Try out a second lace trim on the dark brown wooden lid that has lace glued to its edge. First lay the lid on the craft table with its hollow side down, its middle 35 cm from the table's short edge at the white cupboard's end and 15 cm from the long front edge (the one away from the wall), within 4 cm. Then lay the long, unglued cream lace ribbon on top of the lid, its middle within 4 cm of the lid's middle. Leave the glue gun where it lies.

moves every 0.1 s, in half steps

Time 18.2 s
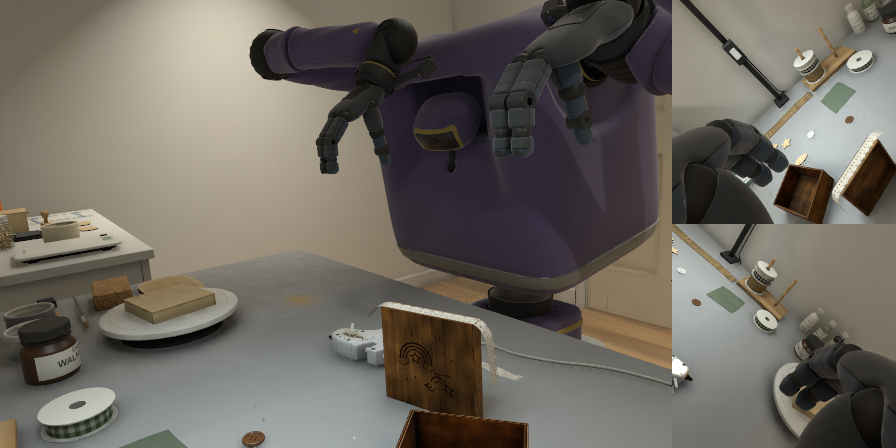C511 R502516445500600500415500448083t517489604i526592607m507592607e469465511 L543507368500600499585501553083t517511604i526408607m507408607e622510373

R500498503 L500496503
L500498503
L493506498500496500500
L480518494500490503500
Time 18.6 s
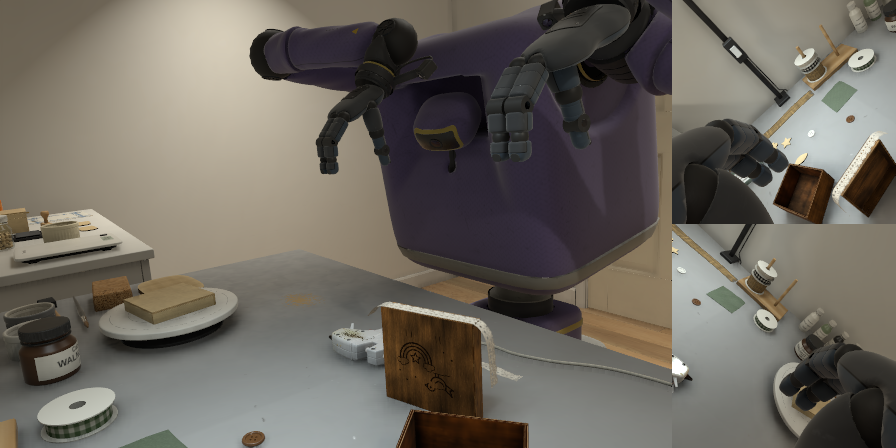C511 R502516445500600501415500448083t517489604i526592607m507592607e469465511 L542509368499600499583501555083t517511604i526408607m507408607e622510373

L465532489501486504500
L454544488500482506500
L445552488498480507500
L440558491497480506500
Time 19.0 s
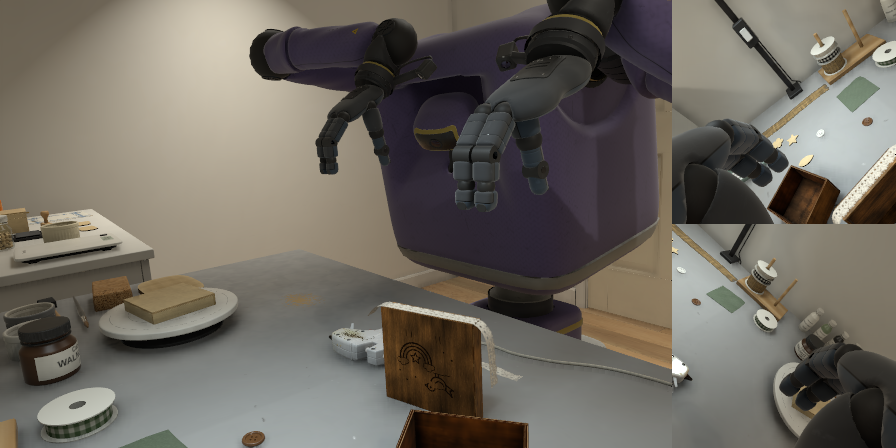C511 R502516445500600501415500448083t517489604i526592607m507592607e469465511 L531519364495600499575504566083t517511604i526408607m507408607e616516375

L436562496494482505500e457530510
L439558505490484507500e460524510
L444550511490488507500e463524513
R503496503 L451542512490492507500e466522513
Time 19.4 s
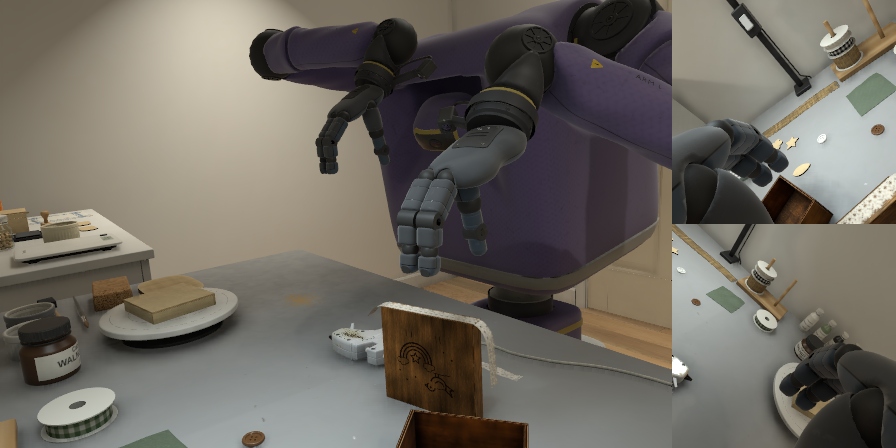C511 R502516445500600500415500448083t517489604i526592607m507592607e469465511 L517532365491599493567511573083t517511604i526408607m507408607e607522377

L461532511491494505500e471516510
L474518510493496504500e479510506
L490506507
hold
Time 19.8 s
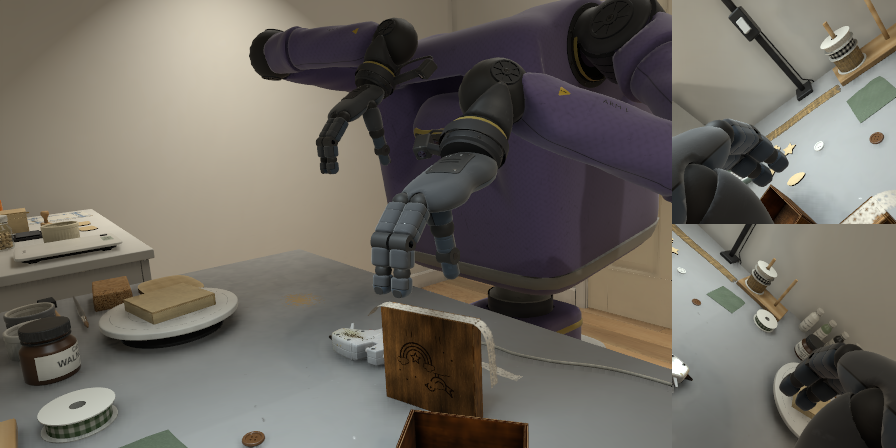C511 R502516445500600501415500448083t517489604i526592607m507592607e469465511 L512536366490599488565516575083t517511604i526408607m507408607e603524379

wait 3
L501496504
L501494504
L501494504
L501494504
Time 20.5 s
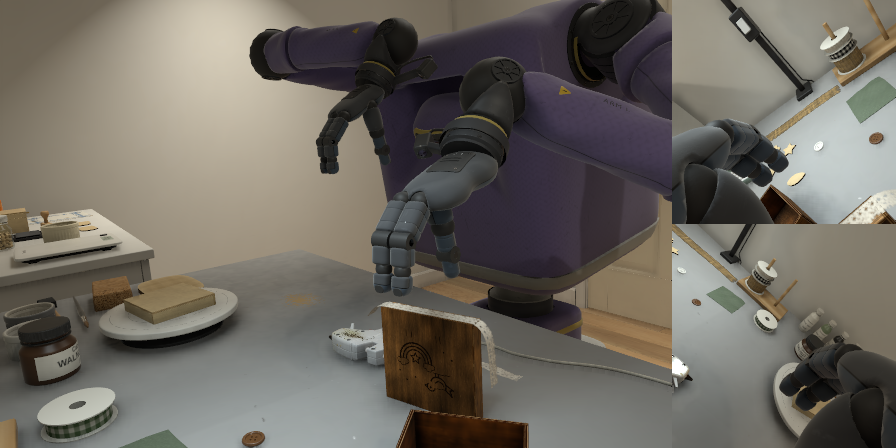C511 R502516445500600501415500448083t517489604i526592607m507592607e469465511 L512535366489599488565516574083t517511604i526408607m507408607e603524379

hold
hold
L500516503t500496501i500505500m500505500
L499534501
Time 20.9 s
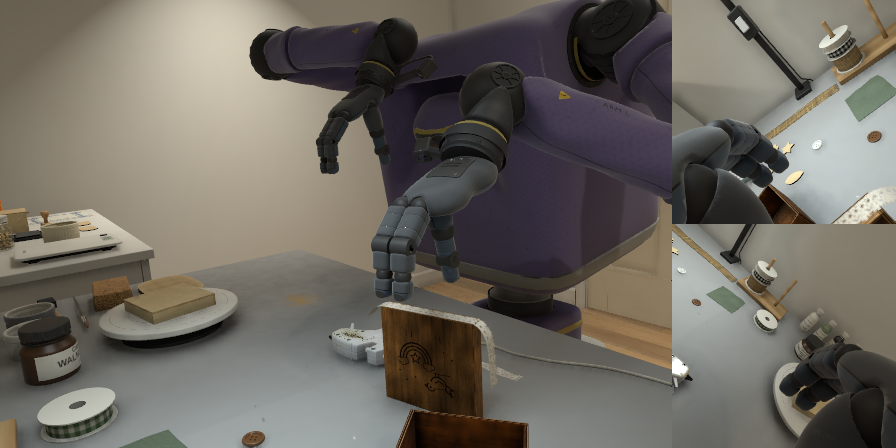C511 R502516445500600501415500448083t517489604i526592607m507592607e469465511 L512538366490599488565516575083t517509605i526411607m507411607e604525379

L499544501499498499500i500505500m500505500
L499544501t500493501i500505500m500505500
L499546501500500500500i500505500m500505500
L500544500t500495500i500505500m500505500
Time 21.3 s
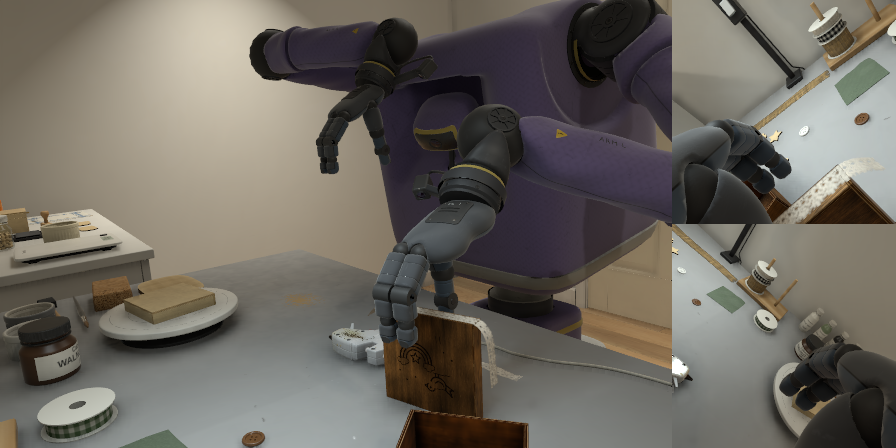C511 R502516445500600501415500448083t517489604i526592607m507592607e469465511 L512548366490599488565515575069t517502606i526417607m507417607e605528382

L501540501t500497500i500505500m500505500
L501530501t500497500i500505500m500505500
L500516500t500496500i500505500m500505500
Lt500496500i500505500m500505500
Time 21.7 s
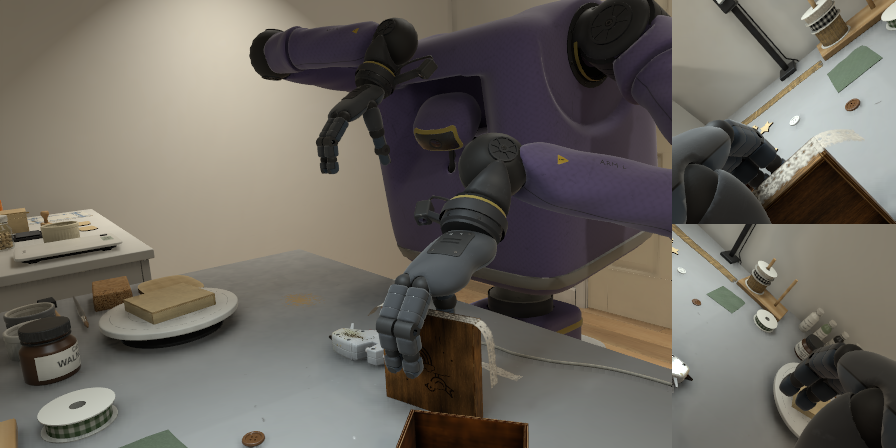C511 R502516445500600501415500448083t517489604i526592607m507592607e469465511 L511554365490599488564515575059t517498606i526423607m507423607e607530383

Lt500496500i500505500m500505500
Lt500496500i500505500m500505500
Li500505500m500505500
Lt500497500i500505500m500505500
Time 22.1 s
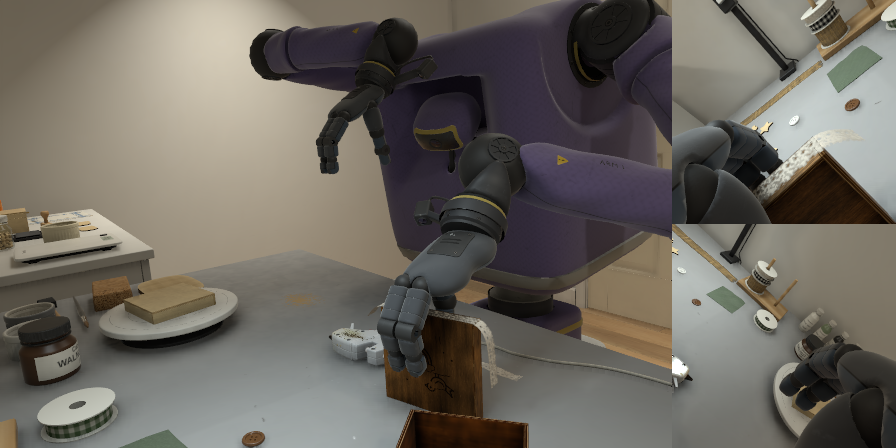C511 R502516445500600501415500448083t517489604i526592607m507592607e469465511 L511554365490599488565515575049t517494606i526429607m507429607e607530383

Lt500497500i500505500m500505500
Lt500496500i500505500m500505500
Lt500496500i500505500m500505500
Lt500496500i500505500m500505500
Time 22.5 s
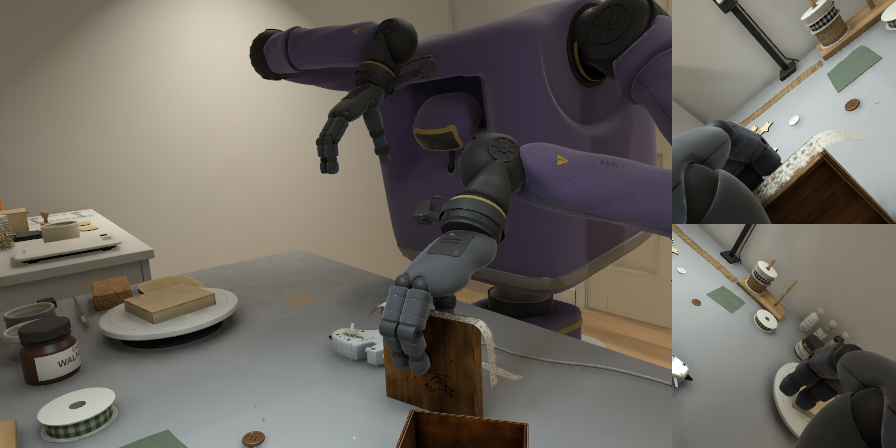C511 R502516445500600501415500448083t517489604i526592607m507592607e469465511 L511554365490599488565515575039t517490606i526435607m507435607e607530383

Lt500496500i500505500m500505500
Lt500496500i500505500m500505500
Lt500495500i500505500m500505500
Lt500495500i500505500m500505500
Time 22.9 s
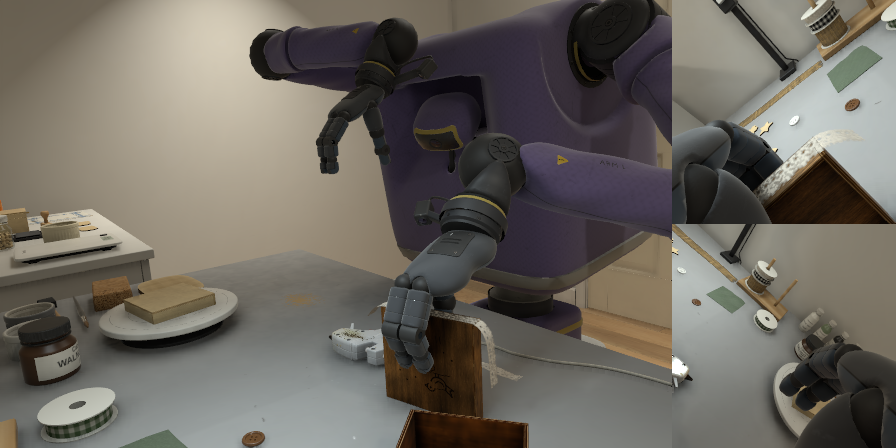C511 R502516445500600501415500448083t517489604i526592607m507592607e469465511 L511554365490599488565515575028t517485606i526441607m507441607e607530383

Lt500495500i500505500m500505500
Lt500495500i500505500m500505500
Lt500495500i500505500m500505500
Lt500494500i500505500m500505500
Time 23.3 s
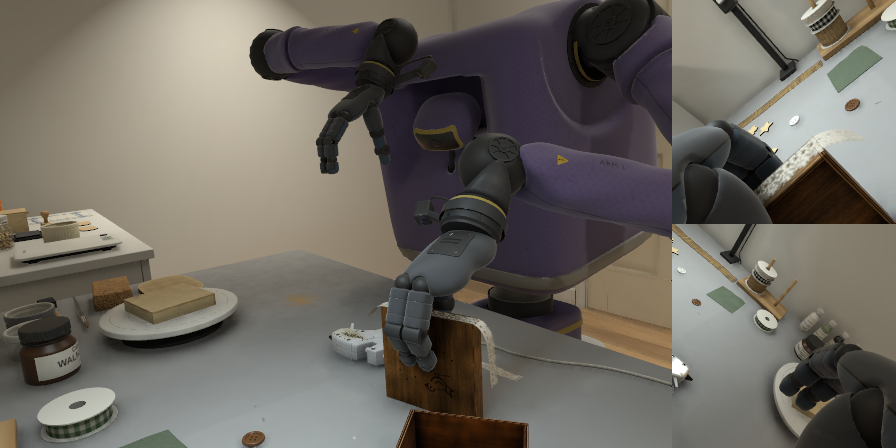C511 R502516445500600501415500448083t517489604i526592607m507592607e469465511 L511554365490599488565515575016t517479606i526447607m507447607e607530383

Lt500494500i500505500m500505500
Rt500499500i500501500m500501500 Lt500494500i500505500m500505500
Rt500494497i500506497m500506497 Lt499494500i500505500m500505500
Rt500487493i500514492m500511494 Lt499494500i500505500m500505500
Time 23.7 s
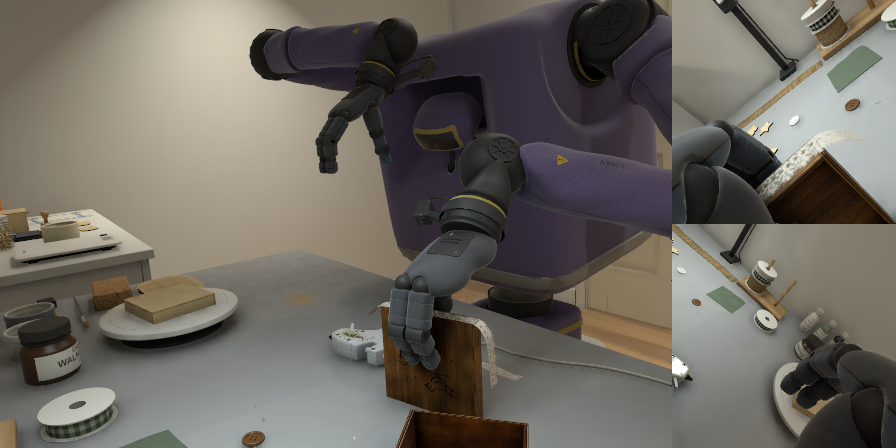C511 R502516445500600501415500448083t516485603i526595605m507595605e469465511 L511554365490599488565515575003t517472606i526454607m507454607e607530383

Rt499484489i500517488m500517488 Lt500494500
Rt500487490i500514489m500512491 Lt500498499i500501499m500501499
Rt500492492i500509492m500509492 Lt501495498i500503498m500501499
Rt500496496 Lm500502499
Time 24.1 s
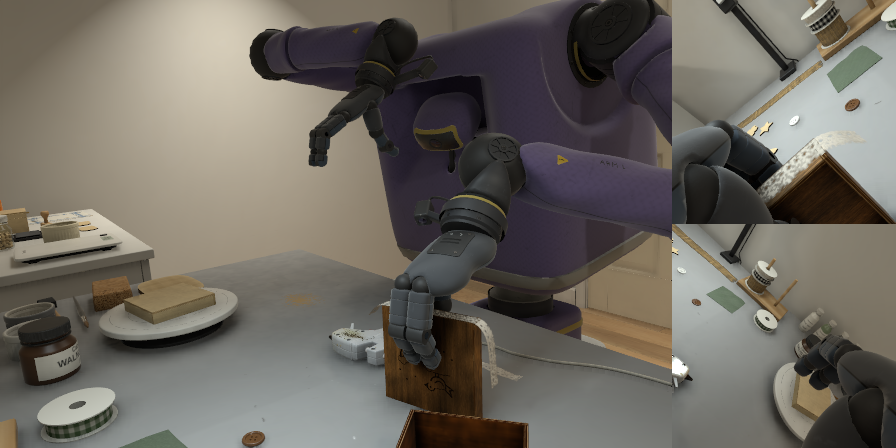C511 R502516445500600501415500448083t516471592i526611593m507611593e469465511 L511554365490599488565515575000t517470606i526455607m507455607e607530383

Rt501498498 Lt500495499i500504499
Lt500495499m500503499
R498498504499500499500t500504504i500496504m500496504 L501488504t501487496i500509496m500505498
R493500504496498496500t500504504 L504470507t502478491i500514492m500508496
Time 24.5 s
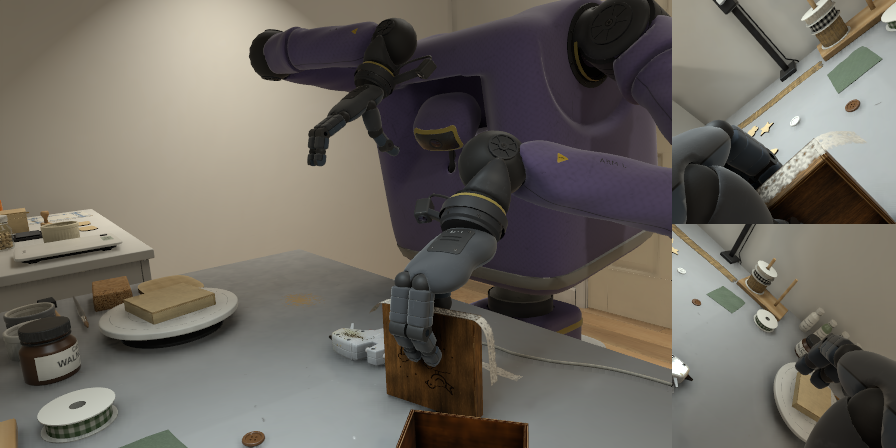C511 R502516445501600500415501448083t517471593i526611594m507611594e469465511 L512553365490599488565515575000t517470606i526455607m507455607e607530383

R487502504492494494500i500495504m500495504 L505448512499502501500t503473488i500517490m500510495
R484504504489492491500t500502502i500496503m500496503 L504432519499504501500t503474488
R483506505489492488500 L500428530498510504500
R480506505488492487500i500499500m500499500 L494432546498518510500e493482487
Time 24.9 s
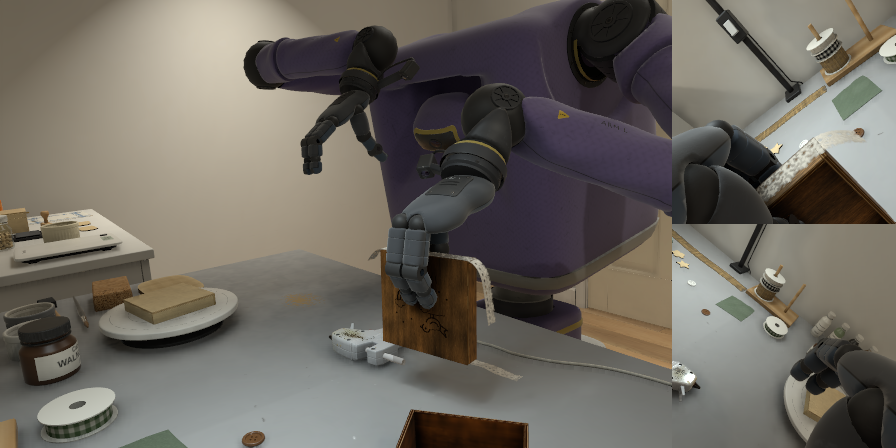C511 R498517445508599493418503443083t517474595i526606598m507606598e465469518 L512539370487598488568518571000t517468605i526456606m507456606e605527381

R477508505485492487500t500501500i500497502m500498501 L488448558498526513500
R474508505485490487500t500499499i500500501m500500501 L482470563498530513500
R473508506484490485500t500501500i500499500 L478488561498530515500
R473510506484490485500i500501499m500501499 L476494560498530515500
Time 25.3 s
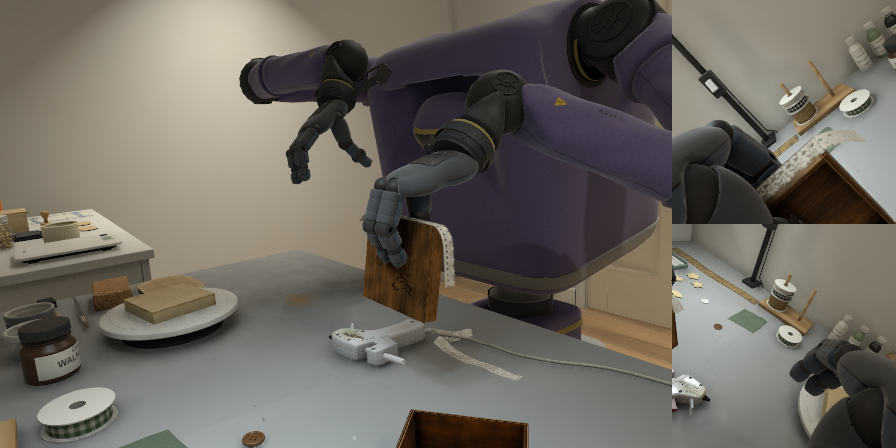C511 R493520446520596482423504437083t517474595i526605598m507605598e460475530 L507534383474596490580527554000t517468605i526456606m507456606e606527381

R474510505484488485500 L478496561498532515500
R474510505484488482500 L478498561498532515500
R472510505484490482500 L478498559498530515500
R472510505484490485500 L478498559498530515500
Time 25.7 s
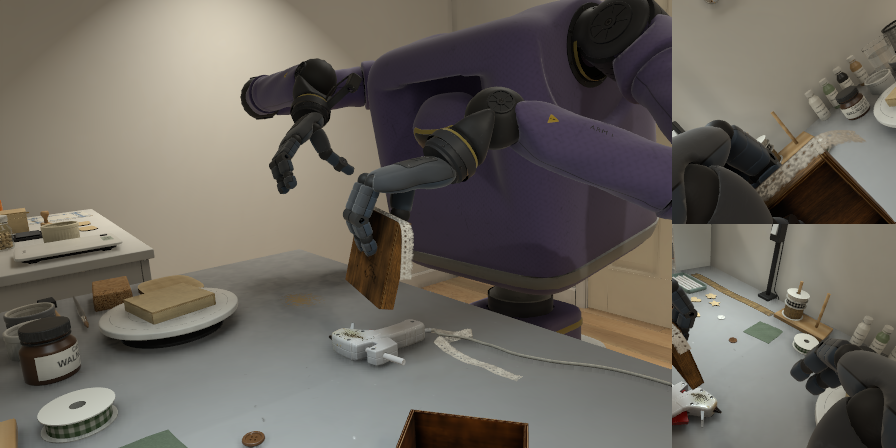C511 R487522446534590473429506430083t517475595i526606597m507606597e457483542 L502534396462592496587537533000t517468605i526456606m507456606e606529383

R474510502484490485500e498520542 L478496559498532515500
R474510502485490484500e500518538 L478496559498532515500
R473510503485490484500 L479498557498530515500
R474510505484488485500 L478498556498530515500
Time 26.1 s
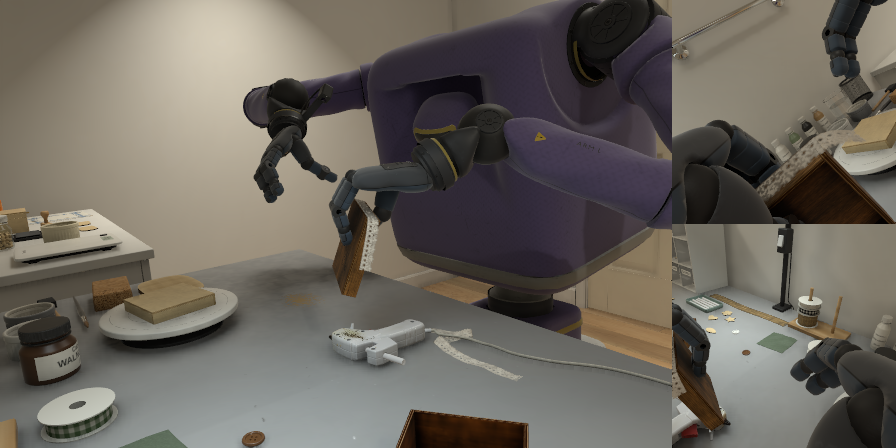C511 R481525446546582467436505423083t517475595i526606597m507606597e457487551 L496534409452587505587548512000t517468605i526456606m507456606e605531384

R474510505484488485500 L477498557497530514500
R473510503485490484500 L477496557497530514500
R473510503485490484500 L478496559498532515500
R476510503484490485500 L478498556498530515500
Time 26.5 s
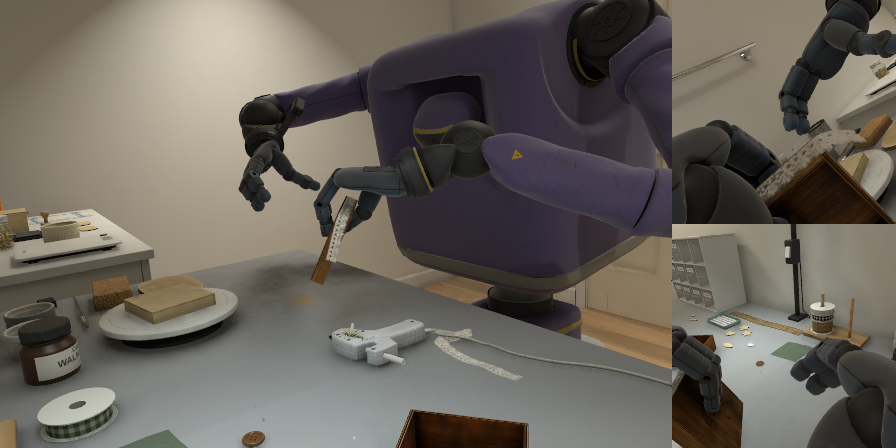C511 R476527446559572462443503418083t517475595i526606597m507606597e458491557 L490534422445582515582557490000t517468605i526456606m507456606e601532385

R477510502485490487500 L478498556498530515500
R480510502488492487500 L480496554498530515500
R482506501489492488500 L481496547498526513500
R484504501489494491500 L483498540498522510500
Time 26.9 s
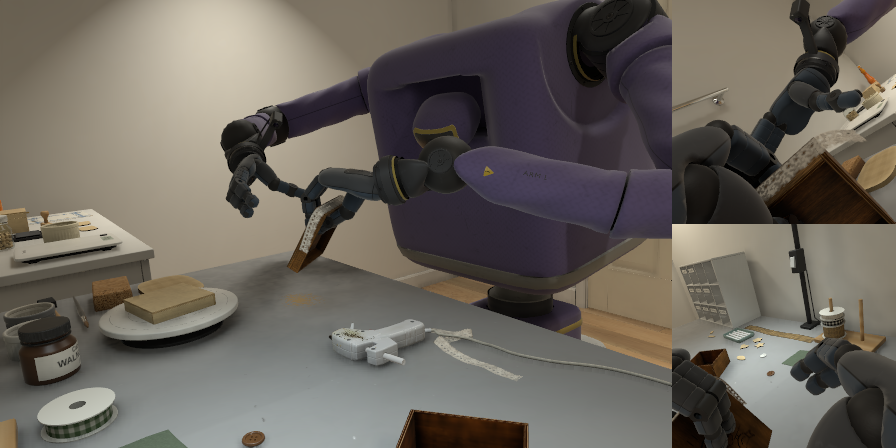C511 R471529446568562460449500414083t517475595i526606597m507606597e459498558 L485534433441577525572564473000t517468605i526456606m507456607e595530384

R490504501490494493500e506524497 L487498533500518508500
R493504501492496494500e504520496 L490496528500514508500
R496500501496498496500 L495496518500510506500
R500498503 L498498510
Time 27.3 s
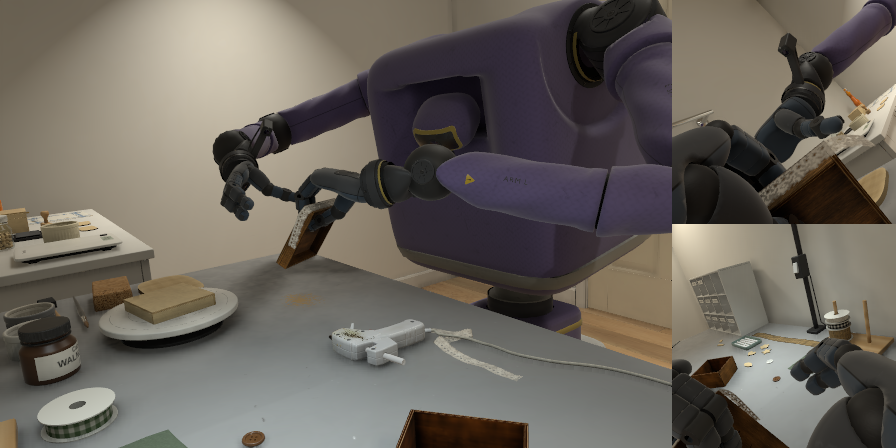C511 R469530446571557459451499413083t517475595i526606597m507606597e461502558 L483533438440574530566567466000t517468605i526455607m507455607e590527382

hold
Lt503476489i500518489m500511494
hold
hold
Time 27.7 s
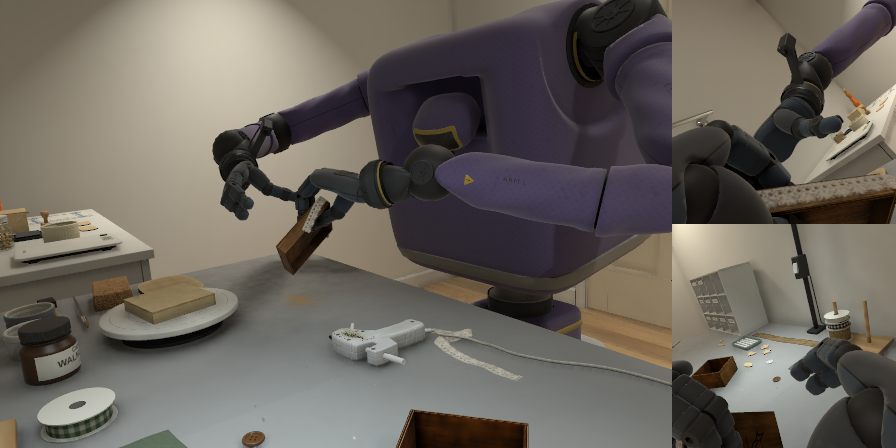C511 R469530447571557459451499413083t517475595i526606597m507606597e461502558 L483534438440574531566567466000t517468605i526455607m507455607e589527382

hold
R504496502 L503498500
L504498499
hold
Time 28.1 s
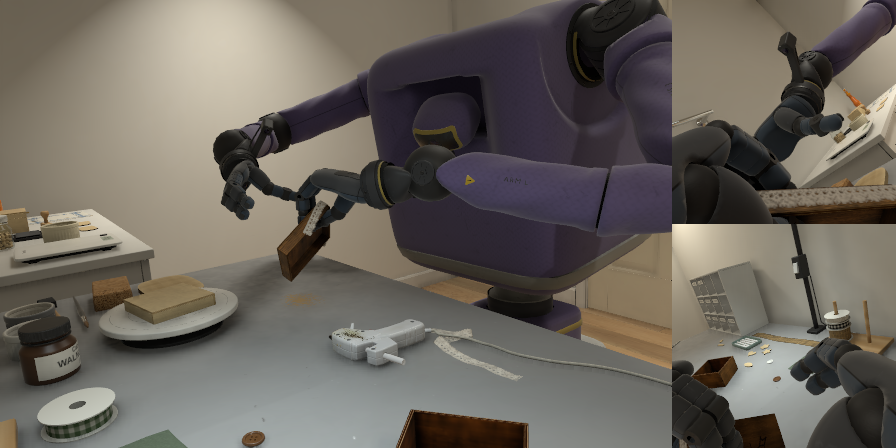C511 R469530447571557459451499413083t517475595i526606597m507606597e461502559 L483534438440574531566567466000t517468605i526455607m507455607e590527382

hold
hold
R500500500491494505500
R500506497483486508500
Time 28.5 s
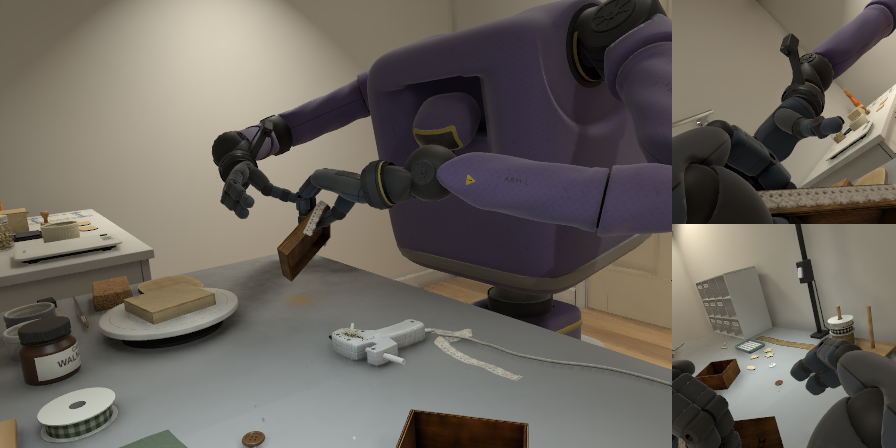C511 R469531446571557459454494412083t517475595i526606597m507606597e461503558 L483534438440574531566567466000t517468605i526455607m507455607e590527382

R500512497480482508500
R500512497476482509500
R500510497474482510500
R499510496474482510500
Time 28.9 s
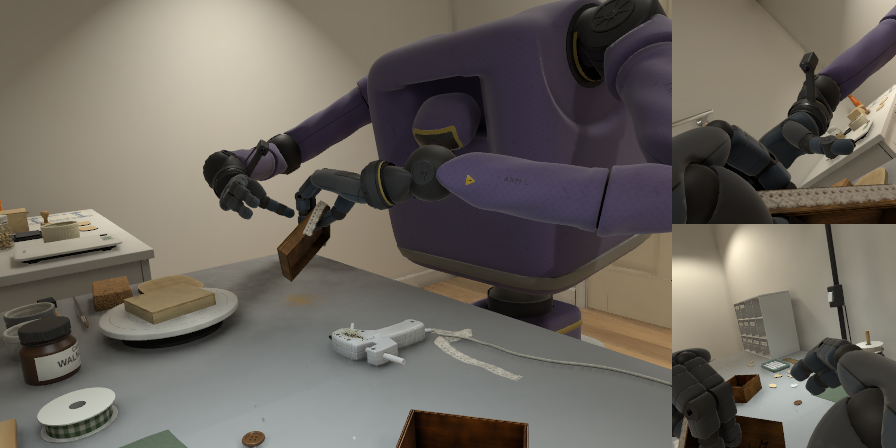C511 R469533445573555459468475409083t517475595i526606597m507606597e465515555 L483534438440574531566567466000t517468605i526455607m507455607e590527382

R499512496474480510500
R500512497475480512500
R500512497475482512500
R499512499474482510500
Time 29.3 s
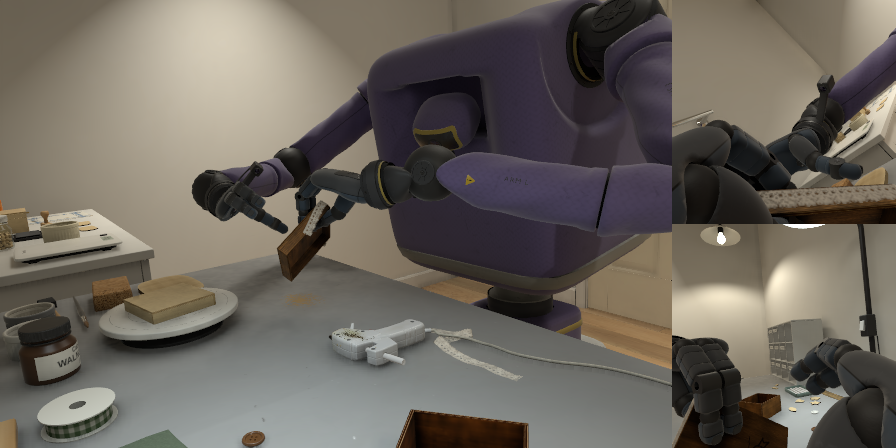C511 R468537444575553459484456412083t517475595i526606597m507606597e470522548 L483534438440574531566567466000t517468605i526455607m507455607e590527382

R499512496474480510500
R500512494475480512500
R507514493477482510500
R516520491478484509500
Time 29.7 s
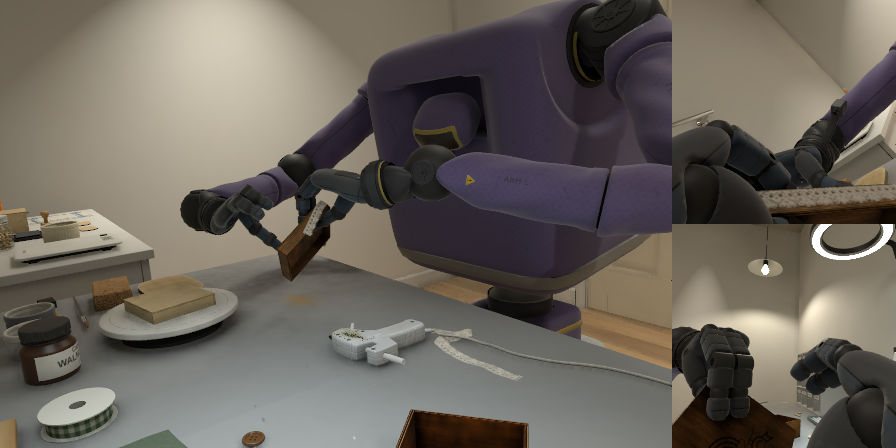C511 R469540443577551461500439421083t517475595i526606597m507606597e473526539 L483534438440574531566567466000t517468605i526455607m507455607e590527382

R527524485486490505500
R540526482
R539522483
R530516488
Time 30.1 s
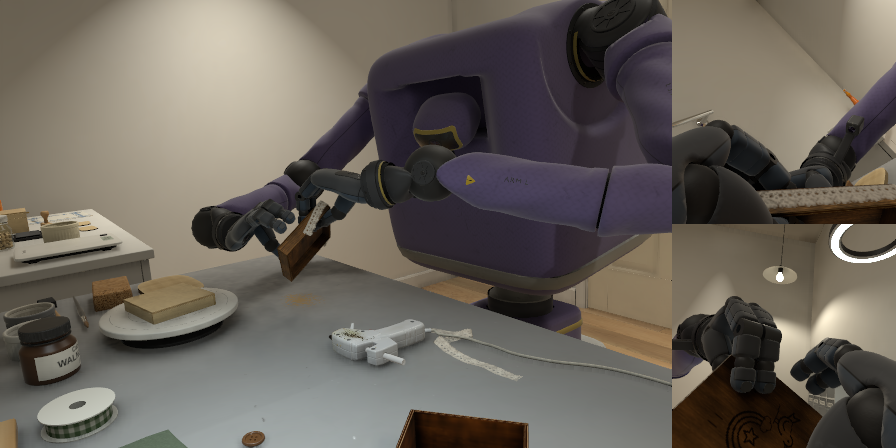C511 R476546439577550461503436423083t517475595i526606597m507606597e477529534 L483534438440574531566567466000t517468605i526455607m507455607e590527382

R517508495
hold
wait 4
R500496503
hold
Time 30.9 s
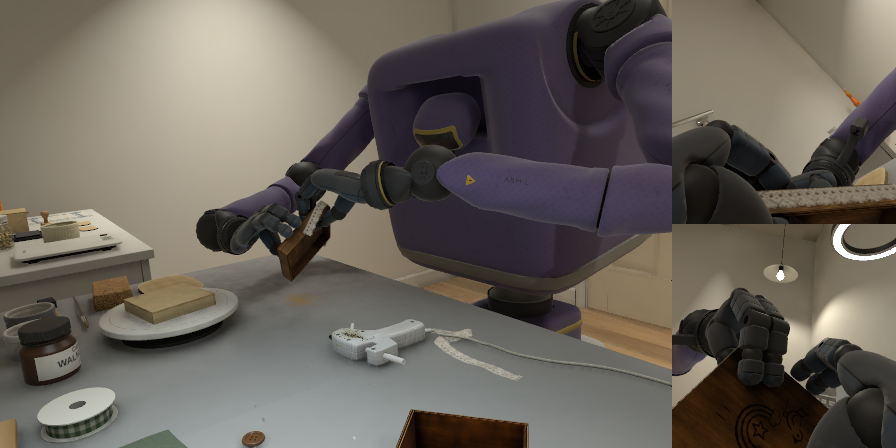C511 R477547439577550461503436423083t517475595i526606597m507606597e478530534 L483534438440574531566567466000t517468605i526455607m507455607e590527382

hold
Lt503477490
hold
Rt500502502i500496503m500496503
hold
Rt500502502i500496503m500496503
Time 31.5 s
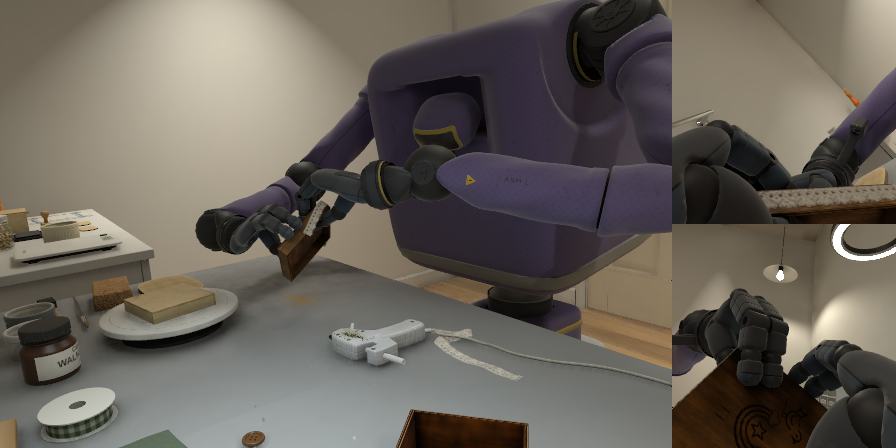C511 R477547439577550461503436423083t517477597i526603600m507603600e478530534 L483534438440574531566567466000t517468605i526455607m507455607e590527382

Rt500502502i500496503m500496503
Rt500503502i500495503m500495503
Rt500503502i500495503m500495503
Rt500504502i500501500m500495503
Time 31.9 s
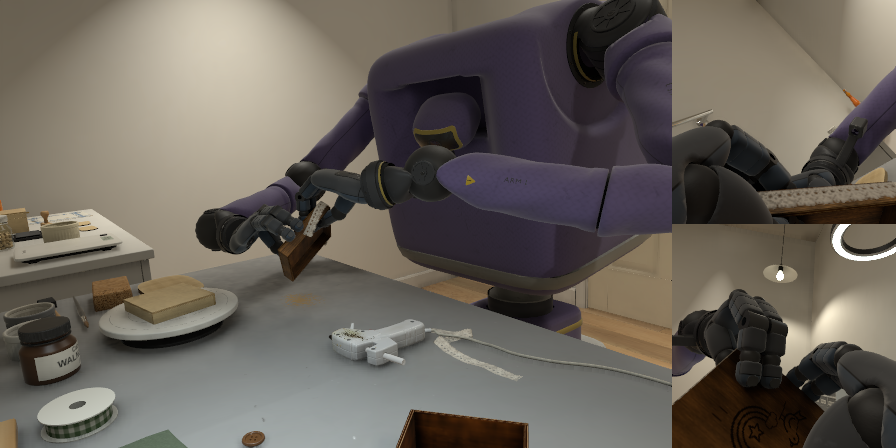C511 R477547439577550461503436423083t517480600i526598603m507598603e478530534 L483534438440574531566567466000t517468605i526456607m507456607e590527382

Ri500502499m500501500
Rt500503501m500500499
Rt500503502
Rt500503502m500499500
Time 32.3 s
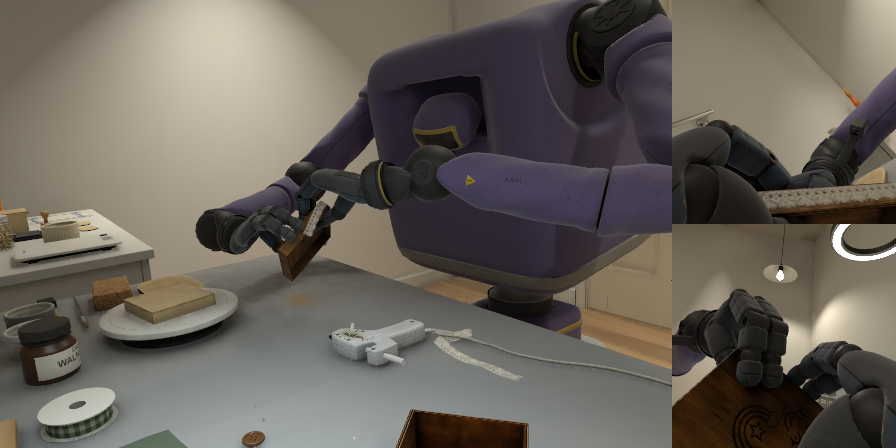C511 R477547439577550461503436423083t517484602i526600602m507600602e478530534 L483534438440574531566567466000t517468605i526456607m507455607e590527382

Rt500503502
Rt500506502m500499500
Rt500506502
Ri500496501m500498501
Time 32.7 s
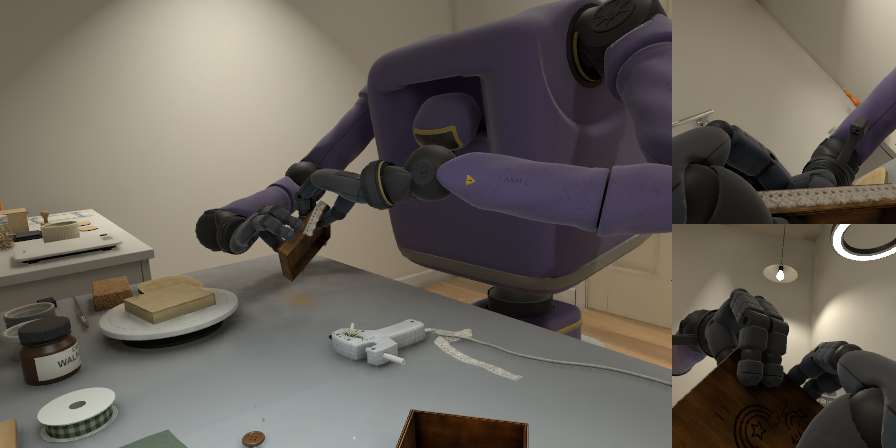C511 R477547439577550461503436423083t516488603i526601602m507601602e478530534 L483534438440574531566567466000t517468605i526456607m507456607e590527382

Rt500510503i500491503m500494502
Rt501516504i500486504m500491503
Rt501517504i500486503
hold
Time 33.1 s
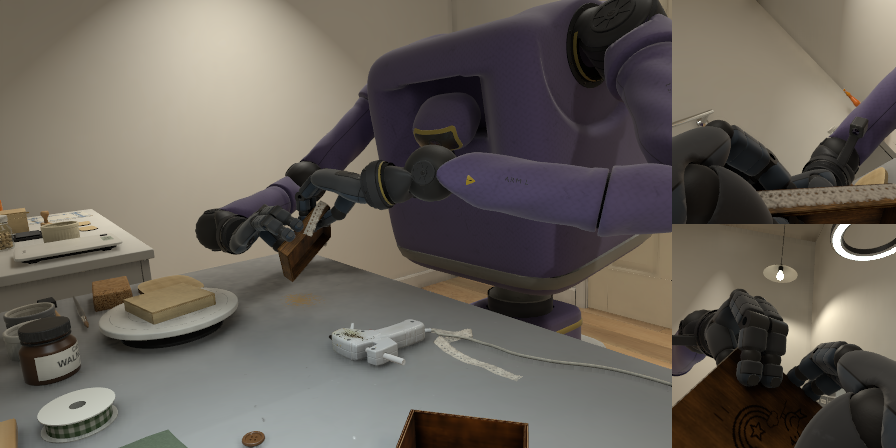C511 R477547439577550461503436423083t517489604i526599603m507599603e478530534 L483534438440574531566567466000t517468605i526456607m507456607e590527382

hold
Lt508510500i500493500m500493500
Lt510515501
Lt510516501
Lt509517499i500493499m500493499
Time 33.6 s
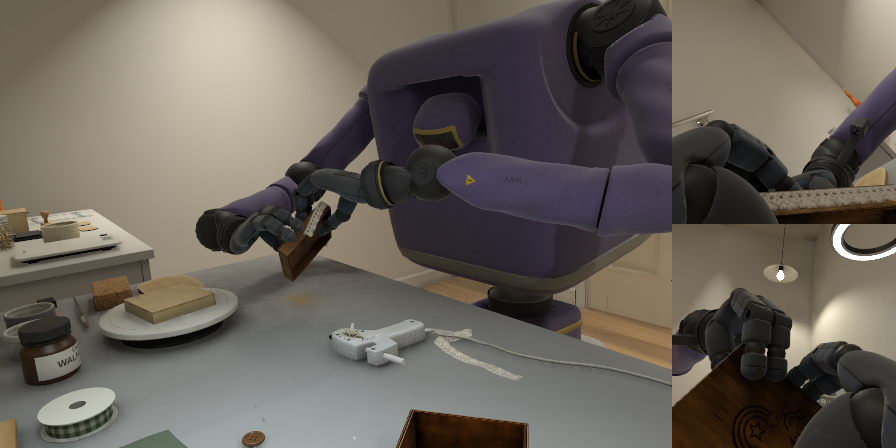C511 R477547439577550461503436423083t517489604i526599603m507599603e478530534 L483534438440574531566567466018t527482606i526449607m507449607e590527382

Lt504511499i500492500m500492500
Lt500505499i500492500m500492500
Lt498500500i500490501m500490501
Li500490500m500490500
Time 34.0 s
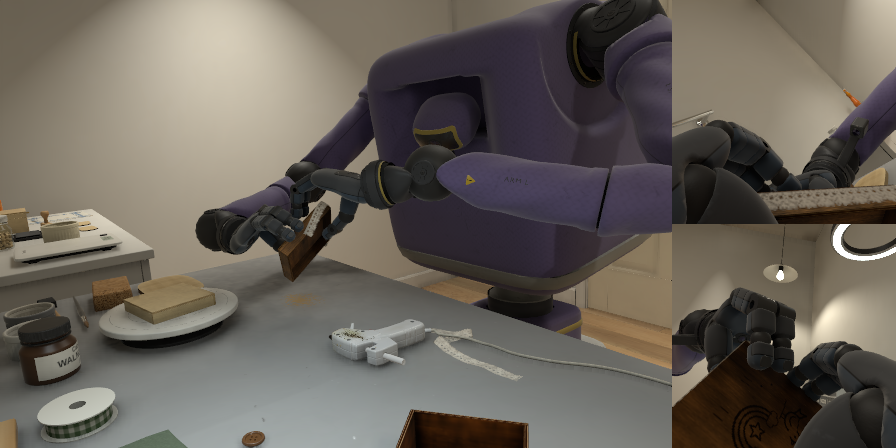C511 R477547439577550461503436423083t517489604i526599603m507599603e478530534 L483534438440574531566567466036t528489605i526438607m507438607e590527382

hold
hold
Rt499516504
hold
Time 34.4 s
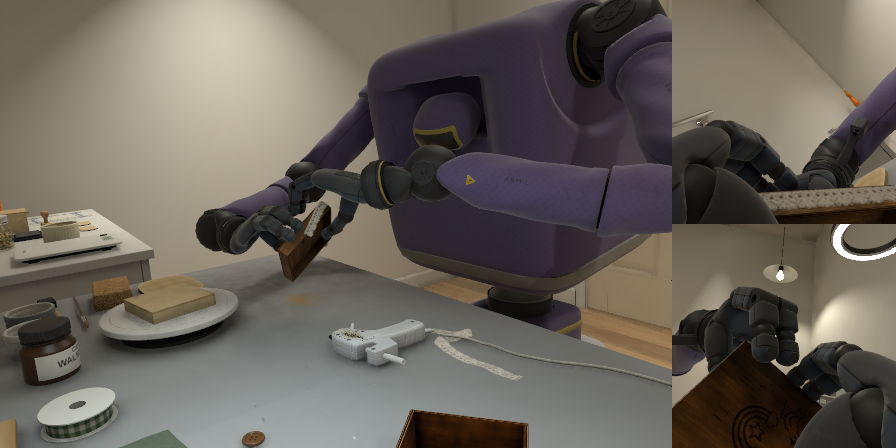C511 R477547439577550461503436423083t516488604i526599603m507599603e478530534 L483534438440574531566567466040t528489605i526433606m507433606e590527382

L504496502
Ri500487503 L517486495
Rt501514501i500489503m500495502 L533472486
Rt501514500i500486503m500492503 L540454479
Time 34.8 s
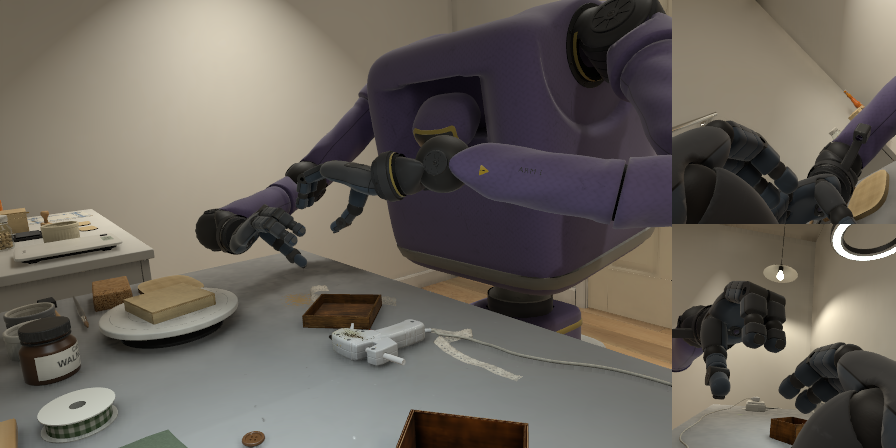C511 R477547439577550461503436423062t517509608i526586606m507586606e478530534 L488530436440574531566567466040t528489605i526432606m507432606e593525380

Rt501512498i500487502 L536446480499500499500
Rt500488498i500496500m500496500 L522466491
Rt500487498i500498499m500498499
Rt500494499i500497499m500497499 L500496503
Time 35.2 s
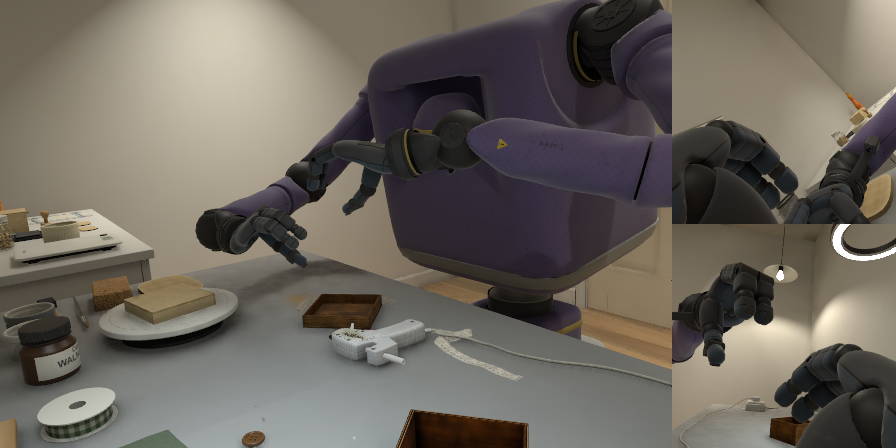C511 R477547439577550461503436423059t517505606i526579607m507579607e478530534 L492524433441575530566566466040t528489605i526432606m507432606e597521376

Rt500499499i500496500m500496500
Rt500503500i500495500m500495500
Rt500503500i500495500m500495500
Ri500495500m500495500
Rt500503500i500495500m500495500
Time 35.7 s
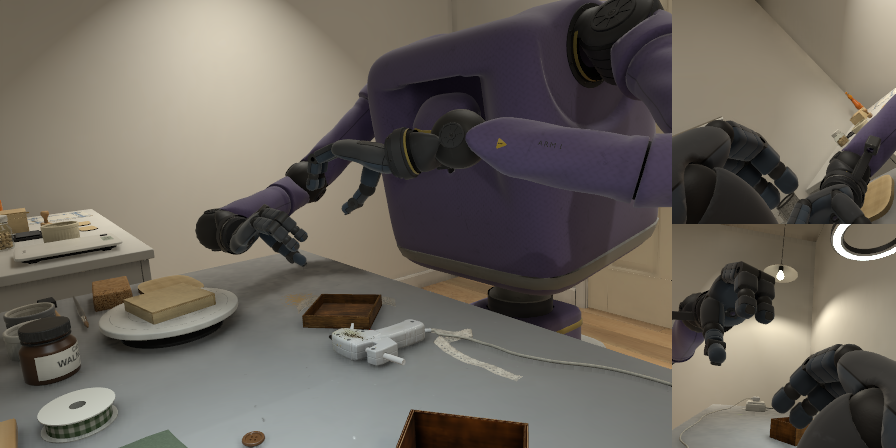C511 R477547439577550461503436423048t517509606i526572607m507572607e478530533 L492524433441575530566567465040t528489605i526432606m507432606e597521376

Rt500503500i500495500m500495500
Rt500503500i500495500m500495500
Rt500503500i500495500m500495500
Rt500503500i500495500m500495500
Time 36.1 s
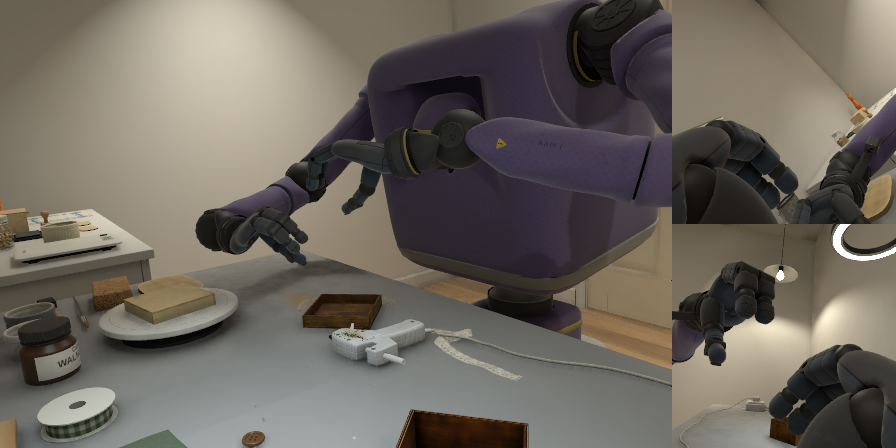C511 R477547439577550461503436423038t517512606i526566607m507566607e478530533 L492524433441575530566567465040t528489605i526432606m507432606e597521376

Rt500504500i500494500m500494500
Rt500504500i500494500m500494500
Rt500505500i500494500m500494500
Rt500505500i500494500m500494500
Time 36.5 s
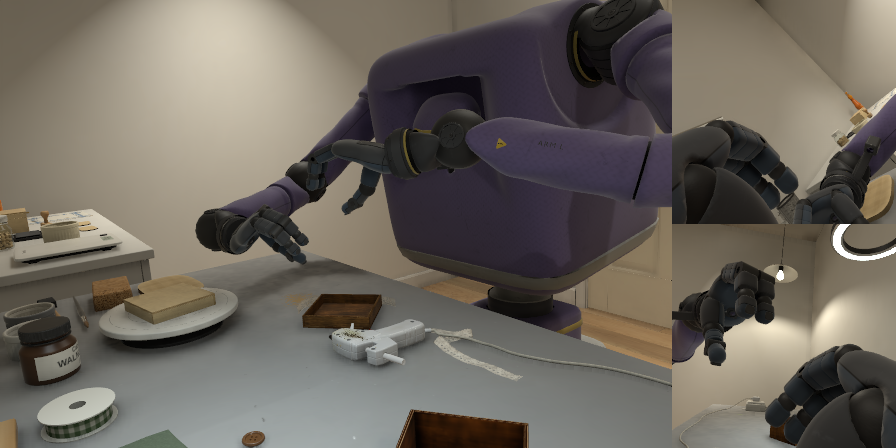C511 R477547439577550461503436423026t517517606i526558607m507558607e478530533 L492524434441575530566567465040t528489605i526432606m507432606e597521376

Rt500505500i500494500m500494500
Rt500505500i500494500m500494500
Rt500506500i500494500m500494500
Rt499506500i500494500m500494500
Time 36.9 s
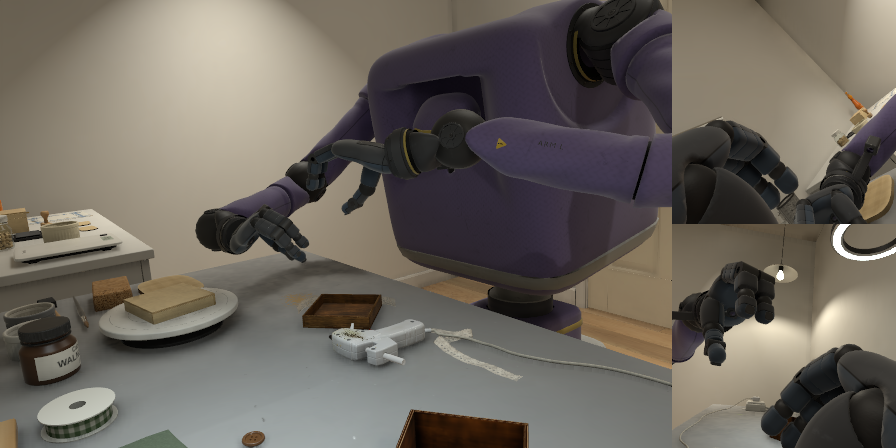C511 R477547439577550461503436423013t517523606i526551607m507551607e478530533 L492524434441575530566567465040t528489605i526432606m507432606e597521376

Rt499506500i500494500m500494500
Rt500506500i500494500m500494500
Rt500507500 Li500499500m500499500
Rt500507500 Lt498507501i500492500m500492500
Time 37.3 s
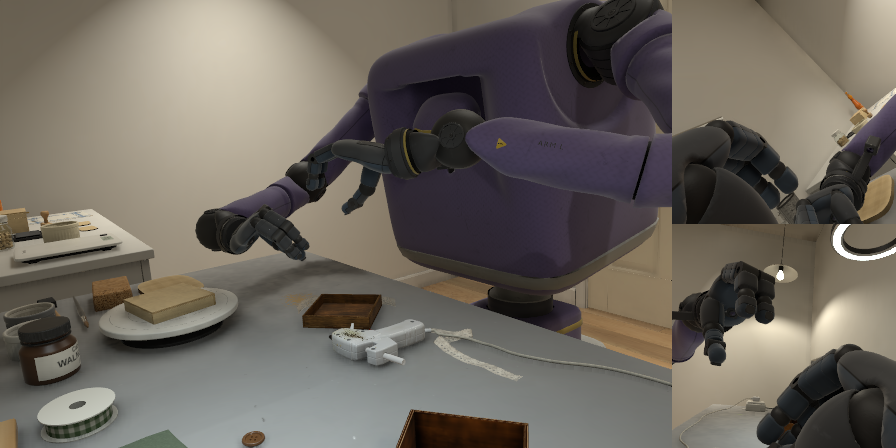C511 R477547439577550461503436423000t517530606i526544607m507544607e478530533 L492524433441575530566567465041t528489606i526432606m507432606e597521376

Rt500507500 Lt496519499i500481498m500478497
Rt500507498i500496498m500498499 Lt493533492i500465491m500468493
Rt501509496i500494497m500497498 Lt493532487i500466488m500464486
Rt501510496i500493496m500496498 Lt495524486
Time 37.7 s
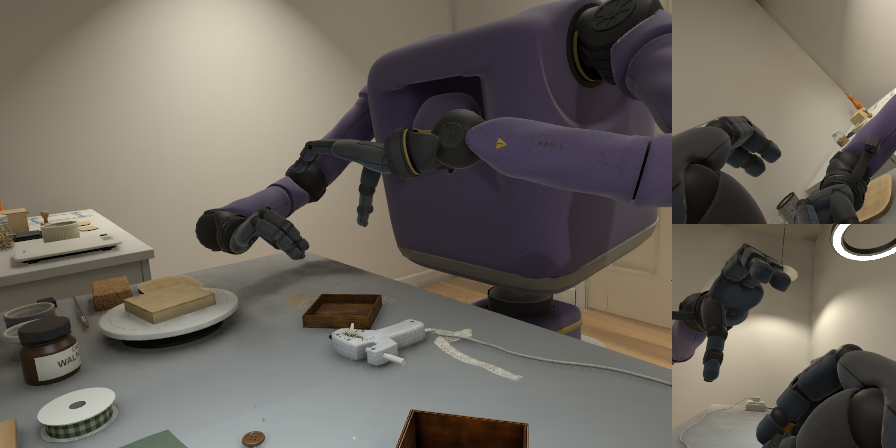C511 R477547439577550461503436423000t517535605i526543606m507543606e478530533 L492524433441575530566567465083t521523598i526395598m507395598e597521376

Rt502514494i500490495m500495498 Lt496512490i500487492
Rt502516493i500490494m500495497 Lt497505495m500495496
hold
Rt502514494i500491495m500496498 Lt499498502i500504504m500504504
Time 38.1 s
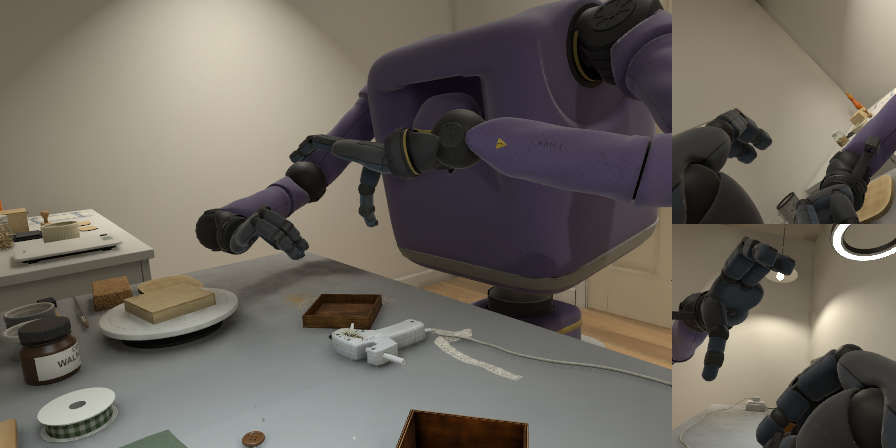C511 R477547439577550461503436423000t517537605i526542606m507542606e478530533 L492524433441575530566567465083t517531591i526388592m507388592e597521376

R501494507500504494500t499496501i500509502m500513503 Lt500498501i500502501m500501500
R498490513503510489500t499465502i500541502m500544501 Lt500493505i500506503m500503502
R495486518506514483500t500445496i500561493m500557495 Lt500498502i500501500m500501500
R495482521505516479500t500446489m500550489 Lt500495503i500506503m500503502
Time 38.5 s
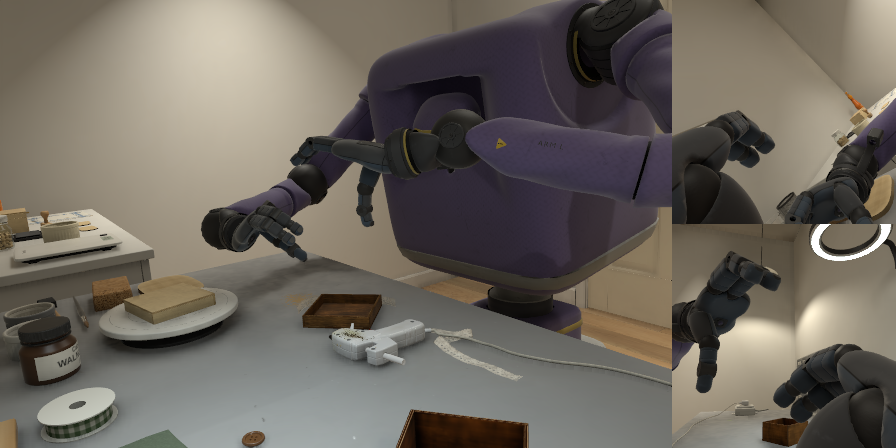C511 R476545441579544456491439421076t516498606i526589606m507589606e478532539 L492524434441575530566567465083t517526595i526391595m507391595e597521376

R496482523505518476500t500465487 L501502501496498493500t500502499i500501502m500501502
R496482525507520475500t499484491i500511494m500511494 L503508500494496484500t500499500i500502501m500500501
R495480527507522475500t500494496i500504497m500504497 L501512501492494480500t500492505i500507503m500503502
R495480524505520473500 L500514500491492476500t500501500i500499500m500499500
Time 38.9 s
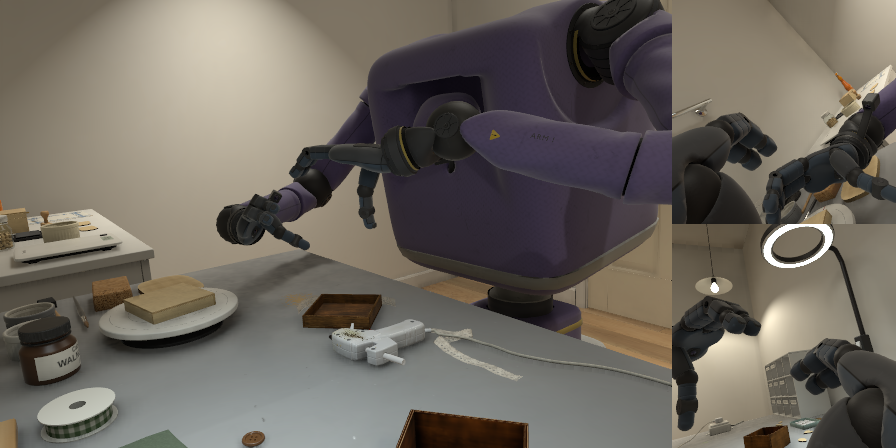C511 R475541446578532446467447422083t516474595i526607598m507607598e481536550 L492527433449583524575556465083t517522597i526395597m507395597e594521377

R495482524507520472500 L500516497490492471500
R496480525508520473500 L501520499488492470500
R496480525507520475500 L501520499487492468500
R496480525505522473500 L500520500487492468500
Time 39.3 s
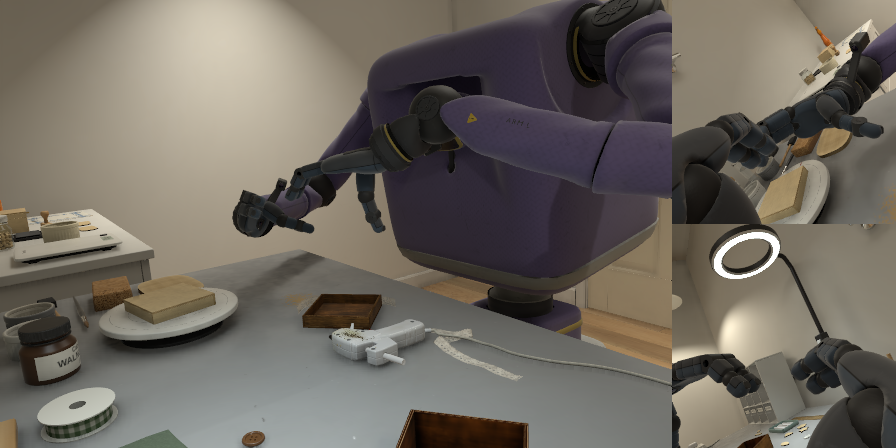C511 R474537451574519435446460426083t516474595i526607597m507607597e483537561 L492532432468594514588534467083t517527595i526392596m507392596e587519377

R496480525507522472500 L499520499488492470500
R498480524507520475500 L501520499488492470500
R498480524507520475500 L501522499488492470500
R498480524505520473500 L500528497488492470500
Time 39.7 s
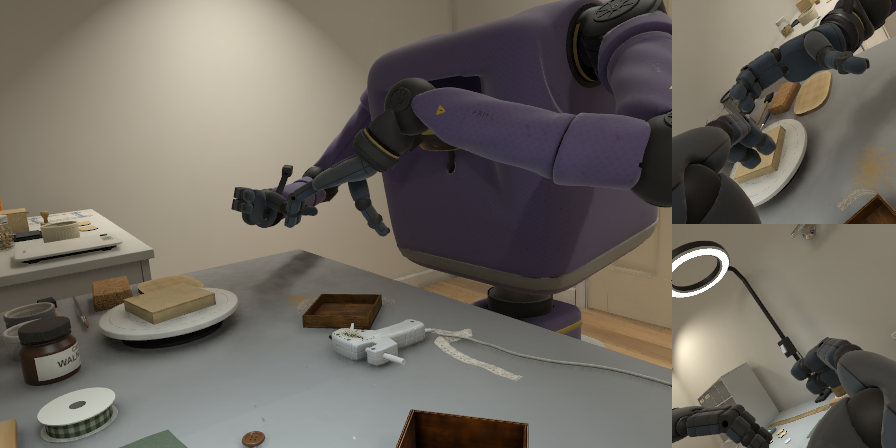C511 R472532456565509425428476435083t516474595i526607597m507607597e485536571 L492538431490599504595511471083t517527595i526392596m507392596e578517378

R498482524505520473500 L500540500491492478500
R498482521507520475500 L501550501495496486500
R498482518507518478500 L503546500496498493500
R499484517505514482500 L503536500
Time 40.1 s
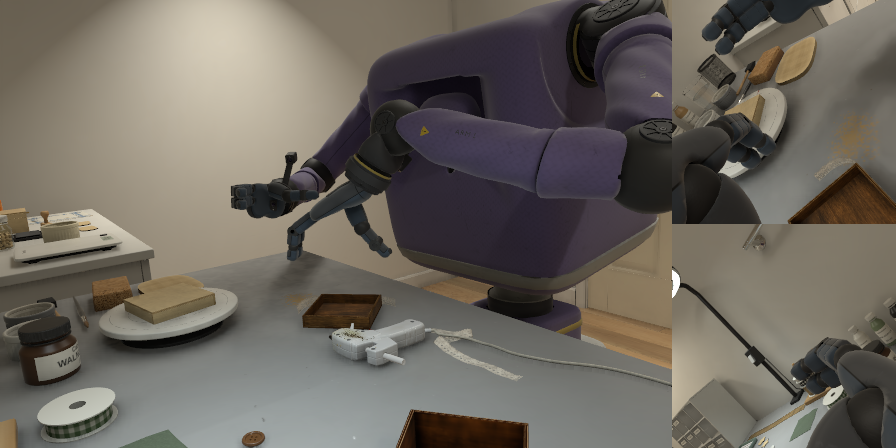C511 R471529460555502416417494445083t516474595i526607597m507607597e483531580 L493548431500600500596500474083t517527595i526392596m507392596e575518381

R501488513503510486500 L503518500500500500500
R500488508502508490500
R501492504502504496500
hold
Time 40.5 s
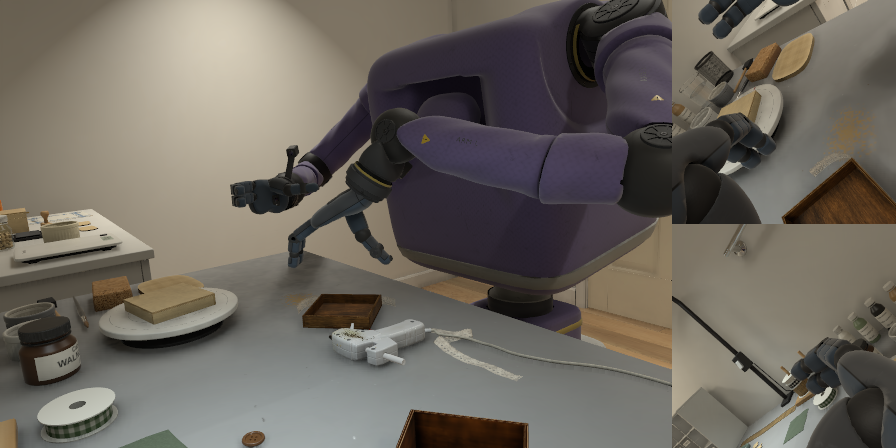C511 R471527461551500414414500449083t516474595i526607597m507607597e482527583 L493549431500600500596500474083t517527595i526392596m507392596e575520381

L501498501
R501498501500500500500
L503502500
L503516497
R503498500 L502534493
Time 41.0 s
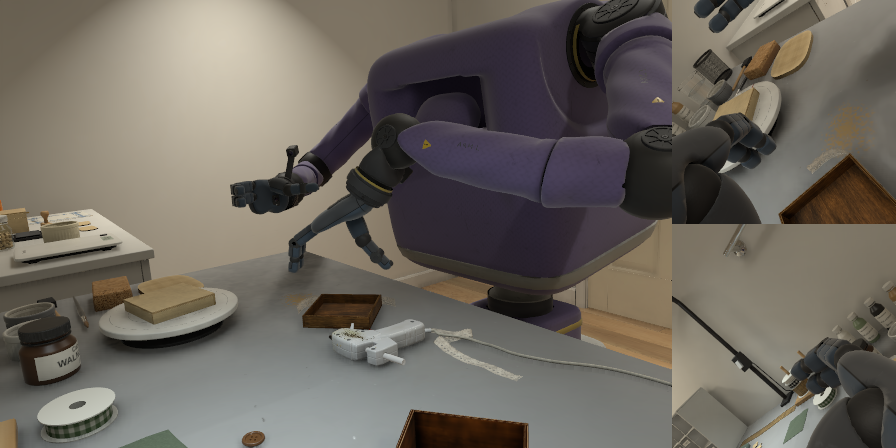C511 R471527461551500414414500449083t516474595i526607597m507607597e482527583 L492552430500600500596500474083t517527595i526392596m507392596e576520381

L502546493
L503548494
L503546497
L501542499
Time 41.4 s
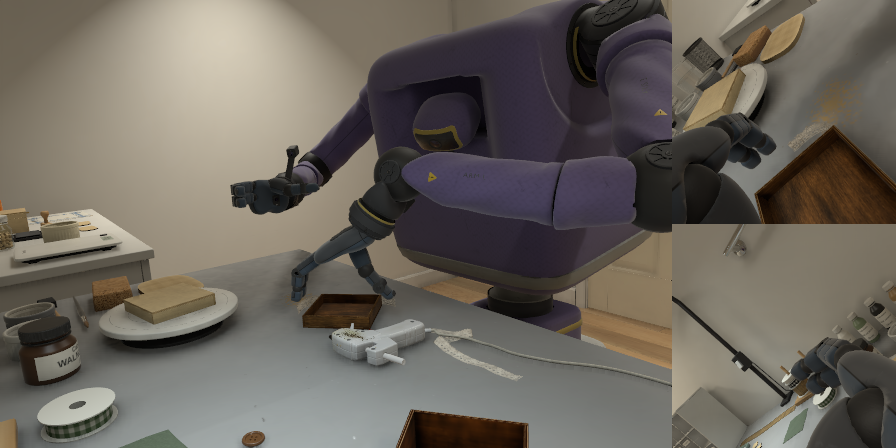C511 R471527461551500414414500449083t516474595i526607597m507607597e482527583 L492563429500600500596500473083t517527595i526392596m507392596e579524383

L503534500
L503524500
hold
L501500501
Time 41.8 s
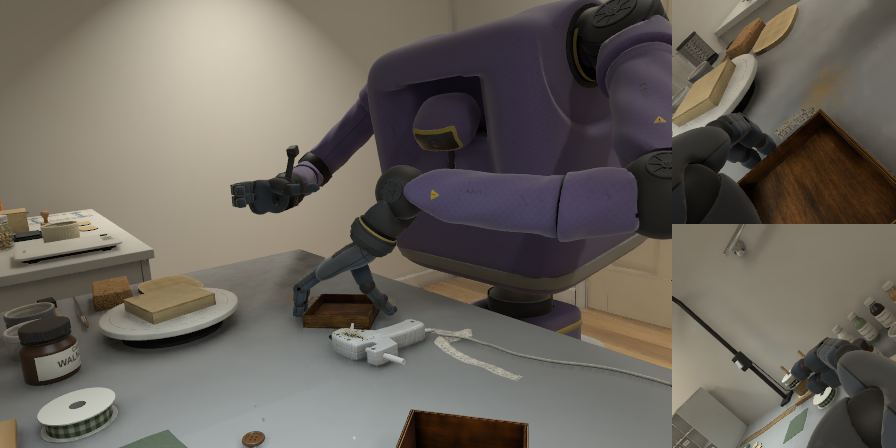C511 R471527461551500414414500449083t516474595i526607597m507607597e482527583 L492568429500600500596500473083t517527595i526392596m507392596e580526384

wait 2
Lt500497502i500505504m500505504
Lt500495504
Li500506504m500506504
Li500506504m500506504
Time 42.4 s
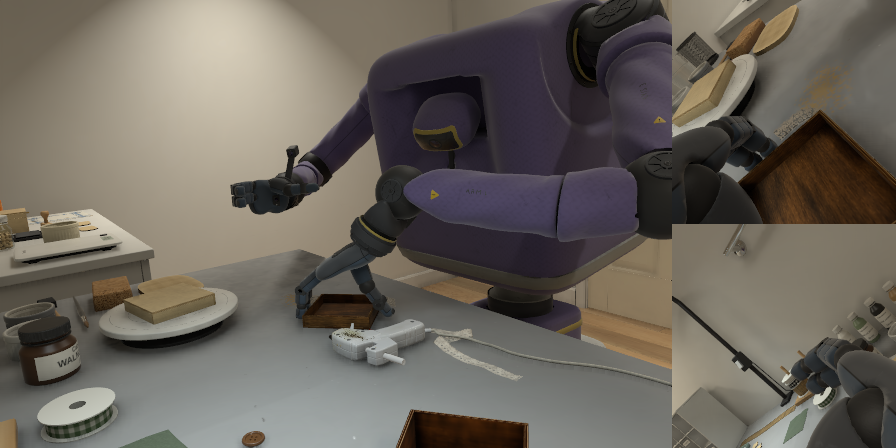C511 R471527461551500414414500449083t516474595i526607597m507607597e482527583 L493568429500600500596500473083t517523598i526397600m507397600e580526384

Li500506504m500506504
Lt500498501i500506503m500506503
Lt500497501i500506503m500506503
Lt500496502i500506503m500506503
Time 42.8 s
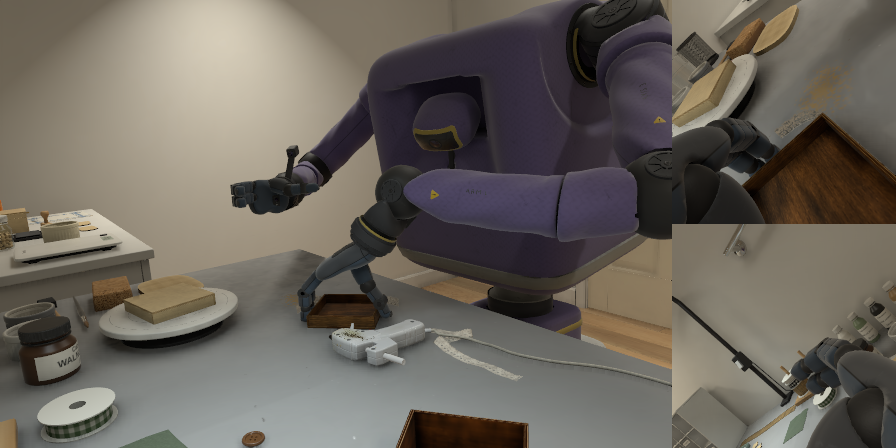C511 R471527461551500414414500449083t516474595i526607597m507607597e482527583 L492567429500600500596500473083t517520599i526404604m507404604e580526384

Lt500496502i500505502m500505502
Lt499500500i500501500m500501500
Lt500495502i500505501m500502500
Lt500489504i500510502m500505501
Lt500484505i500513502m500507501
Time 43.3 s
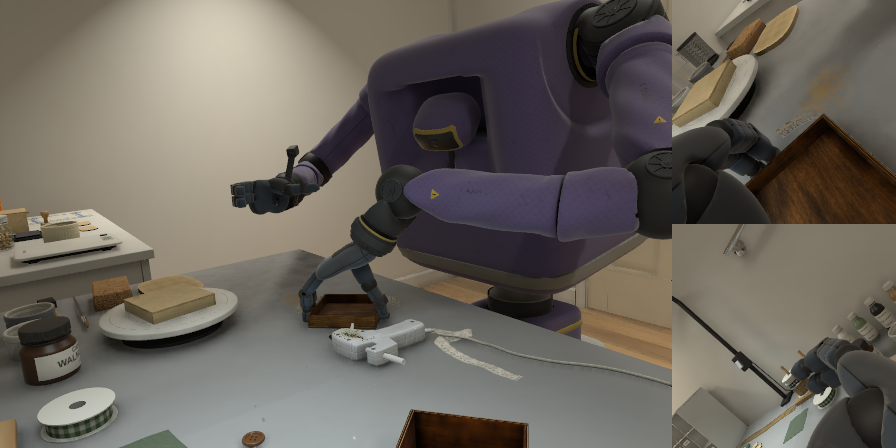C511 R471527461551500414414500449083t516474595i526607597m507607597e482527583 L493567429500600500596500473083t517517601i526406605m507406605e580526384

Lt500486504
Li500514502
Lt500488503m500508502
Lt500489503
L500498500
L500486500
L500470500
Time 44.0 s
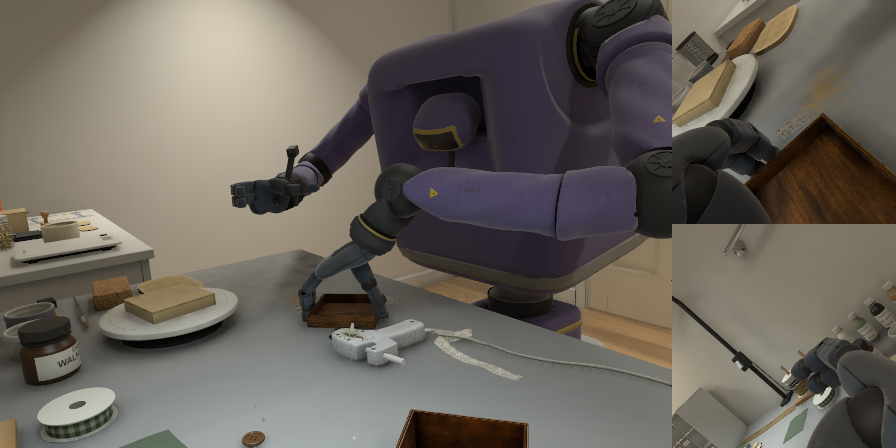C511 R471527461551500414414500449083t516474595i526607597m507607597e482527583 L492566429500600500596500473083t517515602i526406605m507406605e579526384

L500452500e491478487
L501440501501500499500
L501430501504494496500
L498426504510488493500t499490503m500509502
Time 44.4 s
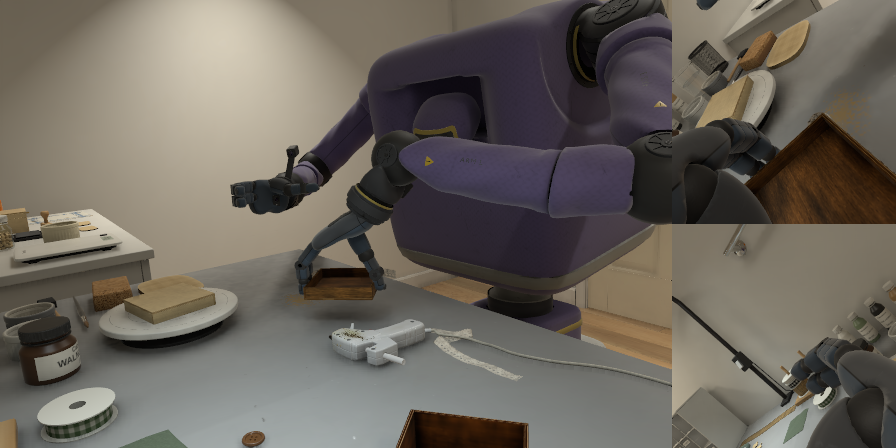C511 R471527461551500414414500449083t516474595i526607597m507607597e482527583 L492554429501600501597499475083t518515602i526405605m507405605e577521381

L497442506516484488500
L497462506519480485500
L496478504520476484500
L497486506520474484500
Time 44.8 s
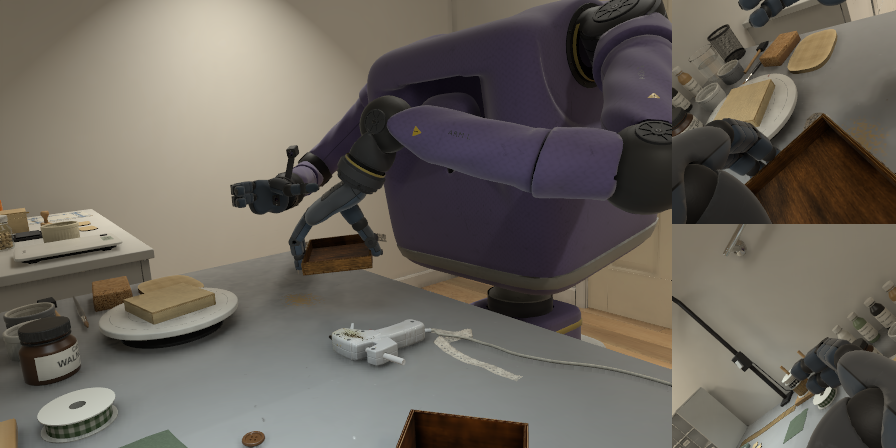C511 R471527461551500414414500449083t516474595i526607597m507607597e482527583 L492546430510598516599491489083t517516602i526406605m507406605e573519382

L497490506520476484500
L497490506522476485500
L497488506522476485500
L498488507520476484500
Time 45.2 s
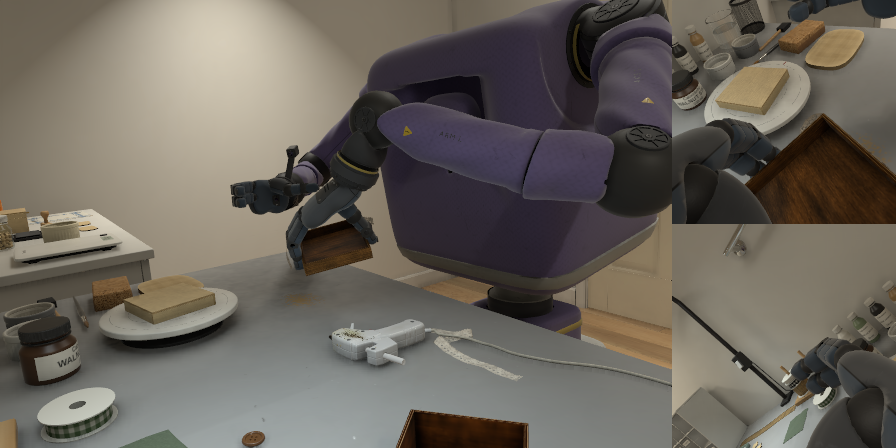C511 R471527461551500414414500449083t516474595i526607597m507607597e482527583 L491544432517592534598480506083t517516602i526406605m507406605e571520383

L497490506519476485500t498490502i500515502
L498490504519476485500
L500490506520476484500
L500490506520476484500
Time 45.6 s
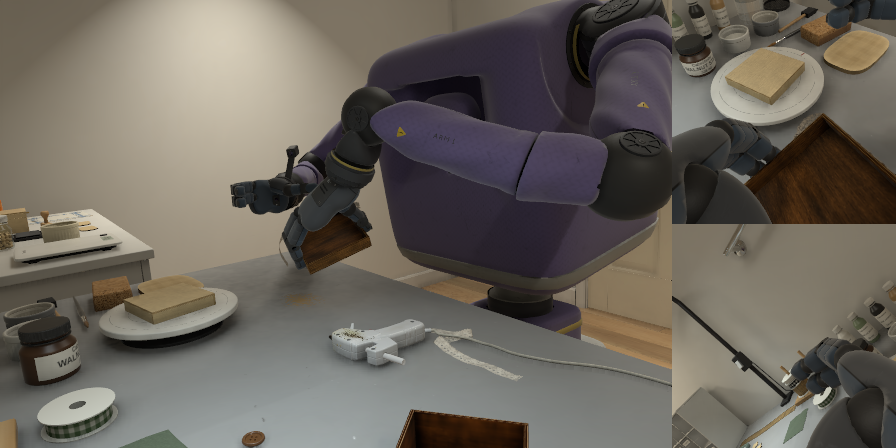C511 R471527461551500414414500449083t516474595i526607597m507607597e482527583 L490542433520584551592467519083t517515602i526406605m507406605e570521385

L498490504520476484500
L498490504522476485500
L500490506522474485500
L500490508520476484500
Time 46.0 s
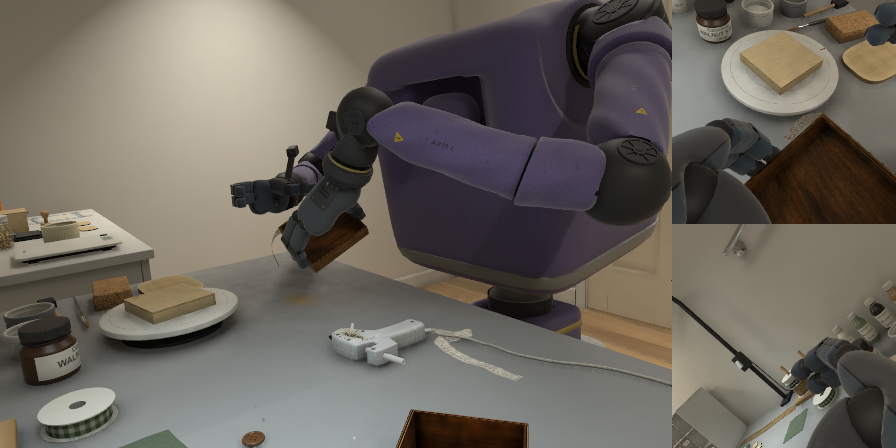C511 R471527461551500414414500449083t516474595i526607597m507607597e482527583 L489540435517572568583452529083t517515602i526406605m507406605e570523386

L498490507520476484500
L500490506520476484500
L500490506519476485500
L500490506519476485500t499492502i500516503m500510502
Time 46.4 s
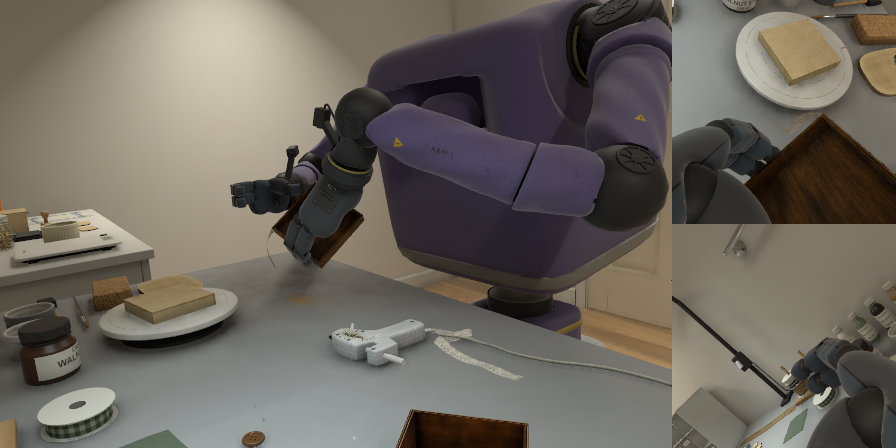C511 R471527461551500414414500449083t516474595i526607597m507607597e482527583 L489537437512558580570438535083t517515602i526406605m507406605e570524388

L500490506520476484500
L501490507522476485500e504506502
L501490507522476485500
L501490507520476484500
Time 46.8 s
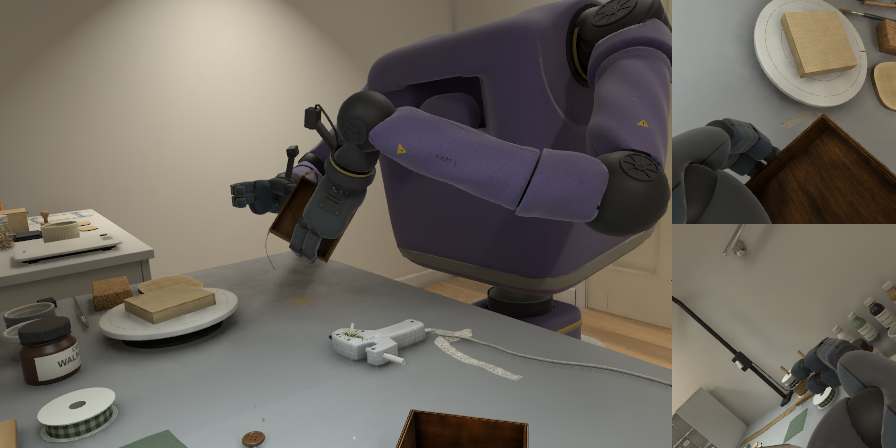C511 R471527461551500414414500449083t516474595i526607597m507607597e482527583 L488536438502544590556425535083t517515602i526406605m507406605e571526388

L501490507520476484500
L501490507520476484500
L501490507522476485500
L500490508522476485500
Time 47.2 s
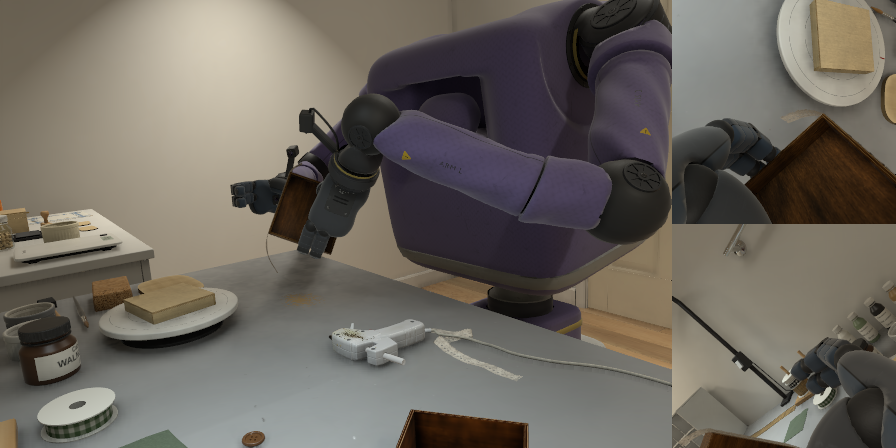C511 R471527461551500414414500449083t516474595i526607597m507607597e482527583 L487533440489529595539414531083t517515602i526406605m507406605e572529390

L501490510520476484500
L503490509519476485500
L503490509520476484500
L501490507520476484500
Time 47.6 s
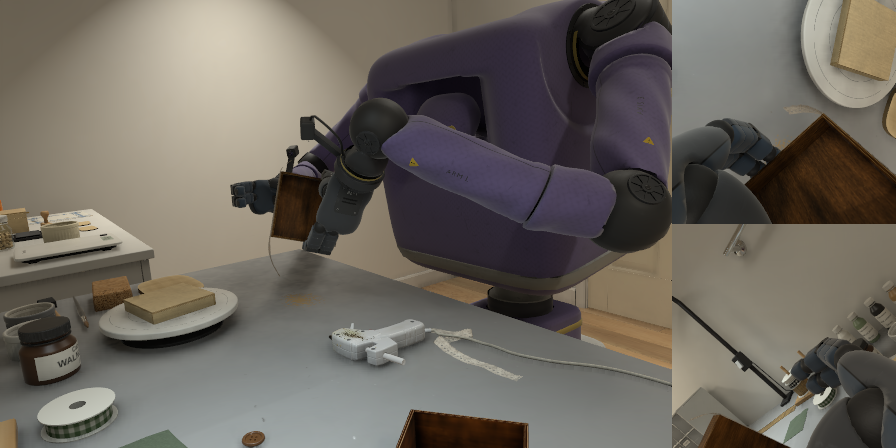C511 R471527461551500414414500449083t516474595i526607597m507607597e482527583 L487532442474517595523406523083t517515602i526406605m507406605e574532392

L500490508522476485500
L501490510520476487500
L503490509519478485500
L501490507518480487500
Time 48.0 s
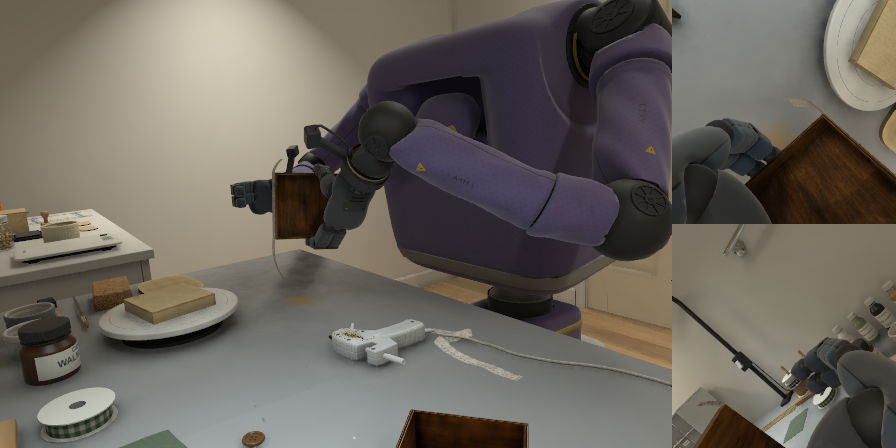C511 R471527461551500414414500449083t516474595i526607597m507607597e482527583 L486530443459506591509401511083t517515602i526406605m507406605e576535394

L501492507515484489500
L503494506512486492500
L501492504510488493500
L501494504507492493500
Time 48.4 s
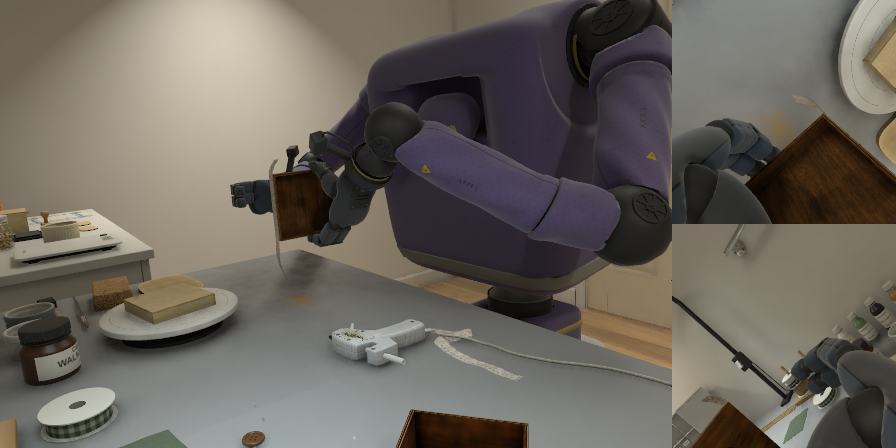C511 R471527461551500414414500449083t516474595i526607597m507607597e482527583 L486528444449501586502400502083t517515602i526406605m507406605e577536395

L503496503503496497500
hold
hold
hold
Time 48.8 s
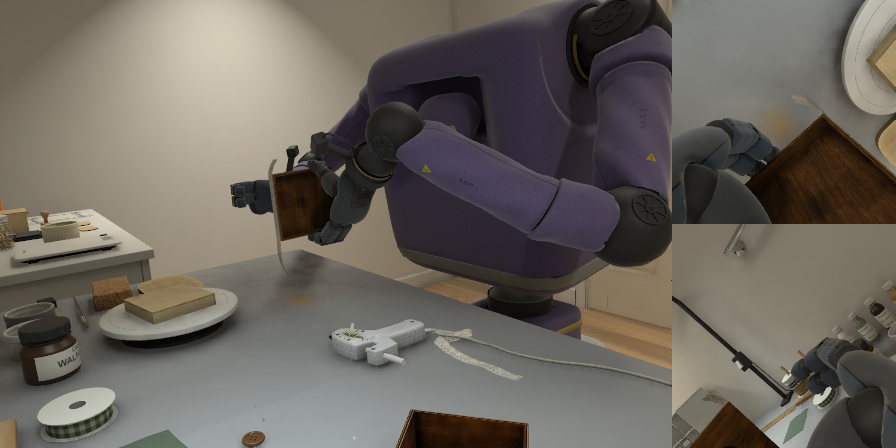C511 R471527461551500414414500449083t516474595i526607597m507607597e482527583 L486528445447500585500400500083t517515602i526406605m507406605e577537396

R513500485
R524502467501502499500
R533504456500502497500
R536504453500502497500e482504454
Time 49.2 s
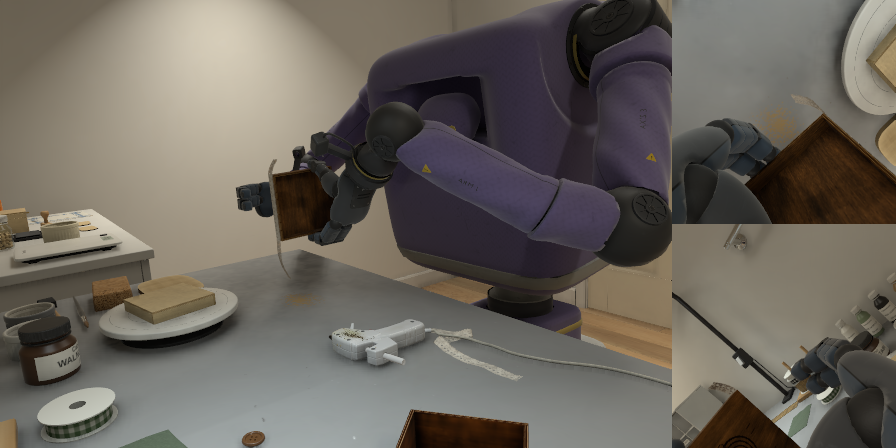C511 R475528455550499413413501450083t516474595i526607597m507607597e480528578 L486528445447500585500400500083t517515602i526406605m507406605e577537396

R536504450e481502450 Lt500492502i500517503m500510502
R532500452501502499500e485504448
R527500459e492506456
R520498471e494504467
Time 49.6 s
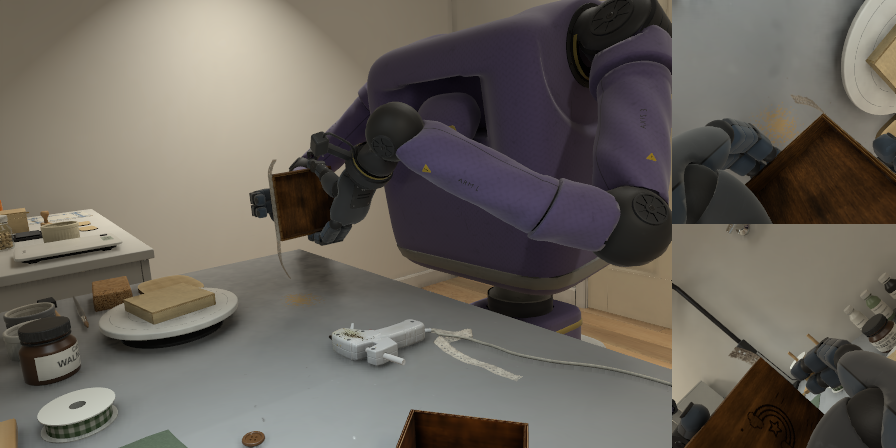C511 R481529445549499413413502451083t516474595i526607597m507607597e477529567 L486528445447500585500400500083t518516602i526406606m507406606e577537396

R510498485e496502481
hold
hold
hold
Rt500505504i500494504m500494504
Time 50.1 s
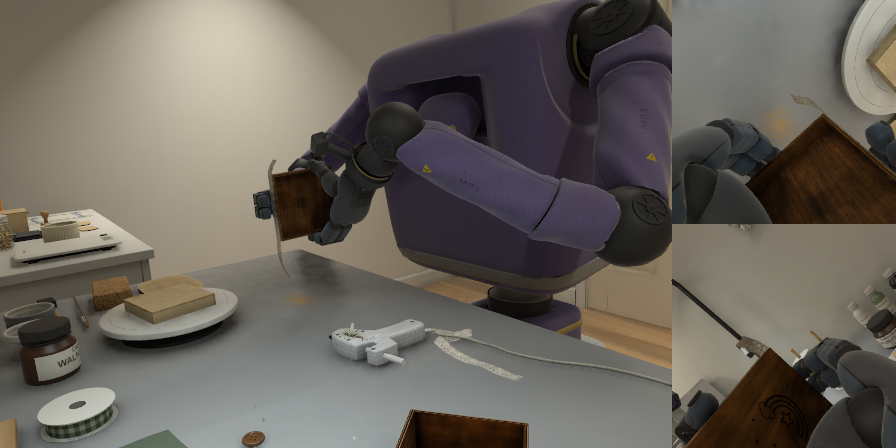C511 R482529443549500413413502451083t516474595i526607597m507607597e477529565 L486528445447500585500400500083t518516602i526406606m507406606e577537396

hold
R503496500i500495504m500495504
Rt501498497i500495503m500495503
Rt501497497i500499500m500494503 L501498501t497492502m500511502
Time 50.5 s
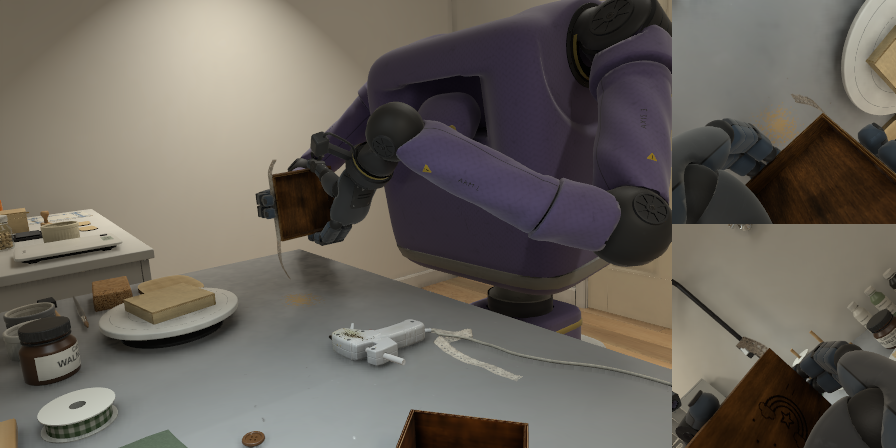C511 R482529443549500413413502451083t516476597i526601602m507601602e477529565 L486528445447500585500400500083t518516602i526406606m507406606e577537396

Rt501500499i500498500m500499500
Rt500506503i500495501m500497500
Rt500507504m500497501
Rt500506503i500494502
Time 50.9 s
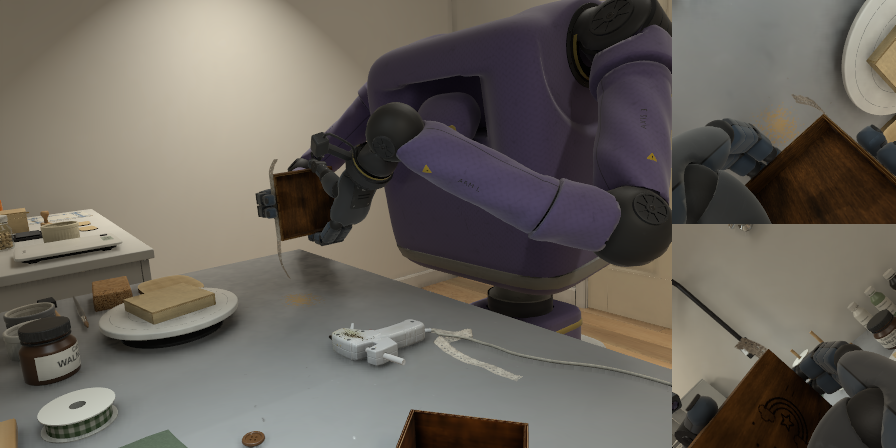C511 R482529443549500413413502451083t517478598i526599602m507599602e477529565 L486528445447500585500400500083t516516602i526407606m507407606e577537396

Rt500505503i500493503m500497502
Rt500506503i500492503m500496502
R504498502t501507503i500491503m500495502
Rt501508504i500490503m500494502 Lt501492502m500510502
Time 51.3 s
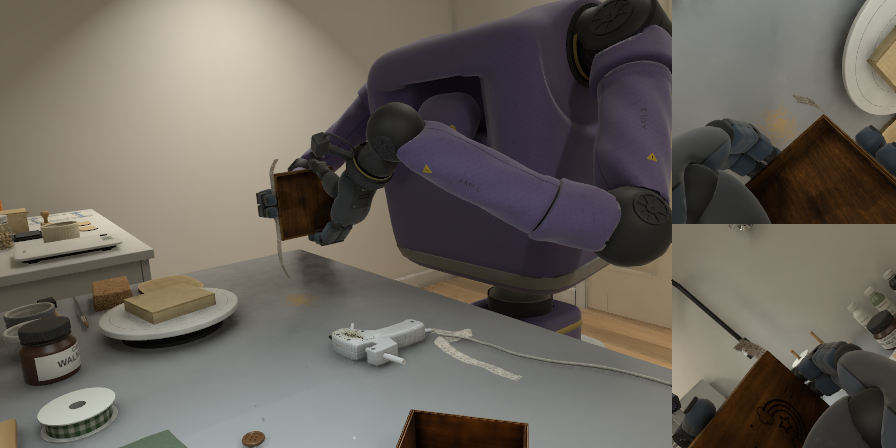C511 R482529443549500413413502451083t516482600i526597603m507597603e477529565 L486528445447500585500400500083t516516602i526407606m507407606e577537396

Rt501509504i500489503 Lt500496501i500508502m500505501
Rt501510504i500488503m500494502 Lt500501500i500499500m500500499
Rt501512504i500487503m500493502 Lt500502499i500498499m500498499
Rt501512504m500492503 Lt499503498i500496498m500496498
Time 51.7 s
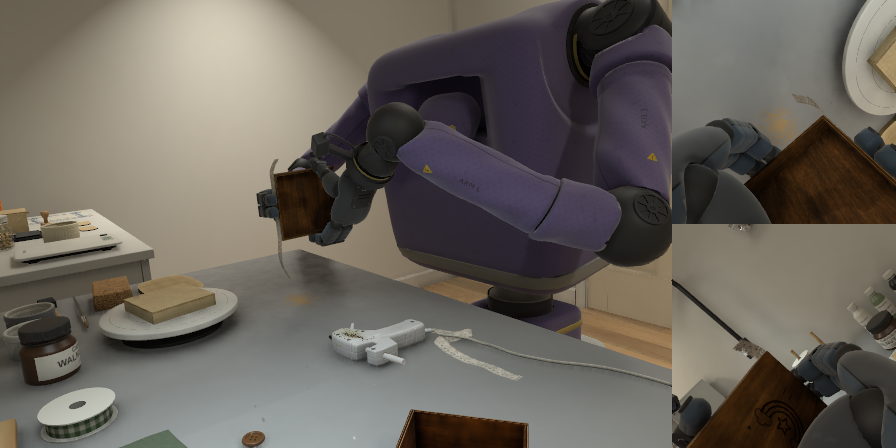C511 R482529443549500413413502451083t517484601i526596604m507596604e477529565 L486528444447500585500400500083t515518601i526405605m507405605e577537396

Rt500509503i500489503m500494502 L500496503500500500500t500506496i500489493m500494495
Rt500510503i500488503m500493502 Lt502513490i500487490m500489492
Rt500512503i500486503m500492502 Lt502510491i500488490m500490492
Rt500513504m500491503 Lt501505495i500493495m500493495
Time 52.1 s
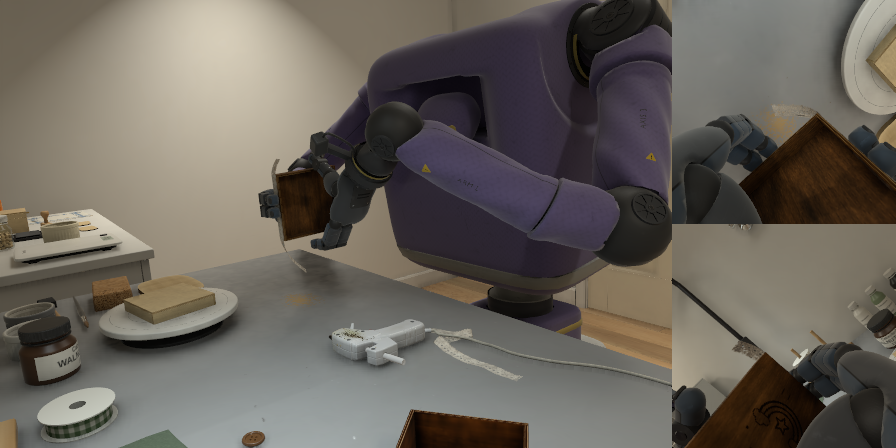C511 R483529443549500413413502451083t518485602i526597604m507597604e477529565 L486528445447500585500400500083t517525596i526393597m507393597e577537396

Rt499513504i500484504m500490503
Rt499514504 Lt500500499
Ri500483504m500490503
Rt500516504m500489503
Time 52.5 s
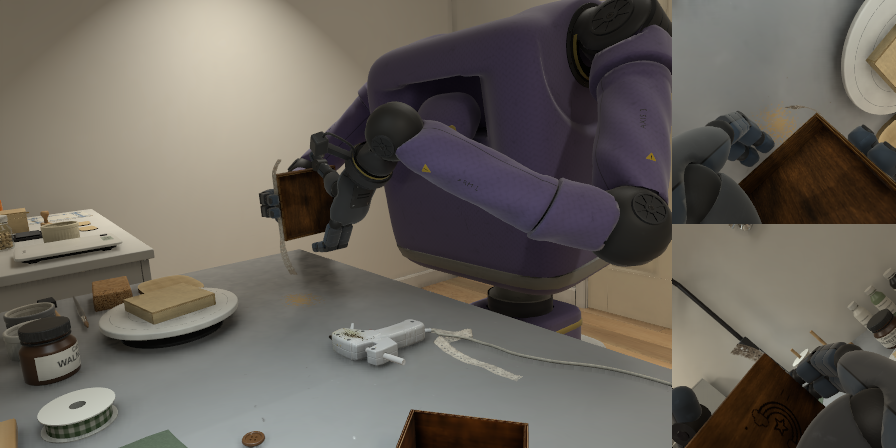C511 R483529443549500413413502451083t517484602i526596605m507596605e477529565 L486528445447500585500400500083t517529592i526390595m507390595e577537396

Ri500482503
Rt500517504
Lt500500501
hold
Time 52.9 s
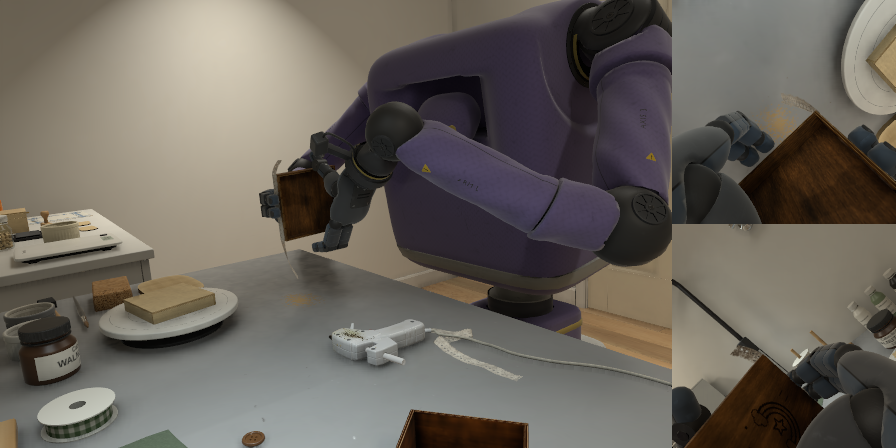C511 R483529443549500413413502451083t517486602i526596605m507596605e477529565 L486528445447500585500400500083t517529592i526390595m507390595e577537396

hold
hold
hold
hold
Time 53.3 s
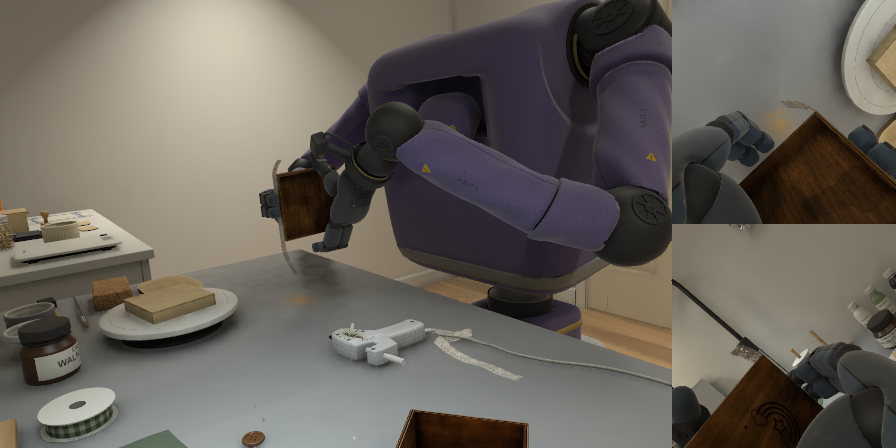C511 R483529443549500413413502451083t518486602i526596605m507596605e477529565 L486528445447500585500400500083t517529593i526390595m507390595e577537396

hold
hold
hold
hold
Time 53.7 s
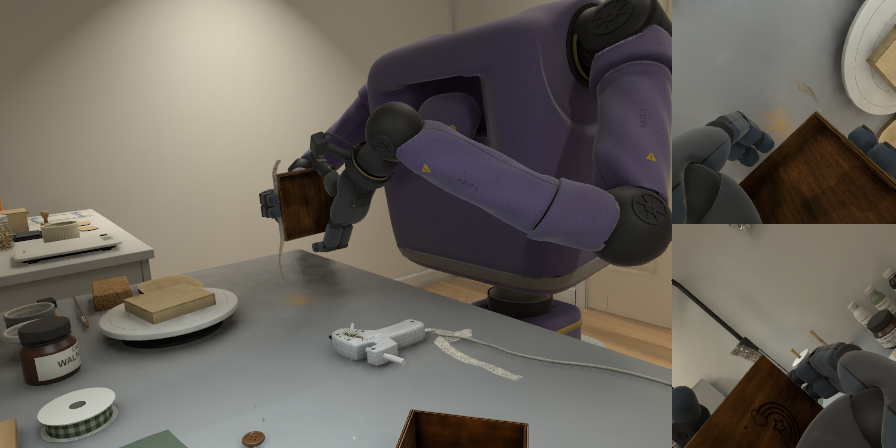C511 R483529443549500413413502451083t518486602i526596605m507596605e477529565 L486528445447500585500400500083t517529593i526390595m507390595e577537396

hold
hold
hold
hold
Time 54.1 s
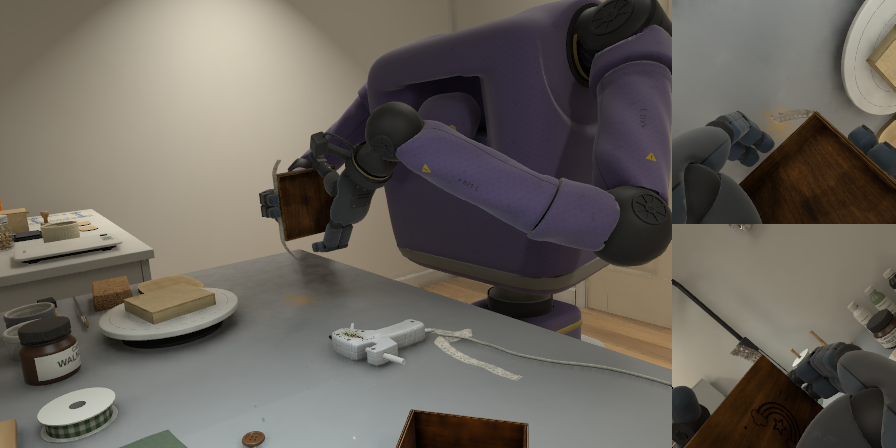C511 R483529443549500413413502451083t518486602i526596605m507596605e477529565 L486528445447500585500400500083t517529593i526390595m507390595e577537396

hold
hold
hold
hold
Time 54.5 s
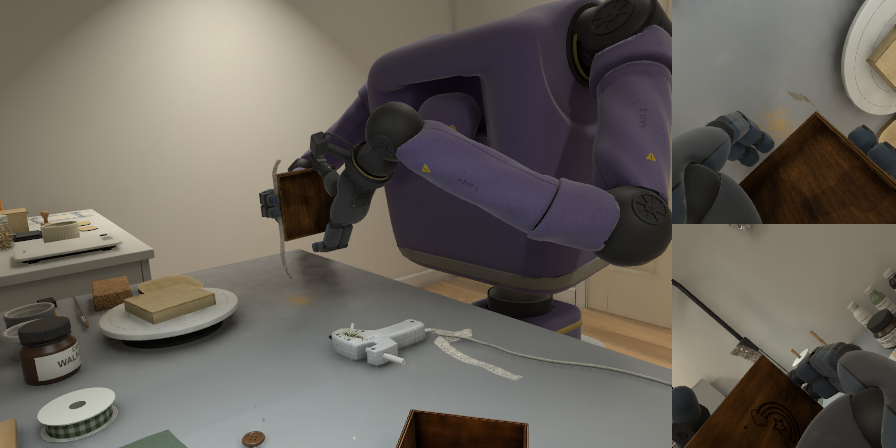C511 R483529443549500413413502451083t518486602i526596605m507596605e477529565 L486528445447500585500400500083t517529593i526390595m507390595e577537396

hold
hold
hold
hold
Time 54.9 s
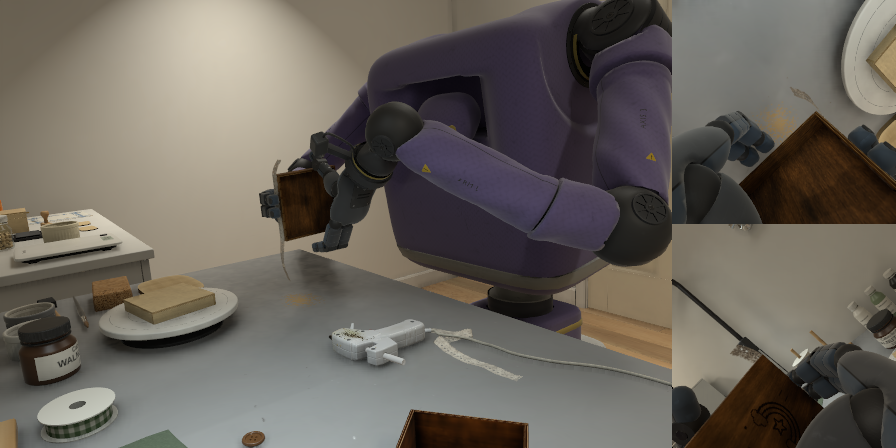C511 R483529443549500413413502451083t518486602i526596605m507596605e477529565 L486528445447500585500400500083t517529593i526390595m507390595e577537396

hold
hold
hold
hold
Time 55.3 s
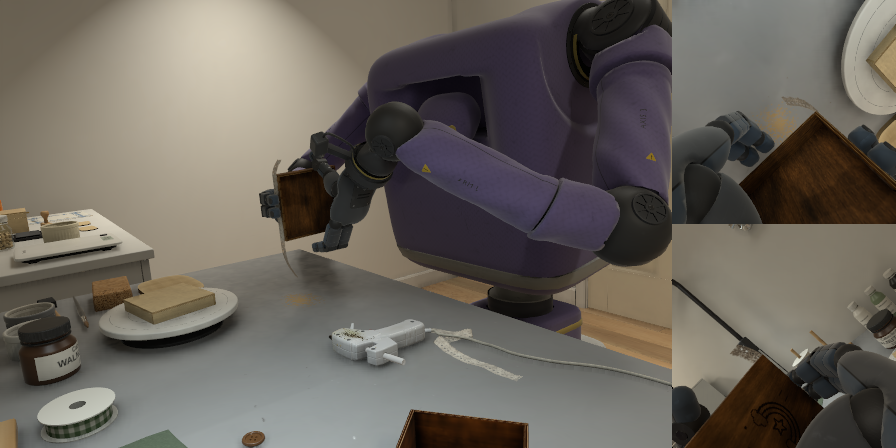C511 R483529443549500413413502451083t518486602i526596605m507596605e477529565 L486528445447500585500400500083t517529593i526390595m507390595e577537396

hold
hold
hold
hold
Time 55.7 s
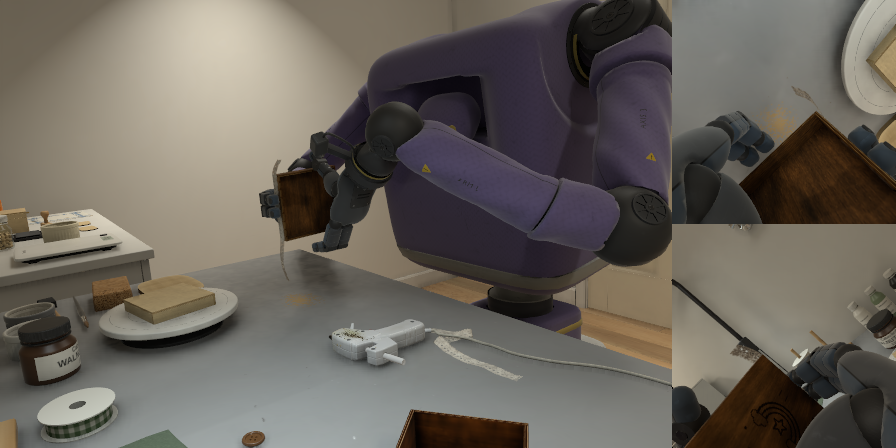C511 R483529443549500413413502451083t518486602i526596605m507596605e477529565 L486528445447500585500400500083t517529593i526390595m507390595e577537396

hold
hold
hold
hold
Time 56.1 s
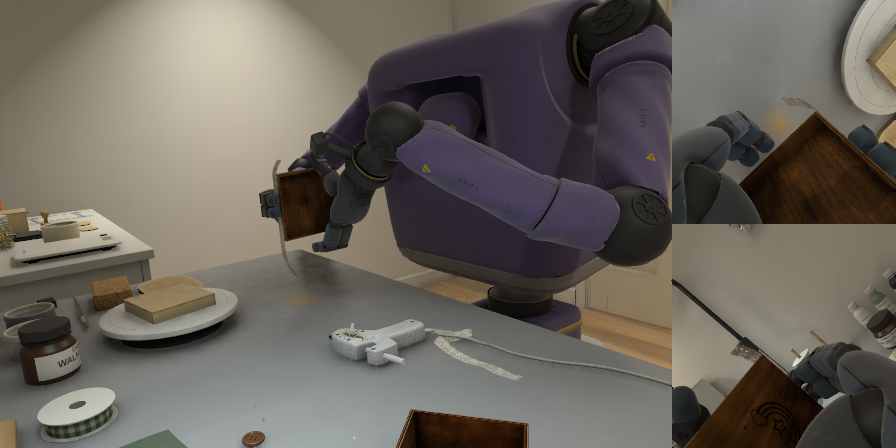C511 R483529443549500413413502451083t518486602i526596605m507596605e477529565 L486528445447500585500400500083t517529593i526390595m507390595e577537396

hold
hold
hold
hold
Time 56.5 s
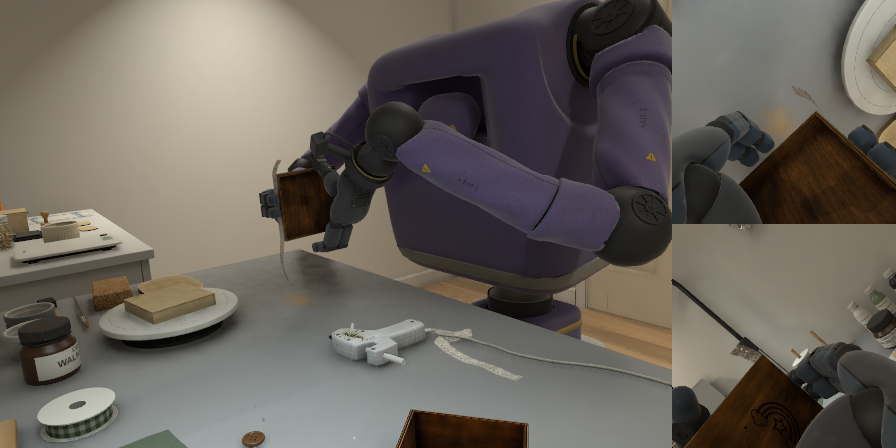C511 R483529443549500413413502451083t518486602i526596605m507596605e477529565 L486528445447500585500400500083t517529593i526390595m507390595e577537396

hold
hold
hold
L507498490
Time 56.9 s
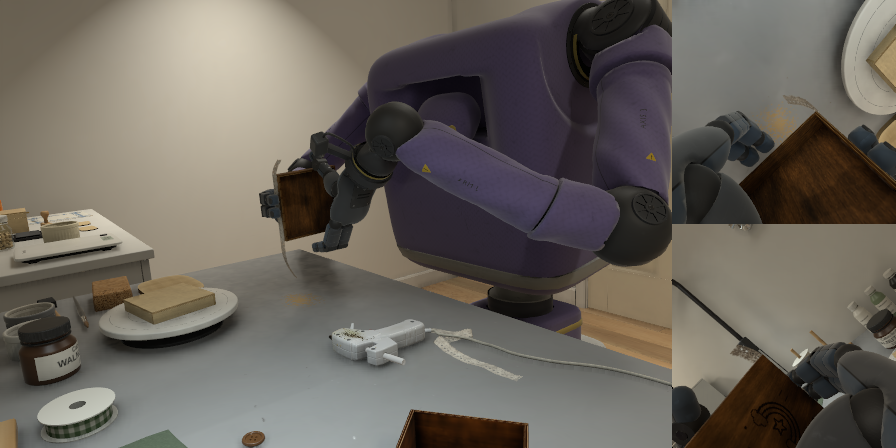C511 R483529443549500413413502451083t518486602i526596605m507596605e477529565 L486528445447500585500400500083t517529593i526390595m507390595e577537396

L514498479
L519498474497504503500
L521496472495508507500
L518496470494512511500
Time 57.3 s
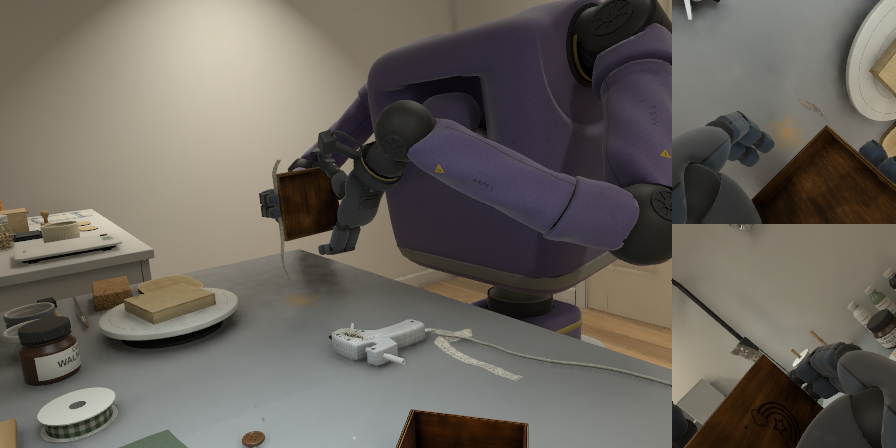C511 R483529443549500413413502451083t518486602i526596605m507596605e477529565 L489528439449500586502400502083t517529593i526390595m507390595e581536393

L518498470491516514500
R501498501500496500500 L518500470487522518500
R499498501501490501500 L517498471485526522500
R497500503500488503500 L517498471484526523500
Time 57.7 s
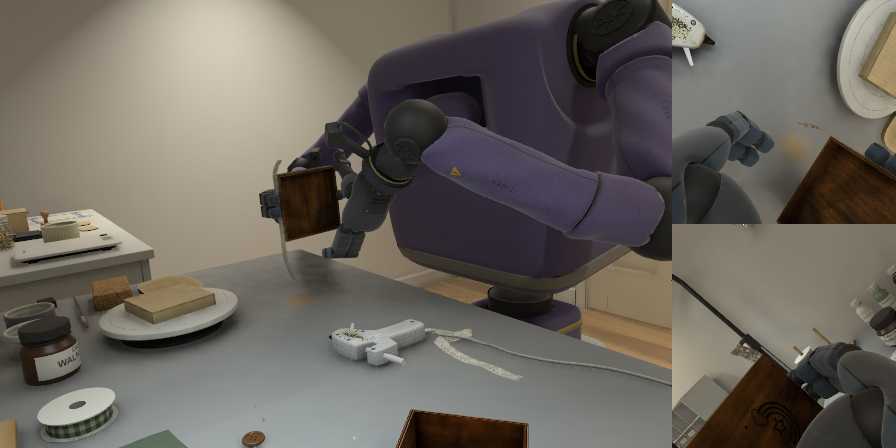C511 R482529443552500414414502448083t518486602i526596605m507596605e476528565 L493528433464503593516402509083t517529593i526390595m507390595e584534389

R498500504501486504500 L520498471484526523500
R498502504503482503500 L520498471485526522500
R497502503504478504500 L518498472485528522500
R496502504504476504500 L518498472485528522500
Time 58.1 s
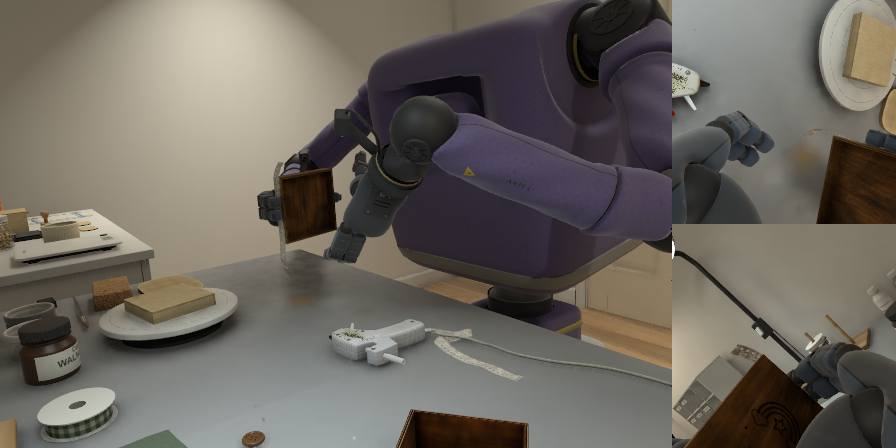C511 R482530444563503422422501437083t518486602i526596605m507596605e474526566 L497529426482510598535408515083t517529593i526390595m507390595e586531386

R496502504504474504500 L518498472484526523500
R496502504504472507500 L519500474484526523500
R497504503504470507500e492496480 L519500474485528522500
R496504504505466506500 L519498474485528522500
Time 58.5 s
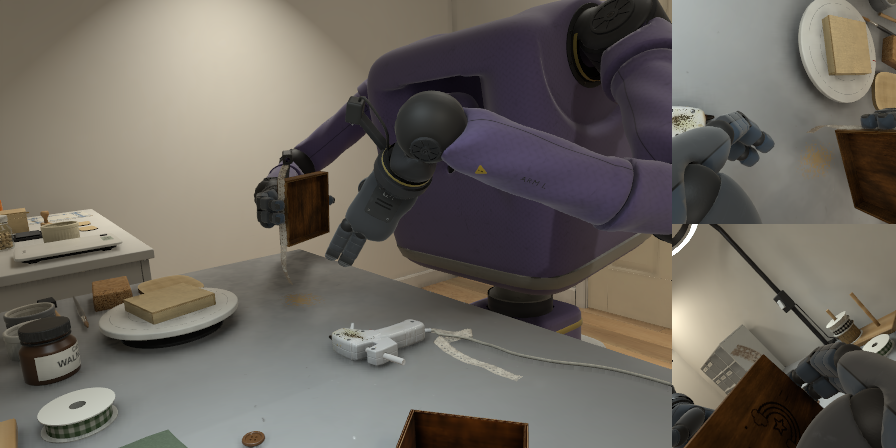C511 R481532445577508437437500423083t518486602i526596605m507596605e472524563 L502529420500520598553417516083t517529593i526390595m507390595e587529384

R496504504505464506500 L519498474484526523500
R494504505505466509500 L521500475484526523500
R497506506504466510500 L521500475485526522500
R498508507506472516500 L521500475485528522500
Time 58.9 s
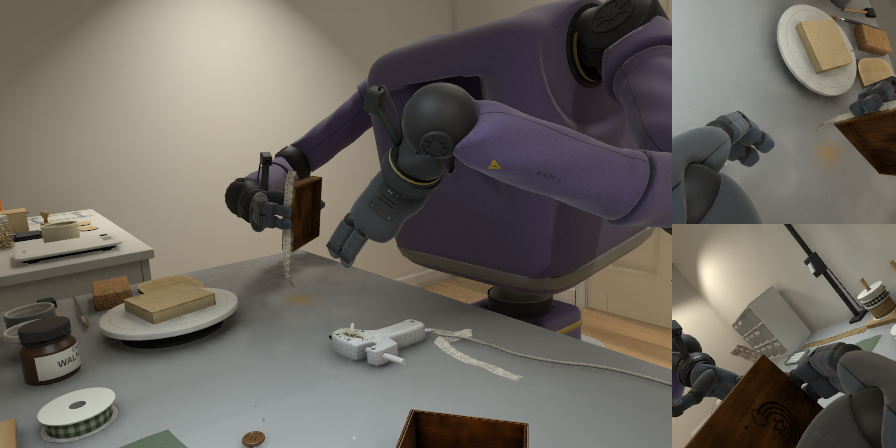C511 R480534446590515460459501409083t518486602i526596605m507596605e469522556 L506530414515532593570429513083t517529593i526390595m507390595e588526382

R500510508509480524500 L521500475485528522500
R504510510510488532500 L522500477484526523500
R504512510510496534500 L522500477484526523500
R505512512510498534500 L522500477485528522500
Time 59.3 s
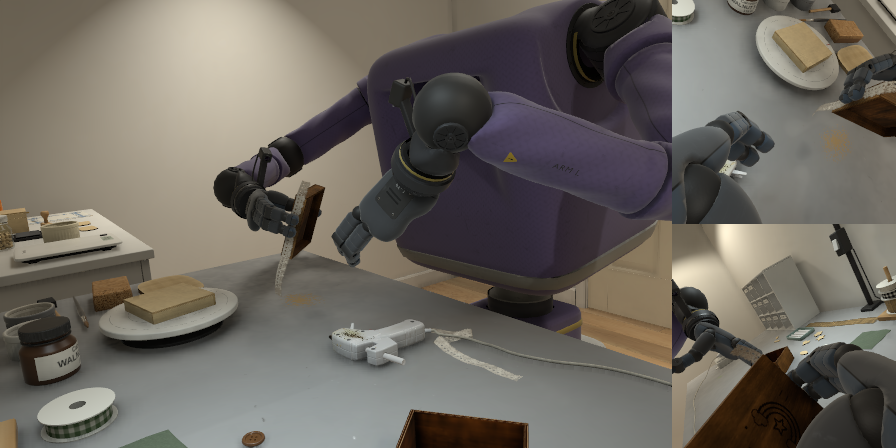C511 R480537448588537471469500405083t518486602i526596605m507596605e466515555 L511531408527547584582444505083t517529593i526390595m507390595e590525380

R505514512509498536500 L522500477485528522500
R505514509509498536500 L522502477485526522500
R507514510509498536500 L522502477484526523500
R507514510509498536500e483454499 L522502477484526523500
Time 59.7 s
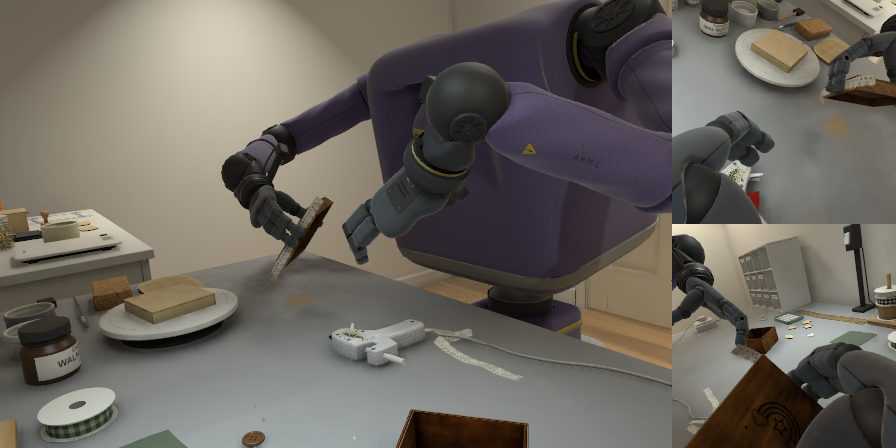C511 R480542450576561475471498404083t518486602i526596605m507596605e462508556 L516532402534561571591458493083t517529593i526390595m507390595e592523378

R507514510510498534500e483450497 L523504478485528522500
R507512510510498534500e486456494 L523506478485528522500
R508514512509498536500 L522510480485526522500
R508516512509498536500 L521512481484526523500
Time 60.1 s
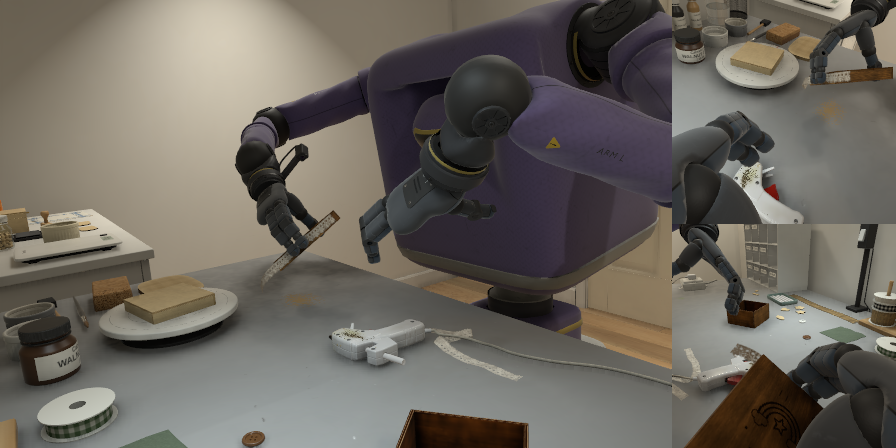C511 R481546453557580481473497404083t518486602i526596605m507596605e459498556 L520535397536574556593472477083t517529593i526390595m507390595e596522377

R508516509510498534500 L519516482482526522500
R508516509510498534500 L519520485484526521500
R508516512510498537500 L516522488485528522500
R508516512509498536500 L515524489484528523500
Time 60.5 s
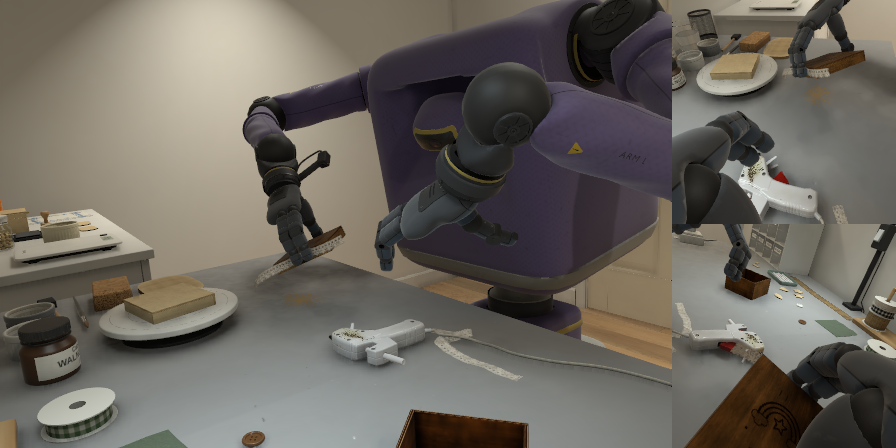C511 R482551455534593489475497403083t518486602i526596605m507596605e458493554 L524540393532586540591484461083t517529593i526390595m507390595e600522377

R507514510507498534500 L514526492484526523500
R505514509509498533500 L512526495485526522500
R507514507507498529500 L509526497485526522500
R507522507506500524500 L506526500485526522500
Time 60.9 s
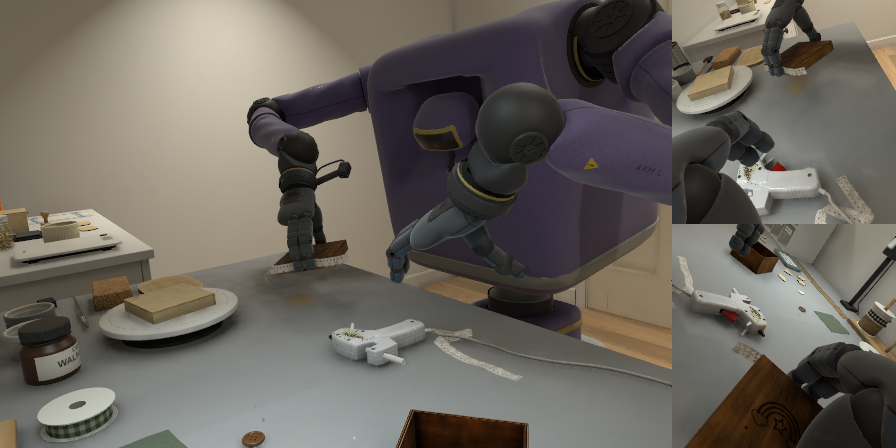C511 R482554456511599494477497403083t518486602i526596605m507596605e458494551 L526546390523594523583493444083t517529593i526390595m507390595e604523378

R504532507505500523500e502514482 L506524503484526523500
R504538504504498516500 L506522503484528523500
R503538503 L506520503485526522500
R500536503501500501500 L504518504485524519500
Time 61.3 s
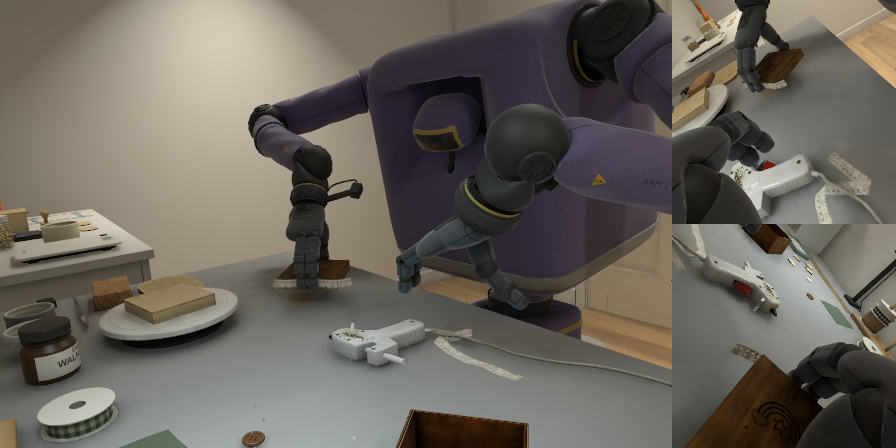C511 R482563457500600497478497403083t518486602i526596605m507596605e459498548 L526552390509599508571499429083t517529593i526390595m507390595e607525379

R501530501 L504514504488520517500
R501522501 L503512503492514512500
R501516501 L501510501494510508500
L501504501
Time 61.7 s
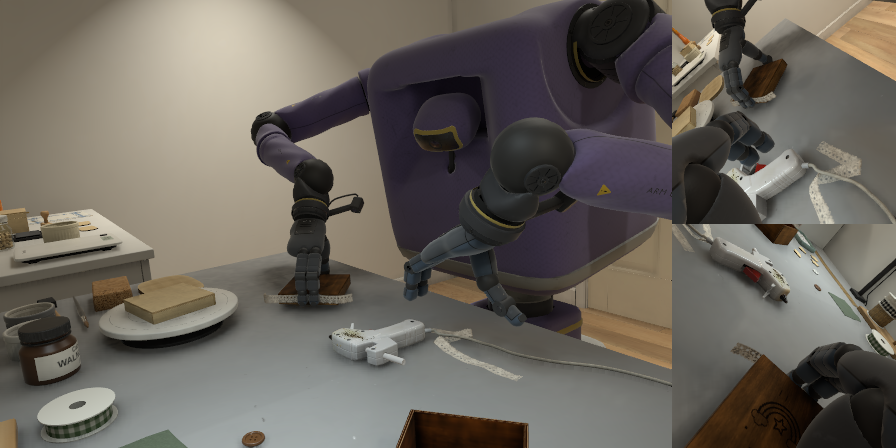C511 R482568457500600498478498403083t518486602i526596605m507596605e460502548 L526555390500600501561500421083t517529593i526390595m507390595e609526380

hold
hold
hold
hold
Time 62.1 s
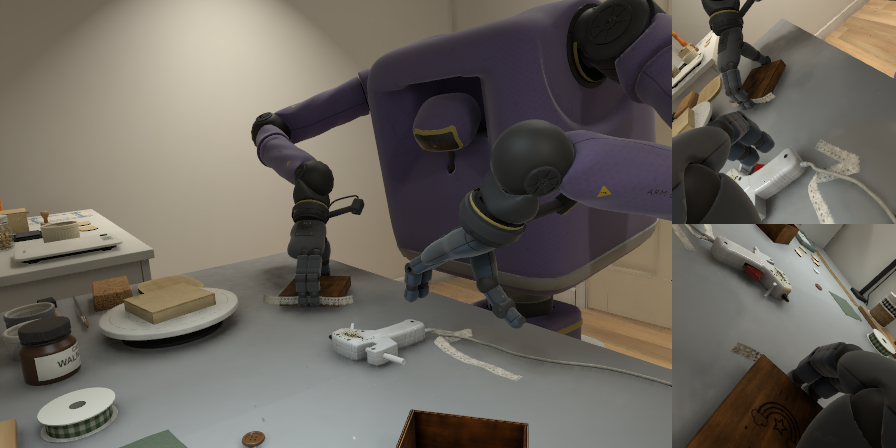C511 R482569457500600498478498403083t518486602i526596605m507596605e460502548 L526556390500600501561500421083t517529593i526390595m507390595e609526380

R501502501
R501506501
hold
hold
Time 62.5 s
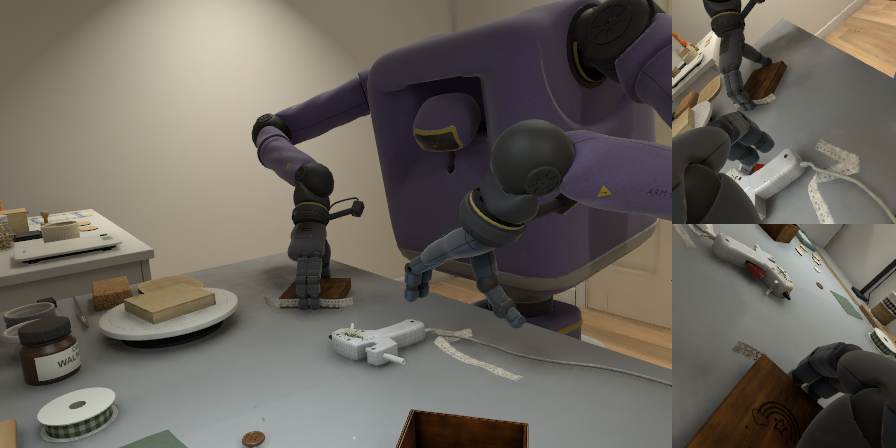C511 R482570457500600498478498403083t518486602i526596605m507596605e460503548 L526556390500600501561500421083t517529593i526390595m507390595e609526380

hold
R501504501
R501506501
R501506504
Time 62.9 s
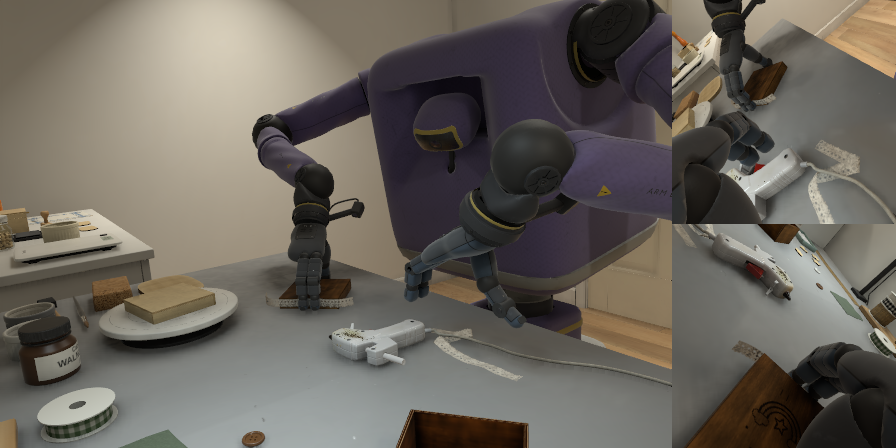C511 R482570457499600497478497403083t518486602i526596605m507596605e461503548 L526556390500600501561500421083t517529593i526390595m507390595e609526380

hold
hold
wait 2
Lt503496504i500503503m500503503
Lt504490508i500509504m500509504
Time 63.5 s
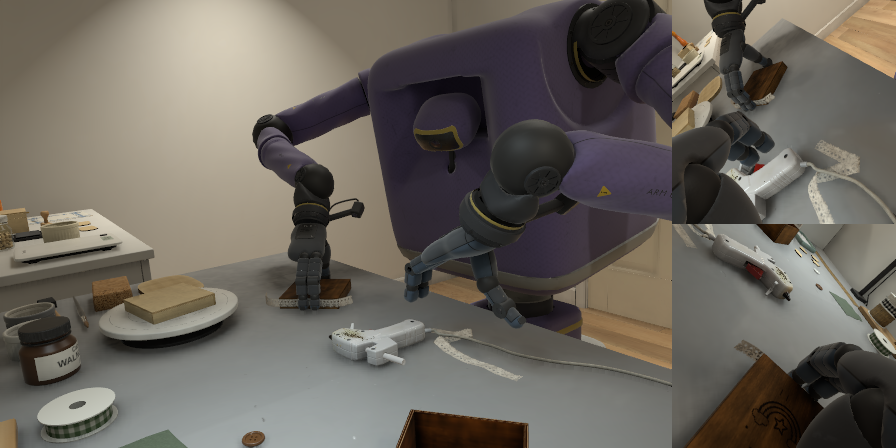C511 R482570457499600497478497403083t518486602i526596605m507596605e461503548 L526556390500600501561500421083t518528594i526390595m507390595e609526380

Lt504488508i500509504m500509504
Lt503490506i500509504m500509504
Lt503489505i500509503m500509503
Lt503491504i500510503m500510503
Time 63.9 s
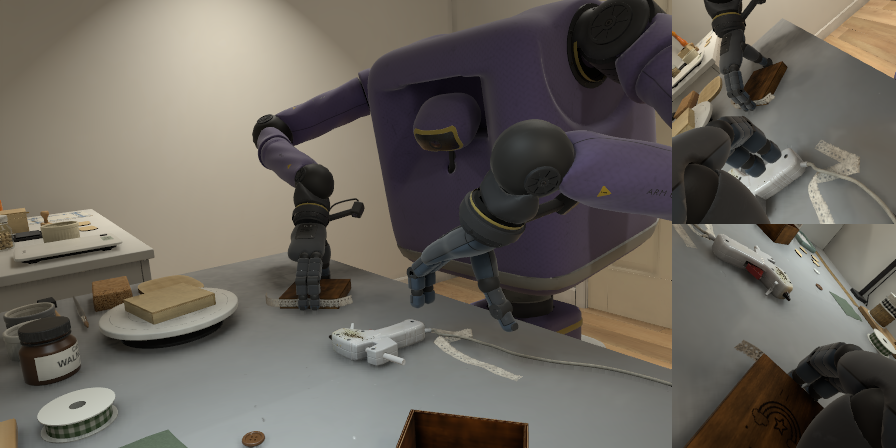C511 R482570457499600497478497403083t518486602i526596605m507596605e461503548 L526556390500600501561500421083t522515602i526402601m507402601e609526380

Lt503492503i500510502m500510502
Lt503494501i500508502m500508502
Lt502495501i500507502m500507502
Lt501495501i500506502m500506502
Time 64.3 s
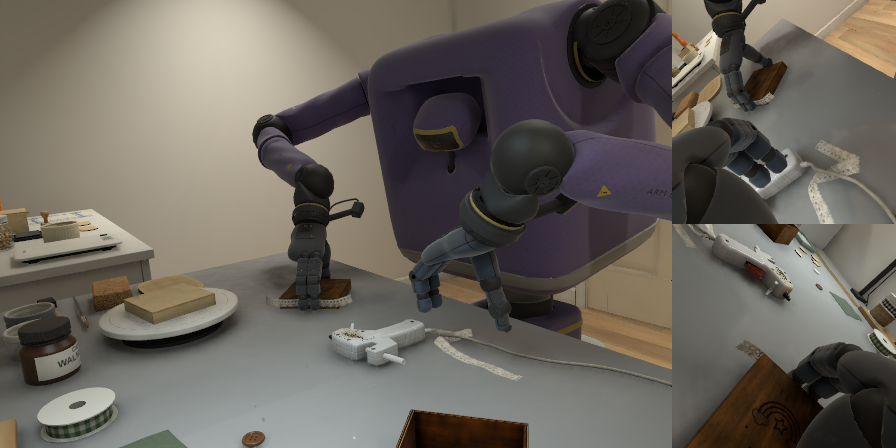C511 R482570457499600497478497403083t518486602i526596605m507596605e461503548 L526556390500600501561500421077t526506605i526413603m507413603e609526380

Lt501494501i500506502m500506502
Lt501493501i500507502m500507502
Lt501493500i500507501m500507501
Lt500493500i500507501m500507501
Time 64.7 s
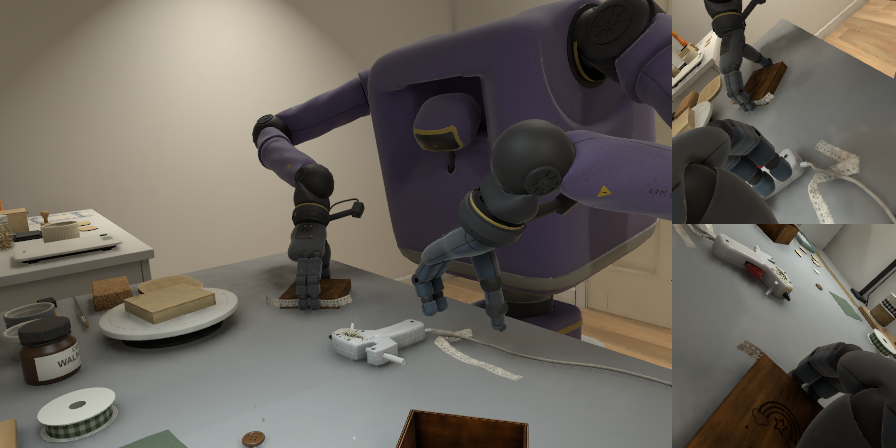C511 R482570457499600497478497403083t518486602i526596605m507596605e461503548 L526556390500600501561500421062t527498606i526421606m507421606e609526380

Lt500493500i500507501m500507501
Lt500493500i500507501m500507501
Lt500494499i500507500m500507500
hold
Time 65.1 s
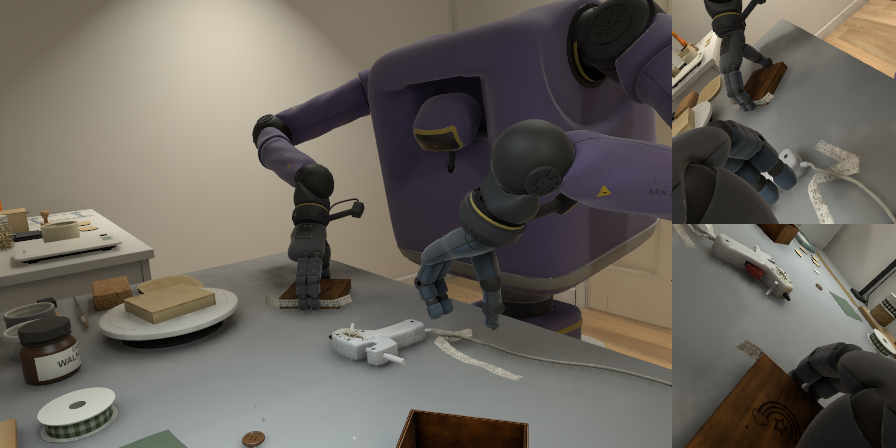C511 R482570457499600497478497403083t518486602i526596605m507596605e461503548 L526556390500600501561500421045t527490606i526430607m507430607e609526380

hold
Li500501500m500501500
hold
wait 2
R503502503t499513504i500486503m500491502 L501514501499502501500
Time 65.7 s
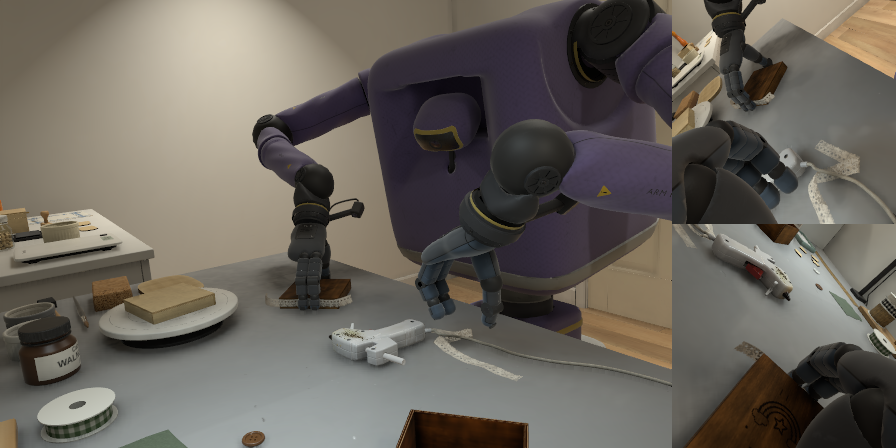C511 R482570457499600497478497403083t518486602i526596605m507596605e461503548 L526556390500600500561500421040t527488605i526432606m507432606e609526380

R501500501500500500500t499500501i500499498m500502497 L499532501499504501500
R501498501t499489493i500509492m500512491 L499538501500504500500
Rt500486489i500513490m500515488 L500532500
Rt500488489i500515489m500513490 L501528501
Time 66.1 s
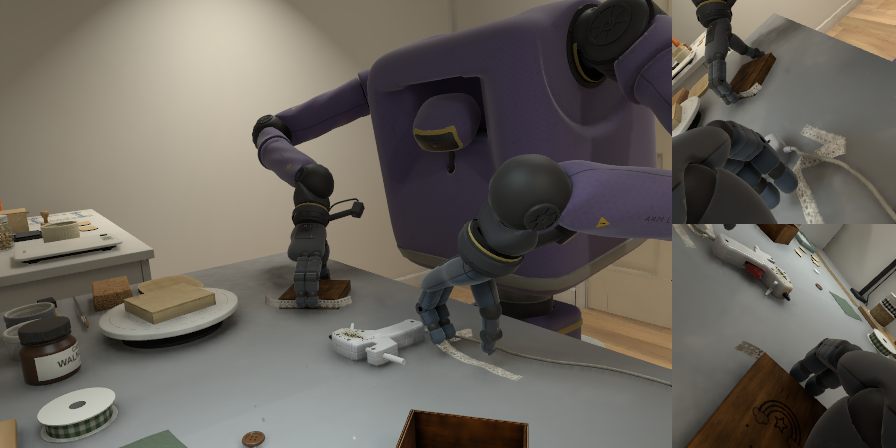C511 R482570457499600497478497403083t517473595i526607596m507607596e461504548 L526564390500600500559501420040t527488605i526432606m507432606e609528382

R503494503t500494494i500508494m500508494 L503524503
R501476504t500498497 L501518501
R498454504 L501512501
R497436511e488454511 L501506501
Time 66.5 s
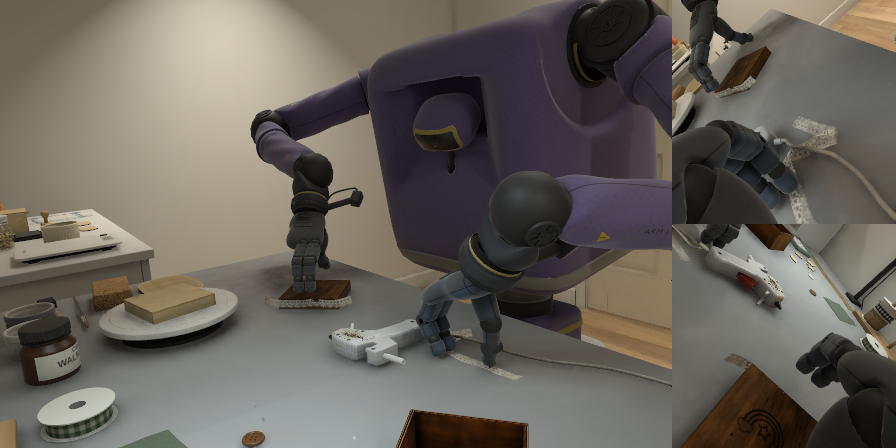C511 R482563458499600497478496403083t517469590i526613592m507613592e460501549 L526567390500600500559500420041t527489605i526432606m507432606e609529383

R493428522 Lt500500501
R484424545 Lt502501501
R476428566
R469440581 Lt502501501
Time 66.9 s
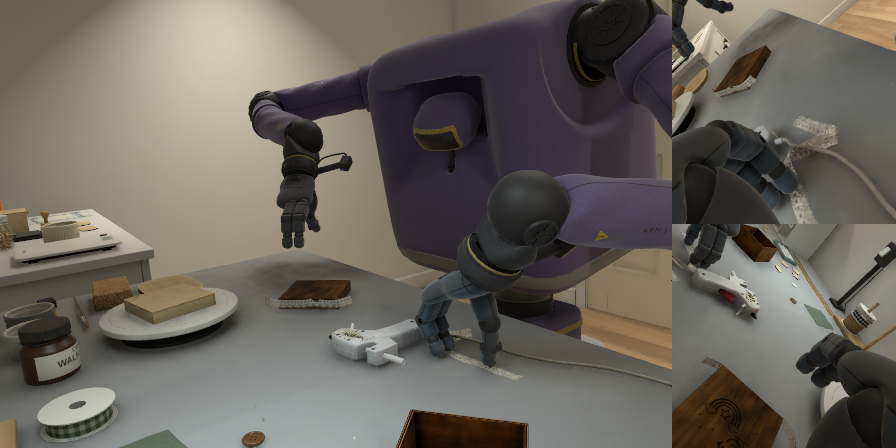C511 R478548469499600496478496403083t517469590i526613592m507613592e458489560 L525567390500600500559500420041t529489606i526432606m507432606e609529383

R465452589
R465458589e526460599 Lt502501500
R467462585e532460593 Lt502502499
R473466574e535474582 Lt502502498
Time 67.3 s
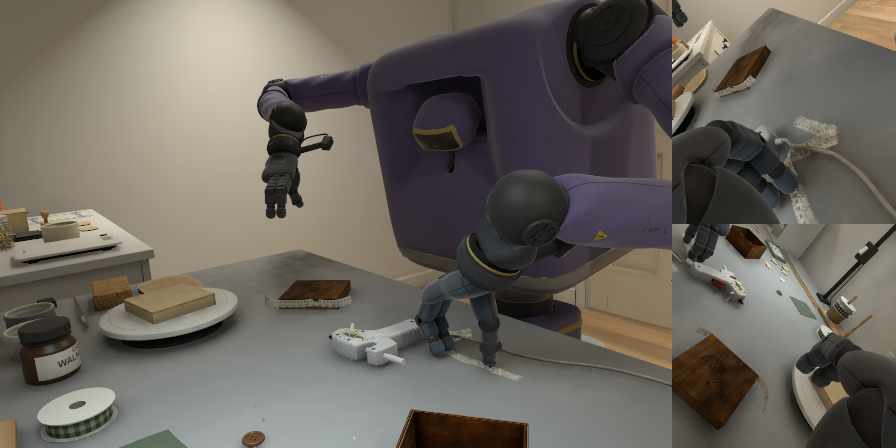C511 R470539488500600496478496403083t517469590i526613592m507613592e463481582 L525567390500600500559500419041t529489606i526432606m507432606e609529383

R478470561
R481476547501500501500 Lt502500498
R487482536 Lt502500499
R495490518 Lt502501500
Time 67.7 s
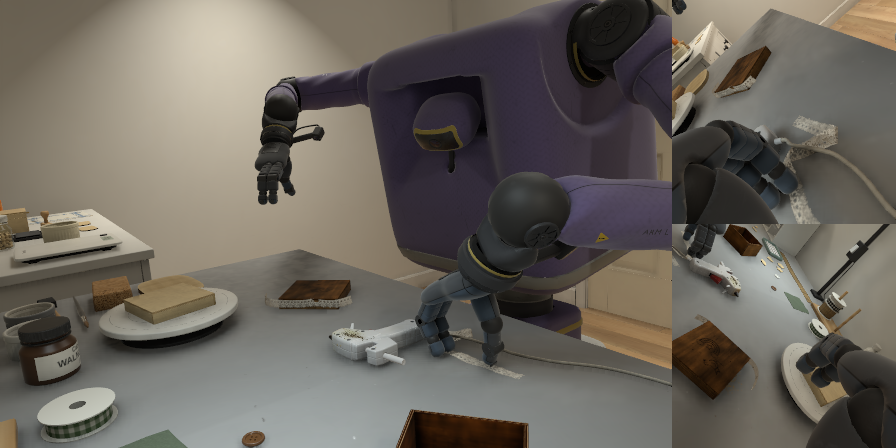C511 R466535497499600496478496403083t517469590i526613592m507613592e470479594 L525567390499600500559501419041t530489604i526433606m507433606e609529383

R500496506 Lt502500501i500499501m500499501
Lt502499502
Lt502498502
Lt501498502
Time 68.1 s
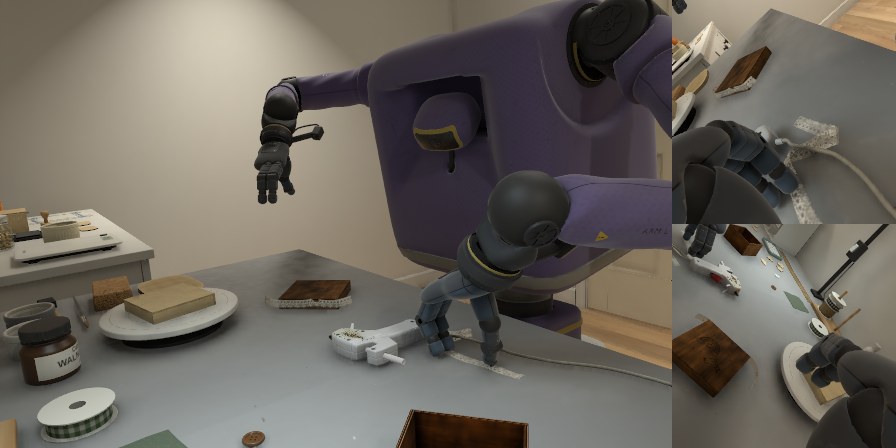C511 R466535498499600497478497403083t517469590i526613592m507613592e471479595 L525567390500600500559500419041t531488606i526432607m507432607e609529383

Lt500498502
R501498499 Lt498499501
Lt497499499
R503498497 Lt496502498
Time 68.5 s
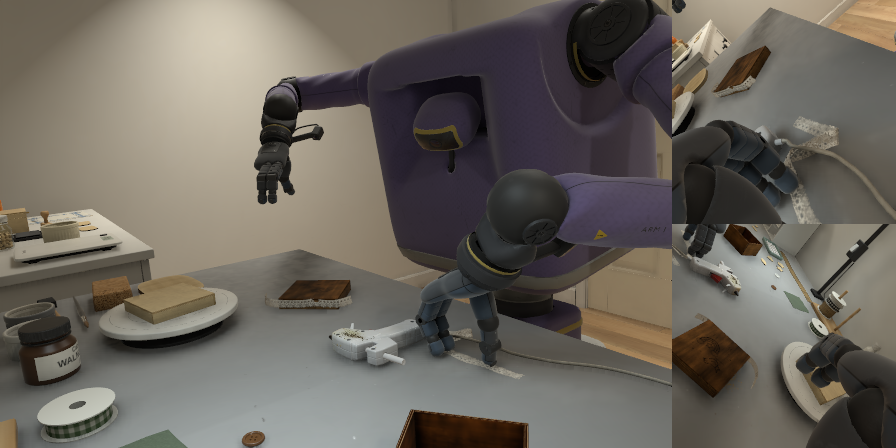C511 R466535497499600497478497403083t517469590i526613592m507613592e470479595 L526567390500600500559500420041t530488606i526432607m507432607e609529383

Lt496502498
Lt497501498
Lt499499498i500501499m500501499
R501498501 Lt500501499
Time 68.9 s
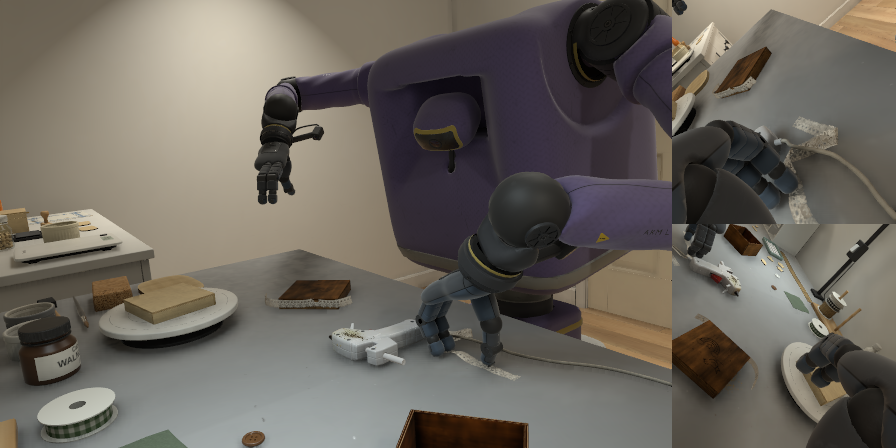C511 R466535497499600497478497403083t517469590i526613592m507613592e470479595 L525567390499600501559501419041t528489604i526432606m507432606e609529383

Lt499496501i500500499m500500499
Lt498494502i500506500m500506500
Lt502494502i500504502m500504502
Li500504502m500504502
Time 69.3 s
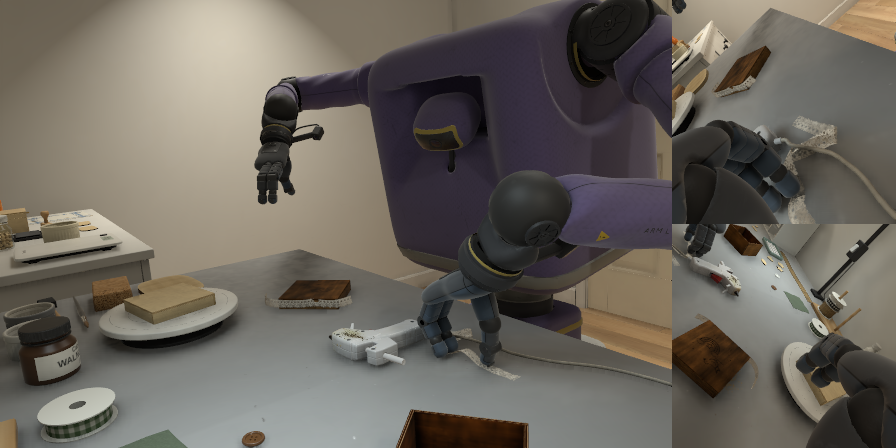C511 R466535497499600497478497403083t517469590i526613592m507613592e470479595 L526567390500600500559500420034t528486606i526436607m507436607e609529383

Li500505500m500505500
Li500507500m500507500
Li500507499m500507499
Li500507499m500507499
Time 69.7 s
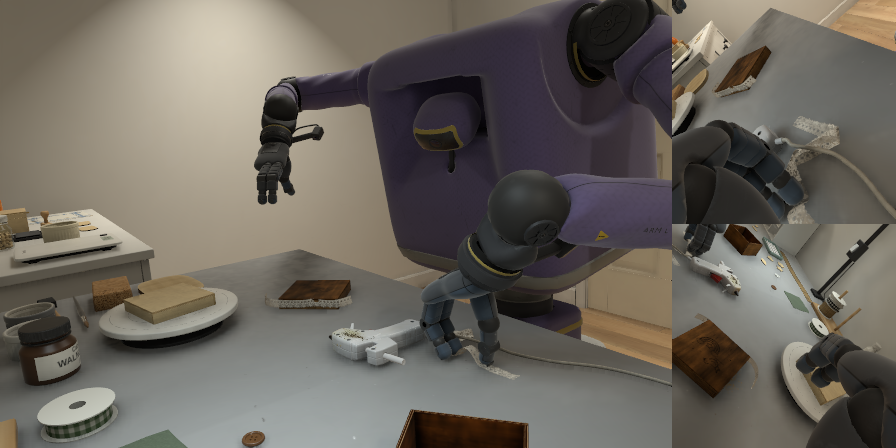C511 R466535497499600497478497403083t517469590i526613592m507613592e470479595 L526567390500600500559500420026t529485606i526444607m507444607e609529383

Lt500498500i500507499m500507499
Lt499498500i500507499m500507499
Li500507499m500507499
Li500507498m500507498
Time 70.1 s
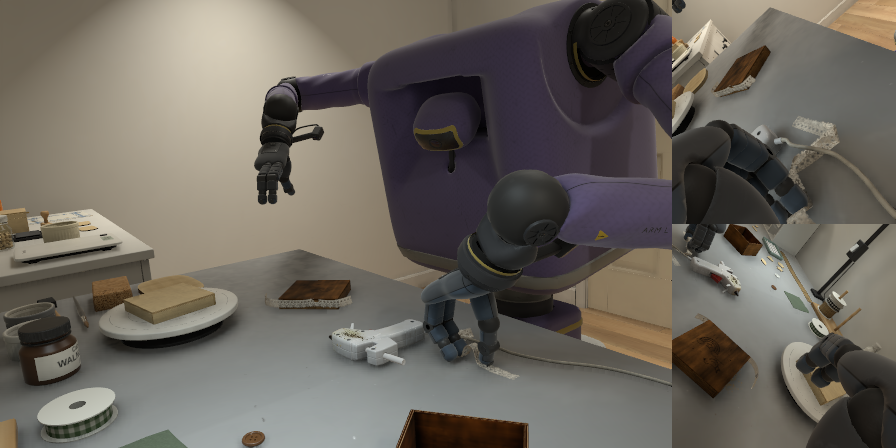C511 R466535497499600497478497403083t517469590i526613592m507613592e470479595 L526567390500600500559500420017t529485606i526452605m507452605e609529383

Lt499498500m500506498
Li500503499
L503504503
L503500503
L503498503
hold
Lt501498500
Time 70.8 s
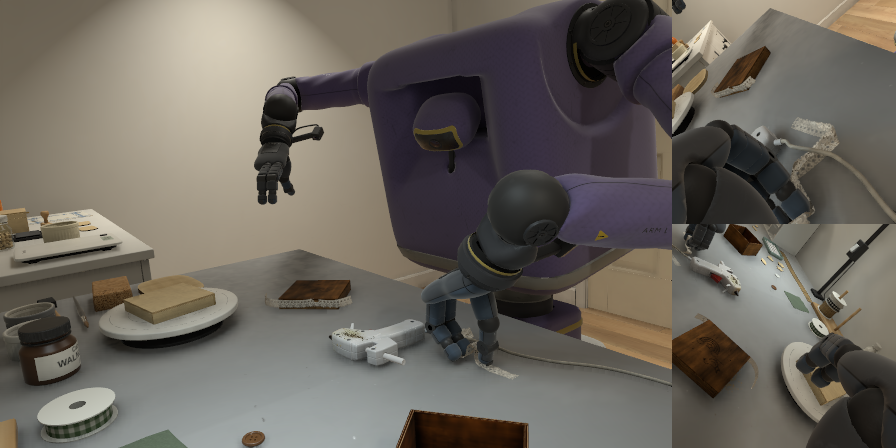C511 R466535497499600497478497403083t517469590i526613592m507613592e470479595 L526567390500600500559500420012t528484606i526457604m507457604e609529383

Lt502497500
Lt503497500
Lt503492500
Lt501490500
Lt500489499
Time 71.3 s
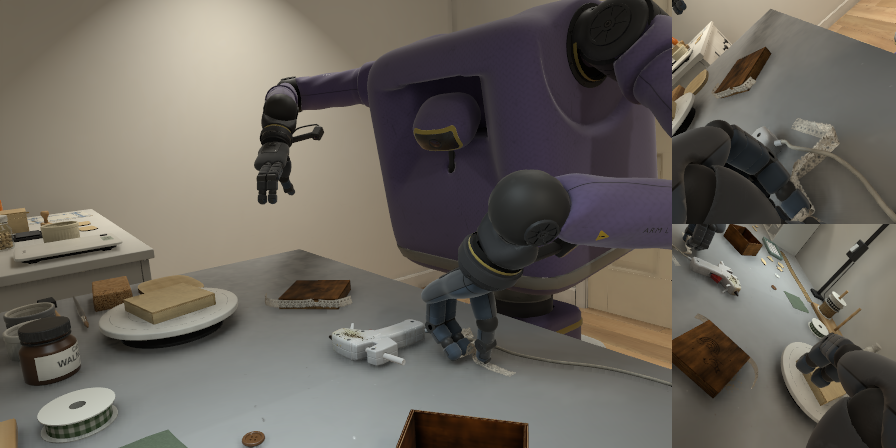C511 R466535497499600497478497403083t517469590i526613592m507613592e470479595 L526567390500600500559500420005t531478606i526457604m507457604e609529383

Lt498487498
Lt498485496
Lt498485496
Lt499485495
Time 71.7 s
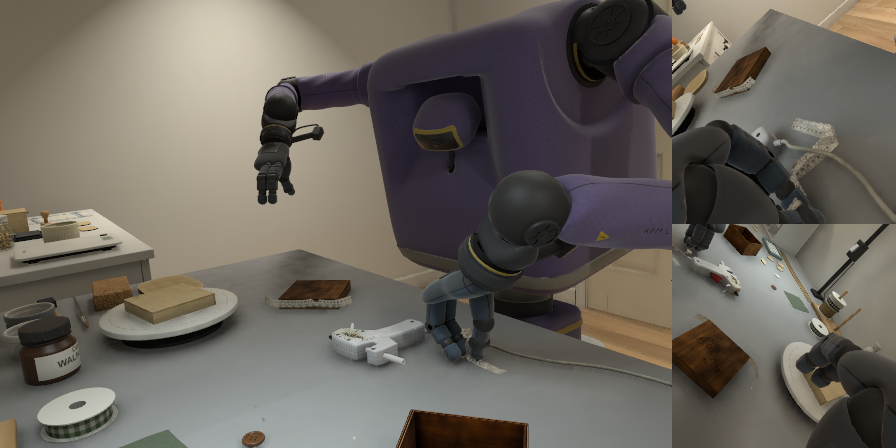C511 R466535497499600497478497403083t517469590i526613592m507613592e470479595 L526567390500600500559500420000t530469605i526455604m507455604e609529383

Lt497486495
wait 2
Lt497487495
L501496499
L500490494
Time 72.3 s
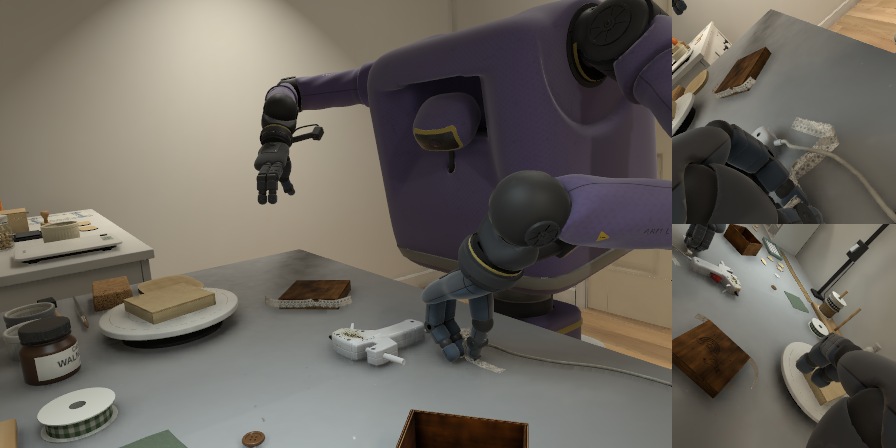C511 R466535497499600497478497403083t517469590i526613592m507613592e470479595 L526567390500600500559500419000t529467605i526453605m507454605e609529383

L496480490
L492470486
L491462481
L489452483
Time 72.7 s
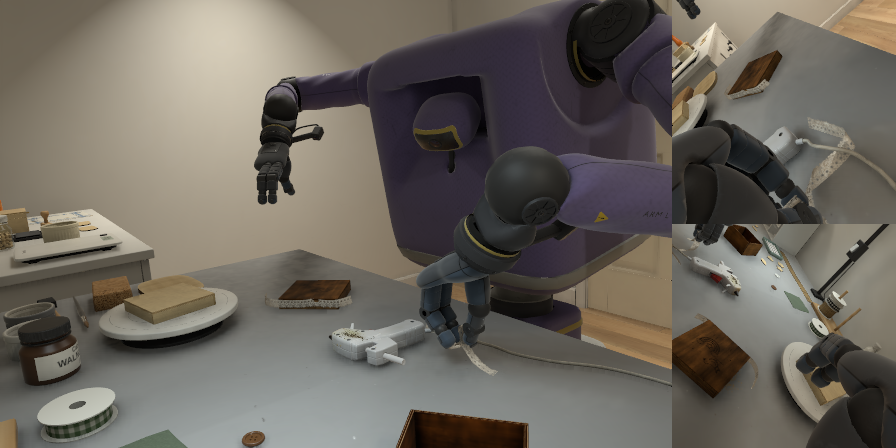C511 R466535497499600497478497403083t517469590i526613592m507613592e470479595 L524560386500600500559500420000t529467605i526453605m507453605e607527381

L488444484
L485432490
L485424498
L484414509
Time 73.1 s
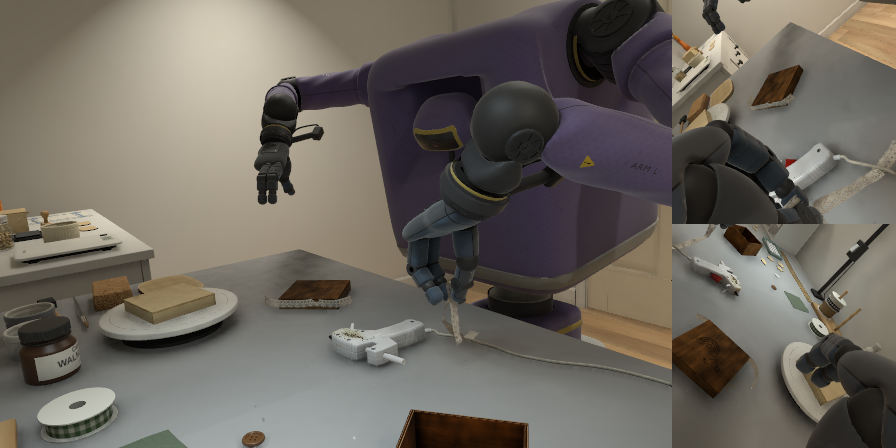C511 R466535497499600497478497403083t517469590i526613592m507613592e470479595 L520545385500600500559500420000t529467605i526453605m507453605e602523378

L484410521
L480414535
L474422546500496500500
L468438560501492499500
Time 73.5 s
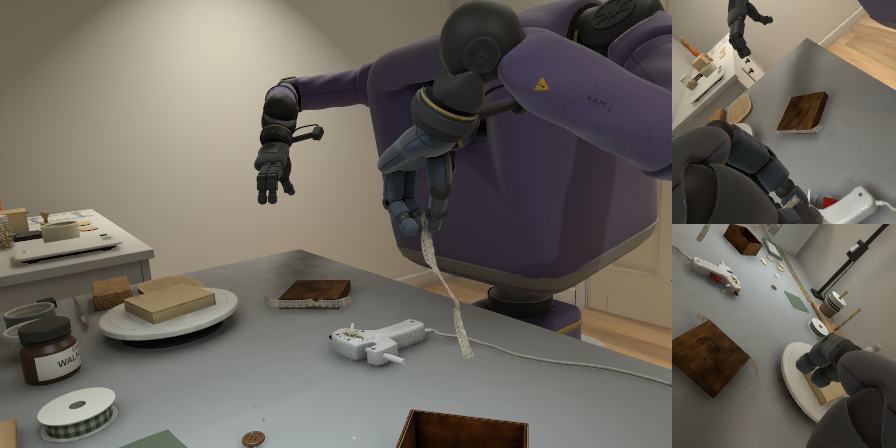C511 R466535497499600497478497403083t517469590i526613592m507613592e470479595 L515527393500600500561500421000t529467605i526453605m507453605e593518376

L463454572501488499500
L459474579500486500500
L457488583501486501500
L456494585501484501500
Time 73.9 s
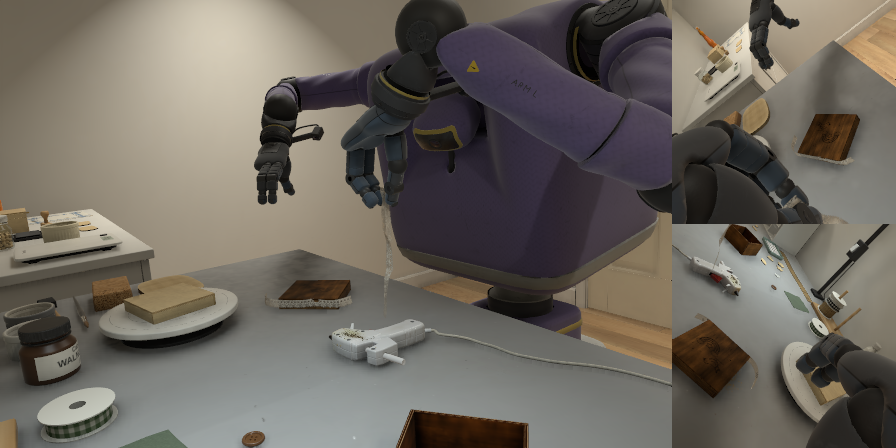C511 R466535497499600497478497403083t517469590i526613592m507613592e470479595 L506523410500600500569500428000t529467605i526453605m507453605e582519378

L457496583500484500500
L457496583500484500500
L457496583500484500500
L459496585500484500500
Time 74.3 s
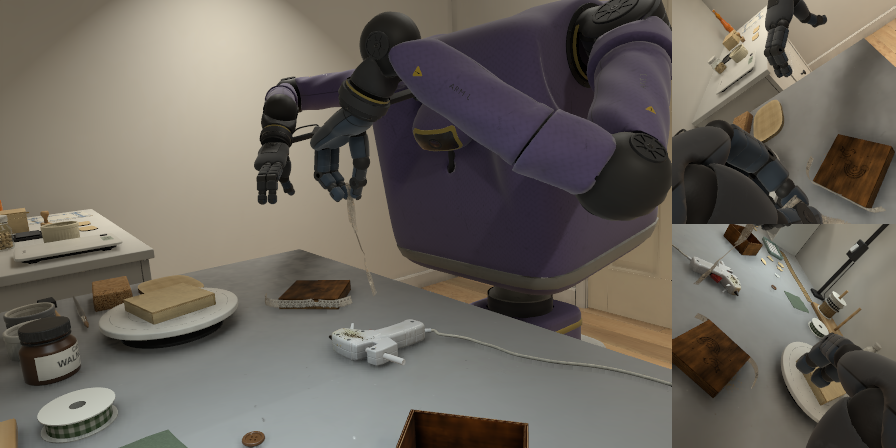C511 R466535497499600497478497403083t517469590i526613592m507613592e470479595 L496523428501600500578500437000t529467605i526453605m507453605e569521385

L459496582500484500500
L462498576500486500500
L466498569500486500500
L471498560499488501500
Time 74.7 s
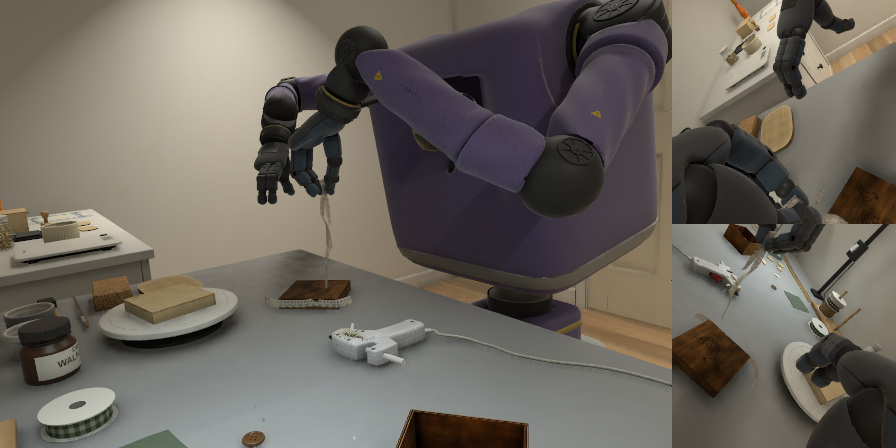C511 R466535497499600497478497403083t517469590i526613592m507613592e470479595 L487523444501600500584499446000t528467605i526453605m507453605e557521394

L474496551500490503500
L478496544501492501500e471482516
L483498538500492500500e474480510
L486498529500494500500e480488513
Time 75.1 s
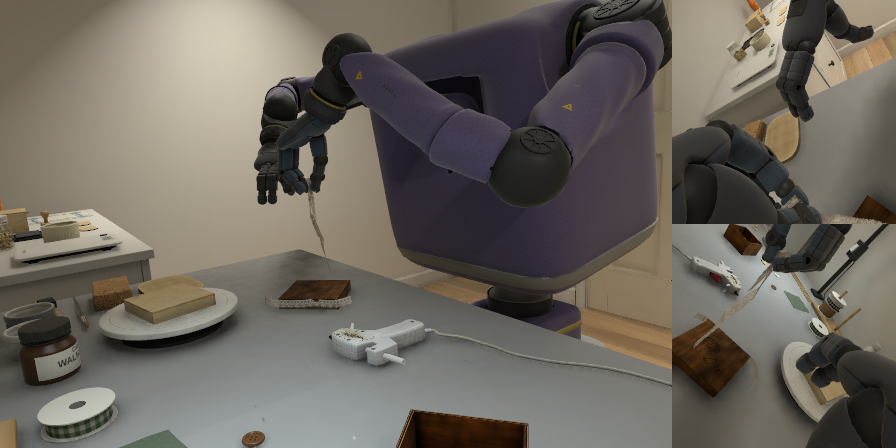C511 R466535497499600497478497403083t517469590i526613592m507613592e470479595 L482522454500600500588500452000t528467605i526453605m507453605e550518399

L491498522500496500500e487496515
L497496511e493498510
hold
L501498499501500501500
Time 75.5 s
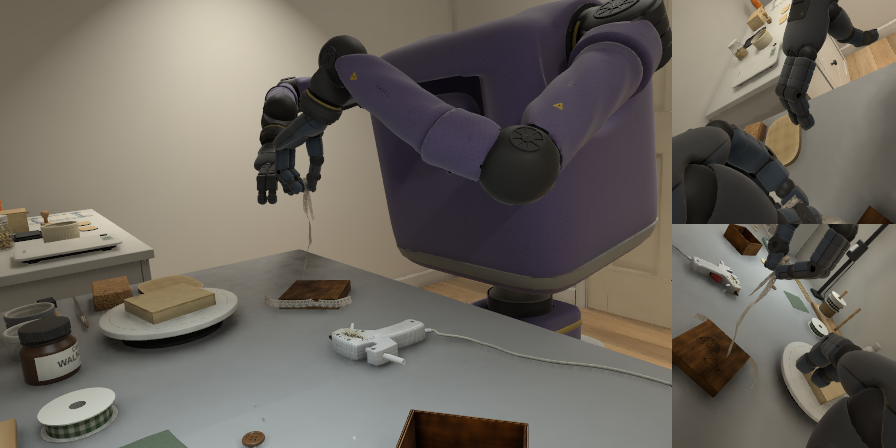C511 R466535497499600497478497403083t517469590i526613592m507613592e470479595 L481522456500600500588500453000t528467605i526453605m507453605e548517401

hold
L504496499
hold
hold
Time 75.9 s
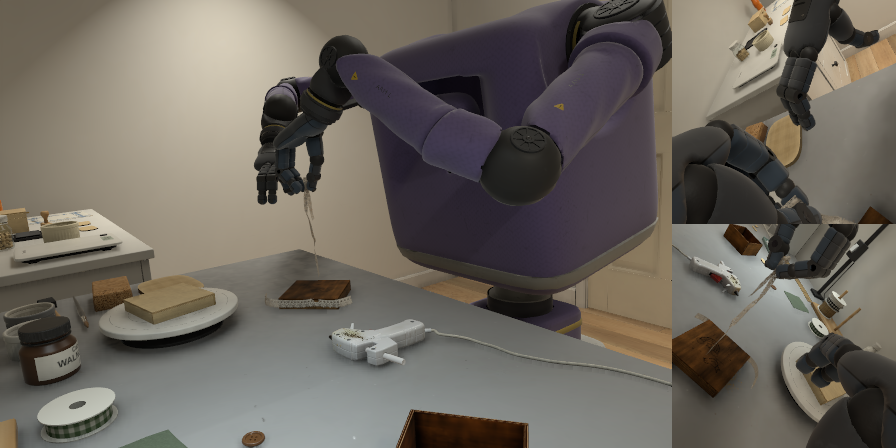C511 R466535497499600497478497403083t517469590i526613592m507613592e470479595 L481522456500600500588500453000t528467605i526453605m507453605e548517401

L503498500
hold
hold
hold
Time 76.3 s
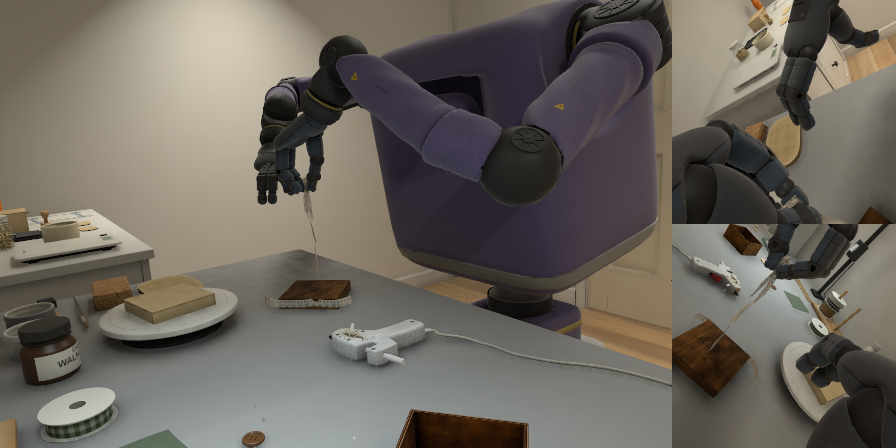C511 R466535497499600497478497403083t517469590i526613592m507613592e470479595 L481522456500600500588500453000t528467605i526453605m507453605e548517401

L503516500
L503536500
L504550499
L504554499
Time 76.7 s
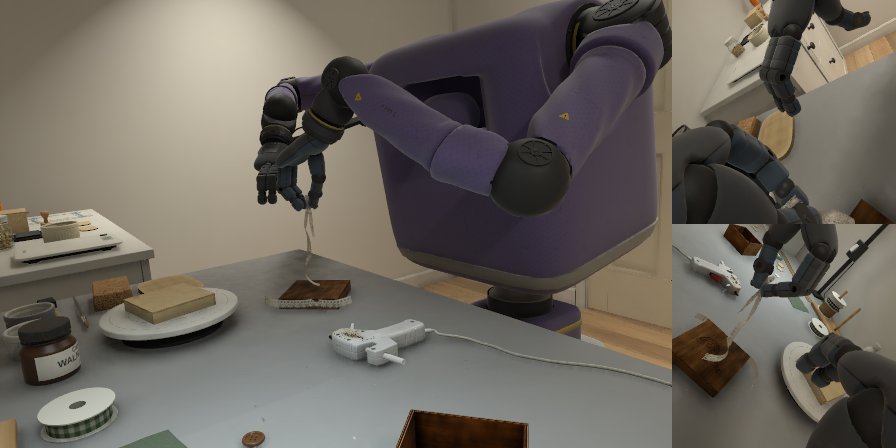C511 R466535497499600497478497403083t517469590i526613592m507613592e470479595 L481531456500600500588500453000t528467605i526453605m507453605e551521401

L504556499
L503556500
L503556500
L503554500
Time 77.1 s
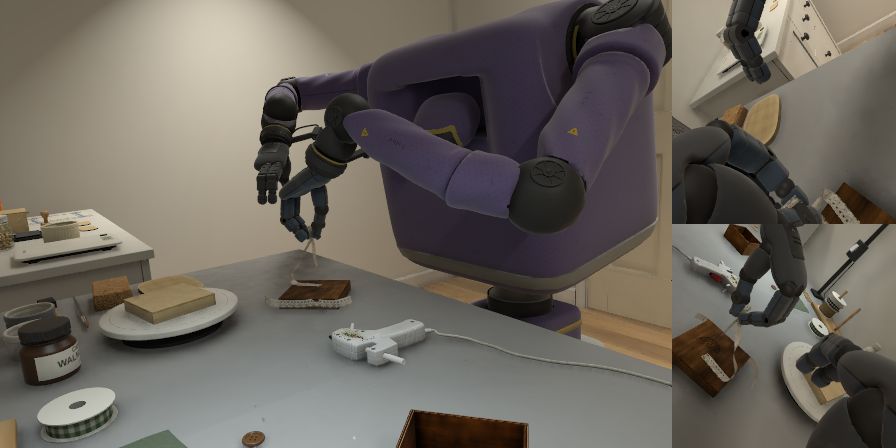C511 R466535497499600497478497403083t517469590i526613592m507613592e470479595 L481544456500600500588500453000t528467605i526453605m507453605e556527402

L504554499
L504552499
L503548500
L503540500
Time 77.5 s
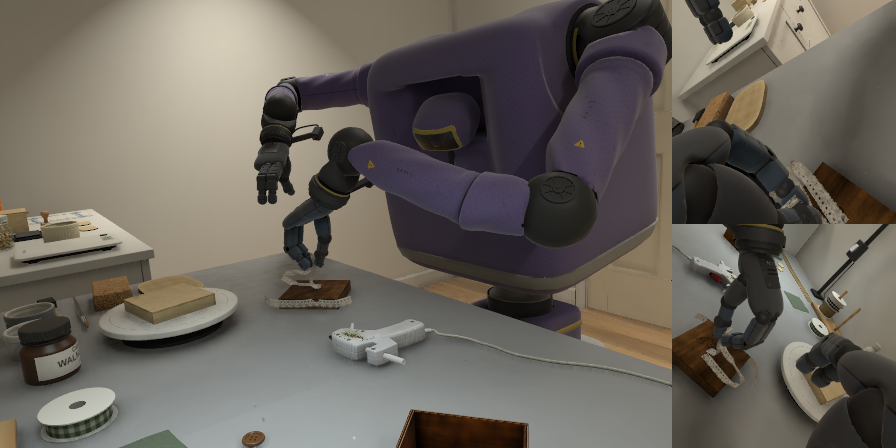C511 R466535497499600497478497403083t517469590i526613592m507613592e470479595 L481555456500600500588500453000t528467605i526453605m507453605e560532403

L503530500
L503520500
L503510500
hold
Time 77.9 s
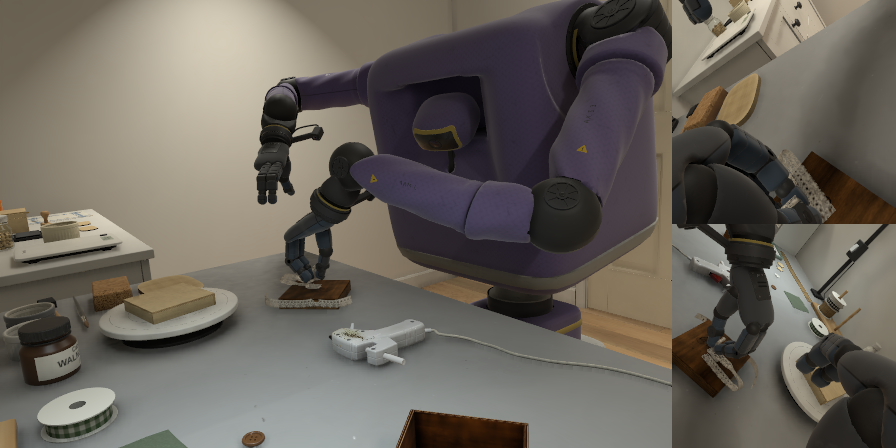C511 R466535497499600497478497403083t517469590i526613592m507613592e470479595 L481559456500600500588500453000t528467605i526453605m507453605e561534404

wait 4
L501496499
hold
hold
hold
L512498492
L523498484
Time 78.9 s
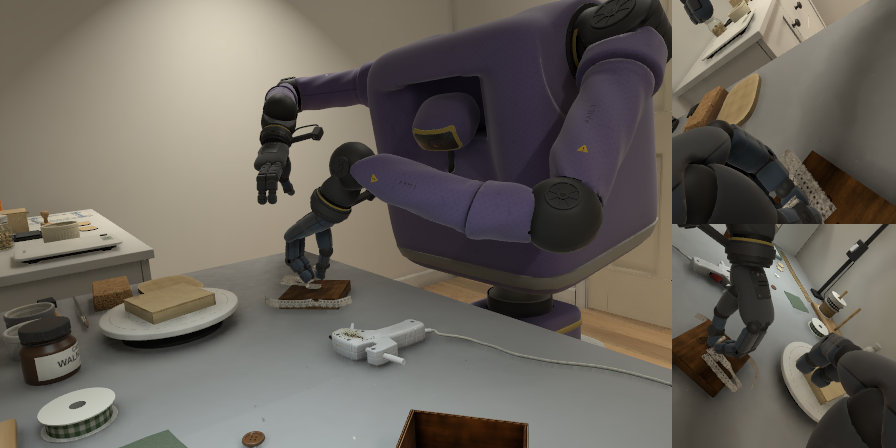C511 R466535497499600497478497403083t517469590i526613592m507613592e470479595 L481559455500600500588500453000t528467605i526453605m507453605e562534403

L526498481
L522498485
L519498488
L516498491
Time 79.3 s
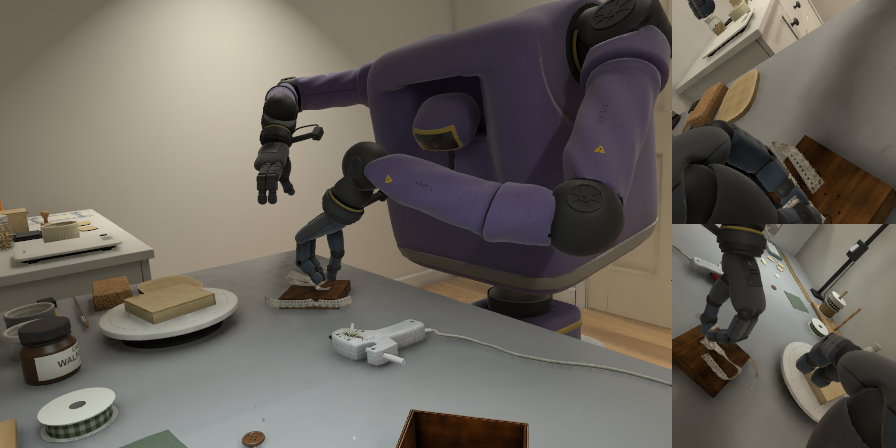C511 R466535497499600497478497403083t517469590i526613592m507613592e470479595 L486559452500600500588500453000t528467605i526453605m507453605e566534400

hold
hold
hold
Lt498508501i500495500m500495500
Lt499511501
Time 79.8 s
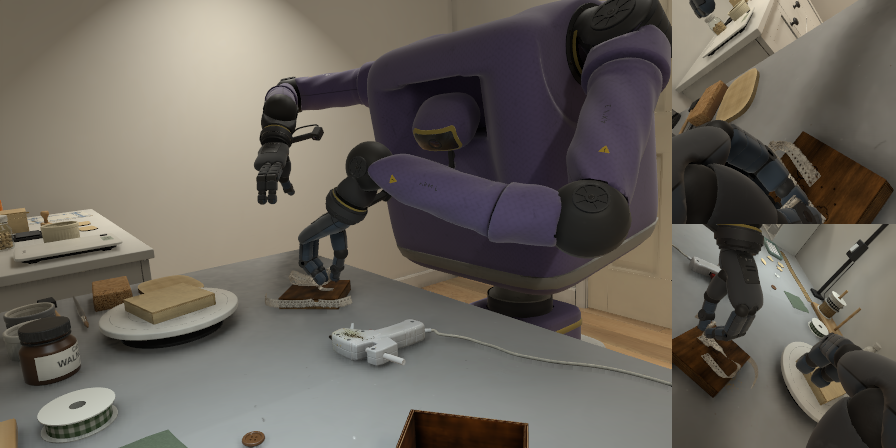C511 R466535497499600497478497403083t517469590i526613592m507613592e470479595 L487559451500600500588500453000t528467605i526452605m507452605e567534400

Lt500511501i500495500m500495500
Lt501512501i500494501m500494501
Lt500512500i500493501m500493501
Lt500511500i500493501m500493501
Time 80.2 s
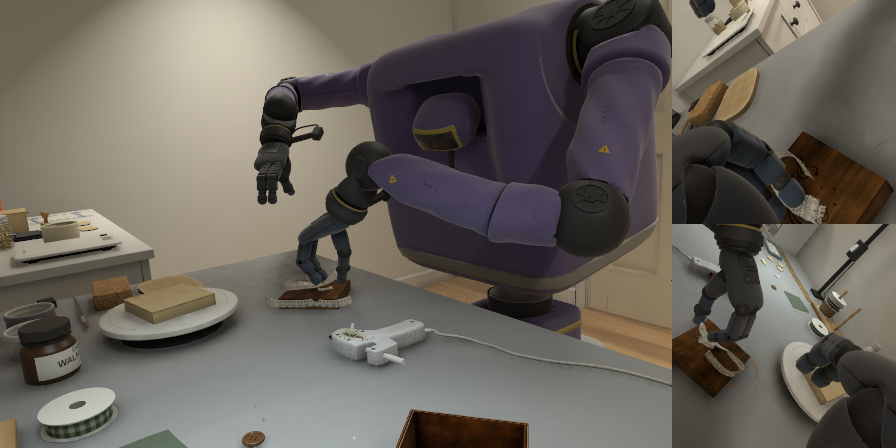C511 R466535497499600497478497403083t517469590i526613592m507613592e470479595 L487559451500600500588500453022t528482606i526445606m507445606e567534400

Li500493501m500493501
Li500493500m500493500
Lt500501500i500493500m500493500
Li500494500m500494500
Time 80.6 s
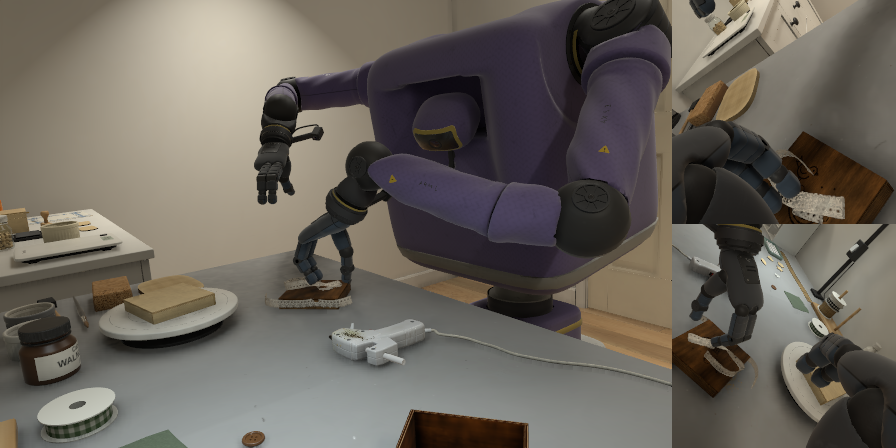C511 R466535497499600497478497403083t517469590i526613592m507613592e470479595 L487559451500600500588500453037t528489606i526436606m507436606e567534400

hold
hold
L503478500
L503458497
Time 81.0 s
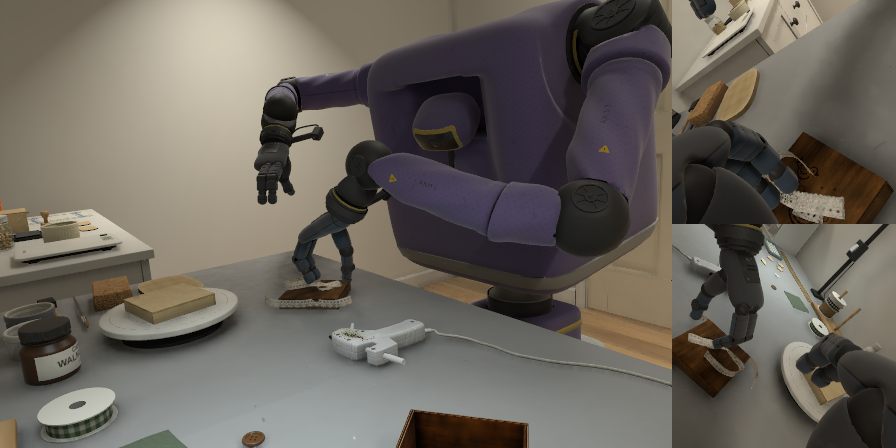C511 R466535497499600497478497403083t517469590i526613592m507613592e470479595 L487558451500600500588500453041t528489606i526432607m507432607e567534399

L506442495
L513436491
L528436477
L541444465
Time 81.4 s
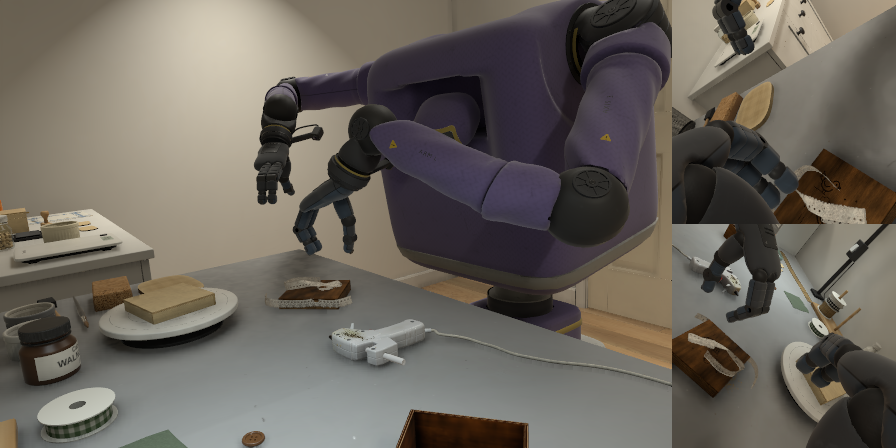C511 R466535497499600497478497403083t517469590i526613592m507613592e470479595 L490545449500600500588500453041t528489606i526432607m507432607e566530395

L551454455
L558464451
L558470451
L556472451
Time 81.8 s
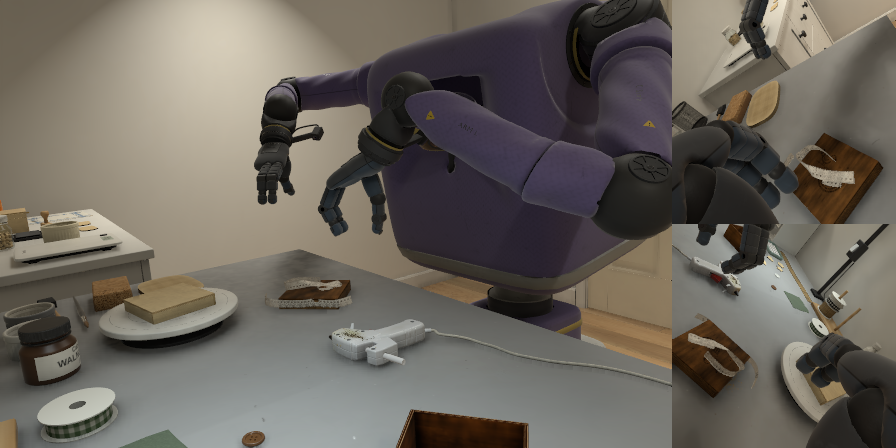C511 R466535497499600497478497403083t517469590i526613592m507613592e470479595 L501537438500600500588501453041t528489606i526432607m507432607e575526386

L550474457
L545476464
L536482472
L526486478
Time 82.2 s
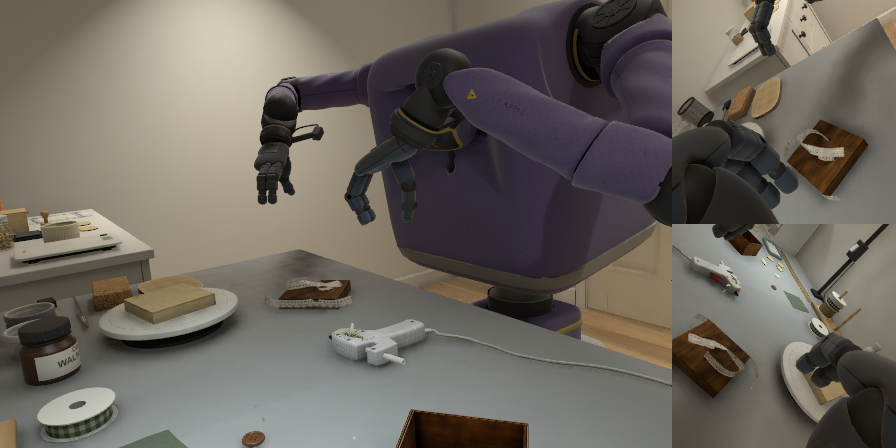C511 R466535497499600497478497403083t517469590i526613592m507613592e470479595 L511533430500600500588500453041t528489606i526432607m507432607e585523380

L515490489
hold
hold
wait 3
L501500501
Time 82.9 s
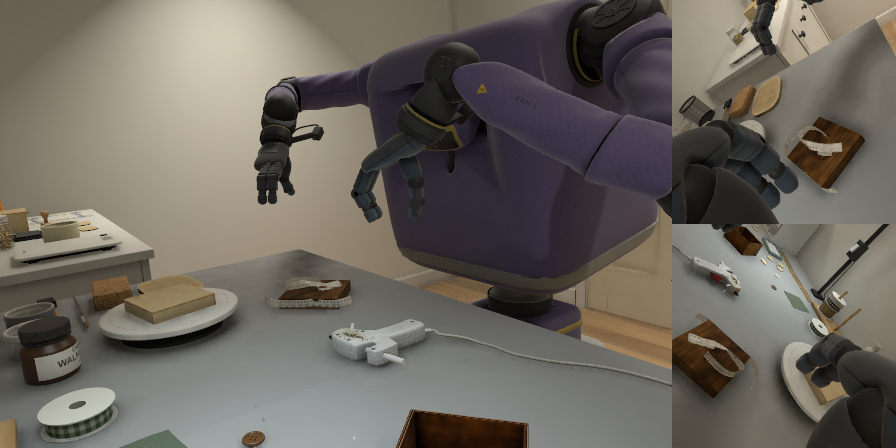C511 R466535497499600497478497403083t517469590i526613592m507613592e470479595 L513532429500600500588500453041t528489606i526432607m507432607e587522379

hold
hold
hold
hold
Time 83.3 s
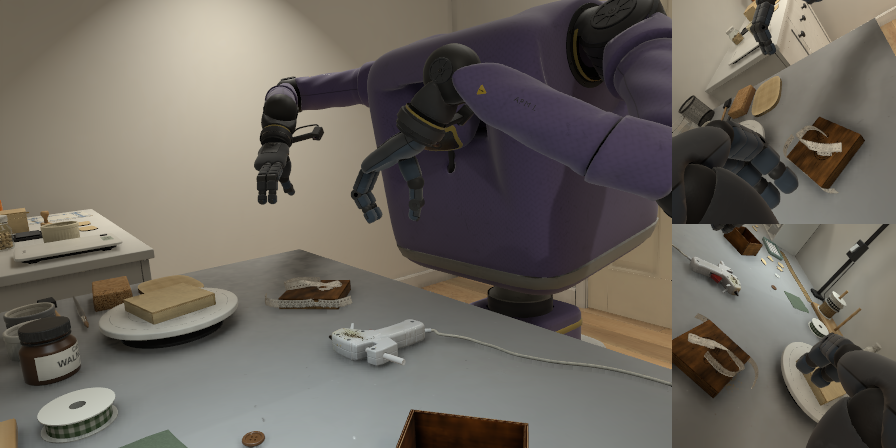C511 R466535497499600497478497403083t517469590i526613592m507613592e470479595 L512532429500600500588500453041t528489606i526432607m507432607e587522379

hold
hold
hold
hold
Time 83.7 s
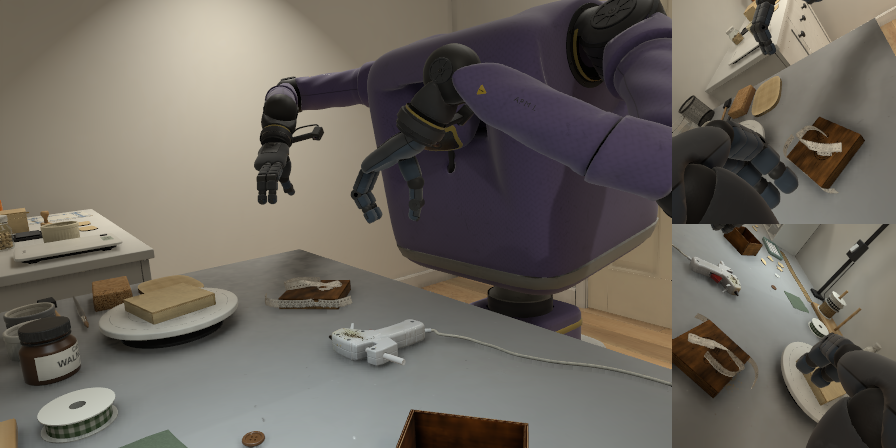C511 R466535497499600497478497403083t517469590i526613592m507613592e470479595 L512532429500600500588500453041t528489606i526432607m507432607e587522379

done
